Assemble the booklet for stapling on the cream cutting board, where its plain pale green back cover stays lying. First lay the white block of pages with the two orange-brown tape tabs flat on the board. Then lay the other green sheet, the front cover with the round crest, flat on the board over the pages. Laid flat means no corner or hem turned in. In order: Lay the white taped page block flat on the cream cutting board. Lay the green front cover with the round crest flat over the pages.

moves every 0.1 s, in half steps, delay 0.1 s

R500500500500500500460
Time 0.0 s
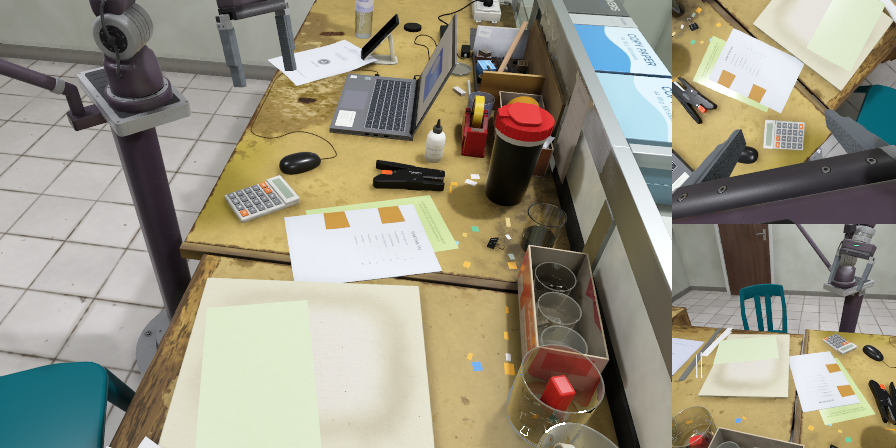C541 R472612478516595474433491426110e408515500

R507510489500496500460
R517528473502490499460
R528548455502484499500
R537562441503478495460
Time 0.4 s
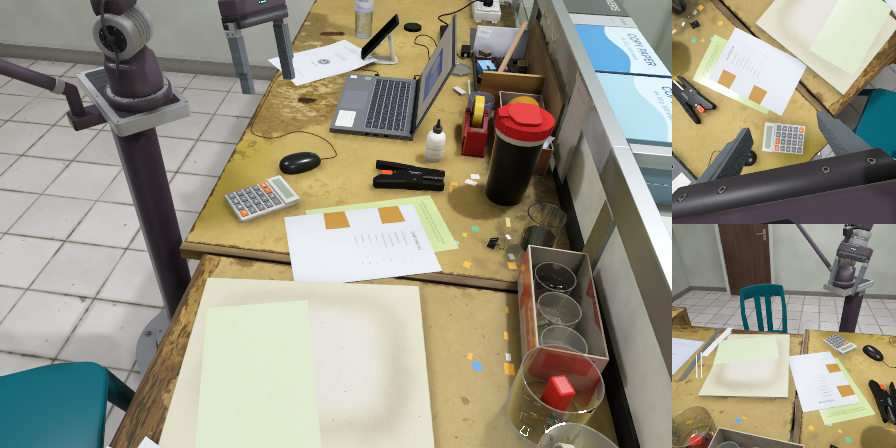C541 R475617473518596476438492422070e414515498

R540570430502476492460
R539568427499474489463
R536566431497476487500
R530558439497478487500
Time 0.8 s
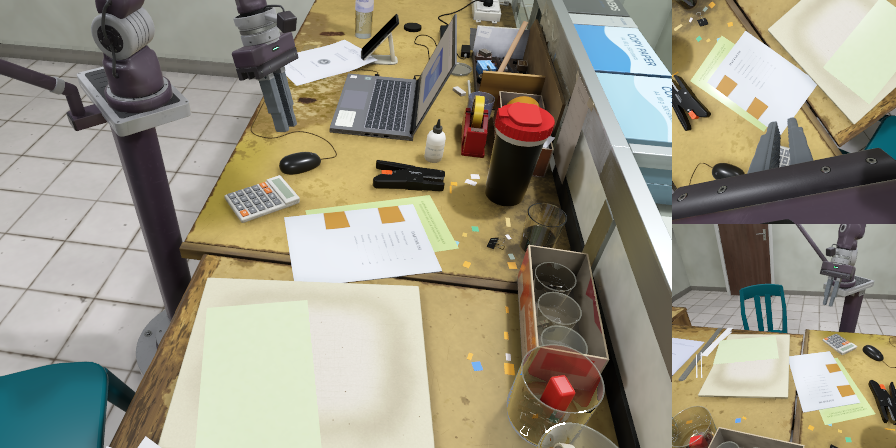C541 R483632459527594481452496413013e431519491

R526550445498478485500e596540512
R529552435494478482500e606554498
R532562423491476477500e620576475
R525570424488474474500
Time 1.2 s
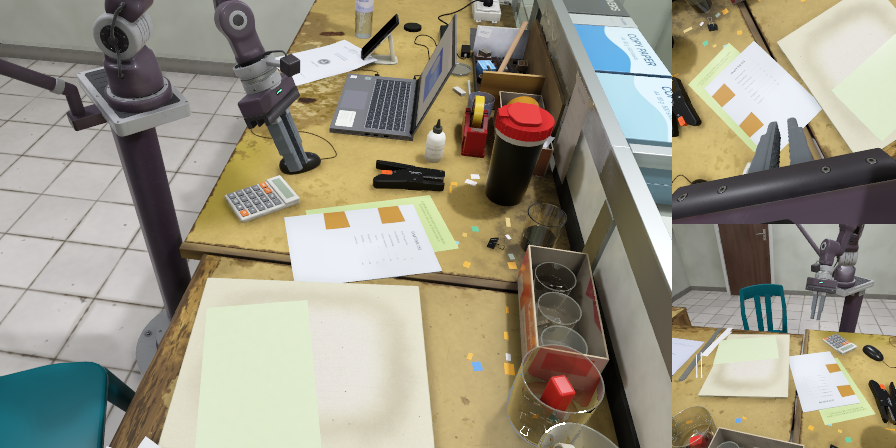C541 R489644447540590484466499406013e453530489

R516576428488474474500
R503578439488474474500
R490580448488474472500
R480572464492476475500e538622398
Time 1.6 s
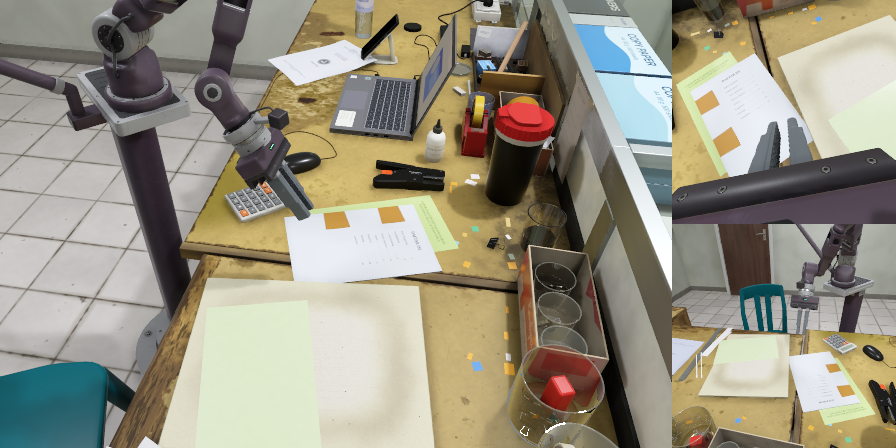C541 R490660434558580487484496401013e470553471

R474562479493480480500e535626428
R475548492496482484500e538624464
R478534497497486489500e534614486
R488520499e521574497
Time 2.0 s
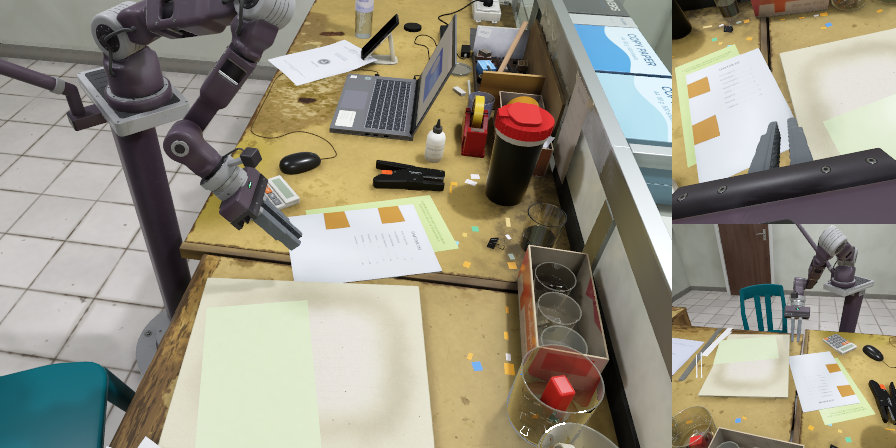C541 R486670431568573493496494400013e477578461

R496508501499498498500
R500502500
hold
hold
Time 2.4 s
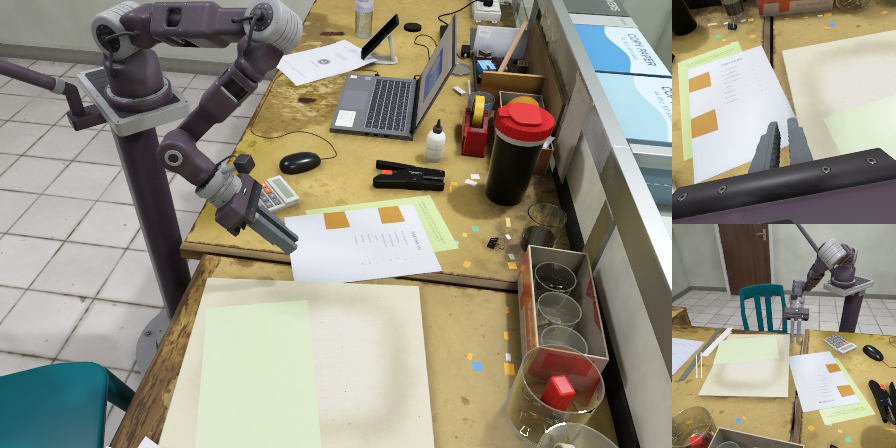C541 R485672431569572493497494400013e478582461

R515520500e515534516
R528542497e527570534
R530558495e527588534
R526564496e515576520
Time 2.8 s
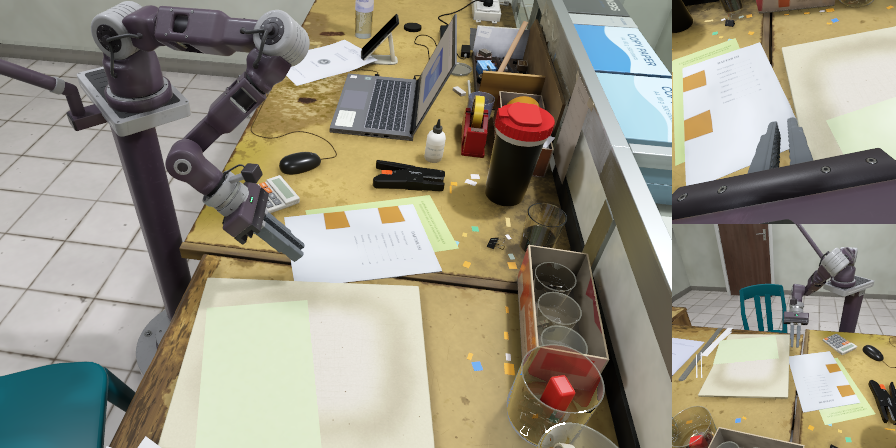C541 R489679430569572494498494400013e482592466

R517556498e506558508
R506542500e504550509
R500528500500500500500e503542511
R500516500e503532511
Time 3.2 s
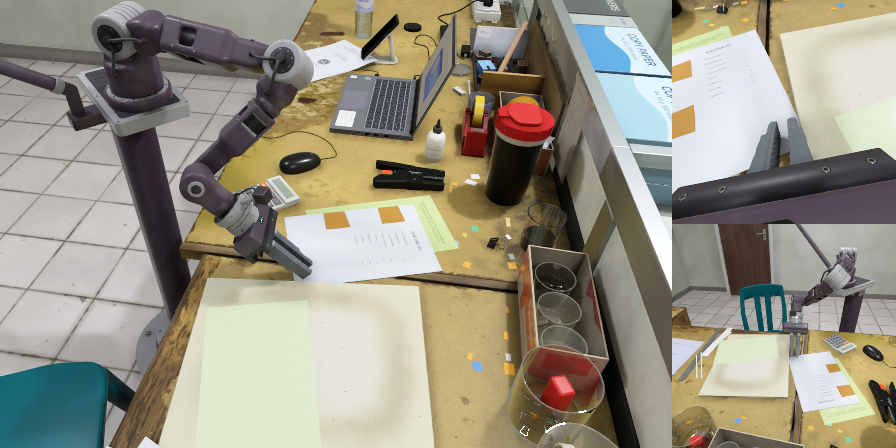C541 R491688430569572494498494400013e483603468

R500508500e502518509
hold
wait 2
R500504500
hold
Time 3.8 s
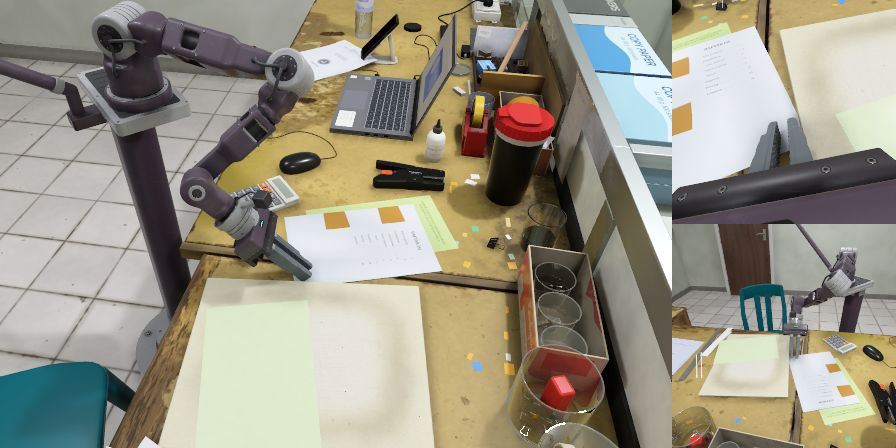C541 R491689430570572494498494400013e484605469

R500506500
hold
hold
R500508500
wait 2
R500508502500500502526
R500506506
R500506508
R501508513
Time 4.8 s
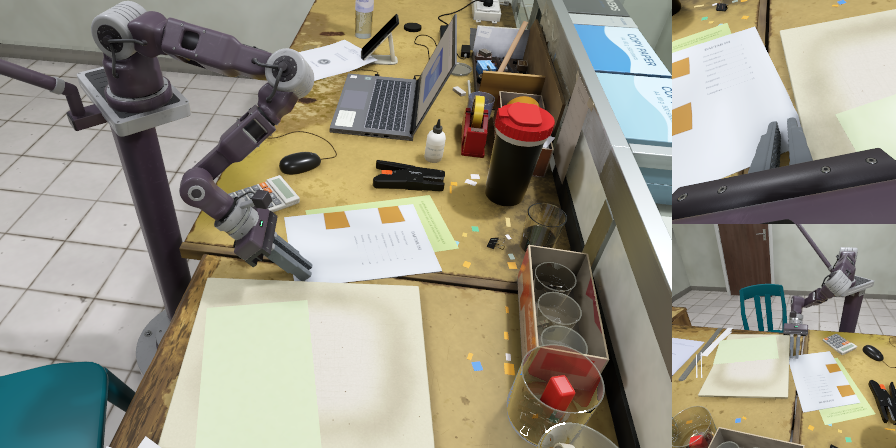C541 R491689431570571494497494400012e484606469

R500508515
R500508516
R499508512
hold
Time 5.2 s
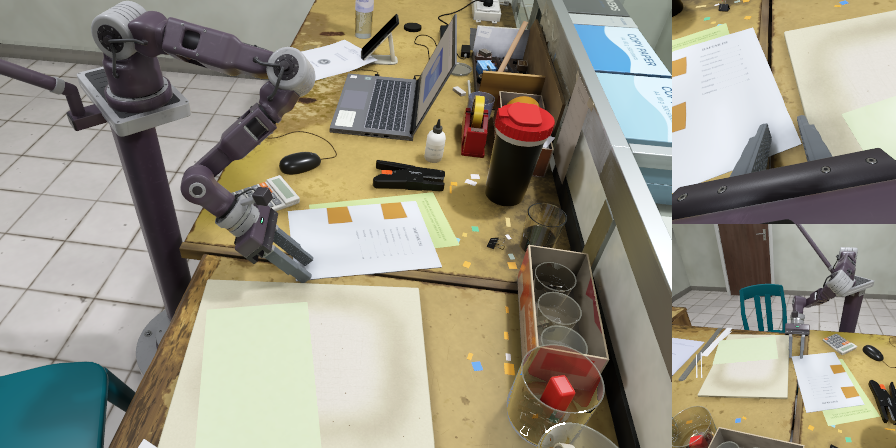C541 R491689433570571494497494400038e484605471

hold
hold
R500482500
R502464500500502502500
R513442497499508506500
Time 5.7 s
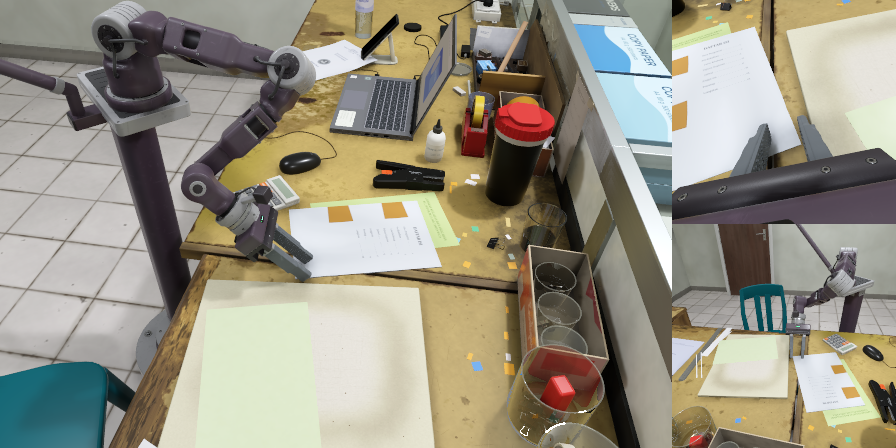C541 R491686433569572494497494400039e485602472

R527438492499514514500
R537452491501522519500
R543474494503528519500
R546486499504532516500
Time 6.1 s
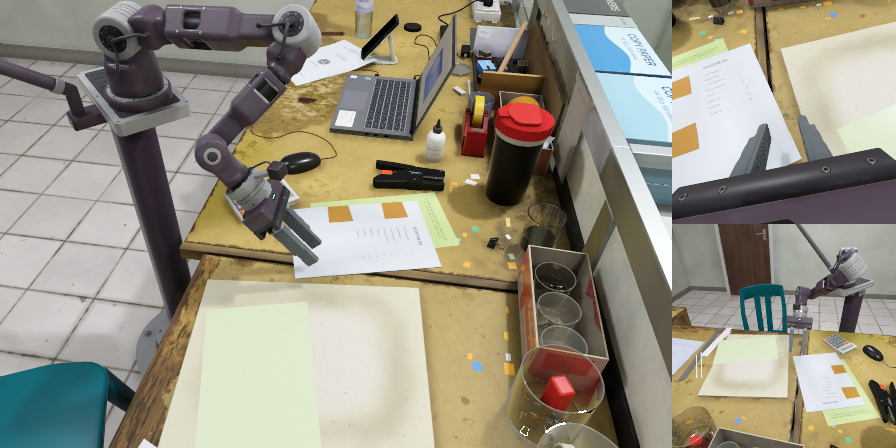C541 R497676432561578487486494401039e487586484

R544490505507532514500
R543494511509532513500
R542494515509534513500e487442534
R539496518510534511500e483438518
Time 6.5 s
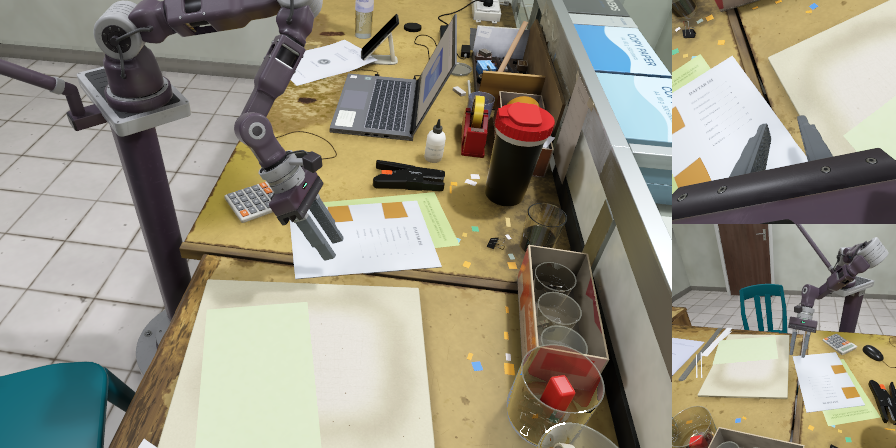C541 R506674433549585479465497406039e486576495

R538496520508534510500e481442510
R538496520506534510500
R538494522504534507500
R534492521502534507500
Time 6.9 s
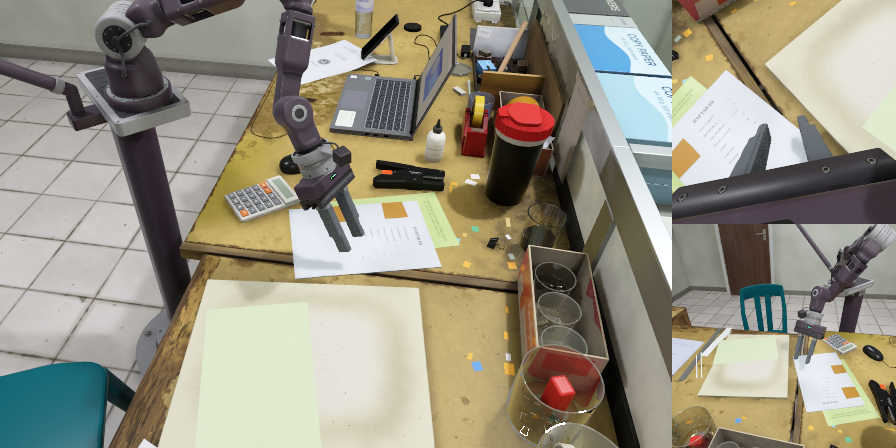C541 R514674437536589473443499418039e483567497

R532492520499536506500
R531488516495536505500
R529488518493536502500
R525488517490534499500
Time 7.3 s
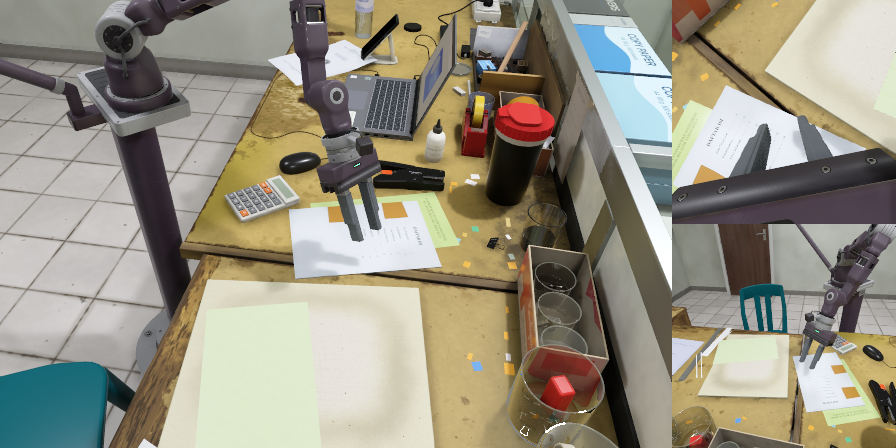C541 R521672441525590464424495435039e481564500

R523488516486534499500
R516488517484532498500e504516542
R510488517483532496500e500508525
R506490518481530493500e499502512
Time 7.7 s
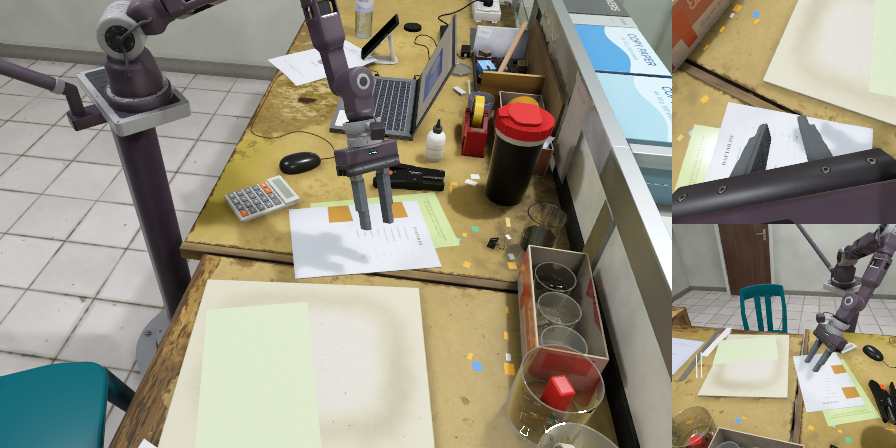C541 R525669445516586451411491455039e482566507

R505492522478528490500e501504511
R498494531476526488500e501506511
R493496535476524488500e501508511
R490496539479520486500e502508509
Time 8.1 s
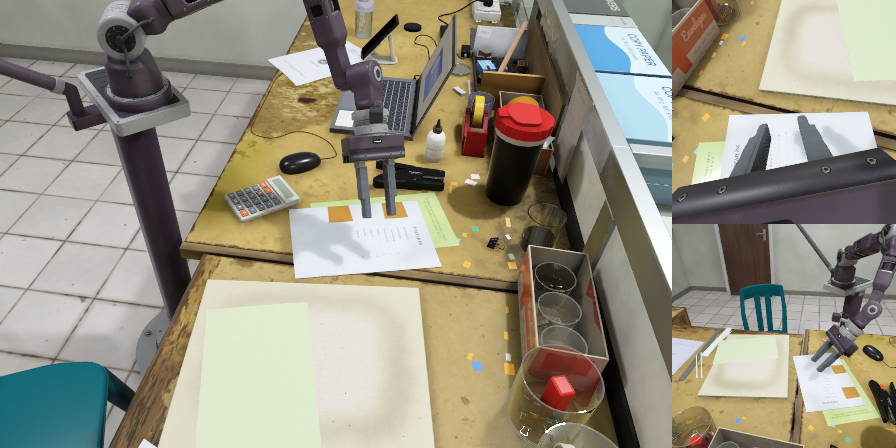C541 R525667450511576435404492475039e482567509

R490496541481514487500e502508509
R491494537486510488500e500504506
R493494529490508489500e501502504
R496498517e500502500
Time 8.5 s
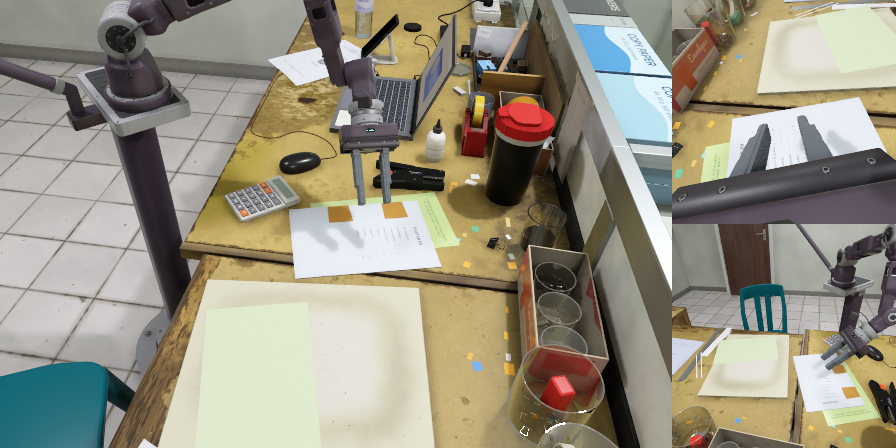C541 R523666458510566426401499485039e482568511

hold
hold
hold
R502516478500500500540e509514471
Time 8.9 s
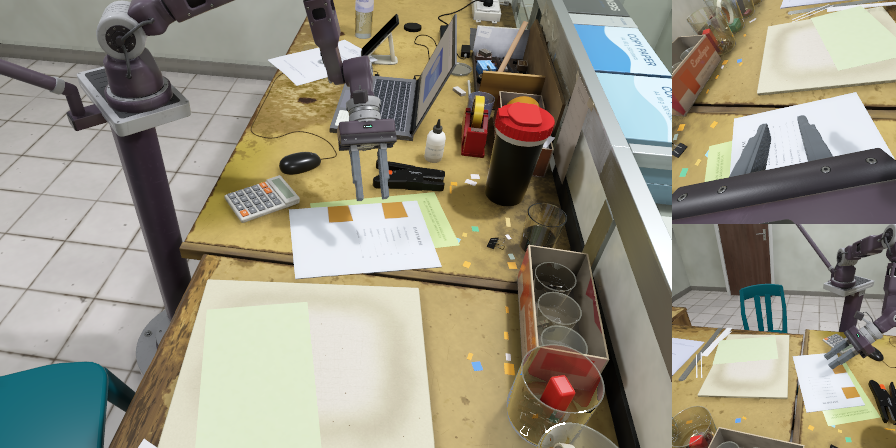C541 R523666459510565425401500486039e482569511

R505534454498500500540e517530442
R507548438498500500540e520542429
R510554436500498500540
R509562440500498500540
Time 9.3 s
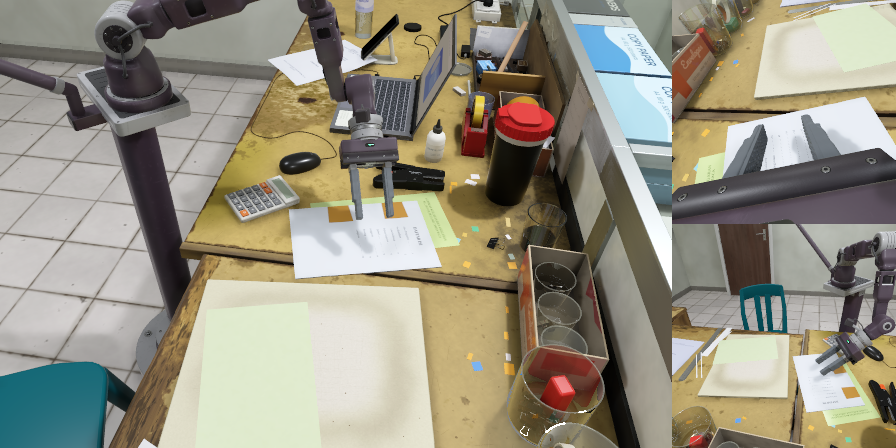C541 R524675449510564424401500486070e486576499

R506566450500500500539
R503558470
R501544488
R502530499
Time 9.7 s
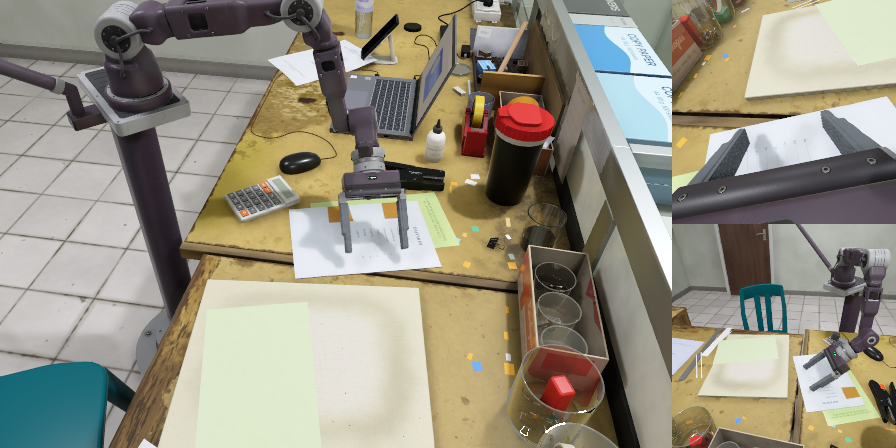C541 R525686441510564424401499487109e488588495

R502518500
hold
hold
hold
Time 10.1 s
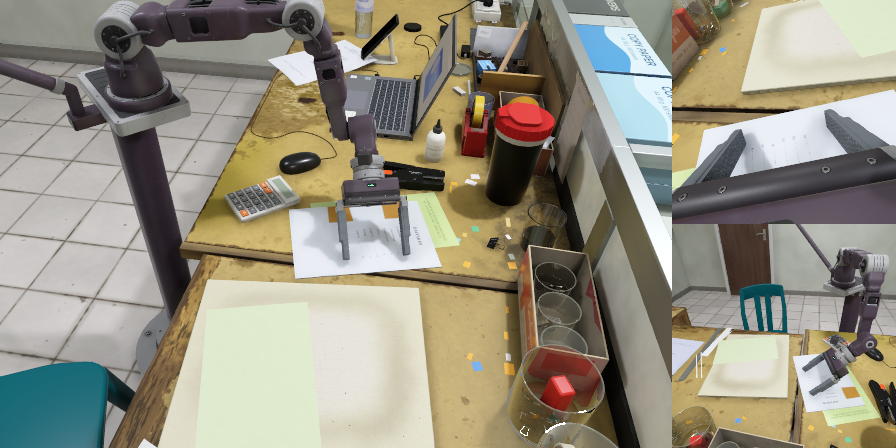C541 R525689442510564424401500486109e489590495

R500504500
R500510500
R500516500
R500518500
hold
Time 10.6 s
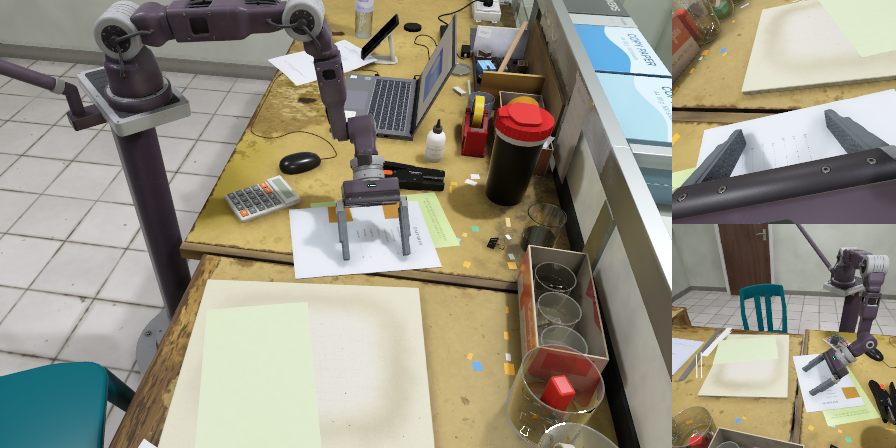C541 R525689441510563423401500487109e489590496

R500520500
hold
hold
R498520501504498501490
R498520501504498501490
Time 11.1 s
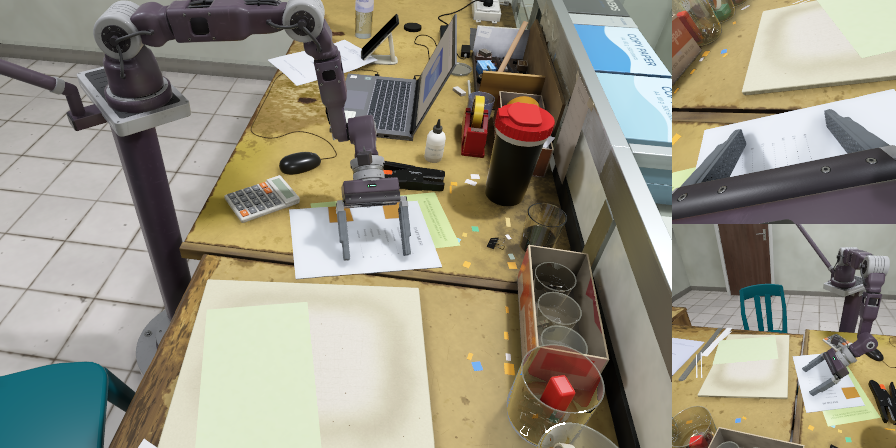C541 R525689441511563423401500486109e489591496

R498520500506500501490
hold
R498520501504500501490
R498520501504500501490
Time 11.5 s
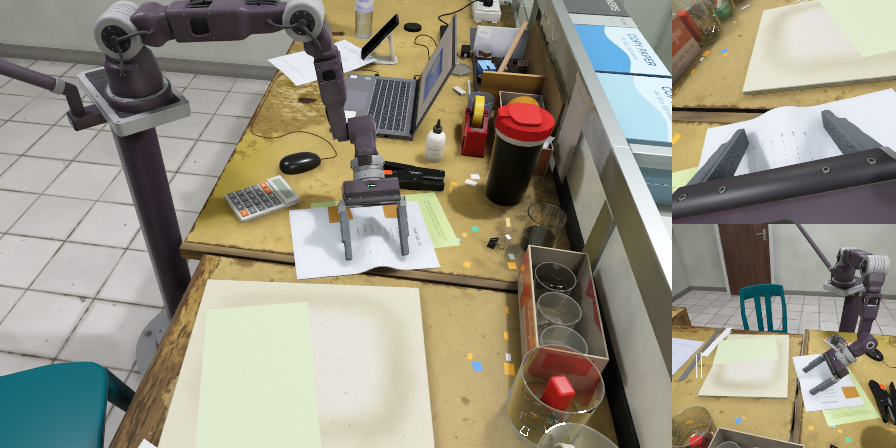C541 R525689442511563423401500486102e489591496

R498520501504500501490
hold
hold
R496520499506500501490
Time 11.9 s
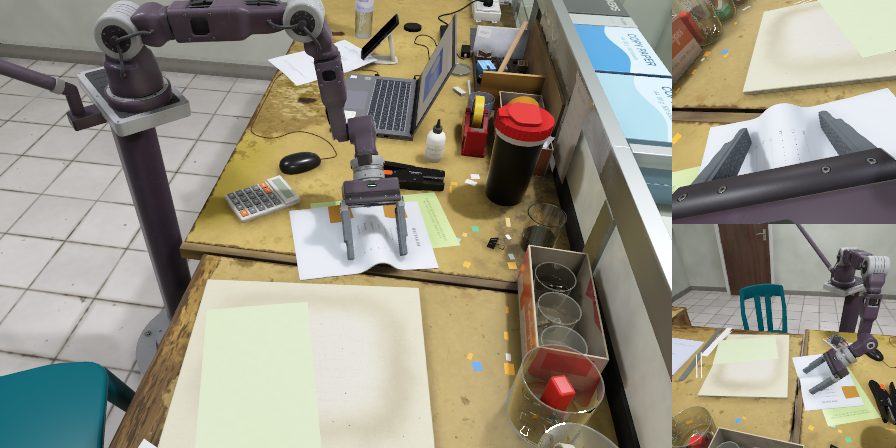C541 R525689442511562423401500486094e489591496

R496520499506500501490
R496520499506500501490
hold
R496520501504500501490
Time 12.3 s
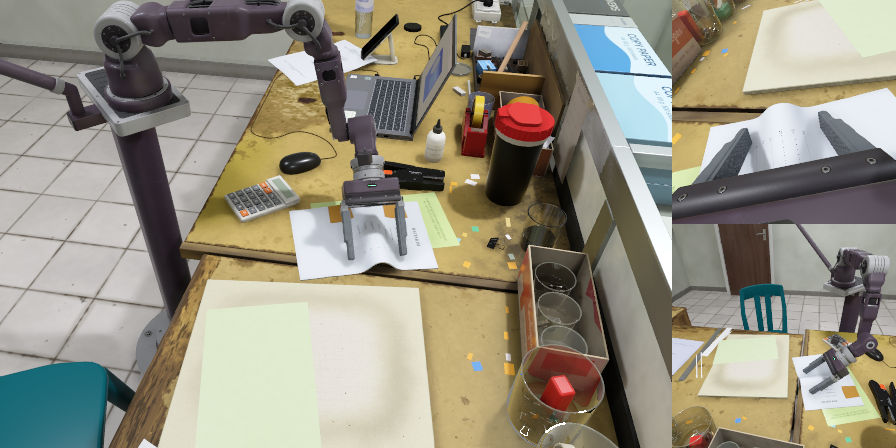C541 R525689441511563423401500486087e489591496

R498520501504500501490
R498520501504500501490
R498520501506500501490
R496520501506500501490
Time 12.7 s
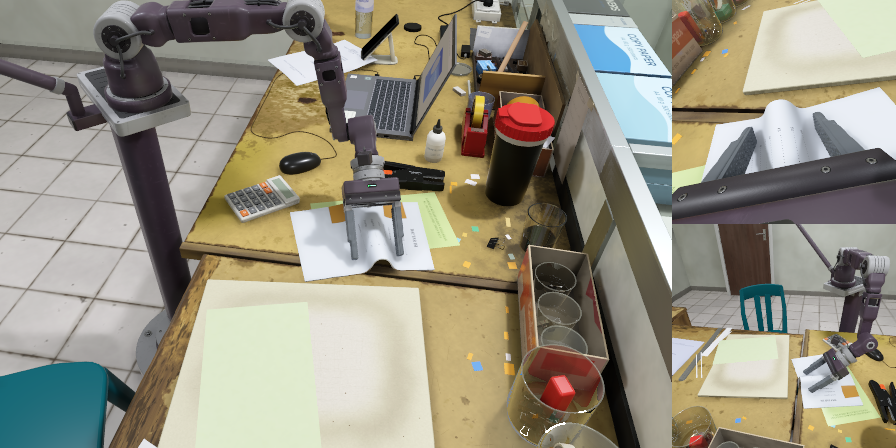C541 R525689441511563423401500486079e489591496

R496520501504500501490
R496520501503500503490
R496520501505500503490
R496520501506500501490
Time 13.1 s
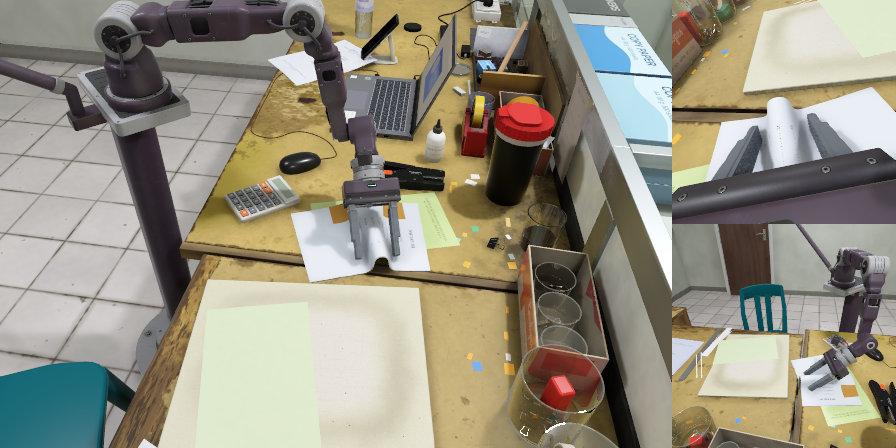C541 R525689441511563423401500486064e489591496

R496520501504500501490
R496520501503500503490
R496520501505500503490
R496520501506500501490
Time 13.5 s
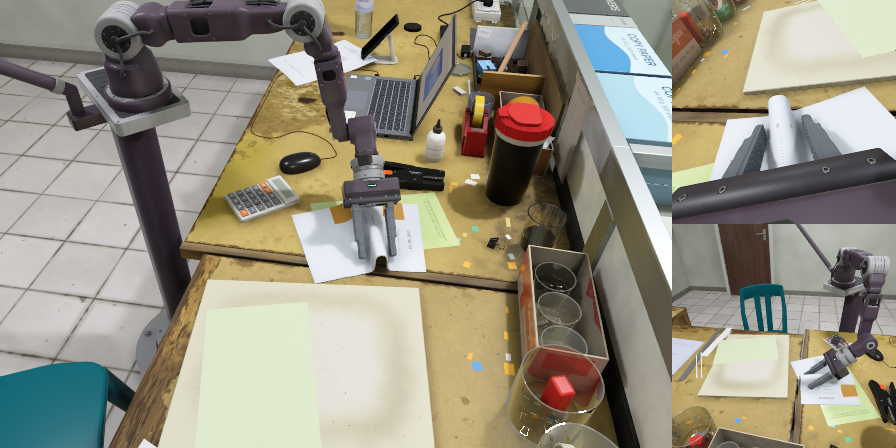C541 R526689442511563423401500486049e489591496

R496520501506500501490
R496520501503500503490
R496520501503500503490
R496520501505498503490
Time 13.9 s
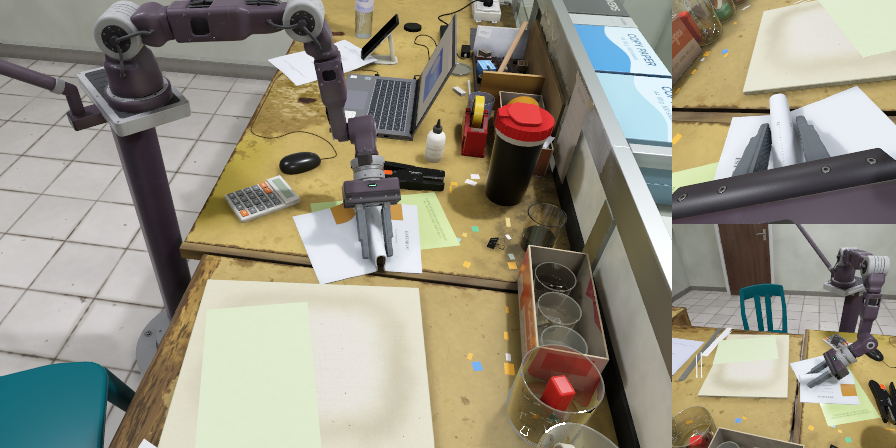C541 R526689442511562423401500486035e489591496

R496520501505500503490
R496520501506500501490
R496520501504500501490
R494520500503500503490
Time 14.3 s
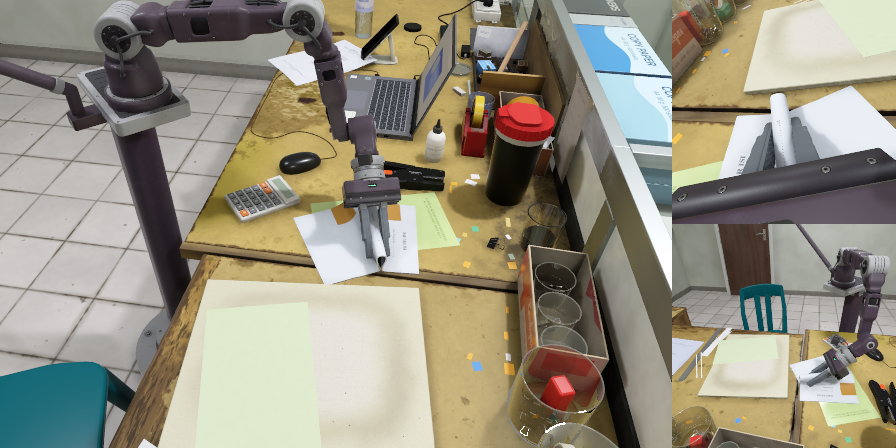C541 R526689442511563423401501486021e489591496

R494520500503500503490
R494520500505500503491
R494520500505500503491
R494520500505500503492
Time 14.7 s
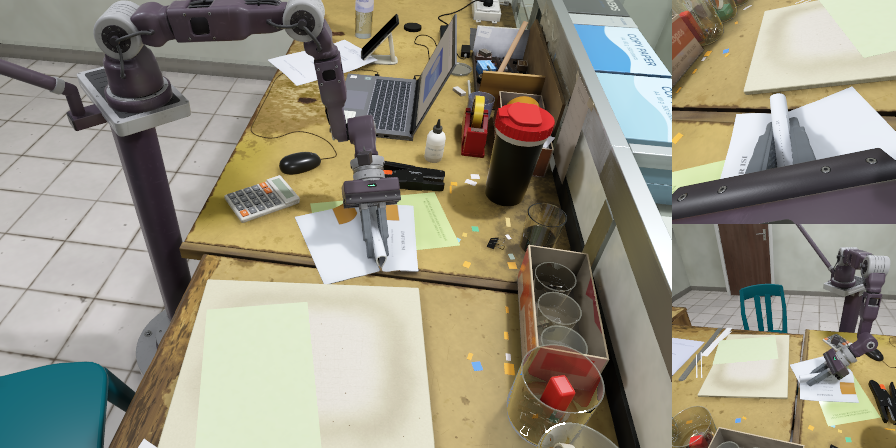C541 R526689442511563423401500486017e489591496

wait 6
R496494499504500501500
R494482500
R492456498
R492432498
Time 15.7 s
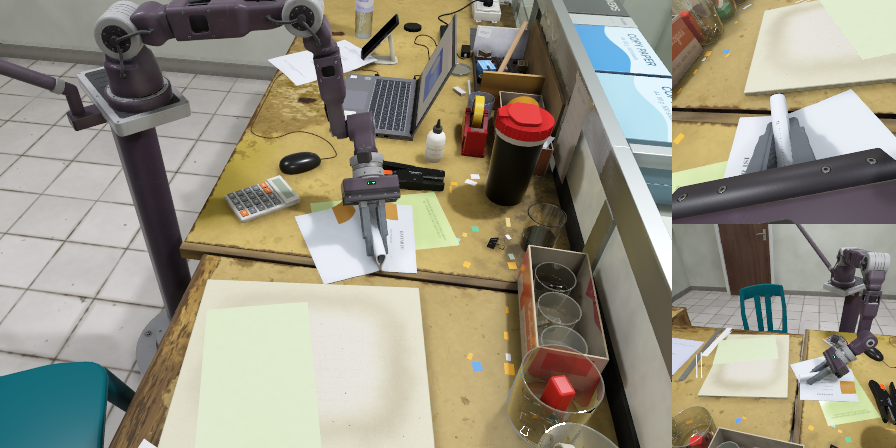C541 R525686442511564424401500485016e488585496

R488408497
R484400496500502502500
R478396497
R474398496
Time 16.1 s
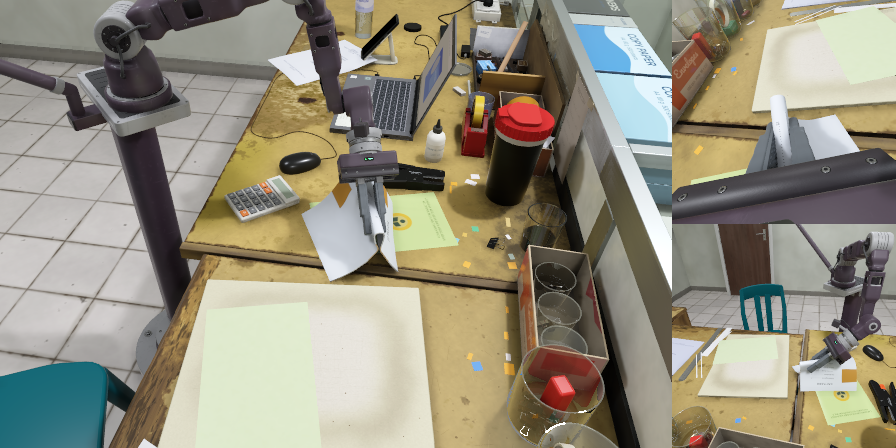C541 R522668441511564424401500485016e483567496

R474412496
R479432495
R486462497
R494486499
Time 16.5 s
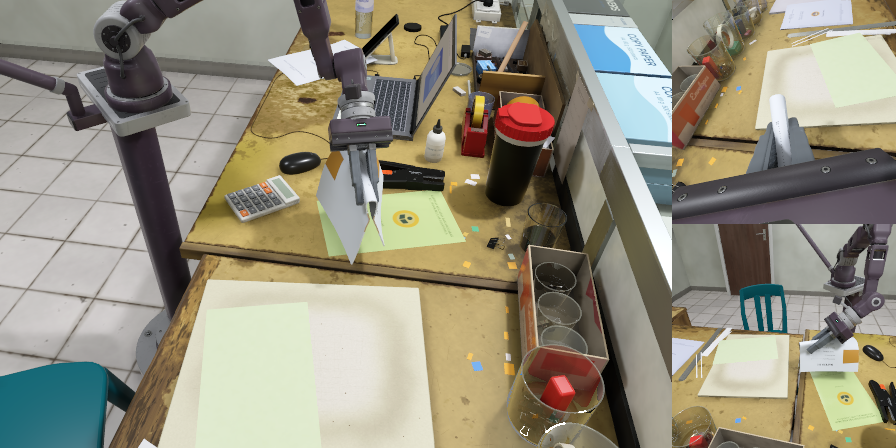C541 R518651440511564424401500486015e476554495

hold
hold
hold
hold
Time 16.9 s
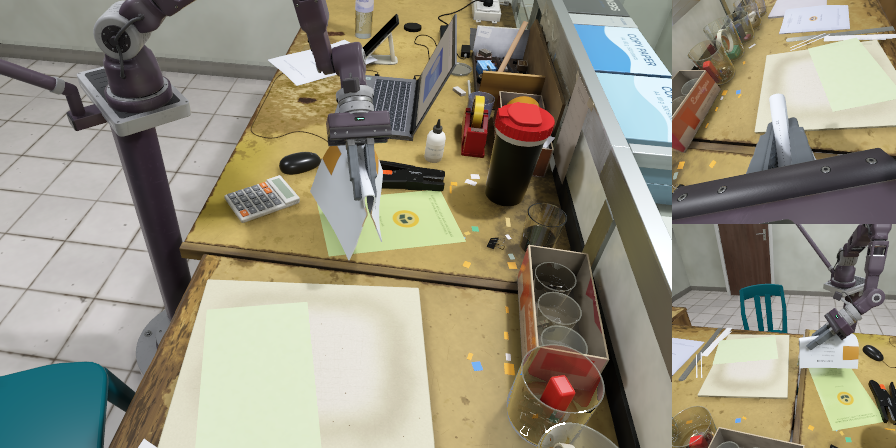C541 R517651440511564424401500486015e476554496

hold
hold
hold
hold
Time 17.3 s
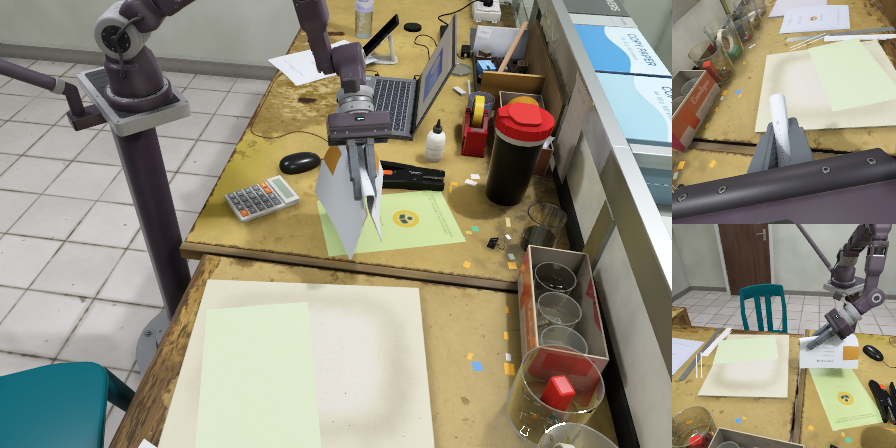C541 R517651440511564424401500486014e476554496

hold
hold
hold
R504498476506494501500
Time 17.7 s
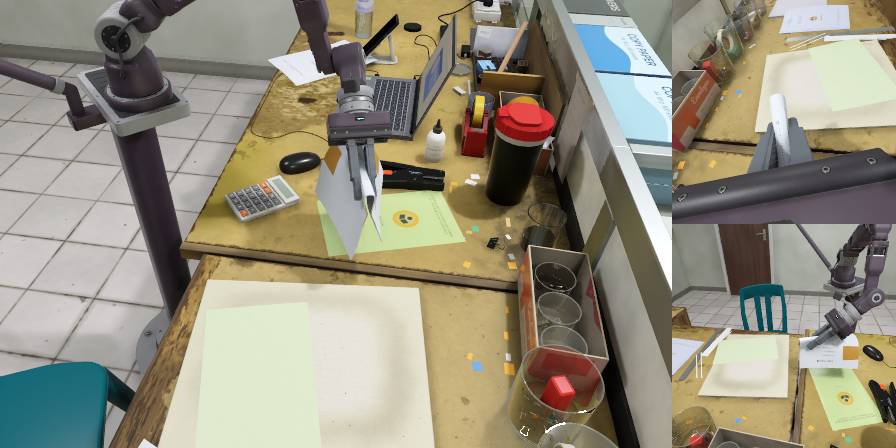C541 R517651440511564424401500486014e476554496

R508498451512486503500
R508496426517478506500
R507494415519472507500
R506492413519468507500
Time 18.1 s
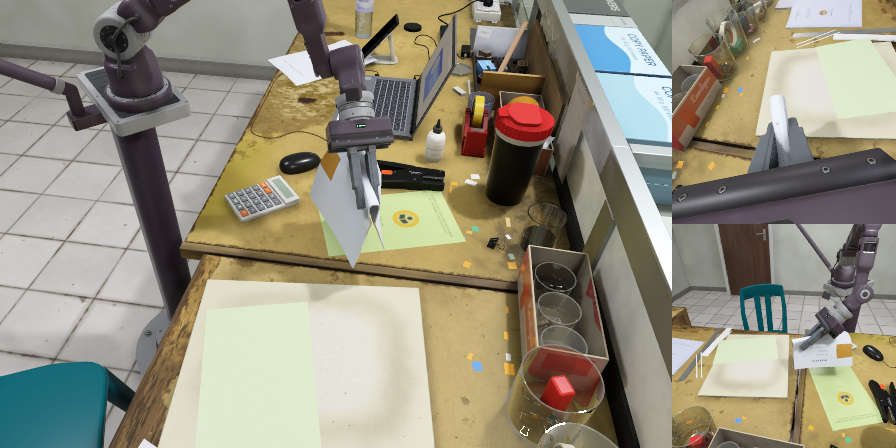C541 R519650430516570431403498475014e472551483

R502492420517468506490
R497494429515466506500
R494496435513464507500
R493496438511464507500
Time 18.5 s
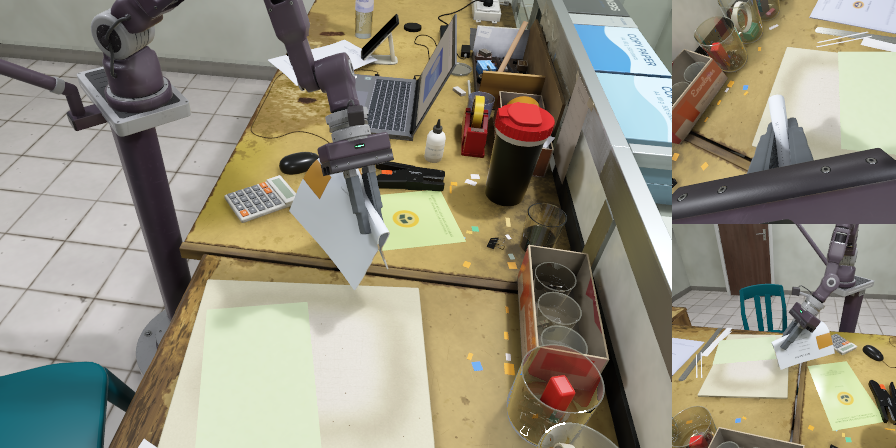C541 R519649414526579444411497454013e464548468

R492498440509464504500
R489498444508464502500
R489498446508464502500
R487498445506464501500
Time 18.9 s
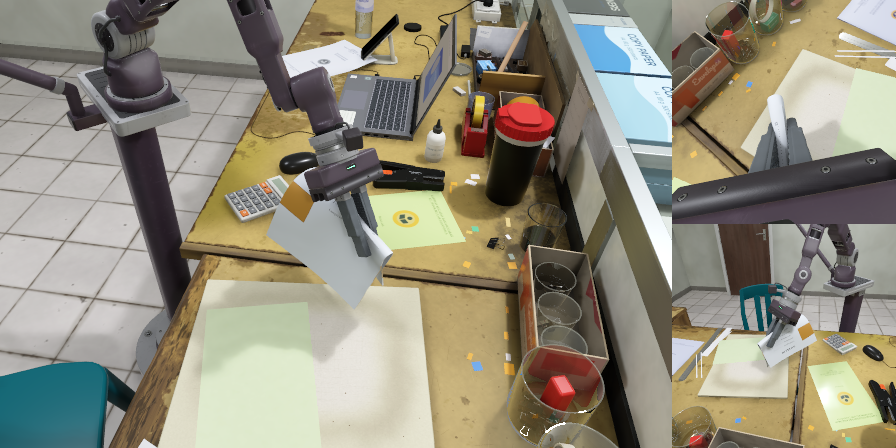C541 R517649402536583457426497433011e454549452

R485498445504464499500
R483498444503464497500
R482496442501464494500
R478496441501464490500e432538433
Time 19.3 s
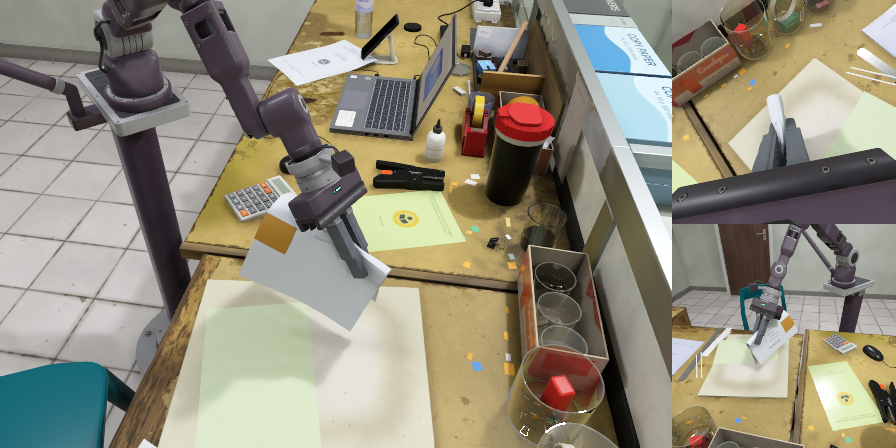C541 R514649391545584470446499416008e442554437

R476494440501464488500e435542440
R472494439500466485500e438548445
R468494438498468485500e444552451
R466494440496468483500e447556456
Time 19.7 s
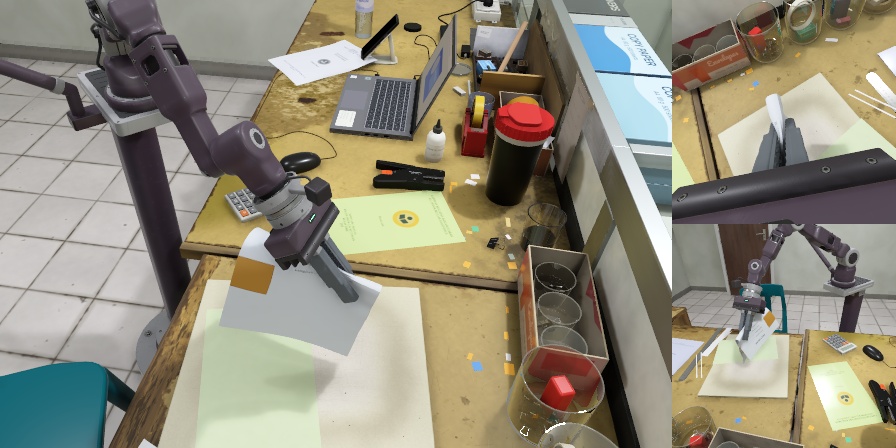C541 R509648378558579483468503405007e430564426

R463494443494468482500
R458496452494468482500
R458500463494470482500
R459510475496470483500
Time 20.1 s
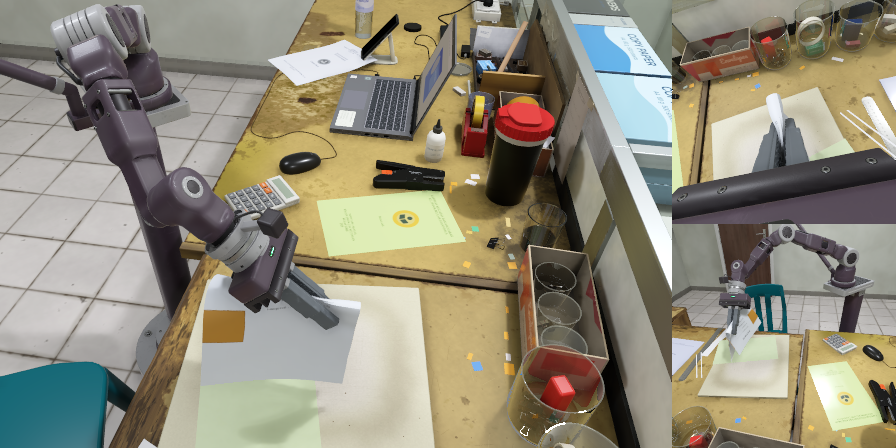C541 R501647367570571495491502400007e421577418

R464524487498472485500
R476546496498480491500
R489562501499490496500
R498558518
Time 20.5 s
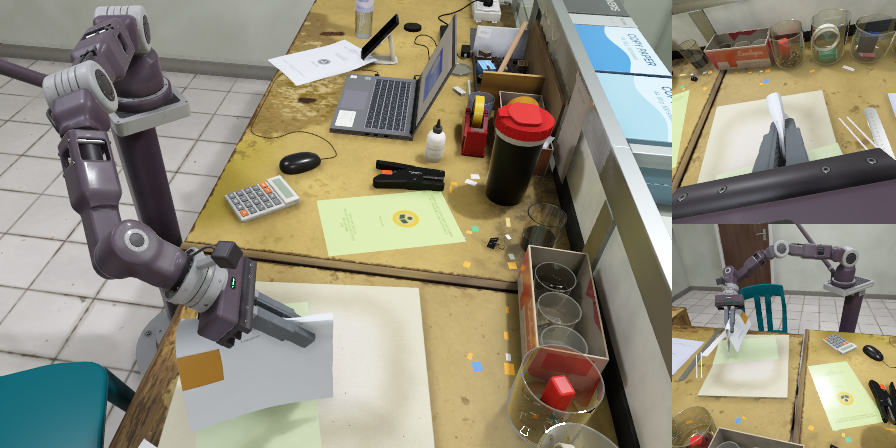C541 R495653365576565506508500400007e418593415

R497542534
R497534545e479462501
R496536547
R495538544
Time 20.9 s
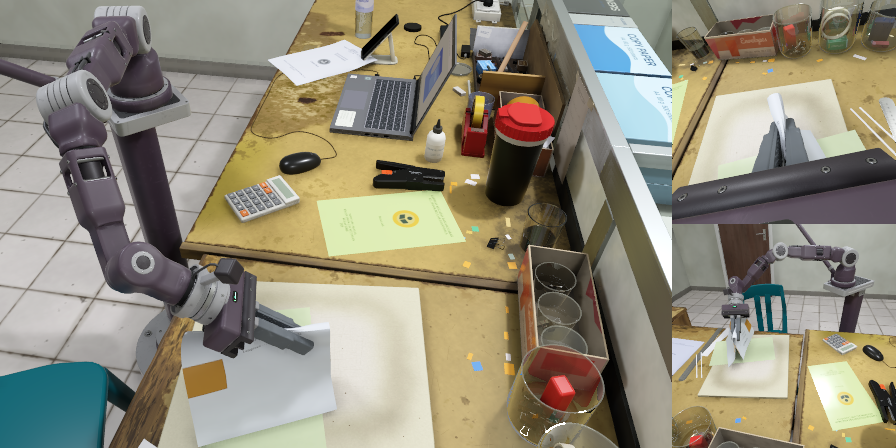C541 R495663372577564506508500400007e414589415

R496536542
R496538542
R496540540
R497544538
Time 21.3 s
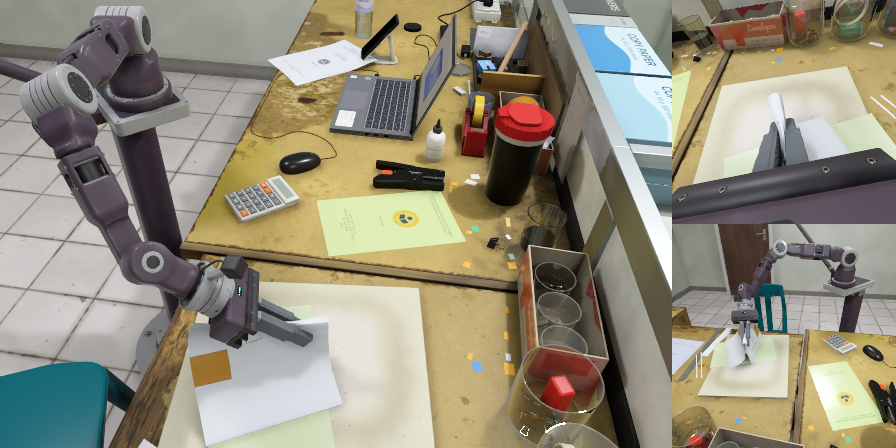C541 R494670380577564506508500400007e409590414

R497546534
R499540527
R499532518
R499524512
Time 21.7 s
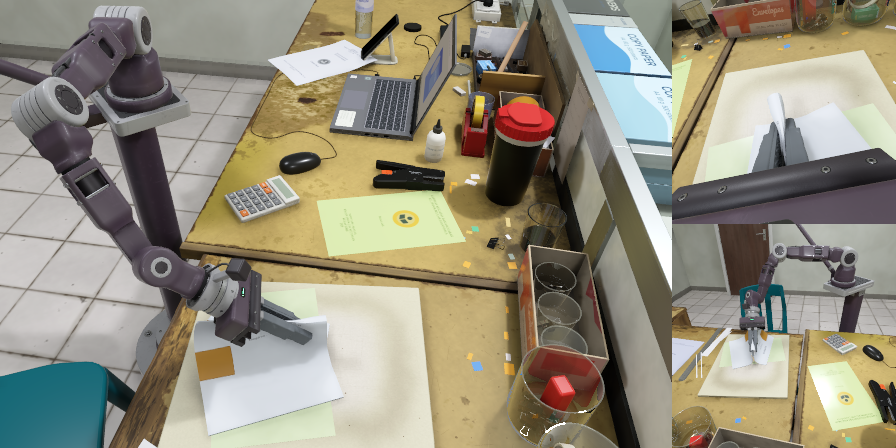C541 R493679386576564506508500400007e406595414

R498520510
R499512506
hold
hold
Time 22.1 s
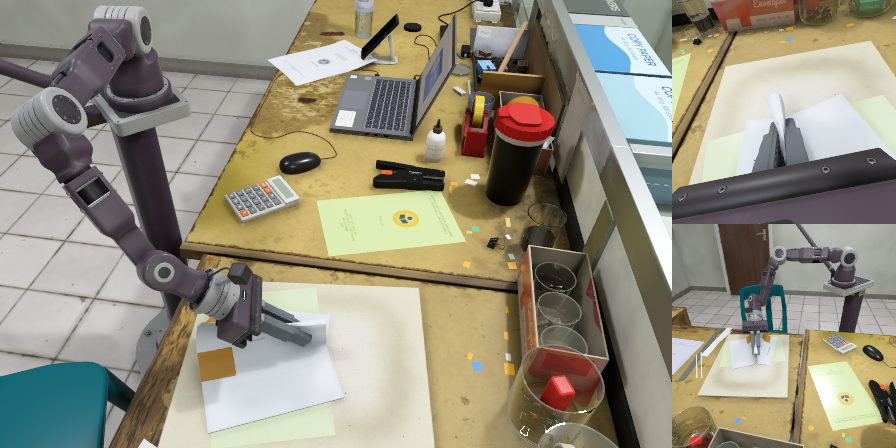C541 R493682388576564506508500400007e405597414

R493502496
R487502495
R484504492
R484504492
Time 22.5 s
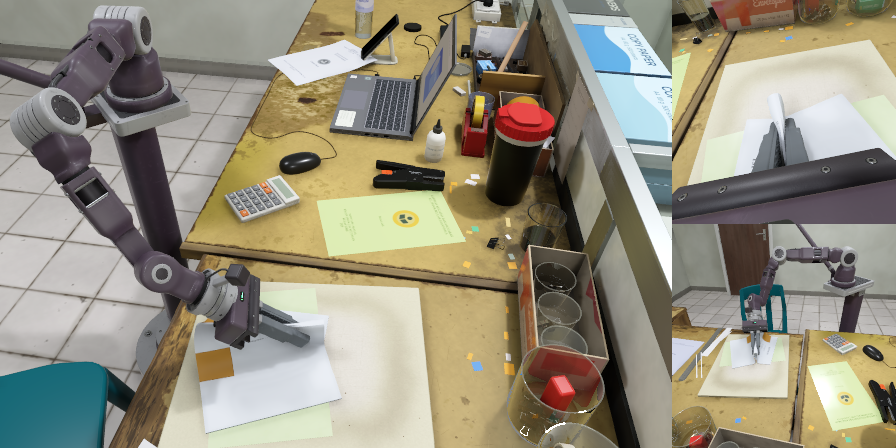C541 R492682387576564506508500400007e404597414

hold
hold
R498502500
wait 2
R500500500
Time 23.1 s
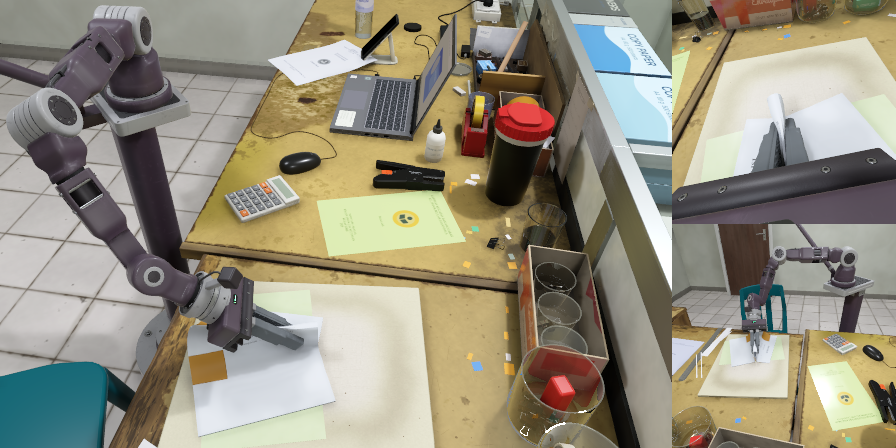C541 R490682387576564506508500400007e404597414

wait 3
R500502500500500500540
R500502500500500500540
R500500500500500500540
R500500500500500500540
R500500500500500500540
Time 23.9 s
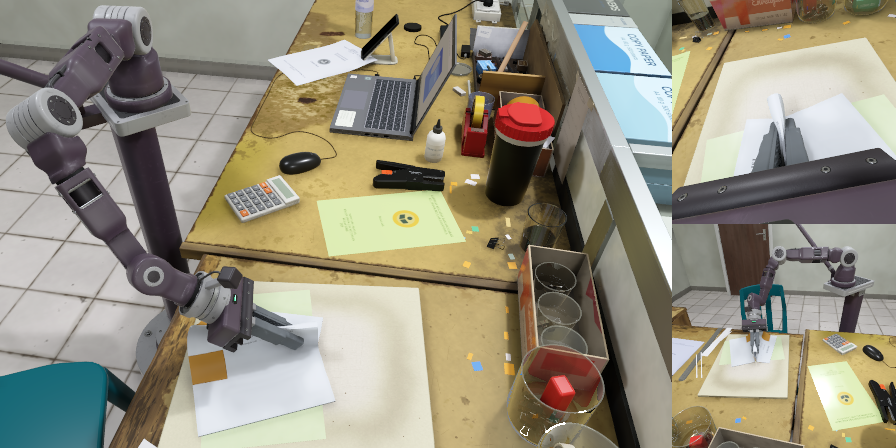C541 R490682387577564506508500400027e403597414

R500500500500500500540
R500500500500500500540
R500500500500500500540
R500500500500500500540
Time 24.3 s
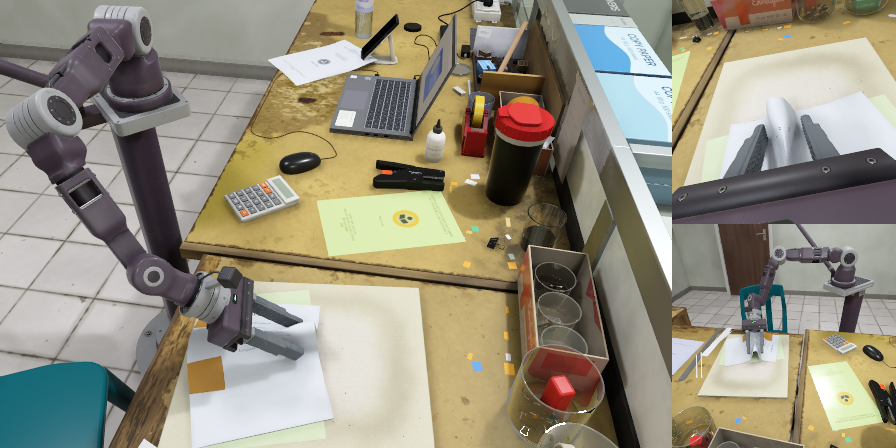C541 R490682387577564506508500400066e403597414

R500500500500500500533
hold
hold
hold
hold
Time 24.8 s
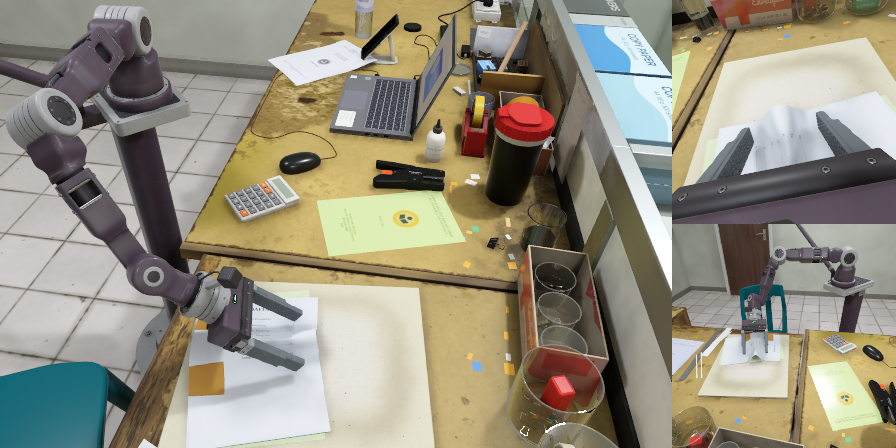C541 R490682387577564506508500400088e403597414

hold
hold
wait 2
R494474499500500502500
R486446499
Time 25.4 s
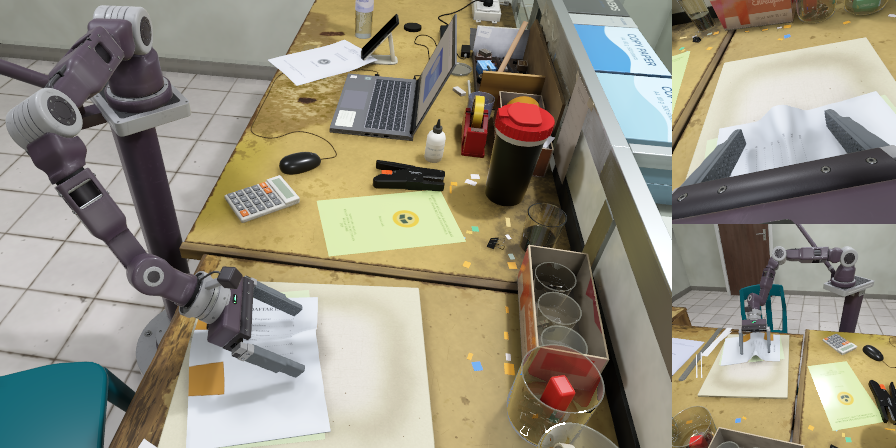C541 R490682387577564506508500400110e403596414

R480418499500502502500
R482406506501504504500
R498424526503512513500
R515456547502520523500
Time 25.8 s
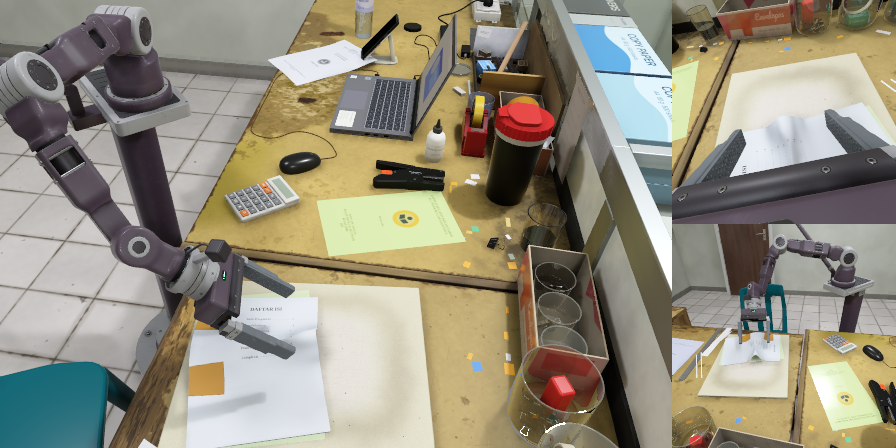C541 R486665387575566504505500400110e400578417

R524480560501524527500
R526488562503526530500
R525492564505526528500
R527494567505526528500
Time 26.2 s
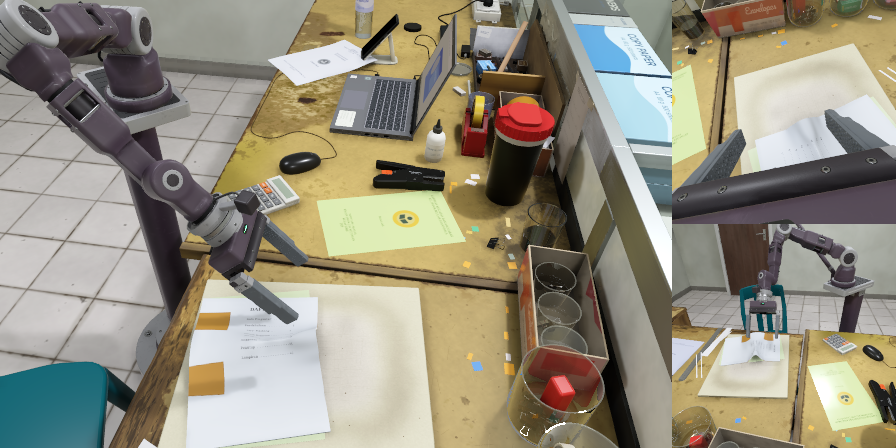C541 R491661399560580493487501401110e406566421

R530494569506528526500
R531494572506528524500
R532494576509530523500
R532496578509532521500
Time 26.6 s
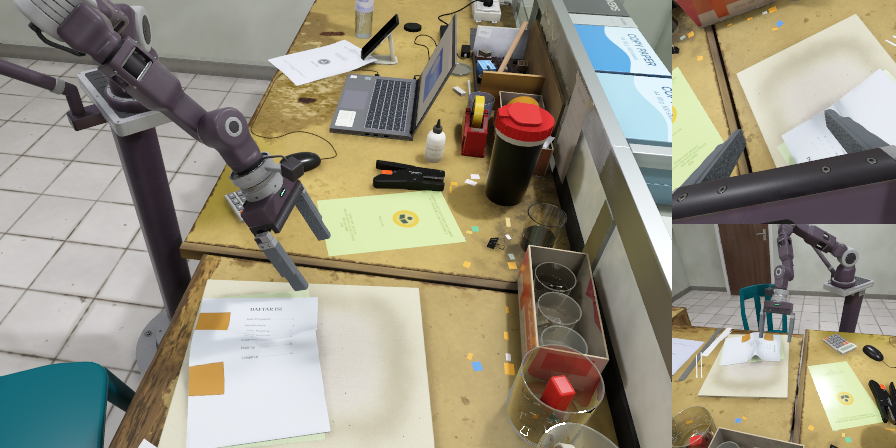C541 R497660413543589486467501406110e422558427

R537496584508534517500
R540498588507536512500
R543500589504536507500
R545502592501538504500
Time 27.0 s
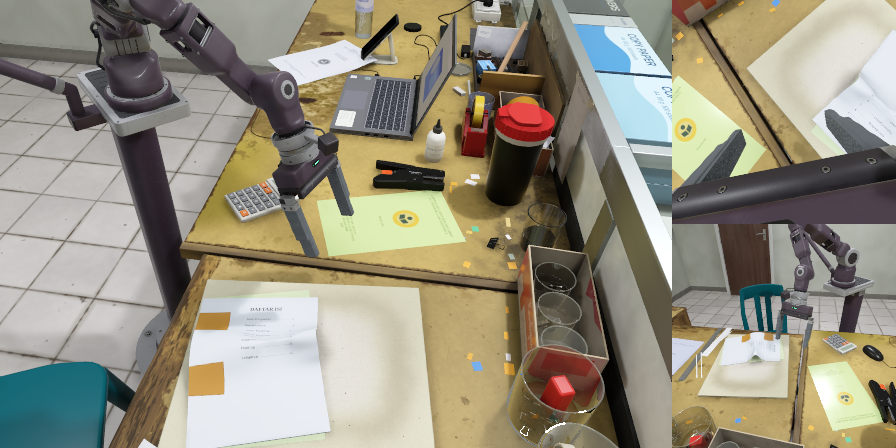C541 R504659431529594482444501417110e440554436

R545506590498538500500
R544508587495538495500
R545508584490536491500
R543510581486534490500
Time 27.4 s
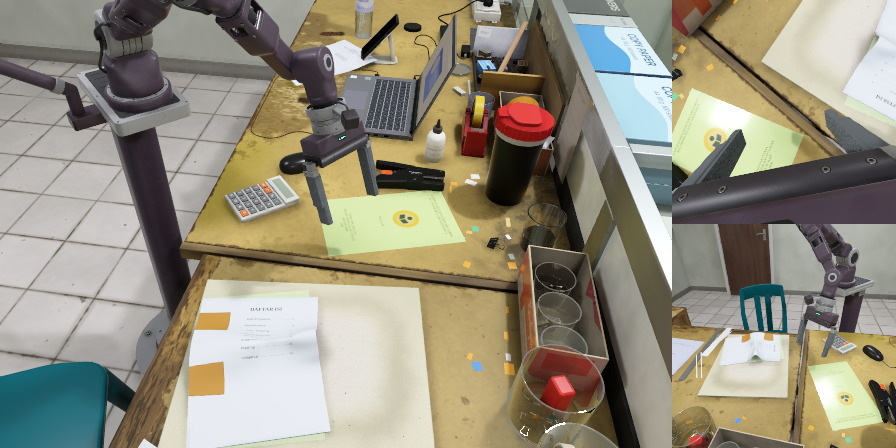C541 R513660449524593472424500435110e457557447

R539510574484532490500
R538512569483530487500
R537512567478530488500
R535512565476528490500
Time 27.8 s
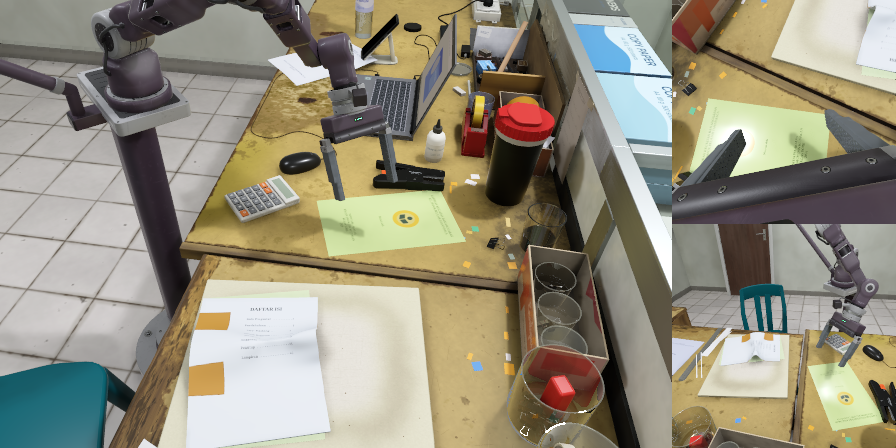C541 R521662464523587455411500454110e473563464

R534510562476528490500e563554601
R532512560476526490500
R526510552475524492500
R522508545479520495500
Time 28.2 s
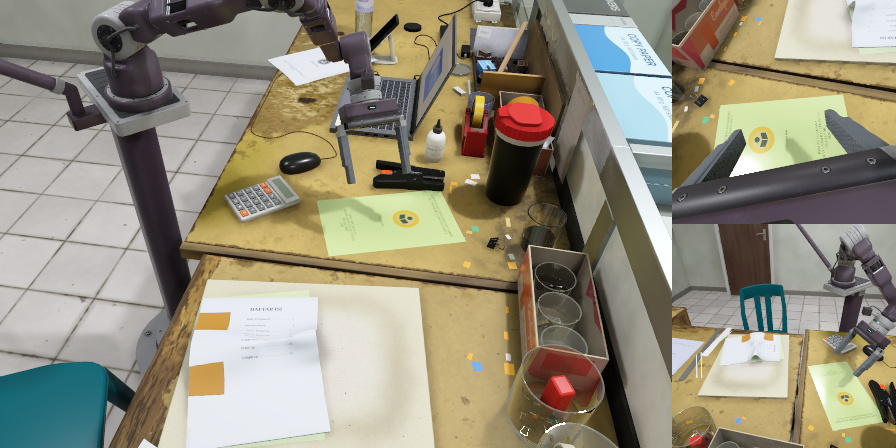C541 R528665476518576437404500473110e484575485

R518506535483514496500
R512506526488510497500
R506504516
R503500505498502500500
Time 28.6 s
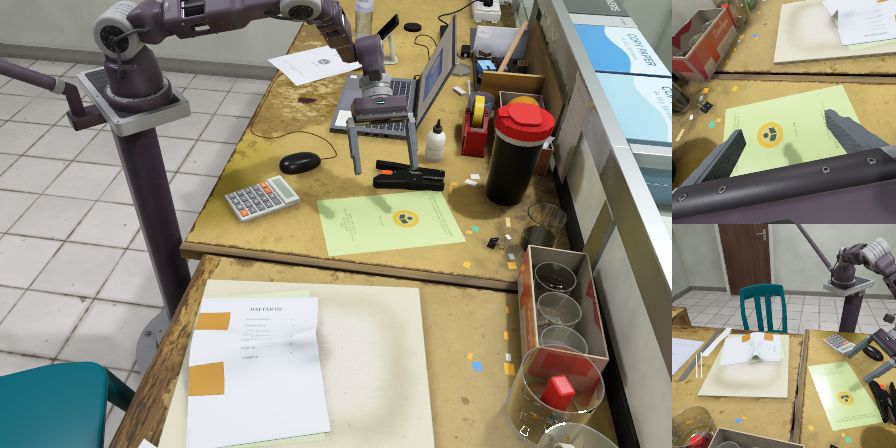C541 R531666483512568428401500483110e487582496

hold
hold
hold
R503528478499498498500
R509556455
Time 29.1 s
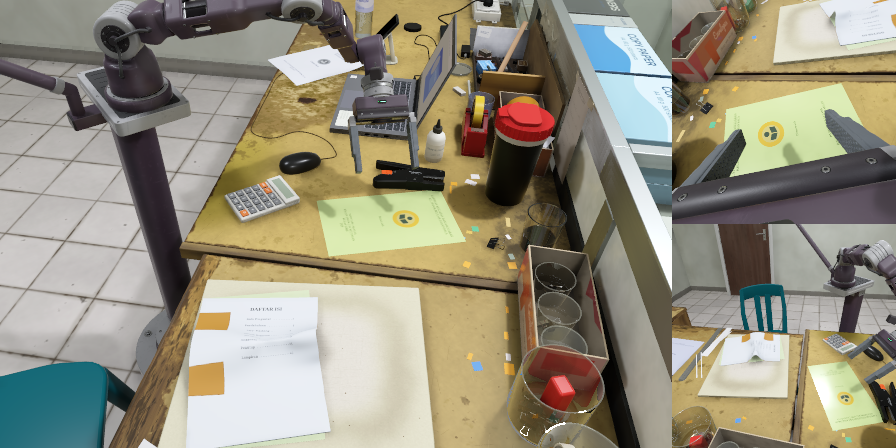C541 R531666483512568427401500483110e488583496

R511580441e508562469
R510586445e505570470
R505578462
R502558482
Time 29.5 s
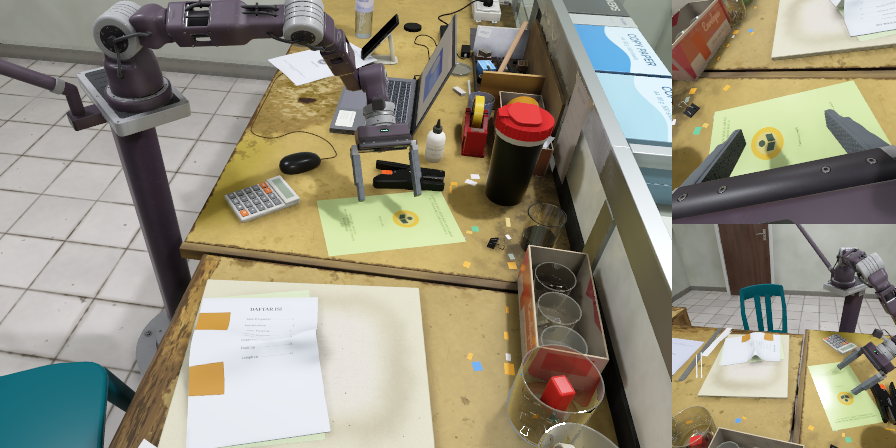C541 R533682472512567427401500483110e489596491

R501538496
R500524500
hold
hold
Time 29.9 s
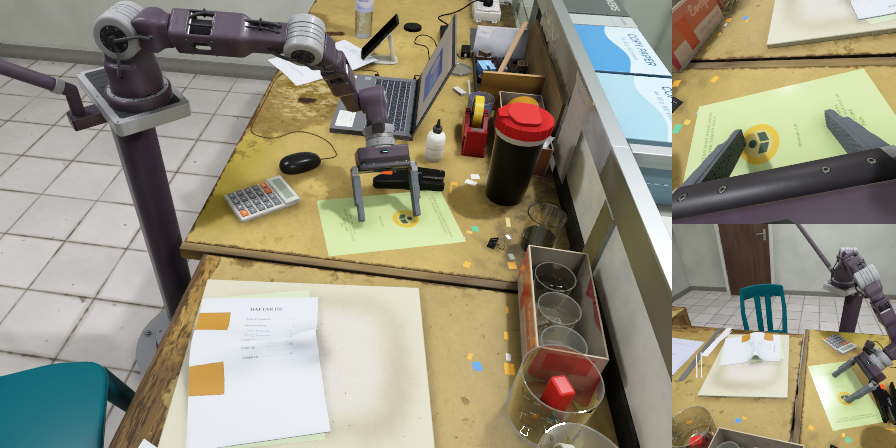C541 R534689471513567427401500483110e489600492

hold
R502504500
R502508500
R500510502
R500512502
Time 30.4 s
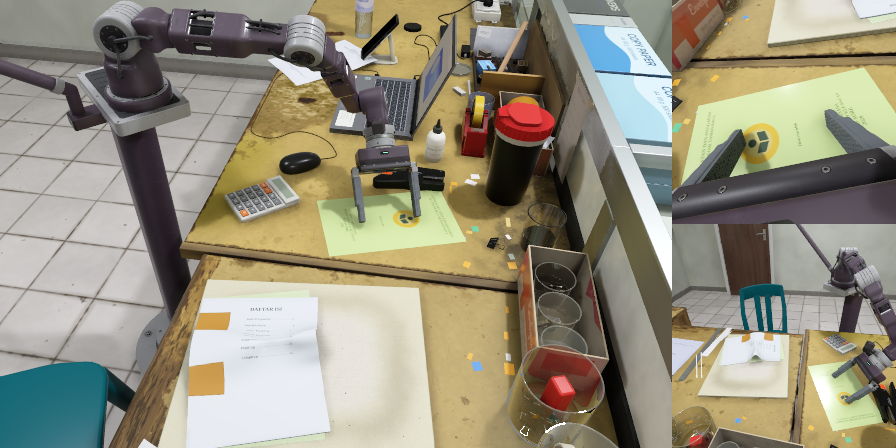C541 R534689471513566426401500483110e489601492

hold
hold
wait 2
R500512502502500499490
R500512502502500499490
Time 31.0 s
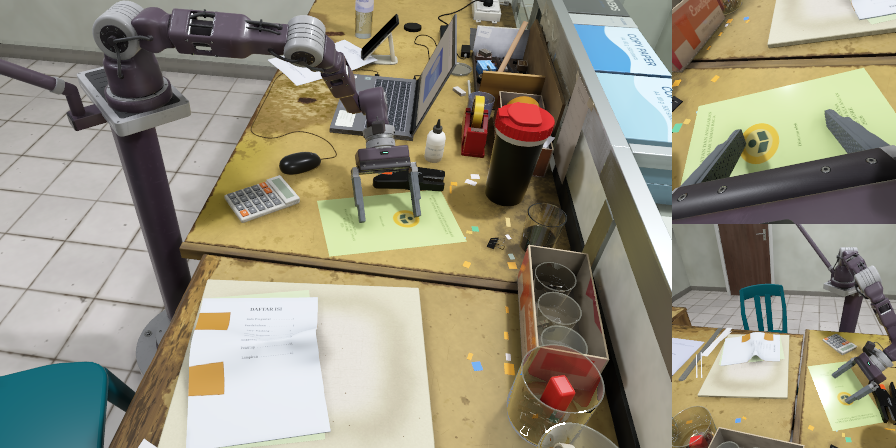C541 R534689471513566426401500483110e489601493

R500512502502500500490
hold
R498512500504500499490
R498512500504500499490
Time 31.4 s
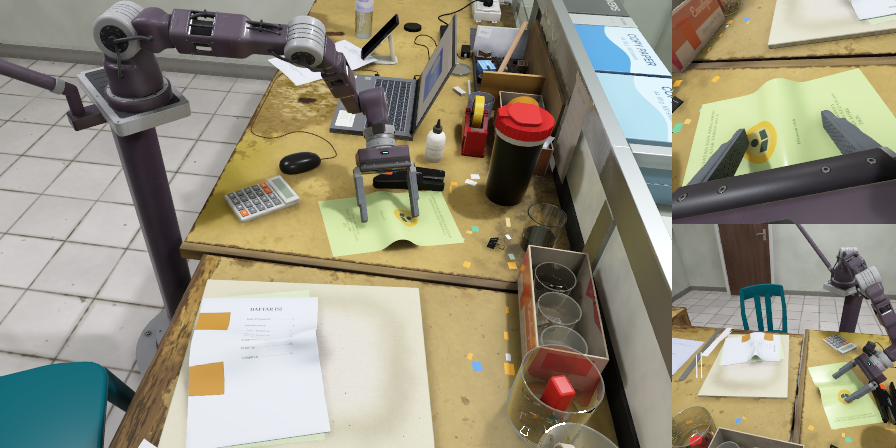C541 R534689471513566426401500483092e489601493

R498512500504500501490
R498512500502500500490
R498512501502500499490
R498512501502500500490
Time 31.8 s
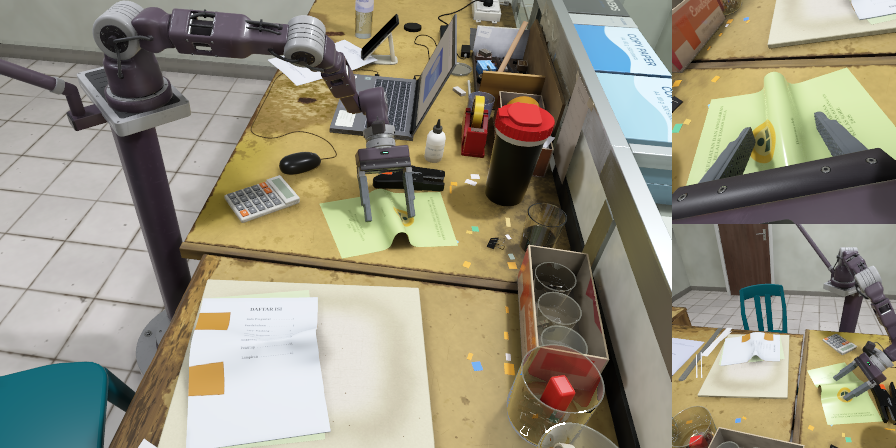C541 R534689471513565426401500483075e489601493

R500512502504500501490
R500512502504500501490
R498512500504500499492
hold
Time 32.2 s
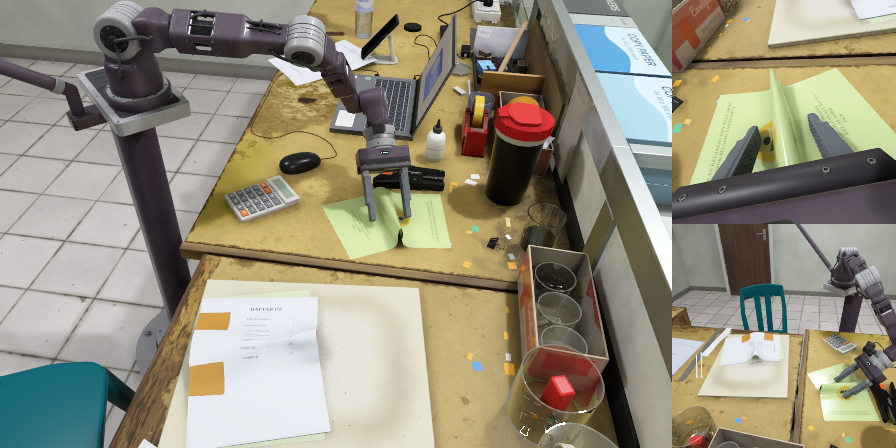C541 R534689471513566426401500483059e489601493

hold
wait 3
R500490500502500500503
R498478500
R499454498
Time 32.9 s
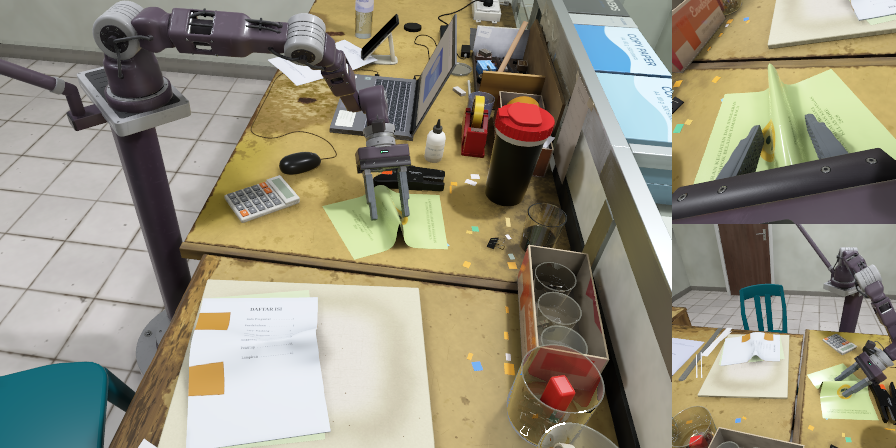C541 R534687471513566426401500483062e489599492

R499432496
R502412492500500500497
R503404488e487426478
R501402486500502500496
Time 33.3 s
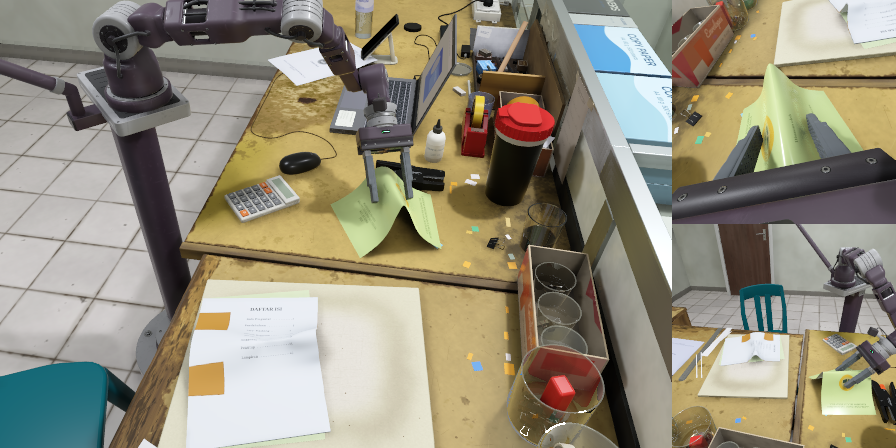C541 R534671470514567427402501482059e487584489

R502404484
R502418482500500502503
R504436484
R502464492
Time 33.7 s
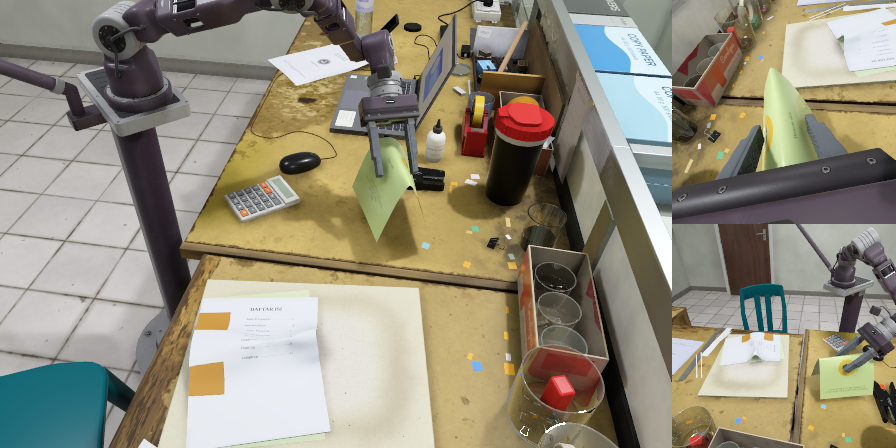C541 R534654466514567427402500482058e483572486

R500486498
hold
hold
hold
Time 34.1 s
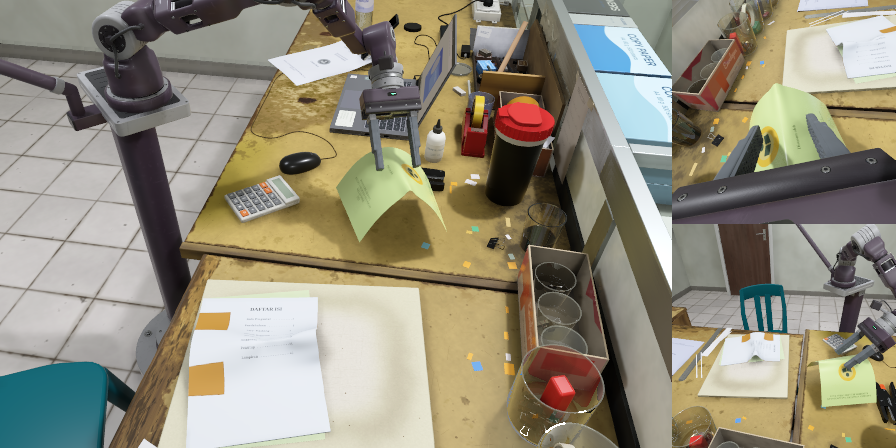C541 R535652466513567427402500482061e483570486

hold
hold
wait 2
R498530500500500500540
R498562500500500500540e515546498
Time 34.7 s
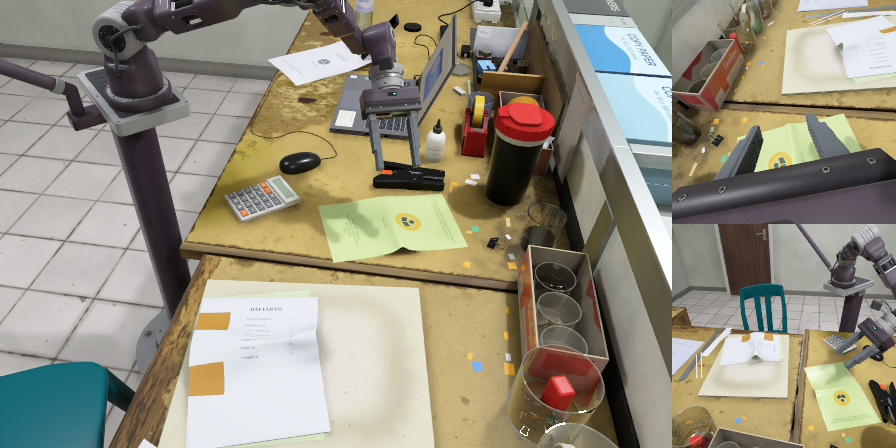C541 R535652466513567427402500482061e484572486

R498590500500500500540e519568499
R498602500500500500540e518578502
R498608500500500500526
R498606500
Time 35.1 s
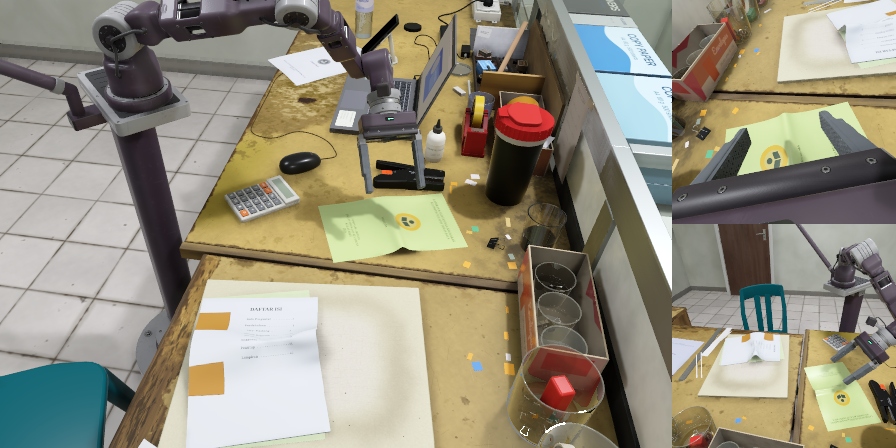C541 R534671466512567426401500483101e488587487

R498586501
R500562500
R501536502
R500522500
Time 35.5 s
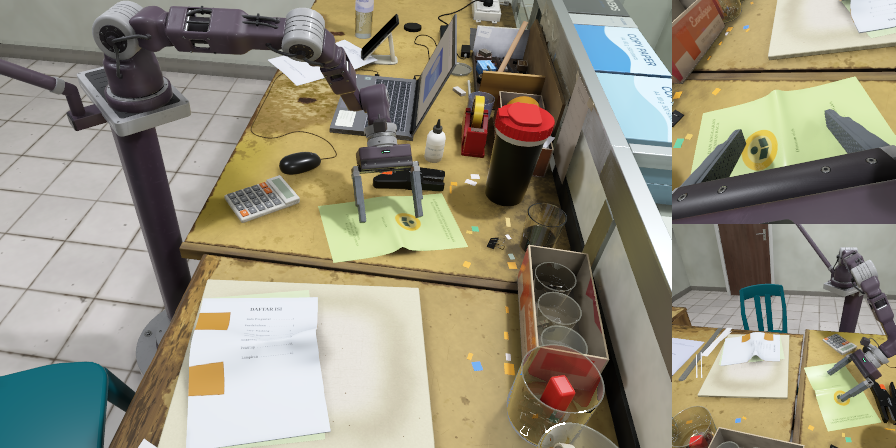C541 R534687466512566426401500483110e489599489

hold
hold
hold
R500504500
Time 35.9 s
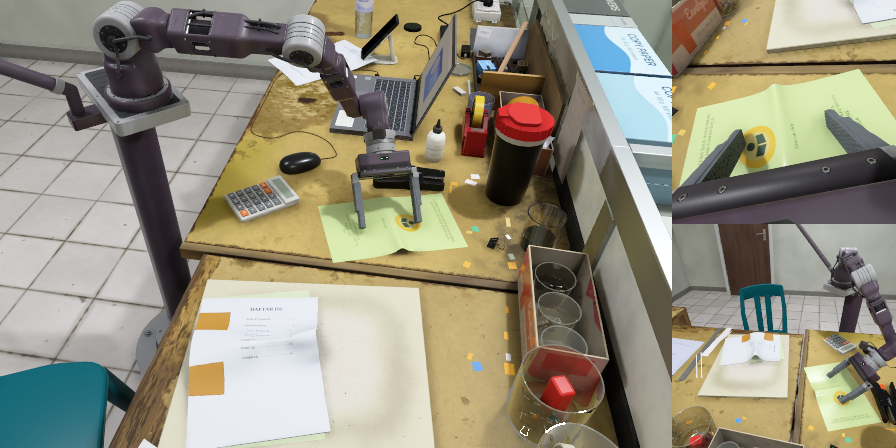C541 R534689466513567427401500483110e489599489

R500508500
R500512500
R500514500
hold
hold
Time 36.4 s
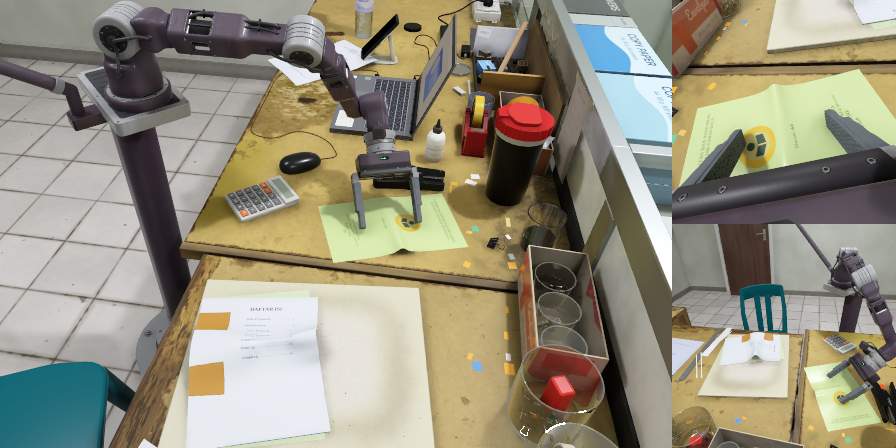C541 R534689466513566426401500483110e489600490

R500512500
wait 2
R500512500502498500490
R500512500502498500490
R500512500504500501490
hold
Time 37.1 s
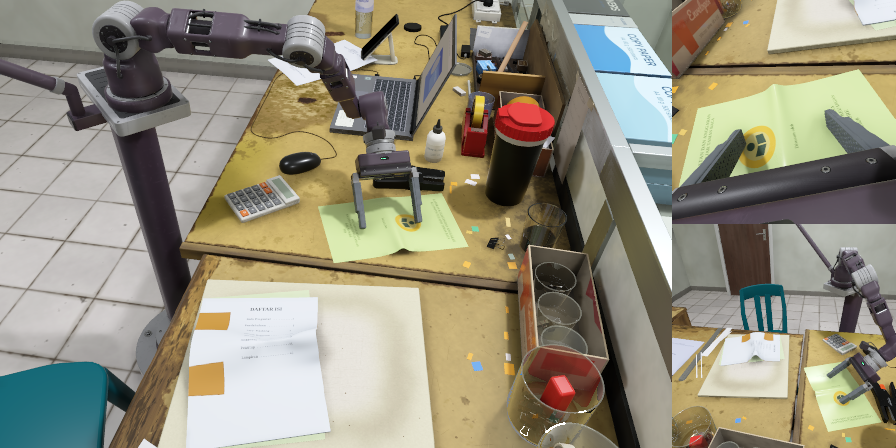C541 R534689466513566426402500483110e489600490

hold
R498512500502500500490
R498512500502500500490
R498512501502500500490
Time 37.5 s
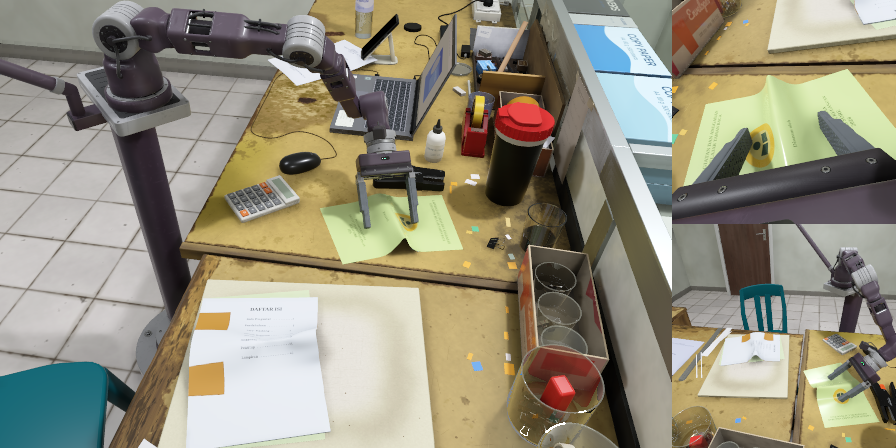C541 R534689466513566426402500483092e489600490

R498512501502500500490
R498512500502500500490
R498512500504500501490
R498512500504500501490
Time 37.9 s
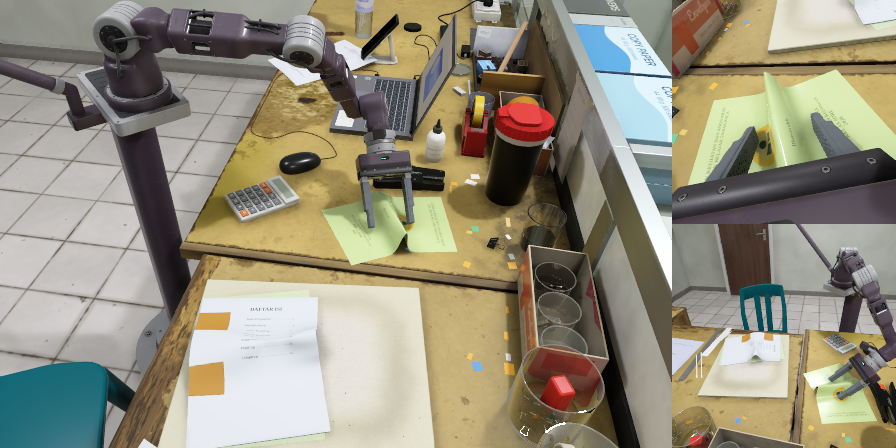C541 R534689466513566426402500483074e489600490

R498512500504500501490
R498512501502500500490
R498512501502500500490
R498512501502500500490
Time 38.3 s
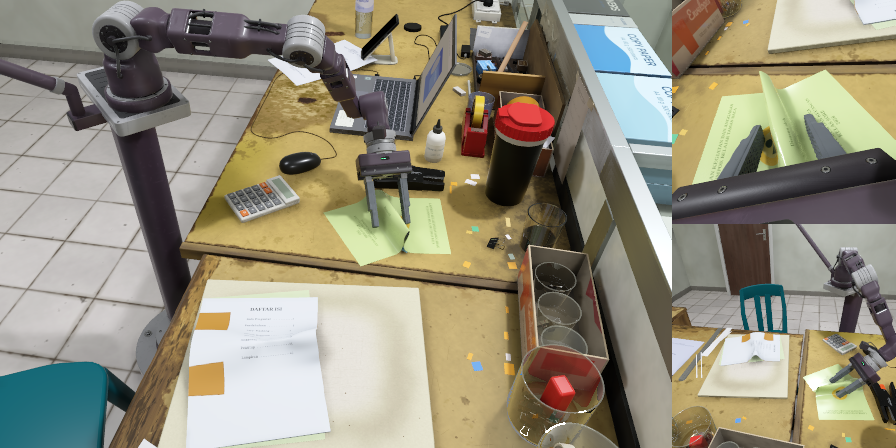C541 R534689466513566426402500482056e489600490

R498512500504500501490
R498512500504500501490
R498512500504500501490
R498512501502500500490
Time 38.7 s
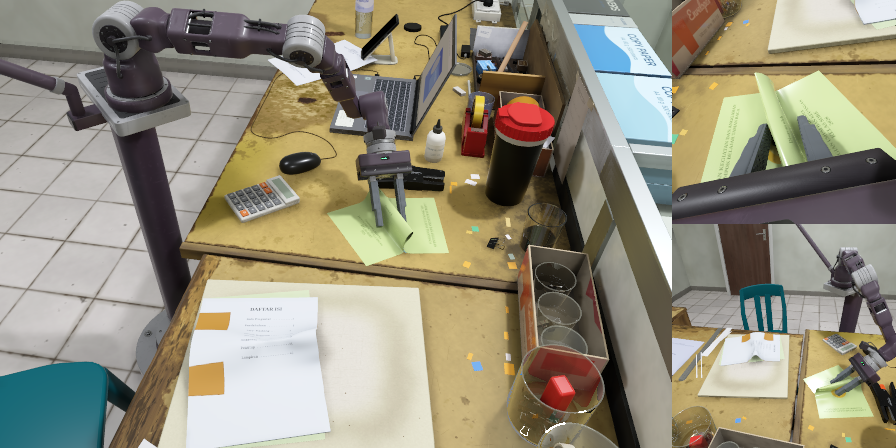C541 R534689466514566426402501482039e489600490

R498512501502500500490
R498512501502500500503
hold
hold
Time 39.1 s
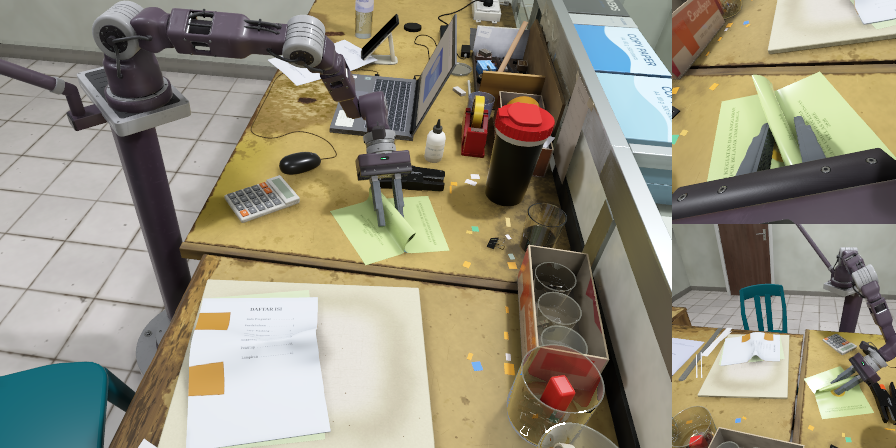C541 R534689466514566426402501483033e489600490

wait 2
R496512499503500503490
R496512499503500503490
R496512501504500501490
hold
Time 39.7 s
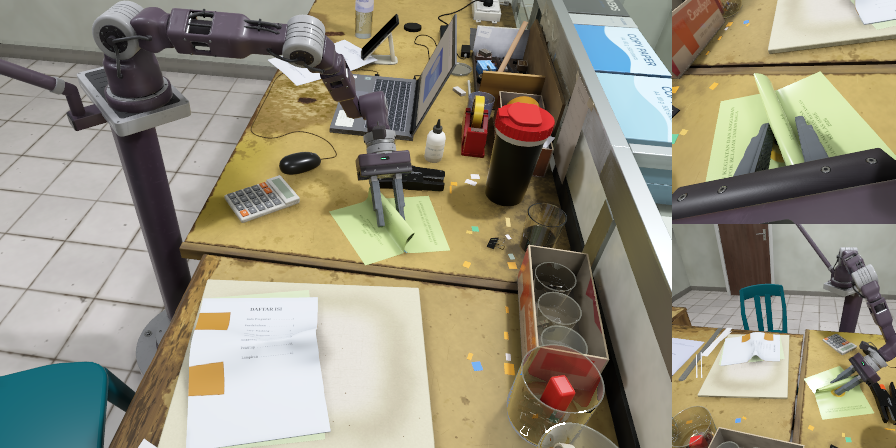C541 R534689466514566426402501482033e489600490

hold
R498512500501500502490
R498512500501500502490
R498512500502500500490
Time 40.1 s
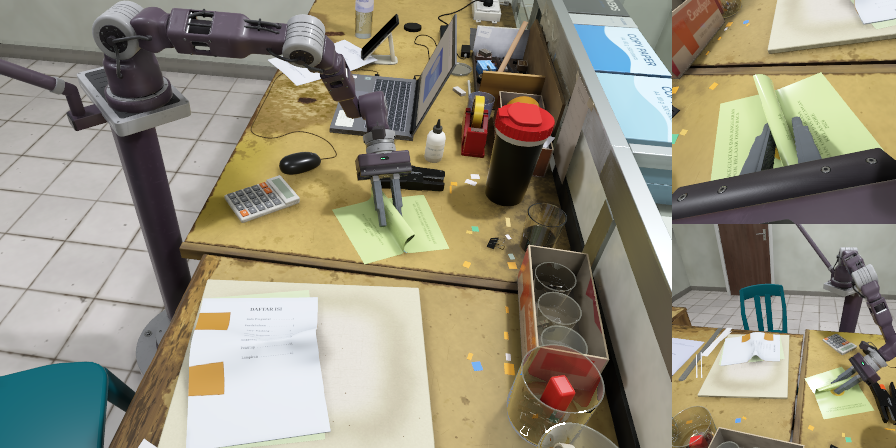C541 R534689466514566426402500482024e489600490

hold
hold
R498512500503500503492
R498512500503500503492
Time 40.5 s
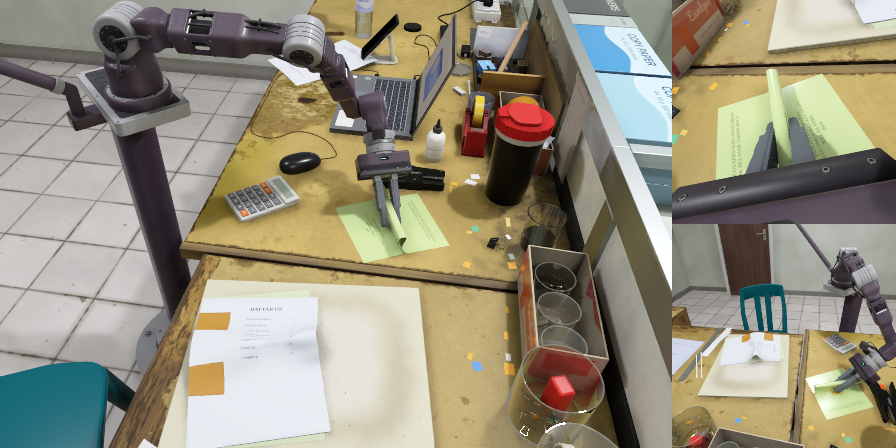C541 R534689466514566426402501482015e489600490

R498512500502500500492
R498512501502500500493
R496512501502500500493
R498512501503500503494
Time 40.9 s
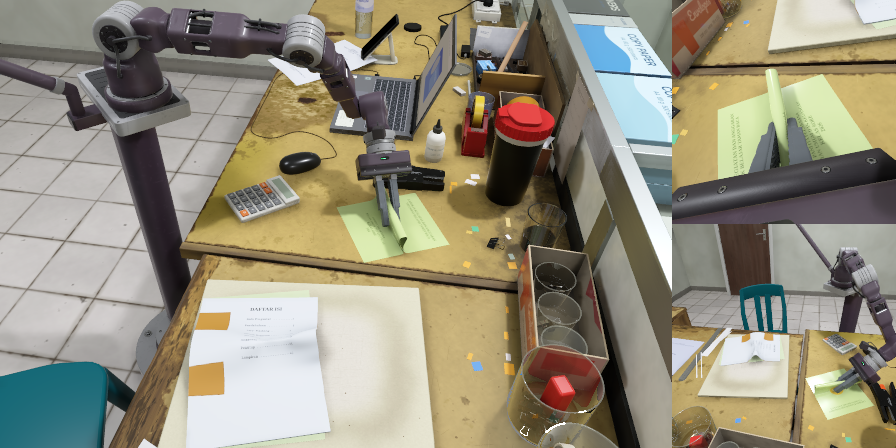C541 R534689466514566426402501482011e489600490

R496512499503500503494
hold
R496512501502500500500
hold
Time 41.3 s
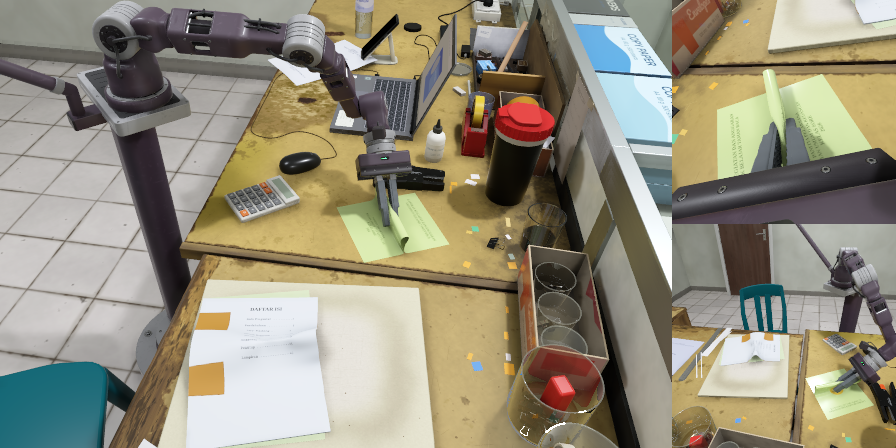C541 R534689466514566426402501482007e489599490

hold
hold
R500490500
R500478500
R500454498502500500490
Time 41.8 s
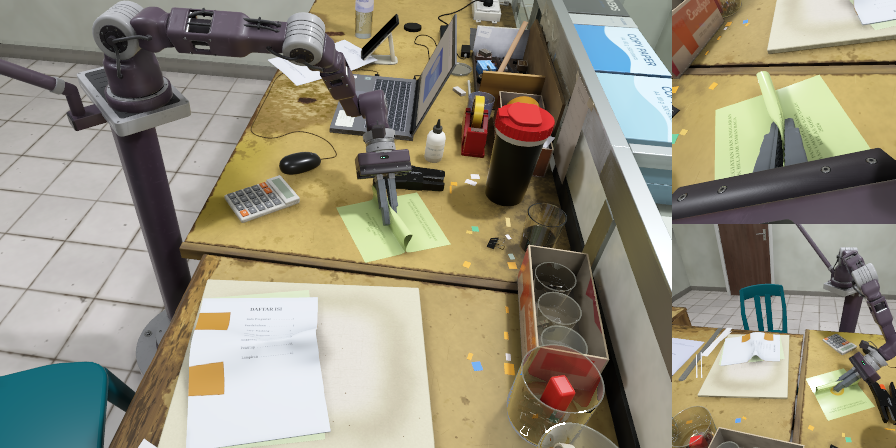C541 R534687466514567427402501482005e489597489

R500434500
R500414500
R500406500e488428491
R500400500e484430490
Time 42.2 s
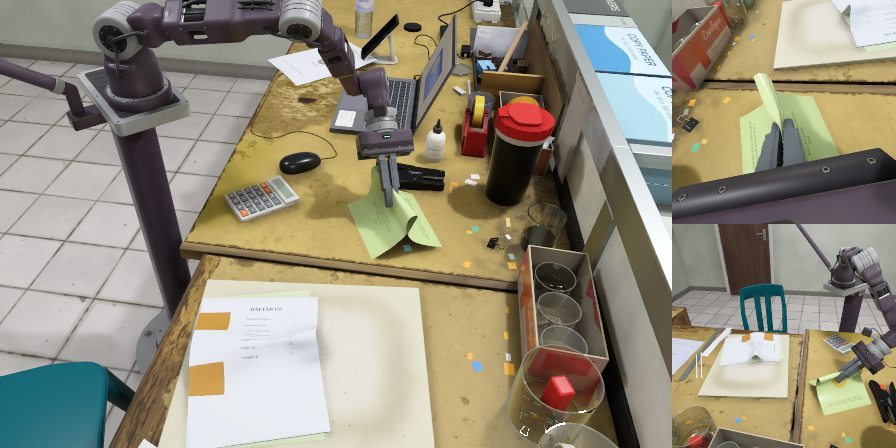C541 R534671466514567427402501482002e487583487

R500402500
R500418498
R499434498
R500462500
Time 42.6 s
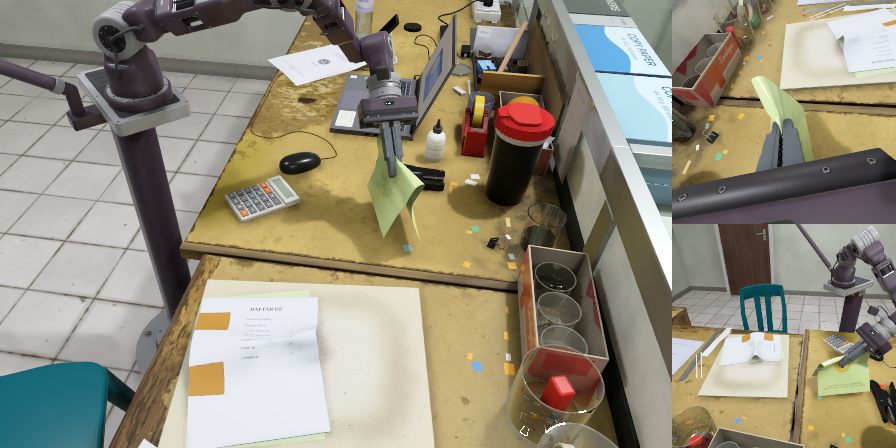C541 R534654466514567427402500482002e483571486

R500486500
hold
hold
hold
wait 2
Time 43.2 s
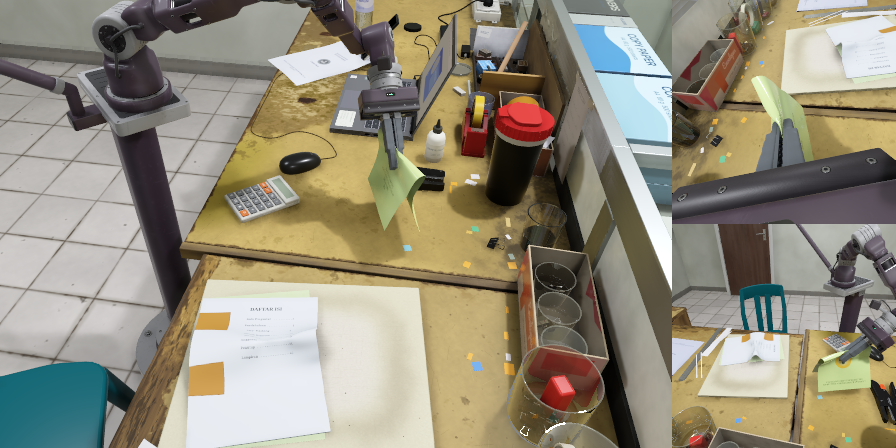C541 R534652466513567427402500482002e483569486

R496498484504492501500
R492494465510484502500
R487492447516476504500
R483490438517472504500
R478490433517468506500e437452408
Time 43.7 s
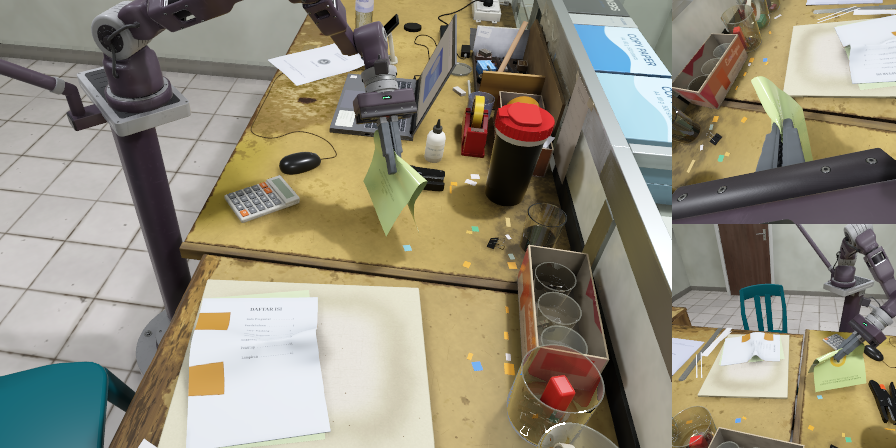C541 R532651458521572434405500470002e476561473

R474488432516468508500e432458409
R473488429516468508500
R471490427515466508500
R468490424513466507500
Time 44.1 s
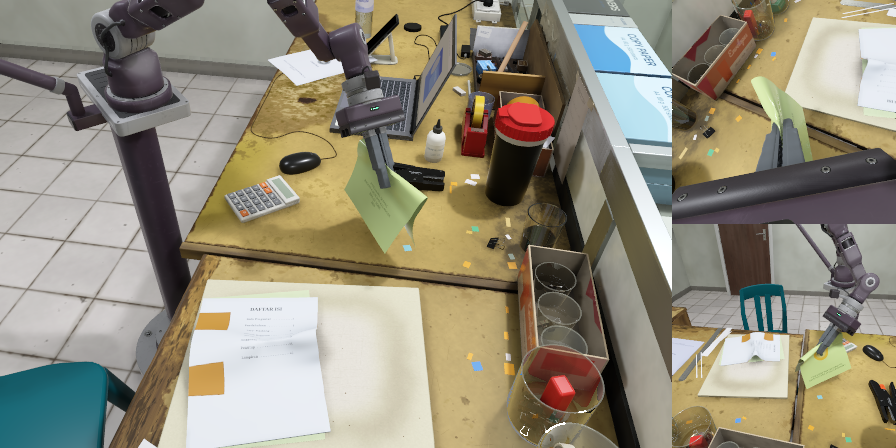C541 R527649444530581449414500449002e461553455

R463490425511466507500
R460490422507464506500
R455492418505464505500
R452492422503464503500
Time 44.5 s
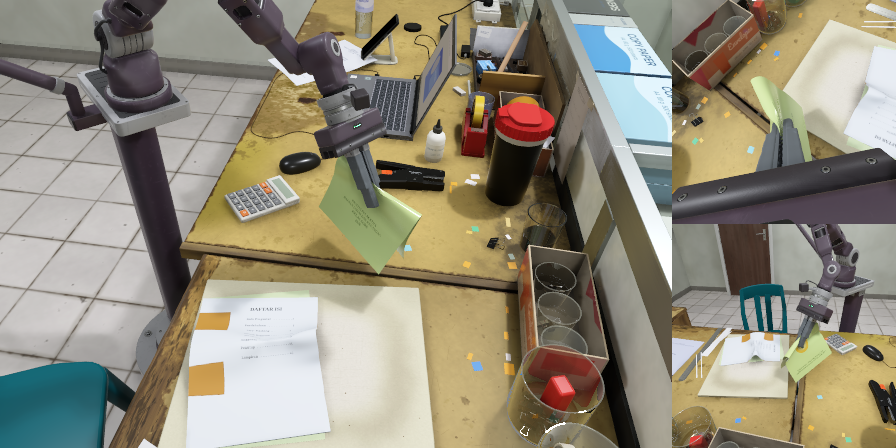C541 R519647428537585463430500429002e445548444

R450494421502464500500
R447494423499464498500
R445496424497464497500
R443498430496464493500
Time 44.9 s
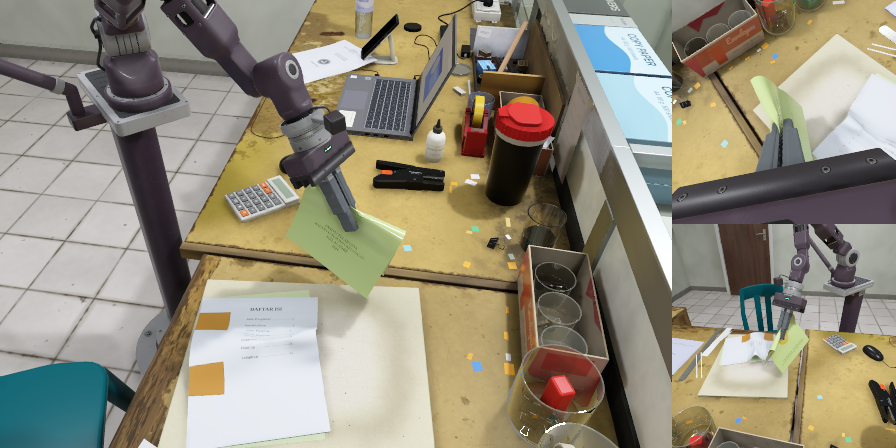C541 R509646412545585475450501413002e430547437

R442498434496464491500
R441498438497464489500
R442500442497466487500
R444502445496466484500
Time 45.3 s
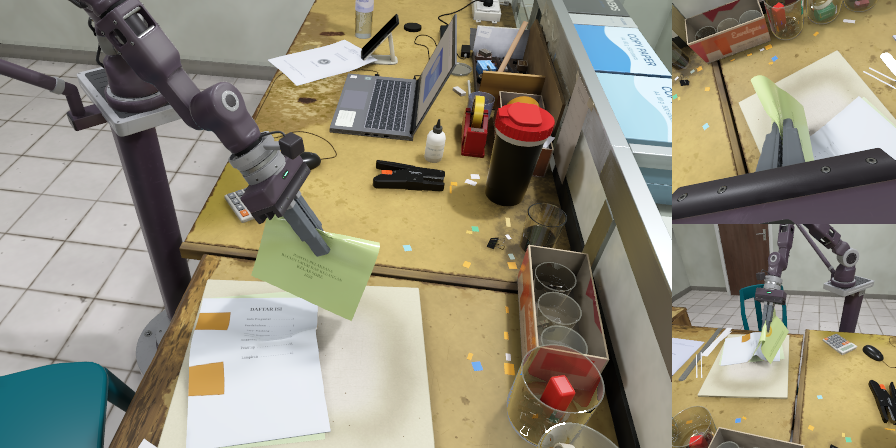C541 R497645398556582486475501403002e415551430

R445502449496468483500e445536472
R446502453499468481500e453540474
R445504455499468481500
R448520460501470482500
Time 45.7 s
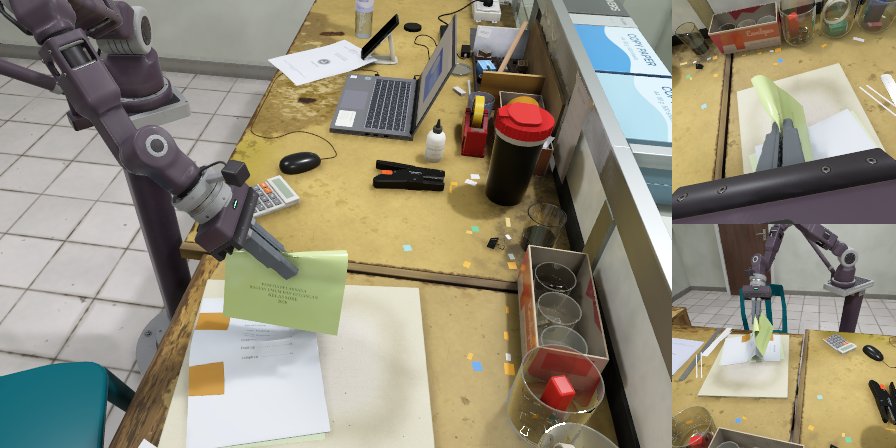C541 R486646388568574499498500400002e405559424

R455536466500474484500
R472552479501484488500
R490560491
R499558498
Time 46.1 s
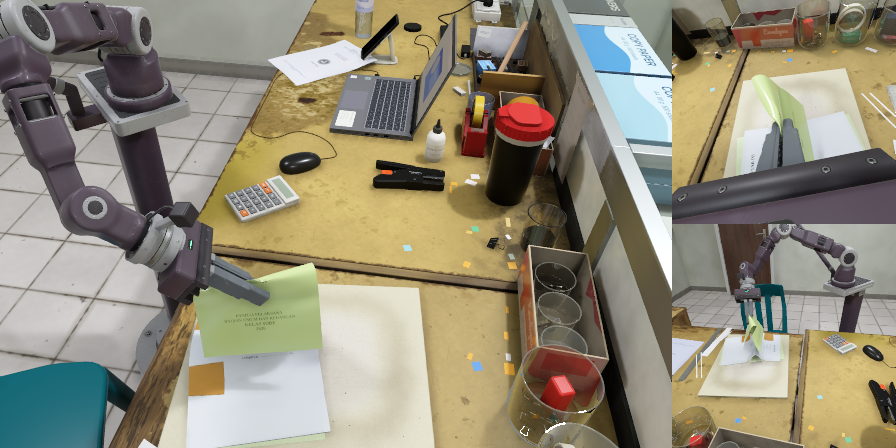C541 R478654382574566510514500401002e401574418

R500548500
R500538500500500502500
R500528500
R500516500
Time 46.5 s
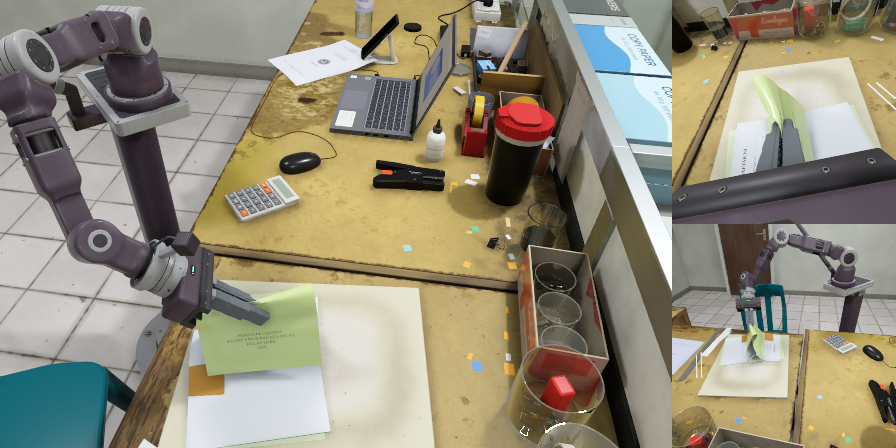C541 R478663382574566510513500401002e401580416

hold
hold
hold
R500502500500498500540
R500504500500498500540
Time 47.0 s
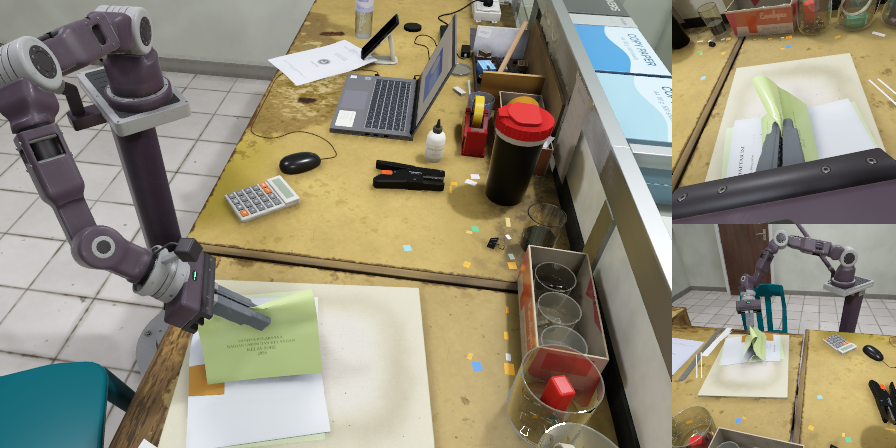C541 R478664382574567510513500401002e401580416

R500510500500500500540
R500514500500500500540
R500522500500500500540
R500528500500500500524
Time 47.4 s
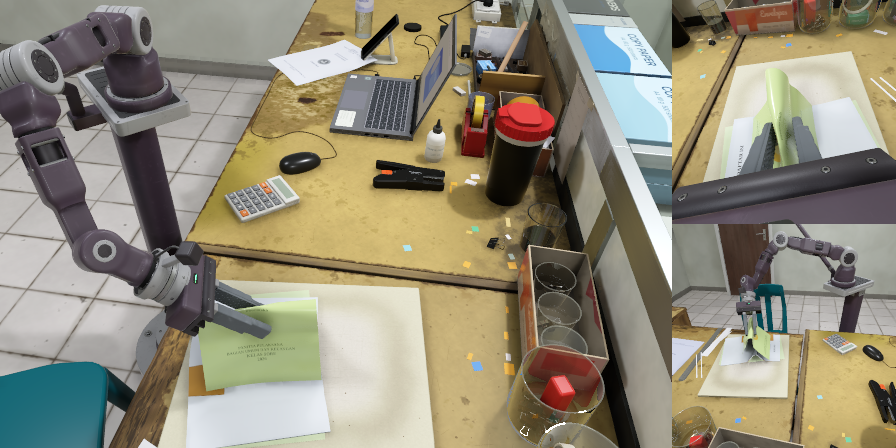C541 R478666382574567511514500401047e401583416

R500532500
R500528500
R500518500
hold
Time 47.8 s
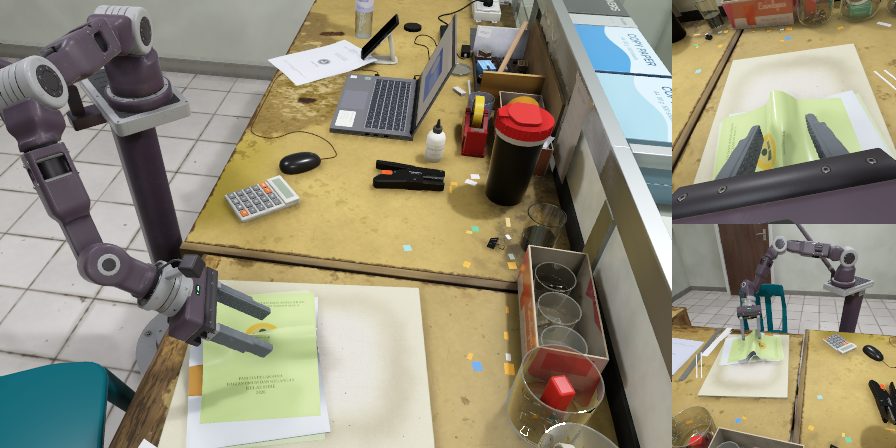C541 R478672382574567511514500401060e402587415

hold
hold
R499512506
R499524510
R499532510
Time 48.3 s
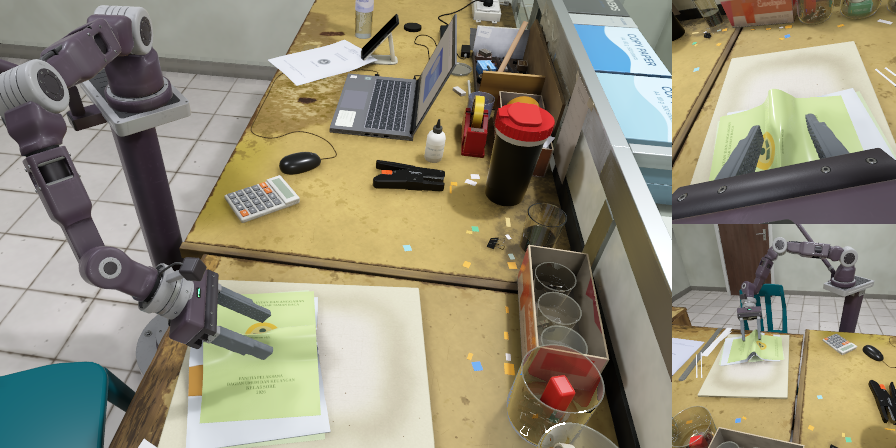C541 R478674383574567511514500401060e401589415

R498536508
R497538503
R498538500
R500528500
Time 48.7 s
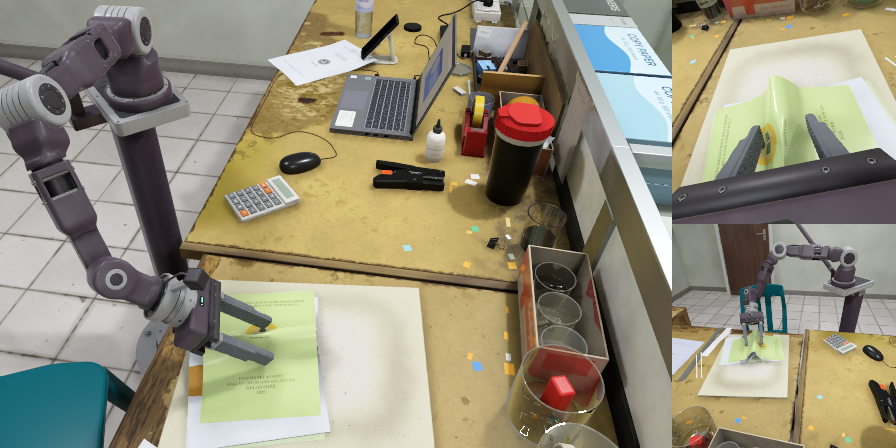C541 R477682384574566511514500401060e401595414

R500518500
R500510500
hold
hold
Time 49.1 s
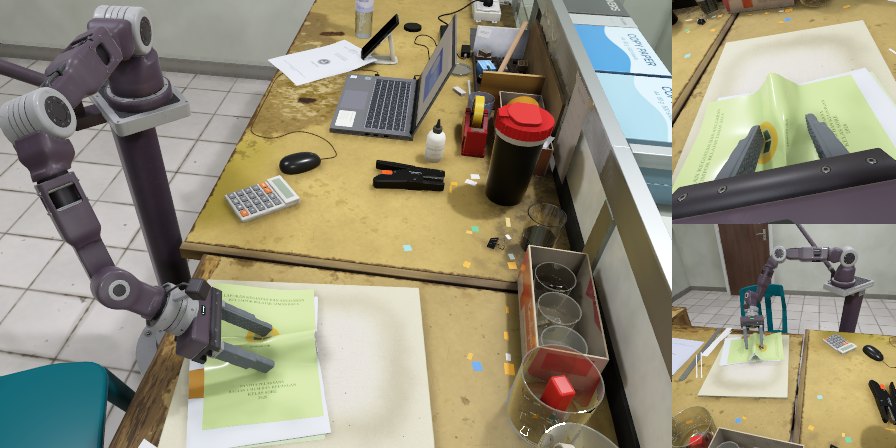C541 R477685384574566511514500401060e401597414

R500504500
R500506500
hold
R500508500
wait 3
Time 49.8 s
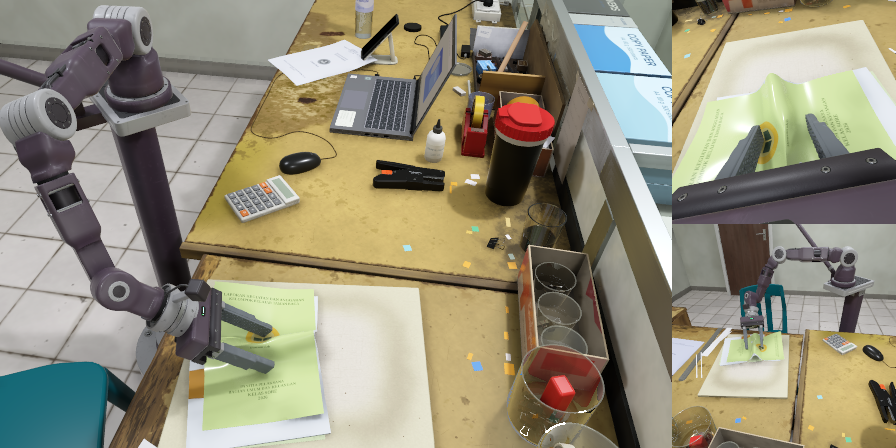C541 R477685384574566511514501401060e401597414

R500506500500500502540
R501508496500500502540
R502508492498500501540
R502506490498500500540
R502504490500500500535
R501506490
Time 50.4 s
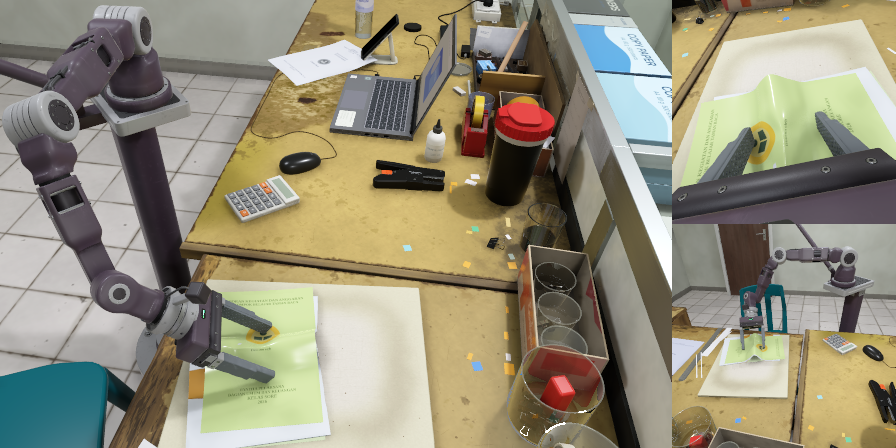C541 R478685382574566511514500401106e403599414

R500506492
R501508494
R500508498
hold
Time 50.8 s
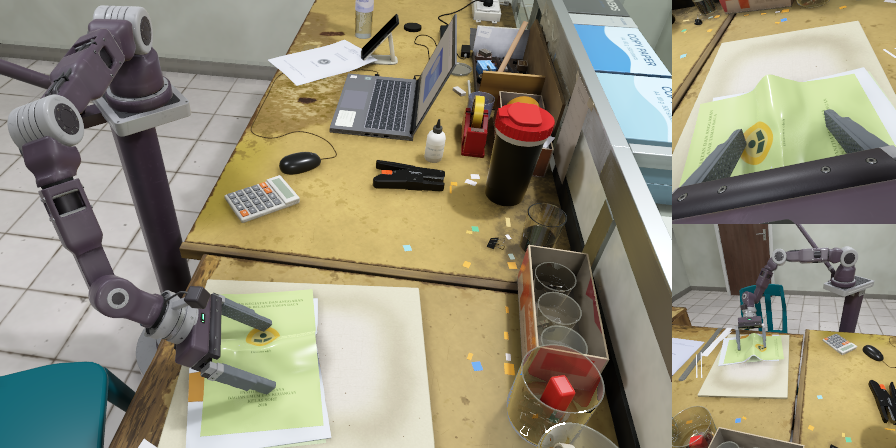C541 R478685381574566511514500401109e404599414

hold
R500494500
R500486500
R498466500
R494450499
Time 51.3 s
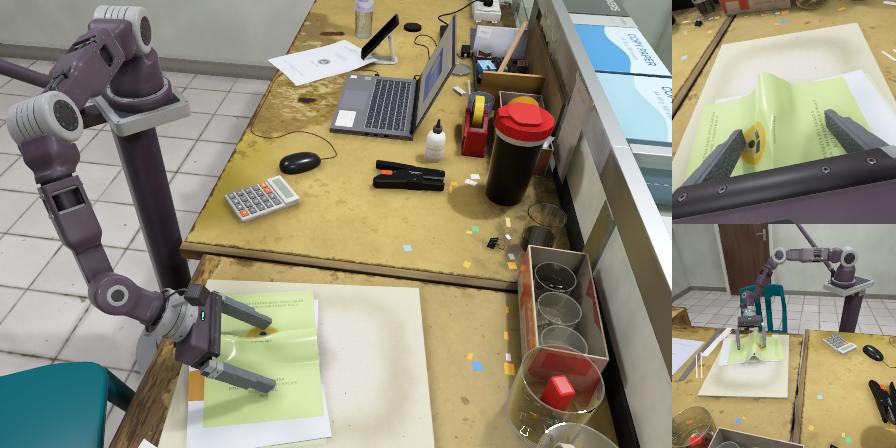C541 R478682381574566511514500401109e403596414

R486438499
R482442498
R488464499500500500500
hold
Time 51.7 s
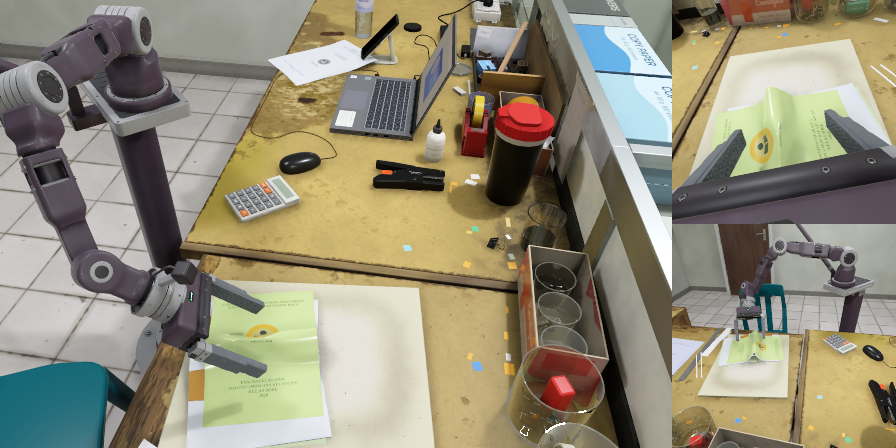C541 R475672380574567510514500401109e401586415

R500498500
R500500500
hold
R507496504500500500460
R520486509500500500460
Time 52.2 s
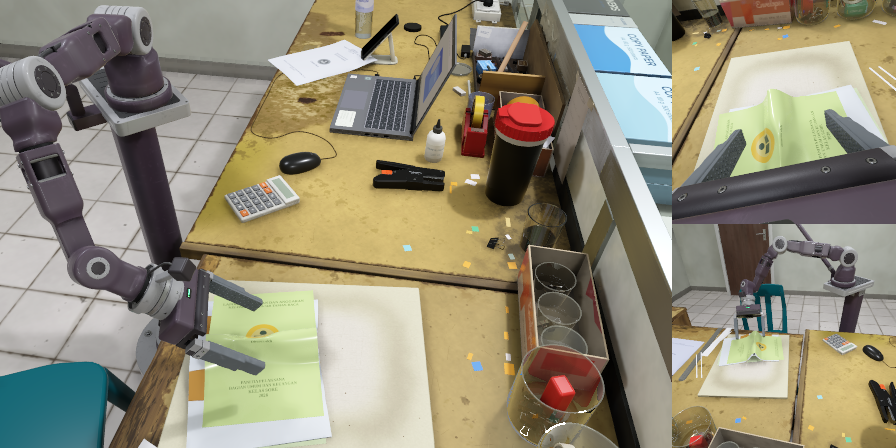C541 R475671380574567510514500401109e401586415

R533484515500500500460
R542490515
R544496515500500500460
R544502513500500500460
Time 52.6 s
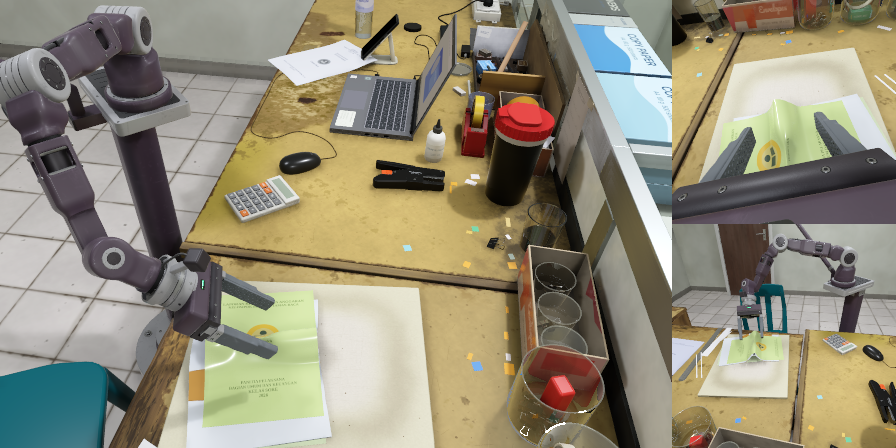C541 R482669383574567510514500401069e405583415

R538506512500500500460
R529510509500500500460
R519516507500500500460
R510524502500500500460
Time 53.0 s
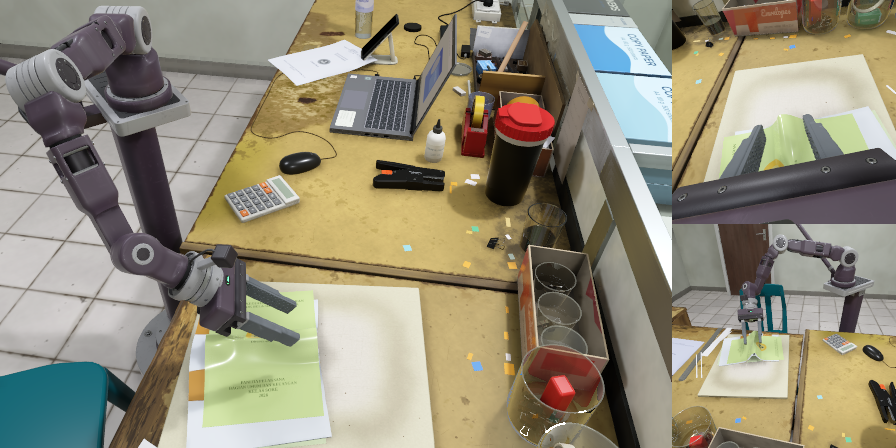C541 R489671386574567511514500401032e409585415

R504530499500500500470
R500534498
R500538500
R500538500
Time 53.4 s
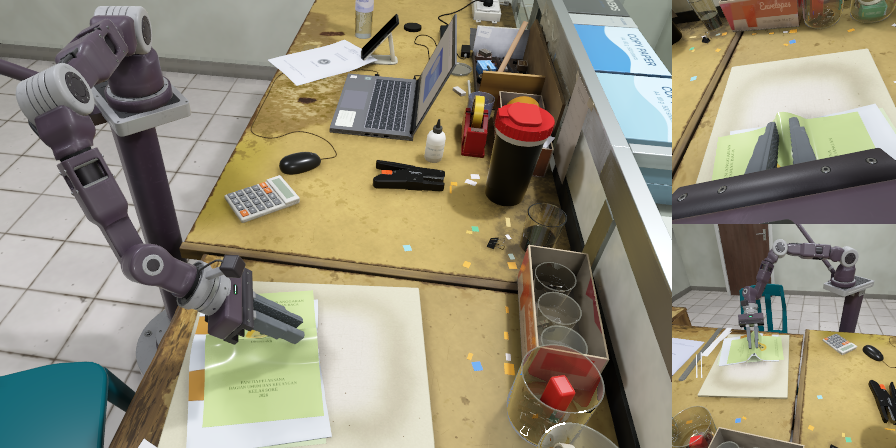C541 R490677386574567511514501401002e410591414

R500536500
R500532500
R498528501500500500500
R498524501
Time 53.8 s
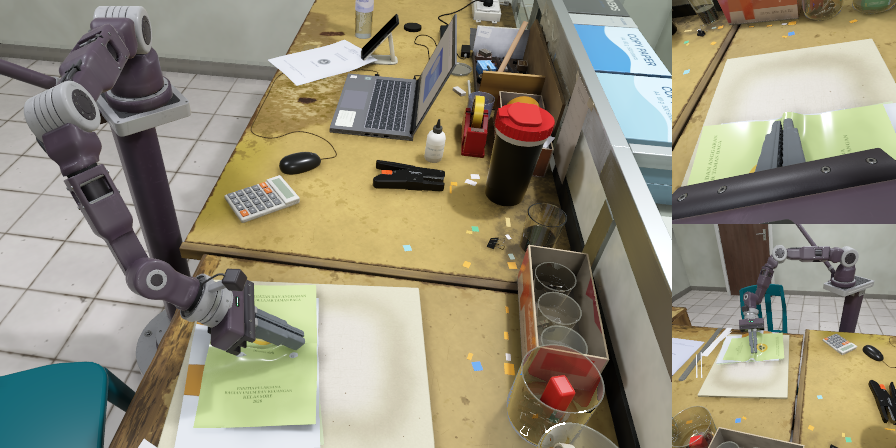C541 R490682386574566511514500401003e410596414

R498520501
hold
hold
hold
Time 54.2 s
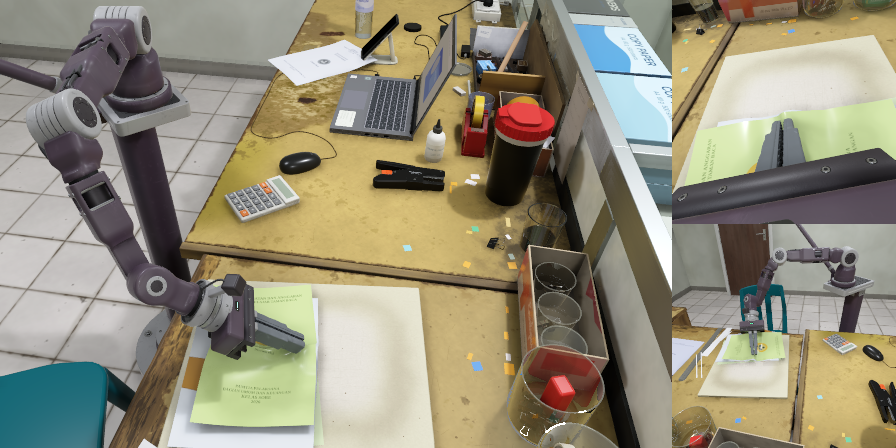C541 R490684386575566511514500401003e410597414

hold
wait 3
R498498501
R498486501
R498470500e492474500
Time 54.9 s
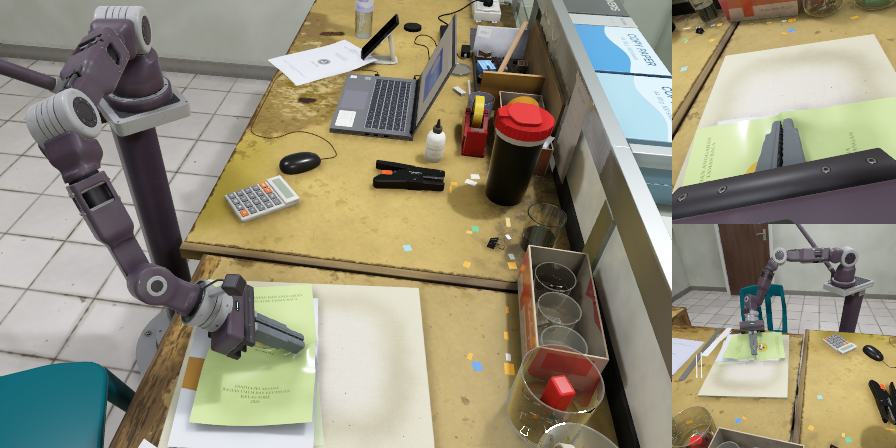C541 R490683386574566511514500401002e410596414

R500460500
R496452499
R490450499
R474454498
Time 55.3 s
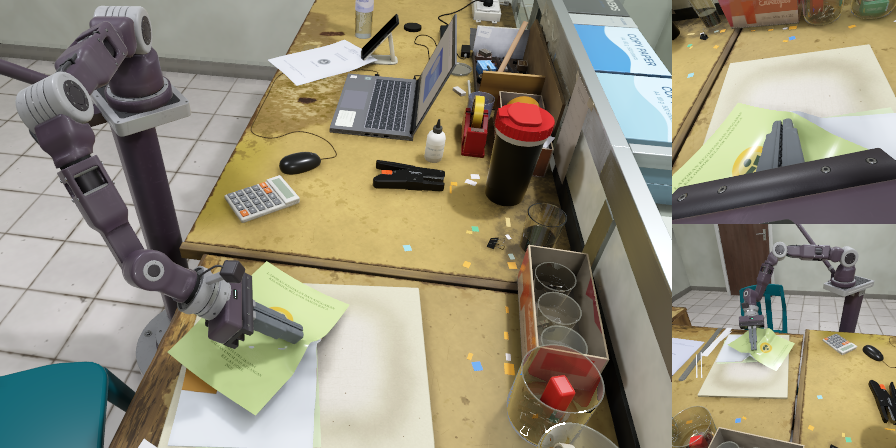C541 R489675386574567510514500401001e408588415

R458466496
R440480493
R428490492
R432500493
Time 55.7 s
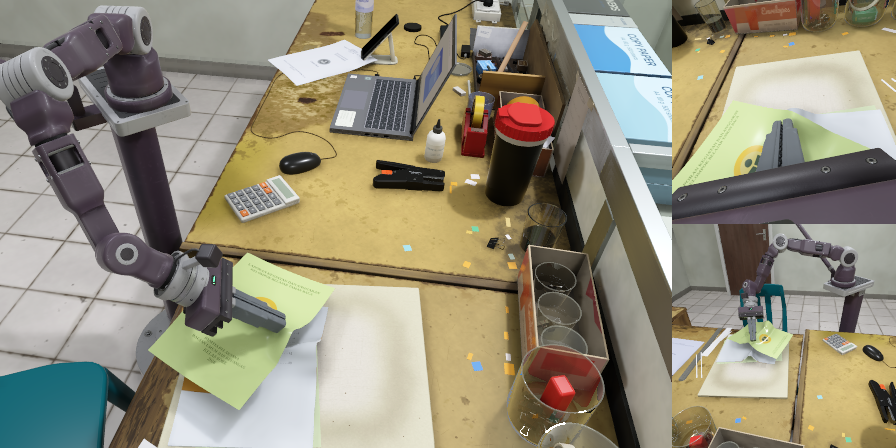C541 R479669384574567510514500401001e400582416

R444506494
R468506496
hold
R500502500
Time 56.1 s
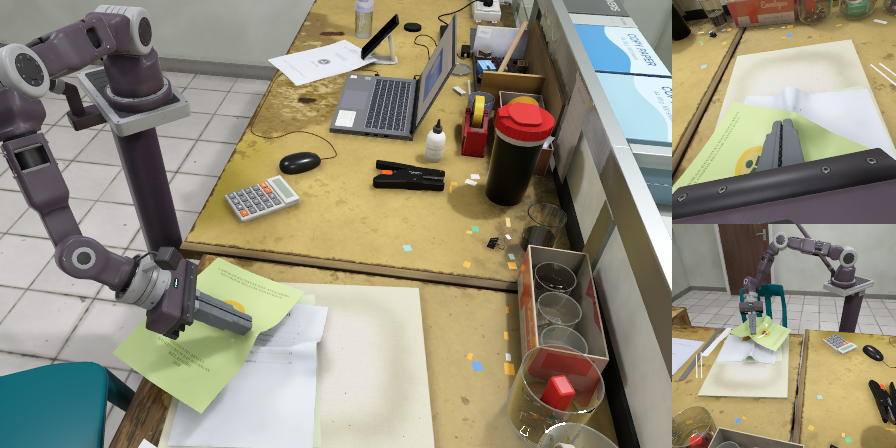C541 R470669383574566511514500401001e396583416

hold
hold
R500500500
hold
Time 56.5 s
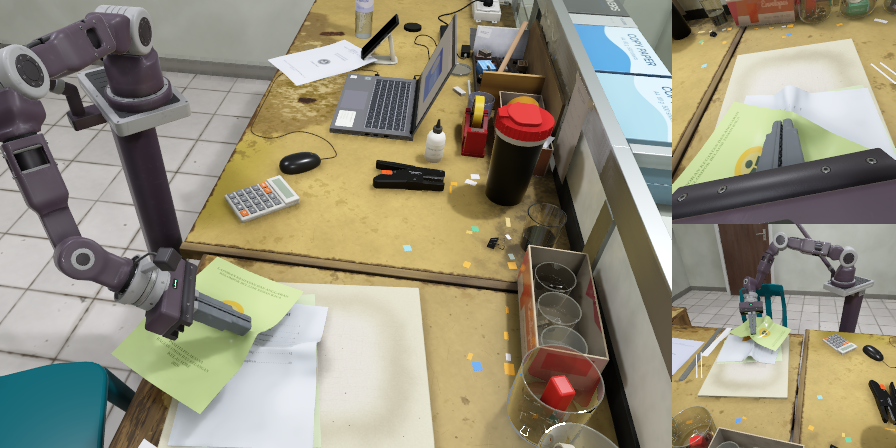C541 R470670383574566511514500401001e396583416

hold
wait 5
R509496498500494502500
R519490499499488506500
R533486500498482508500
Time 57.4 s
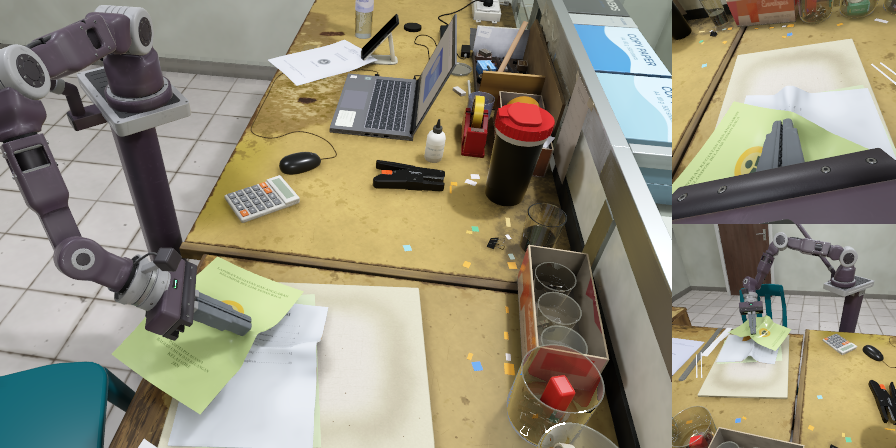C541 R471669383573567513517500401001e399582416

R544484499498478510500
R548488498497474512500
R548492498495472511500
R548500498496474509500e580540504
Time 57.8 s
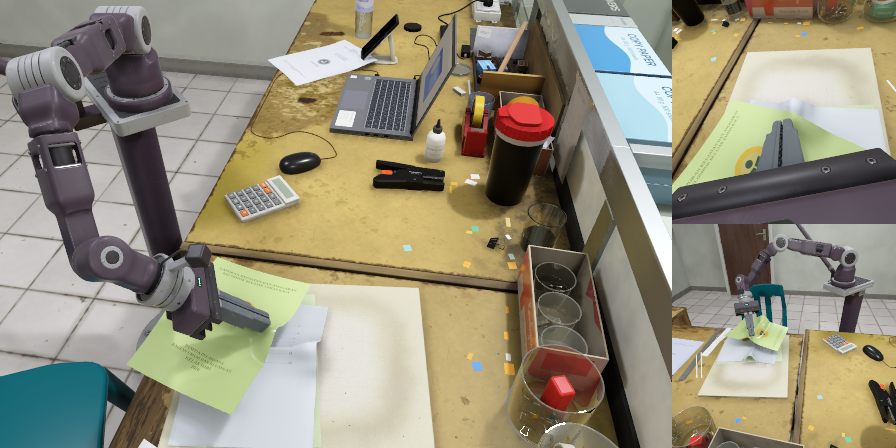C541 R479666383565573522532500405001e414585416

R546510499496476509500e577554505
R539520500496480507500e564568508
R531526500496484507500
R521530497497490503500
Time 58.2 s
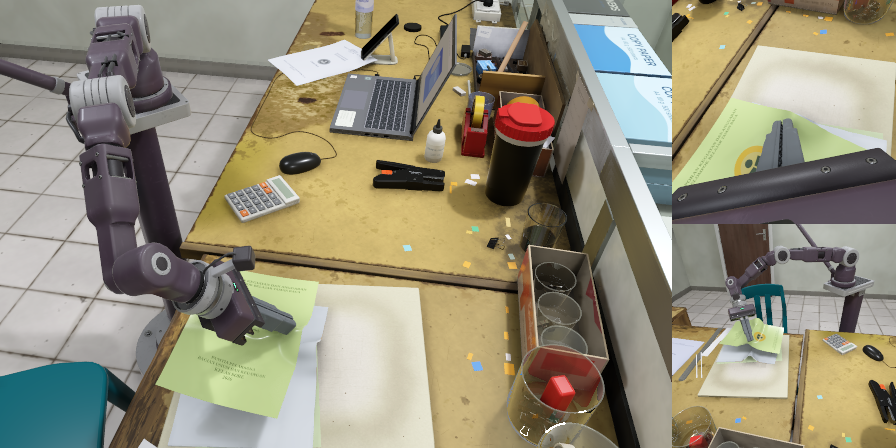C541 R488669383556577531547501412001e428598417

R511534497498494501500
R506534501500496500500e512568509
R504528501500498500500e518534511
R502520500e522514510
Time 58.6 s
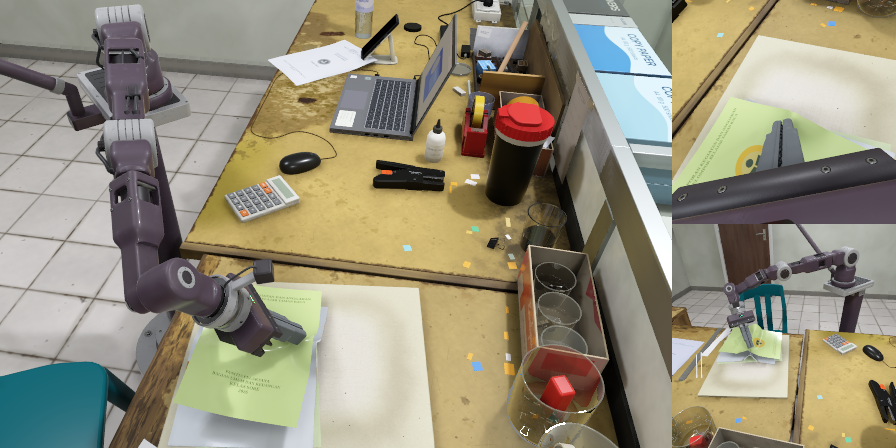C541 R490675383553579532551501414001e430611419

R499512496e521506507
Re515506506
hold
R501500496498500500500
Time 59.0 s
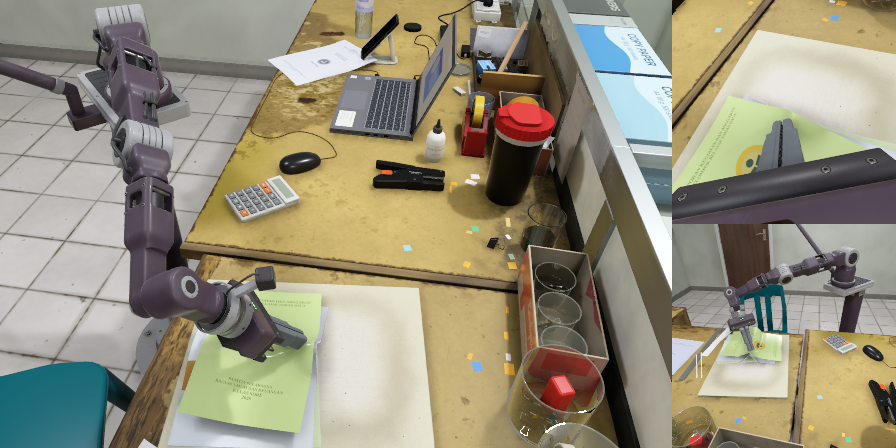C541 R490677383553578532551500414001e433612420

hold
hold
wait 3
R500502500500500500540
R500502500500500500540
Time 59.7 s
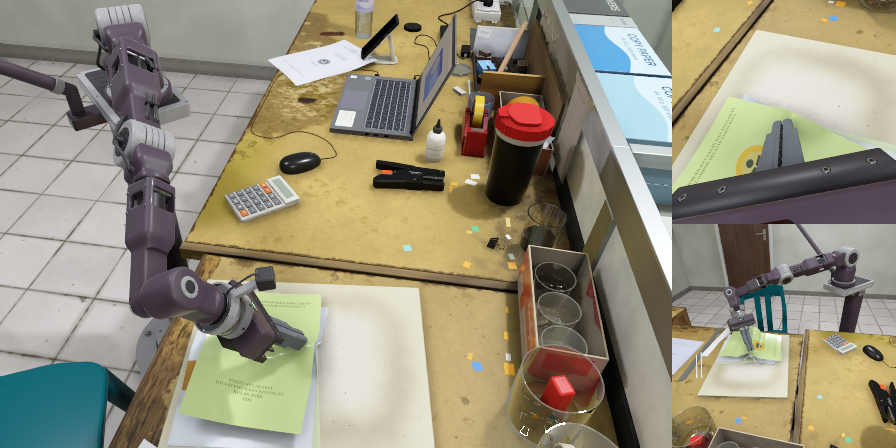C541 R490677383553579532551500414001e433612420

R500500500500500500540
R500500500500500500540
R500500500500500500540
R500500500500500500540
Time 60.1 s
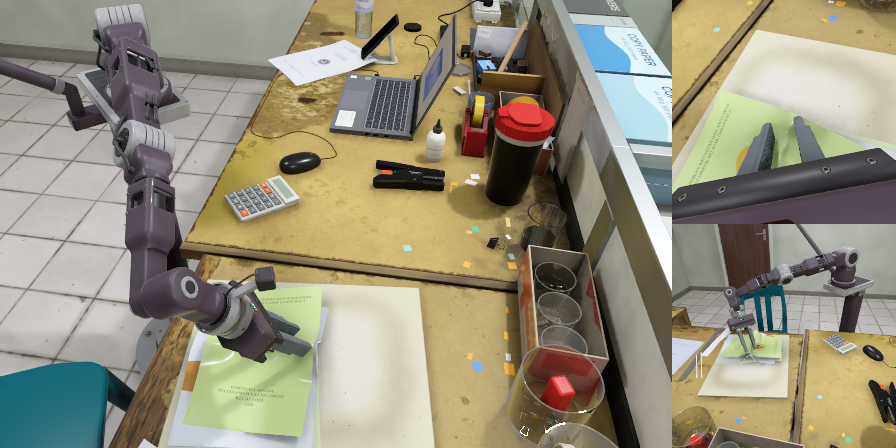C541 R490678383553579532551500414041e433612420

R500500500500500500540
R500500500500500500540
R500500500500500500535
hold
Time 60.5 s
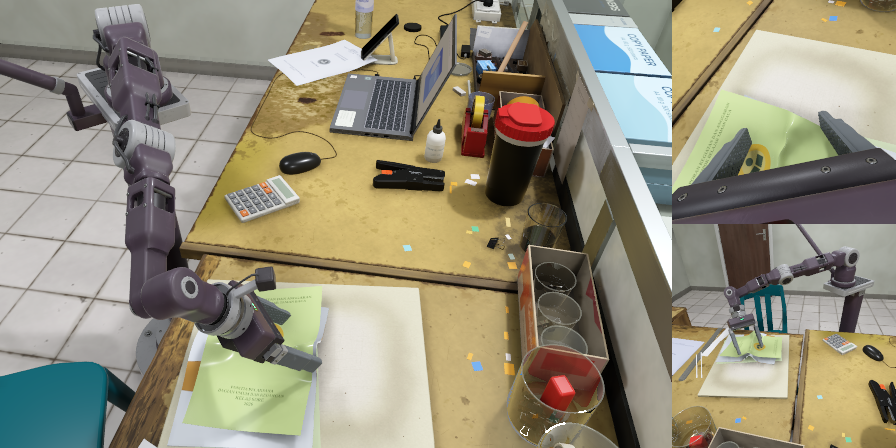C541 R490678383553579532551500414110e433612420

hold
hold
hold
hold
R498480500e518464502
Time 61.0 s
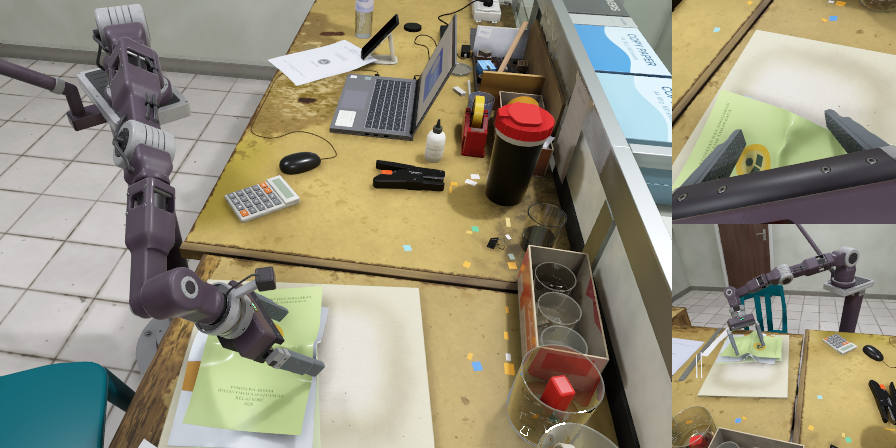C541 R490678383553579532551500414110e433612420

R493462496500502500500
R476456488499512498500
R460464478500522494500
R451476473498528493500
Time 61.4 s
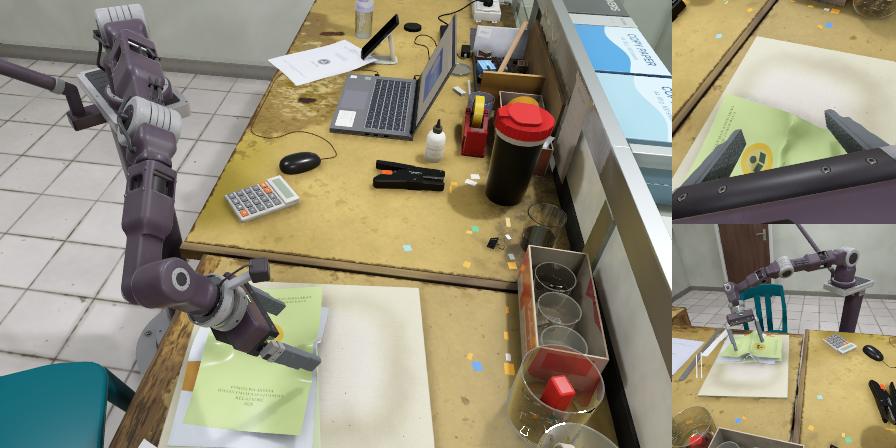C541 R487671381556578528546498411110e437596421

R446488468498532493500
R446494468498532493500
R444494467498532493500
R446494468496532493500
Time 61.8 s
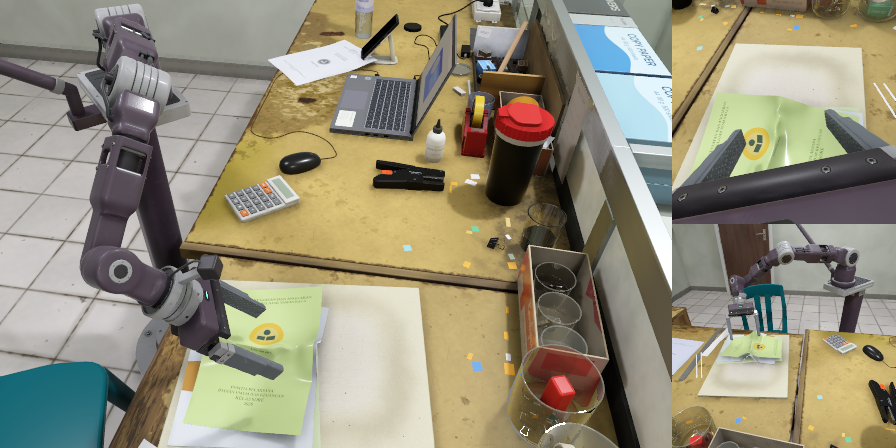C541 R476668374566574513525495403110e434586420

R448500468496530493500
R457518473498524493500
R471536482499516496500
R485544492
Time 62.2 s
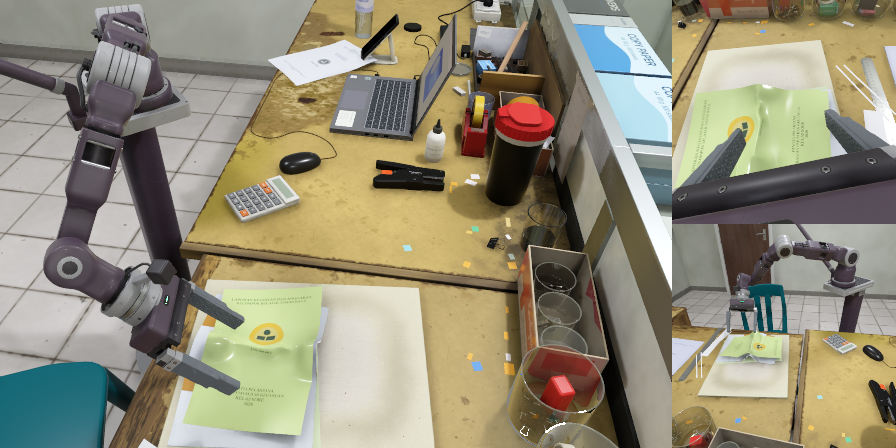C541 R468669369571571499507492401110e430584419

R497544497
R500542498
R500540500
R500534500
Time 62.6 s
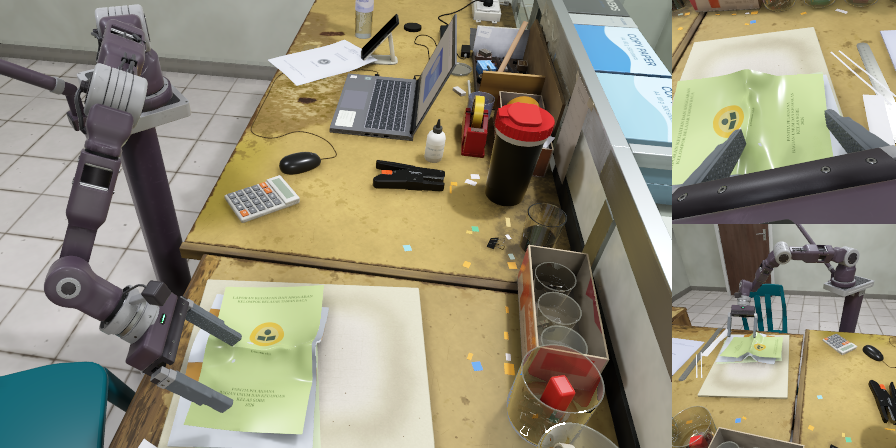C541 R466678367571570497504492400110e428591418

R500528500
R498524500
R500518500
R500514500
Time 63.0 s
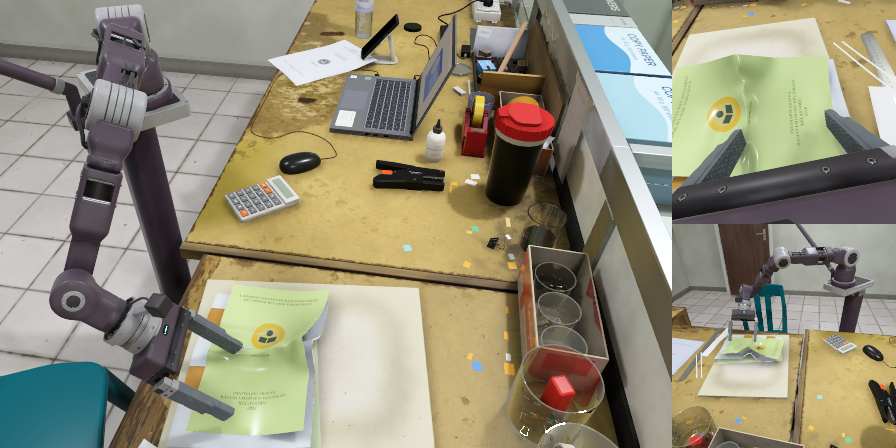C541 R466683368571570498504493400110e427596417

hold
R500510498
hold
hold
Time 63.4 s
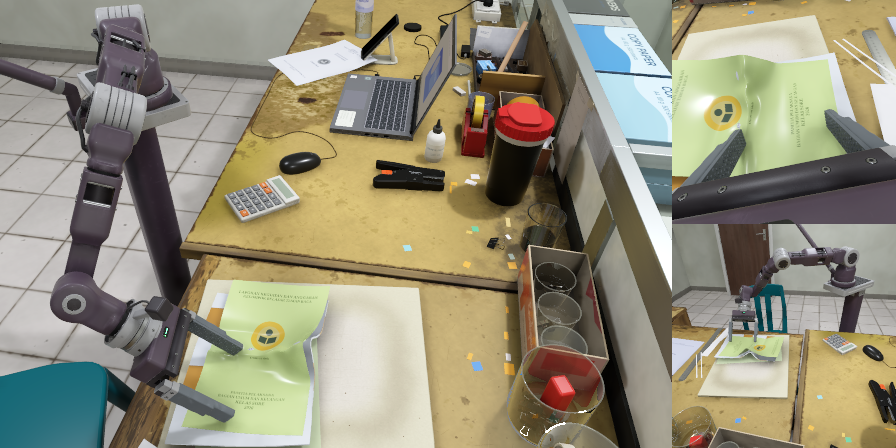C541 R466684368571570498504493400110e427596417

hold
hold
hold
R500492500
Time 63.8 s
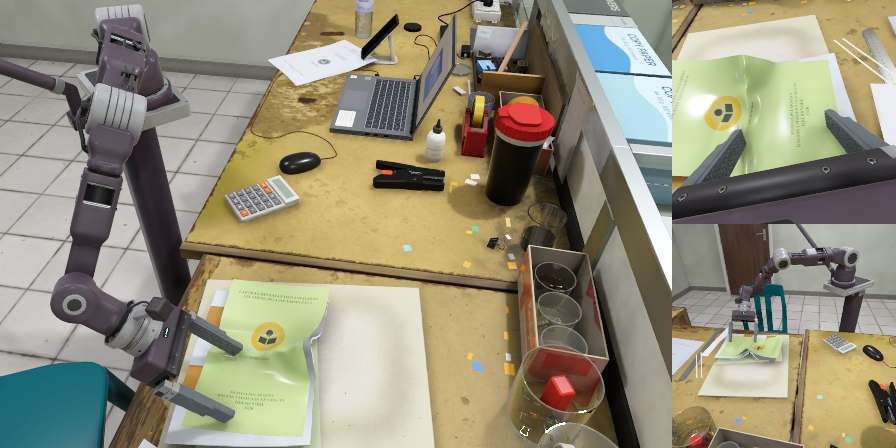C541 R466684368571570498504493400110e427596417

R500478500
R500464498
R502454499
R502444500
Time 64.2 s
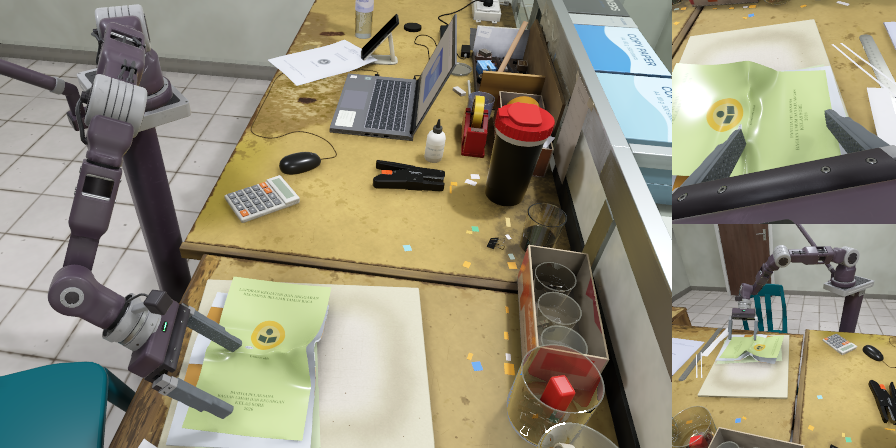C541 R466680368571570497504492400110e428592417

R500438500500500500500
R498434500
R496432501
R488428505502500500500e502448515
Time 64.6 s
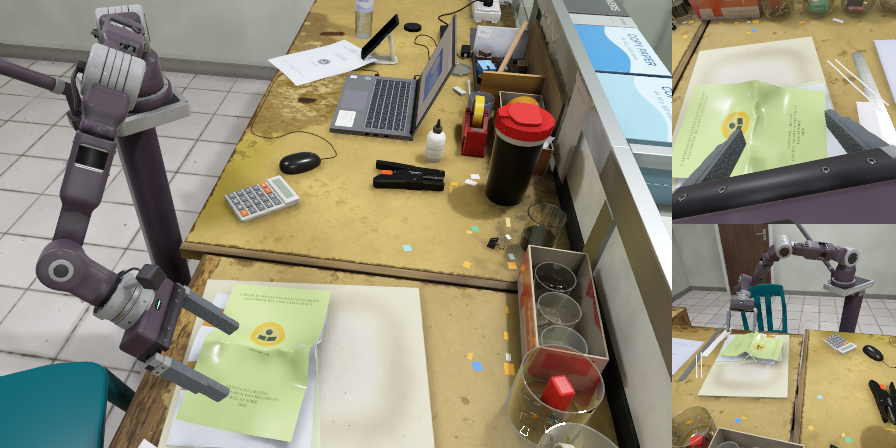C541 R466666367571571497504491400110e429579420

R482420508504502499500
R475418510506502500500
R468424511508502500500
R468432511506502501500
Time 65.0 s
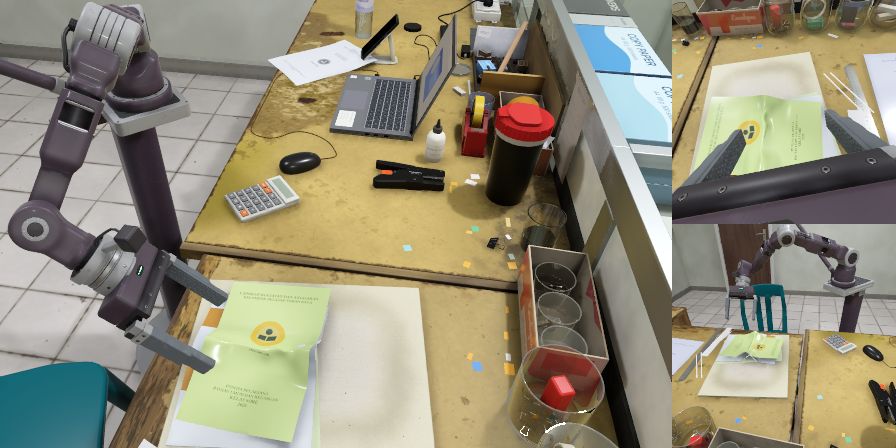C541 R462652369571571497502494400110e428570423

R470442511506502501500
R477454509504502499500
R484466506504502499500
R491482504
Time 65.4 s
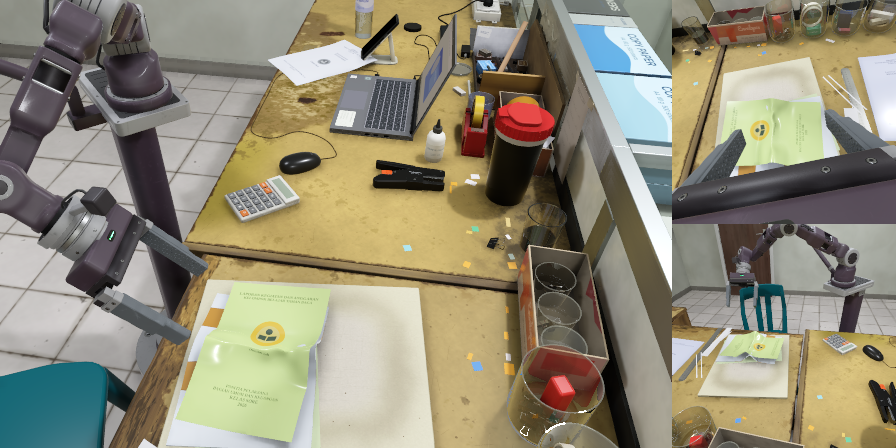C541 R456639371570571498500497400110e425560426

hold
hold
hold
hold
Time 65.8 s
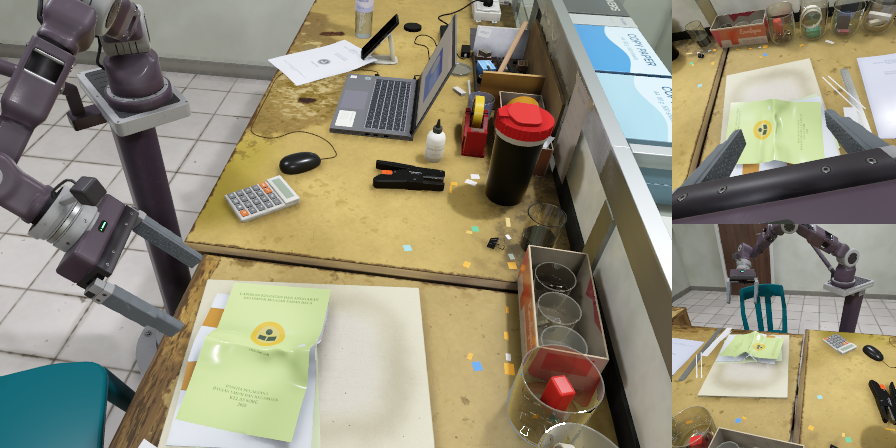C541 R455637371570571499500498400110e424560426

hold
hold
hold
hold
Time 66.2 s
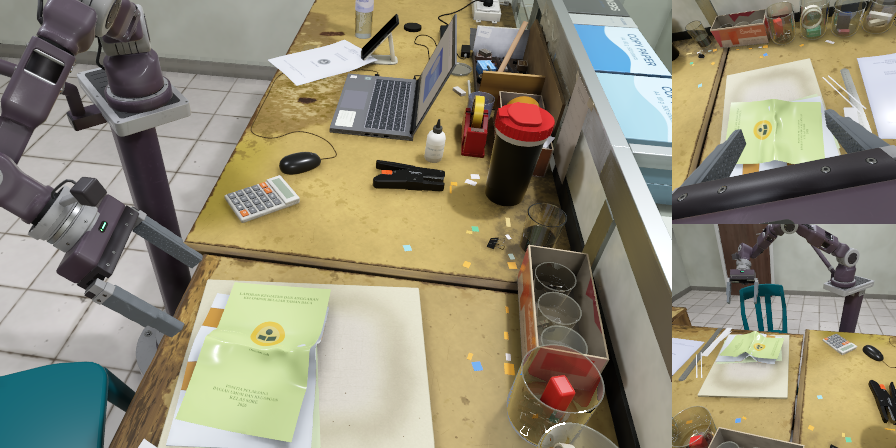C541 R455637371570571499500498400110e424560426

hold
hold
hold
hold
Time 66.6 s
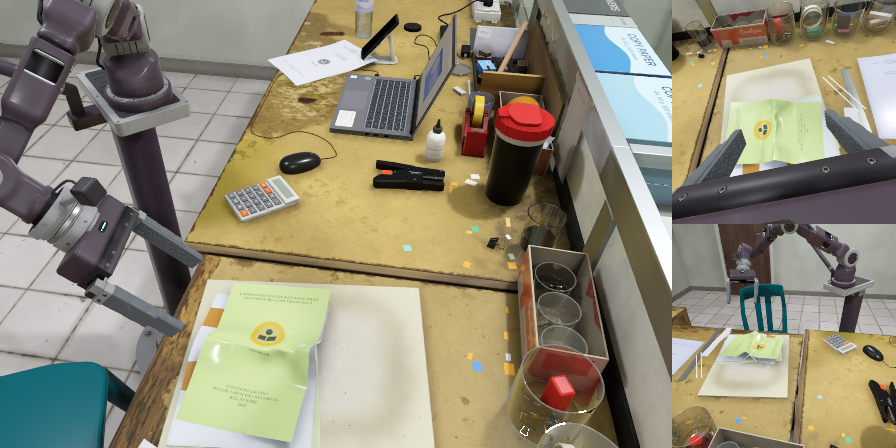C541 R455637371570571499500498400110e424560426

done
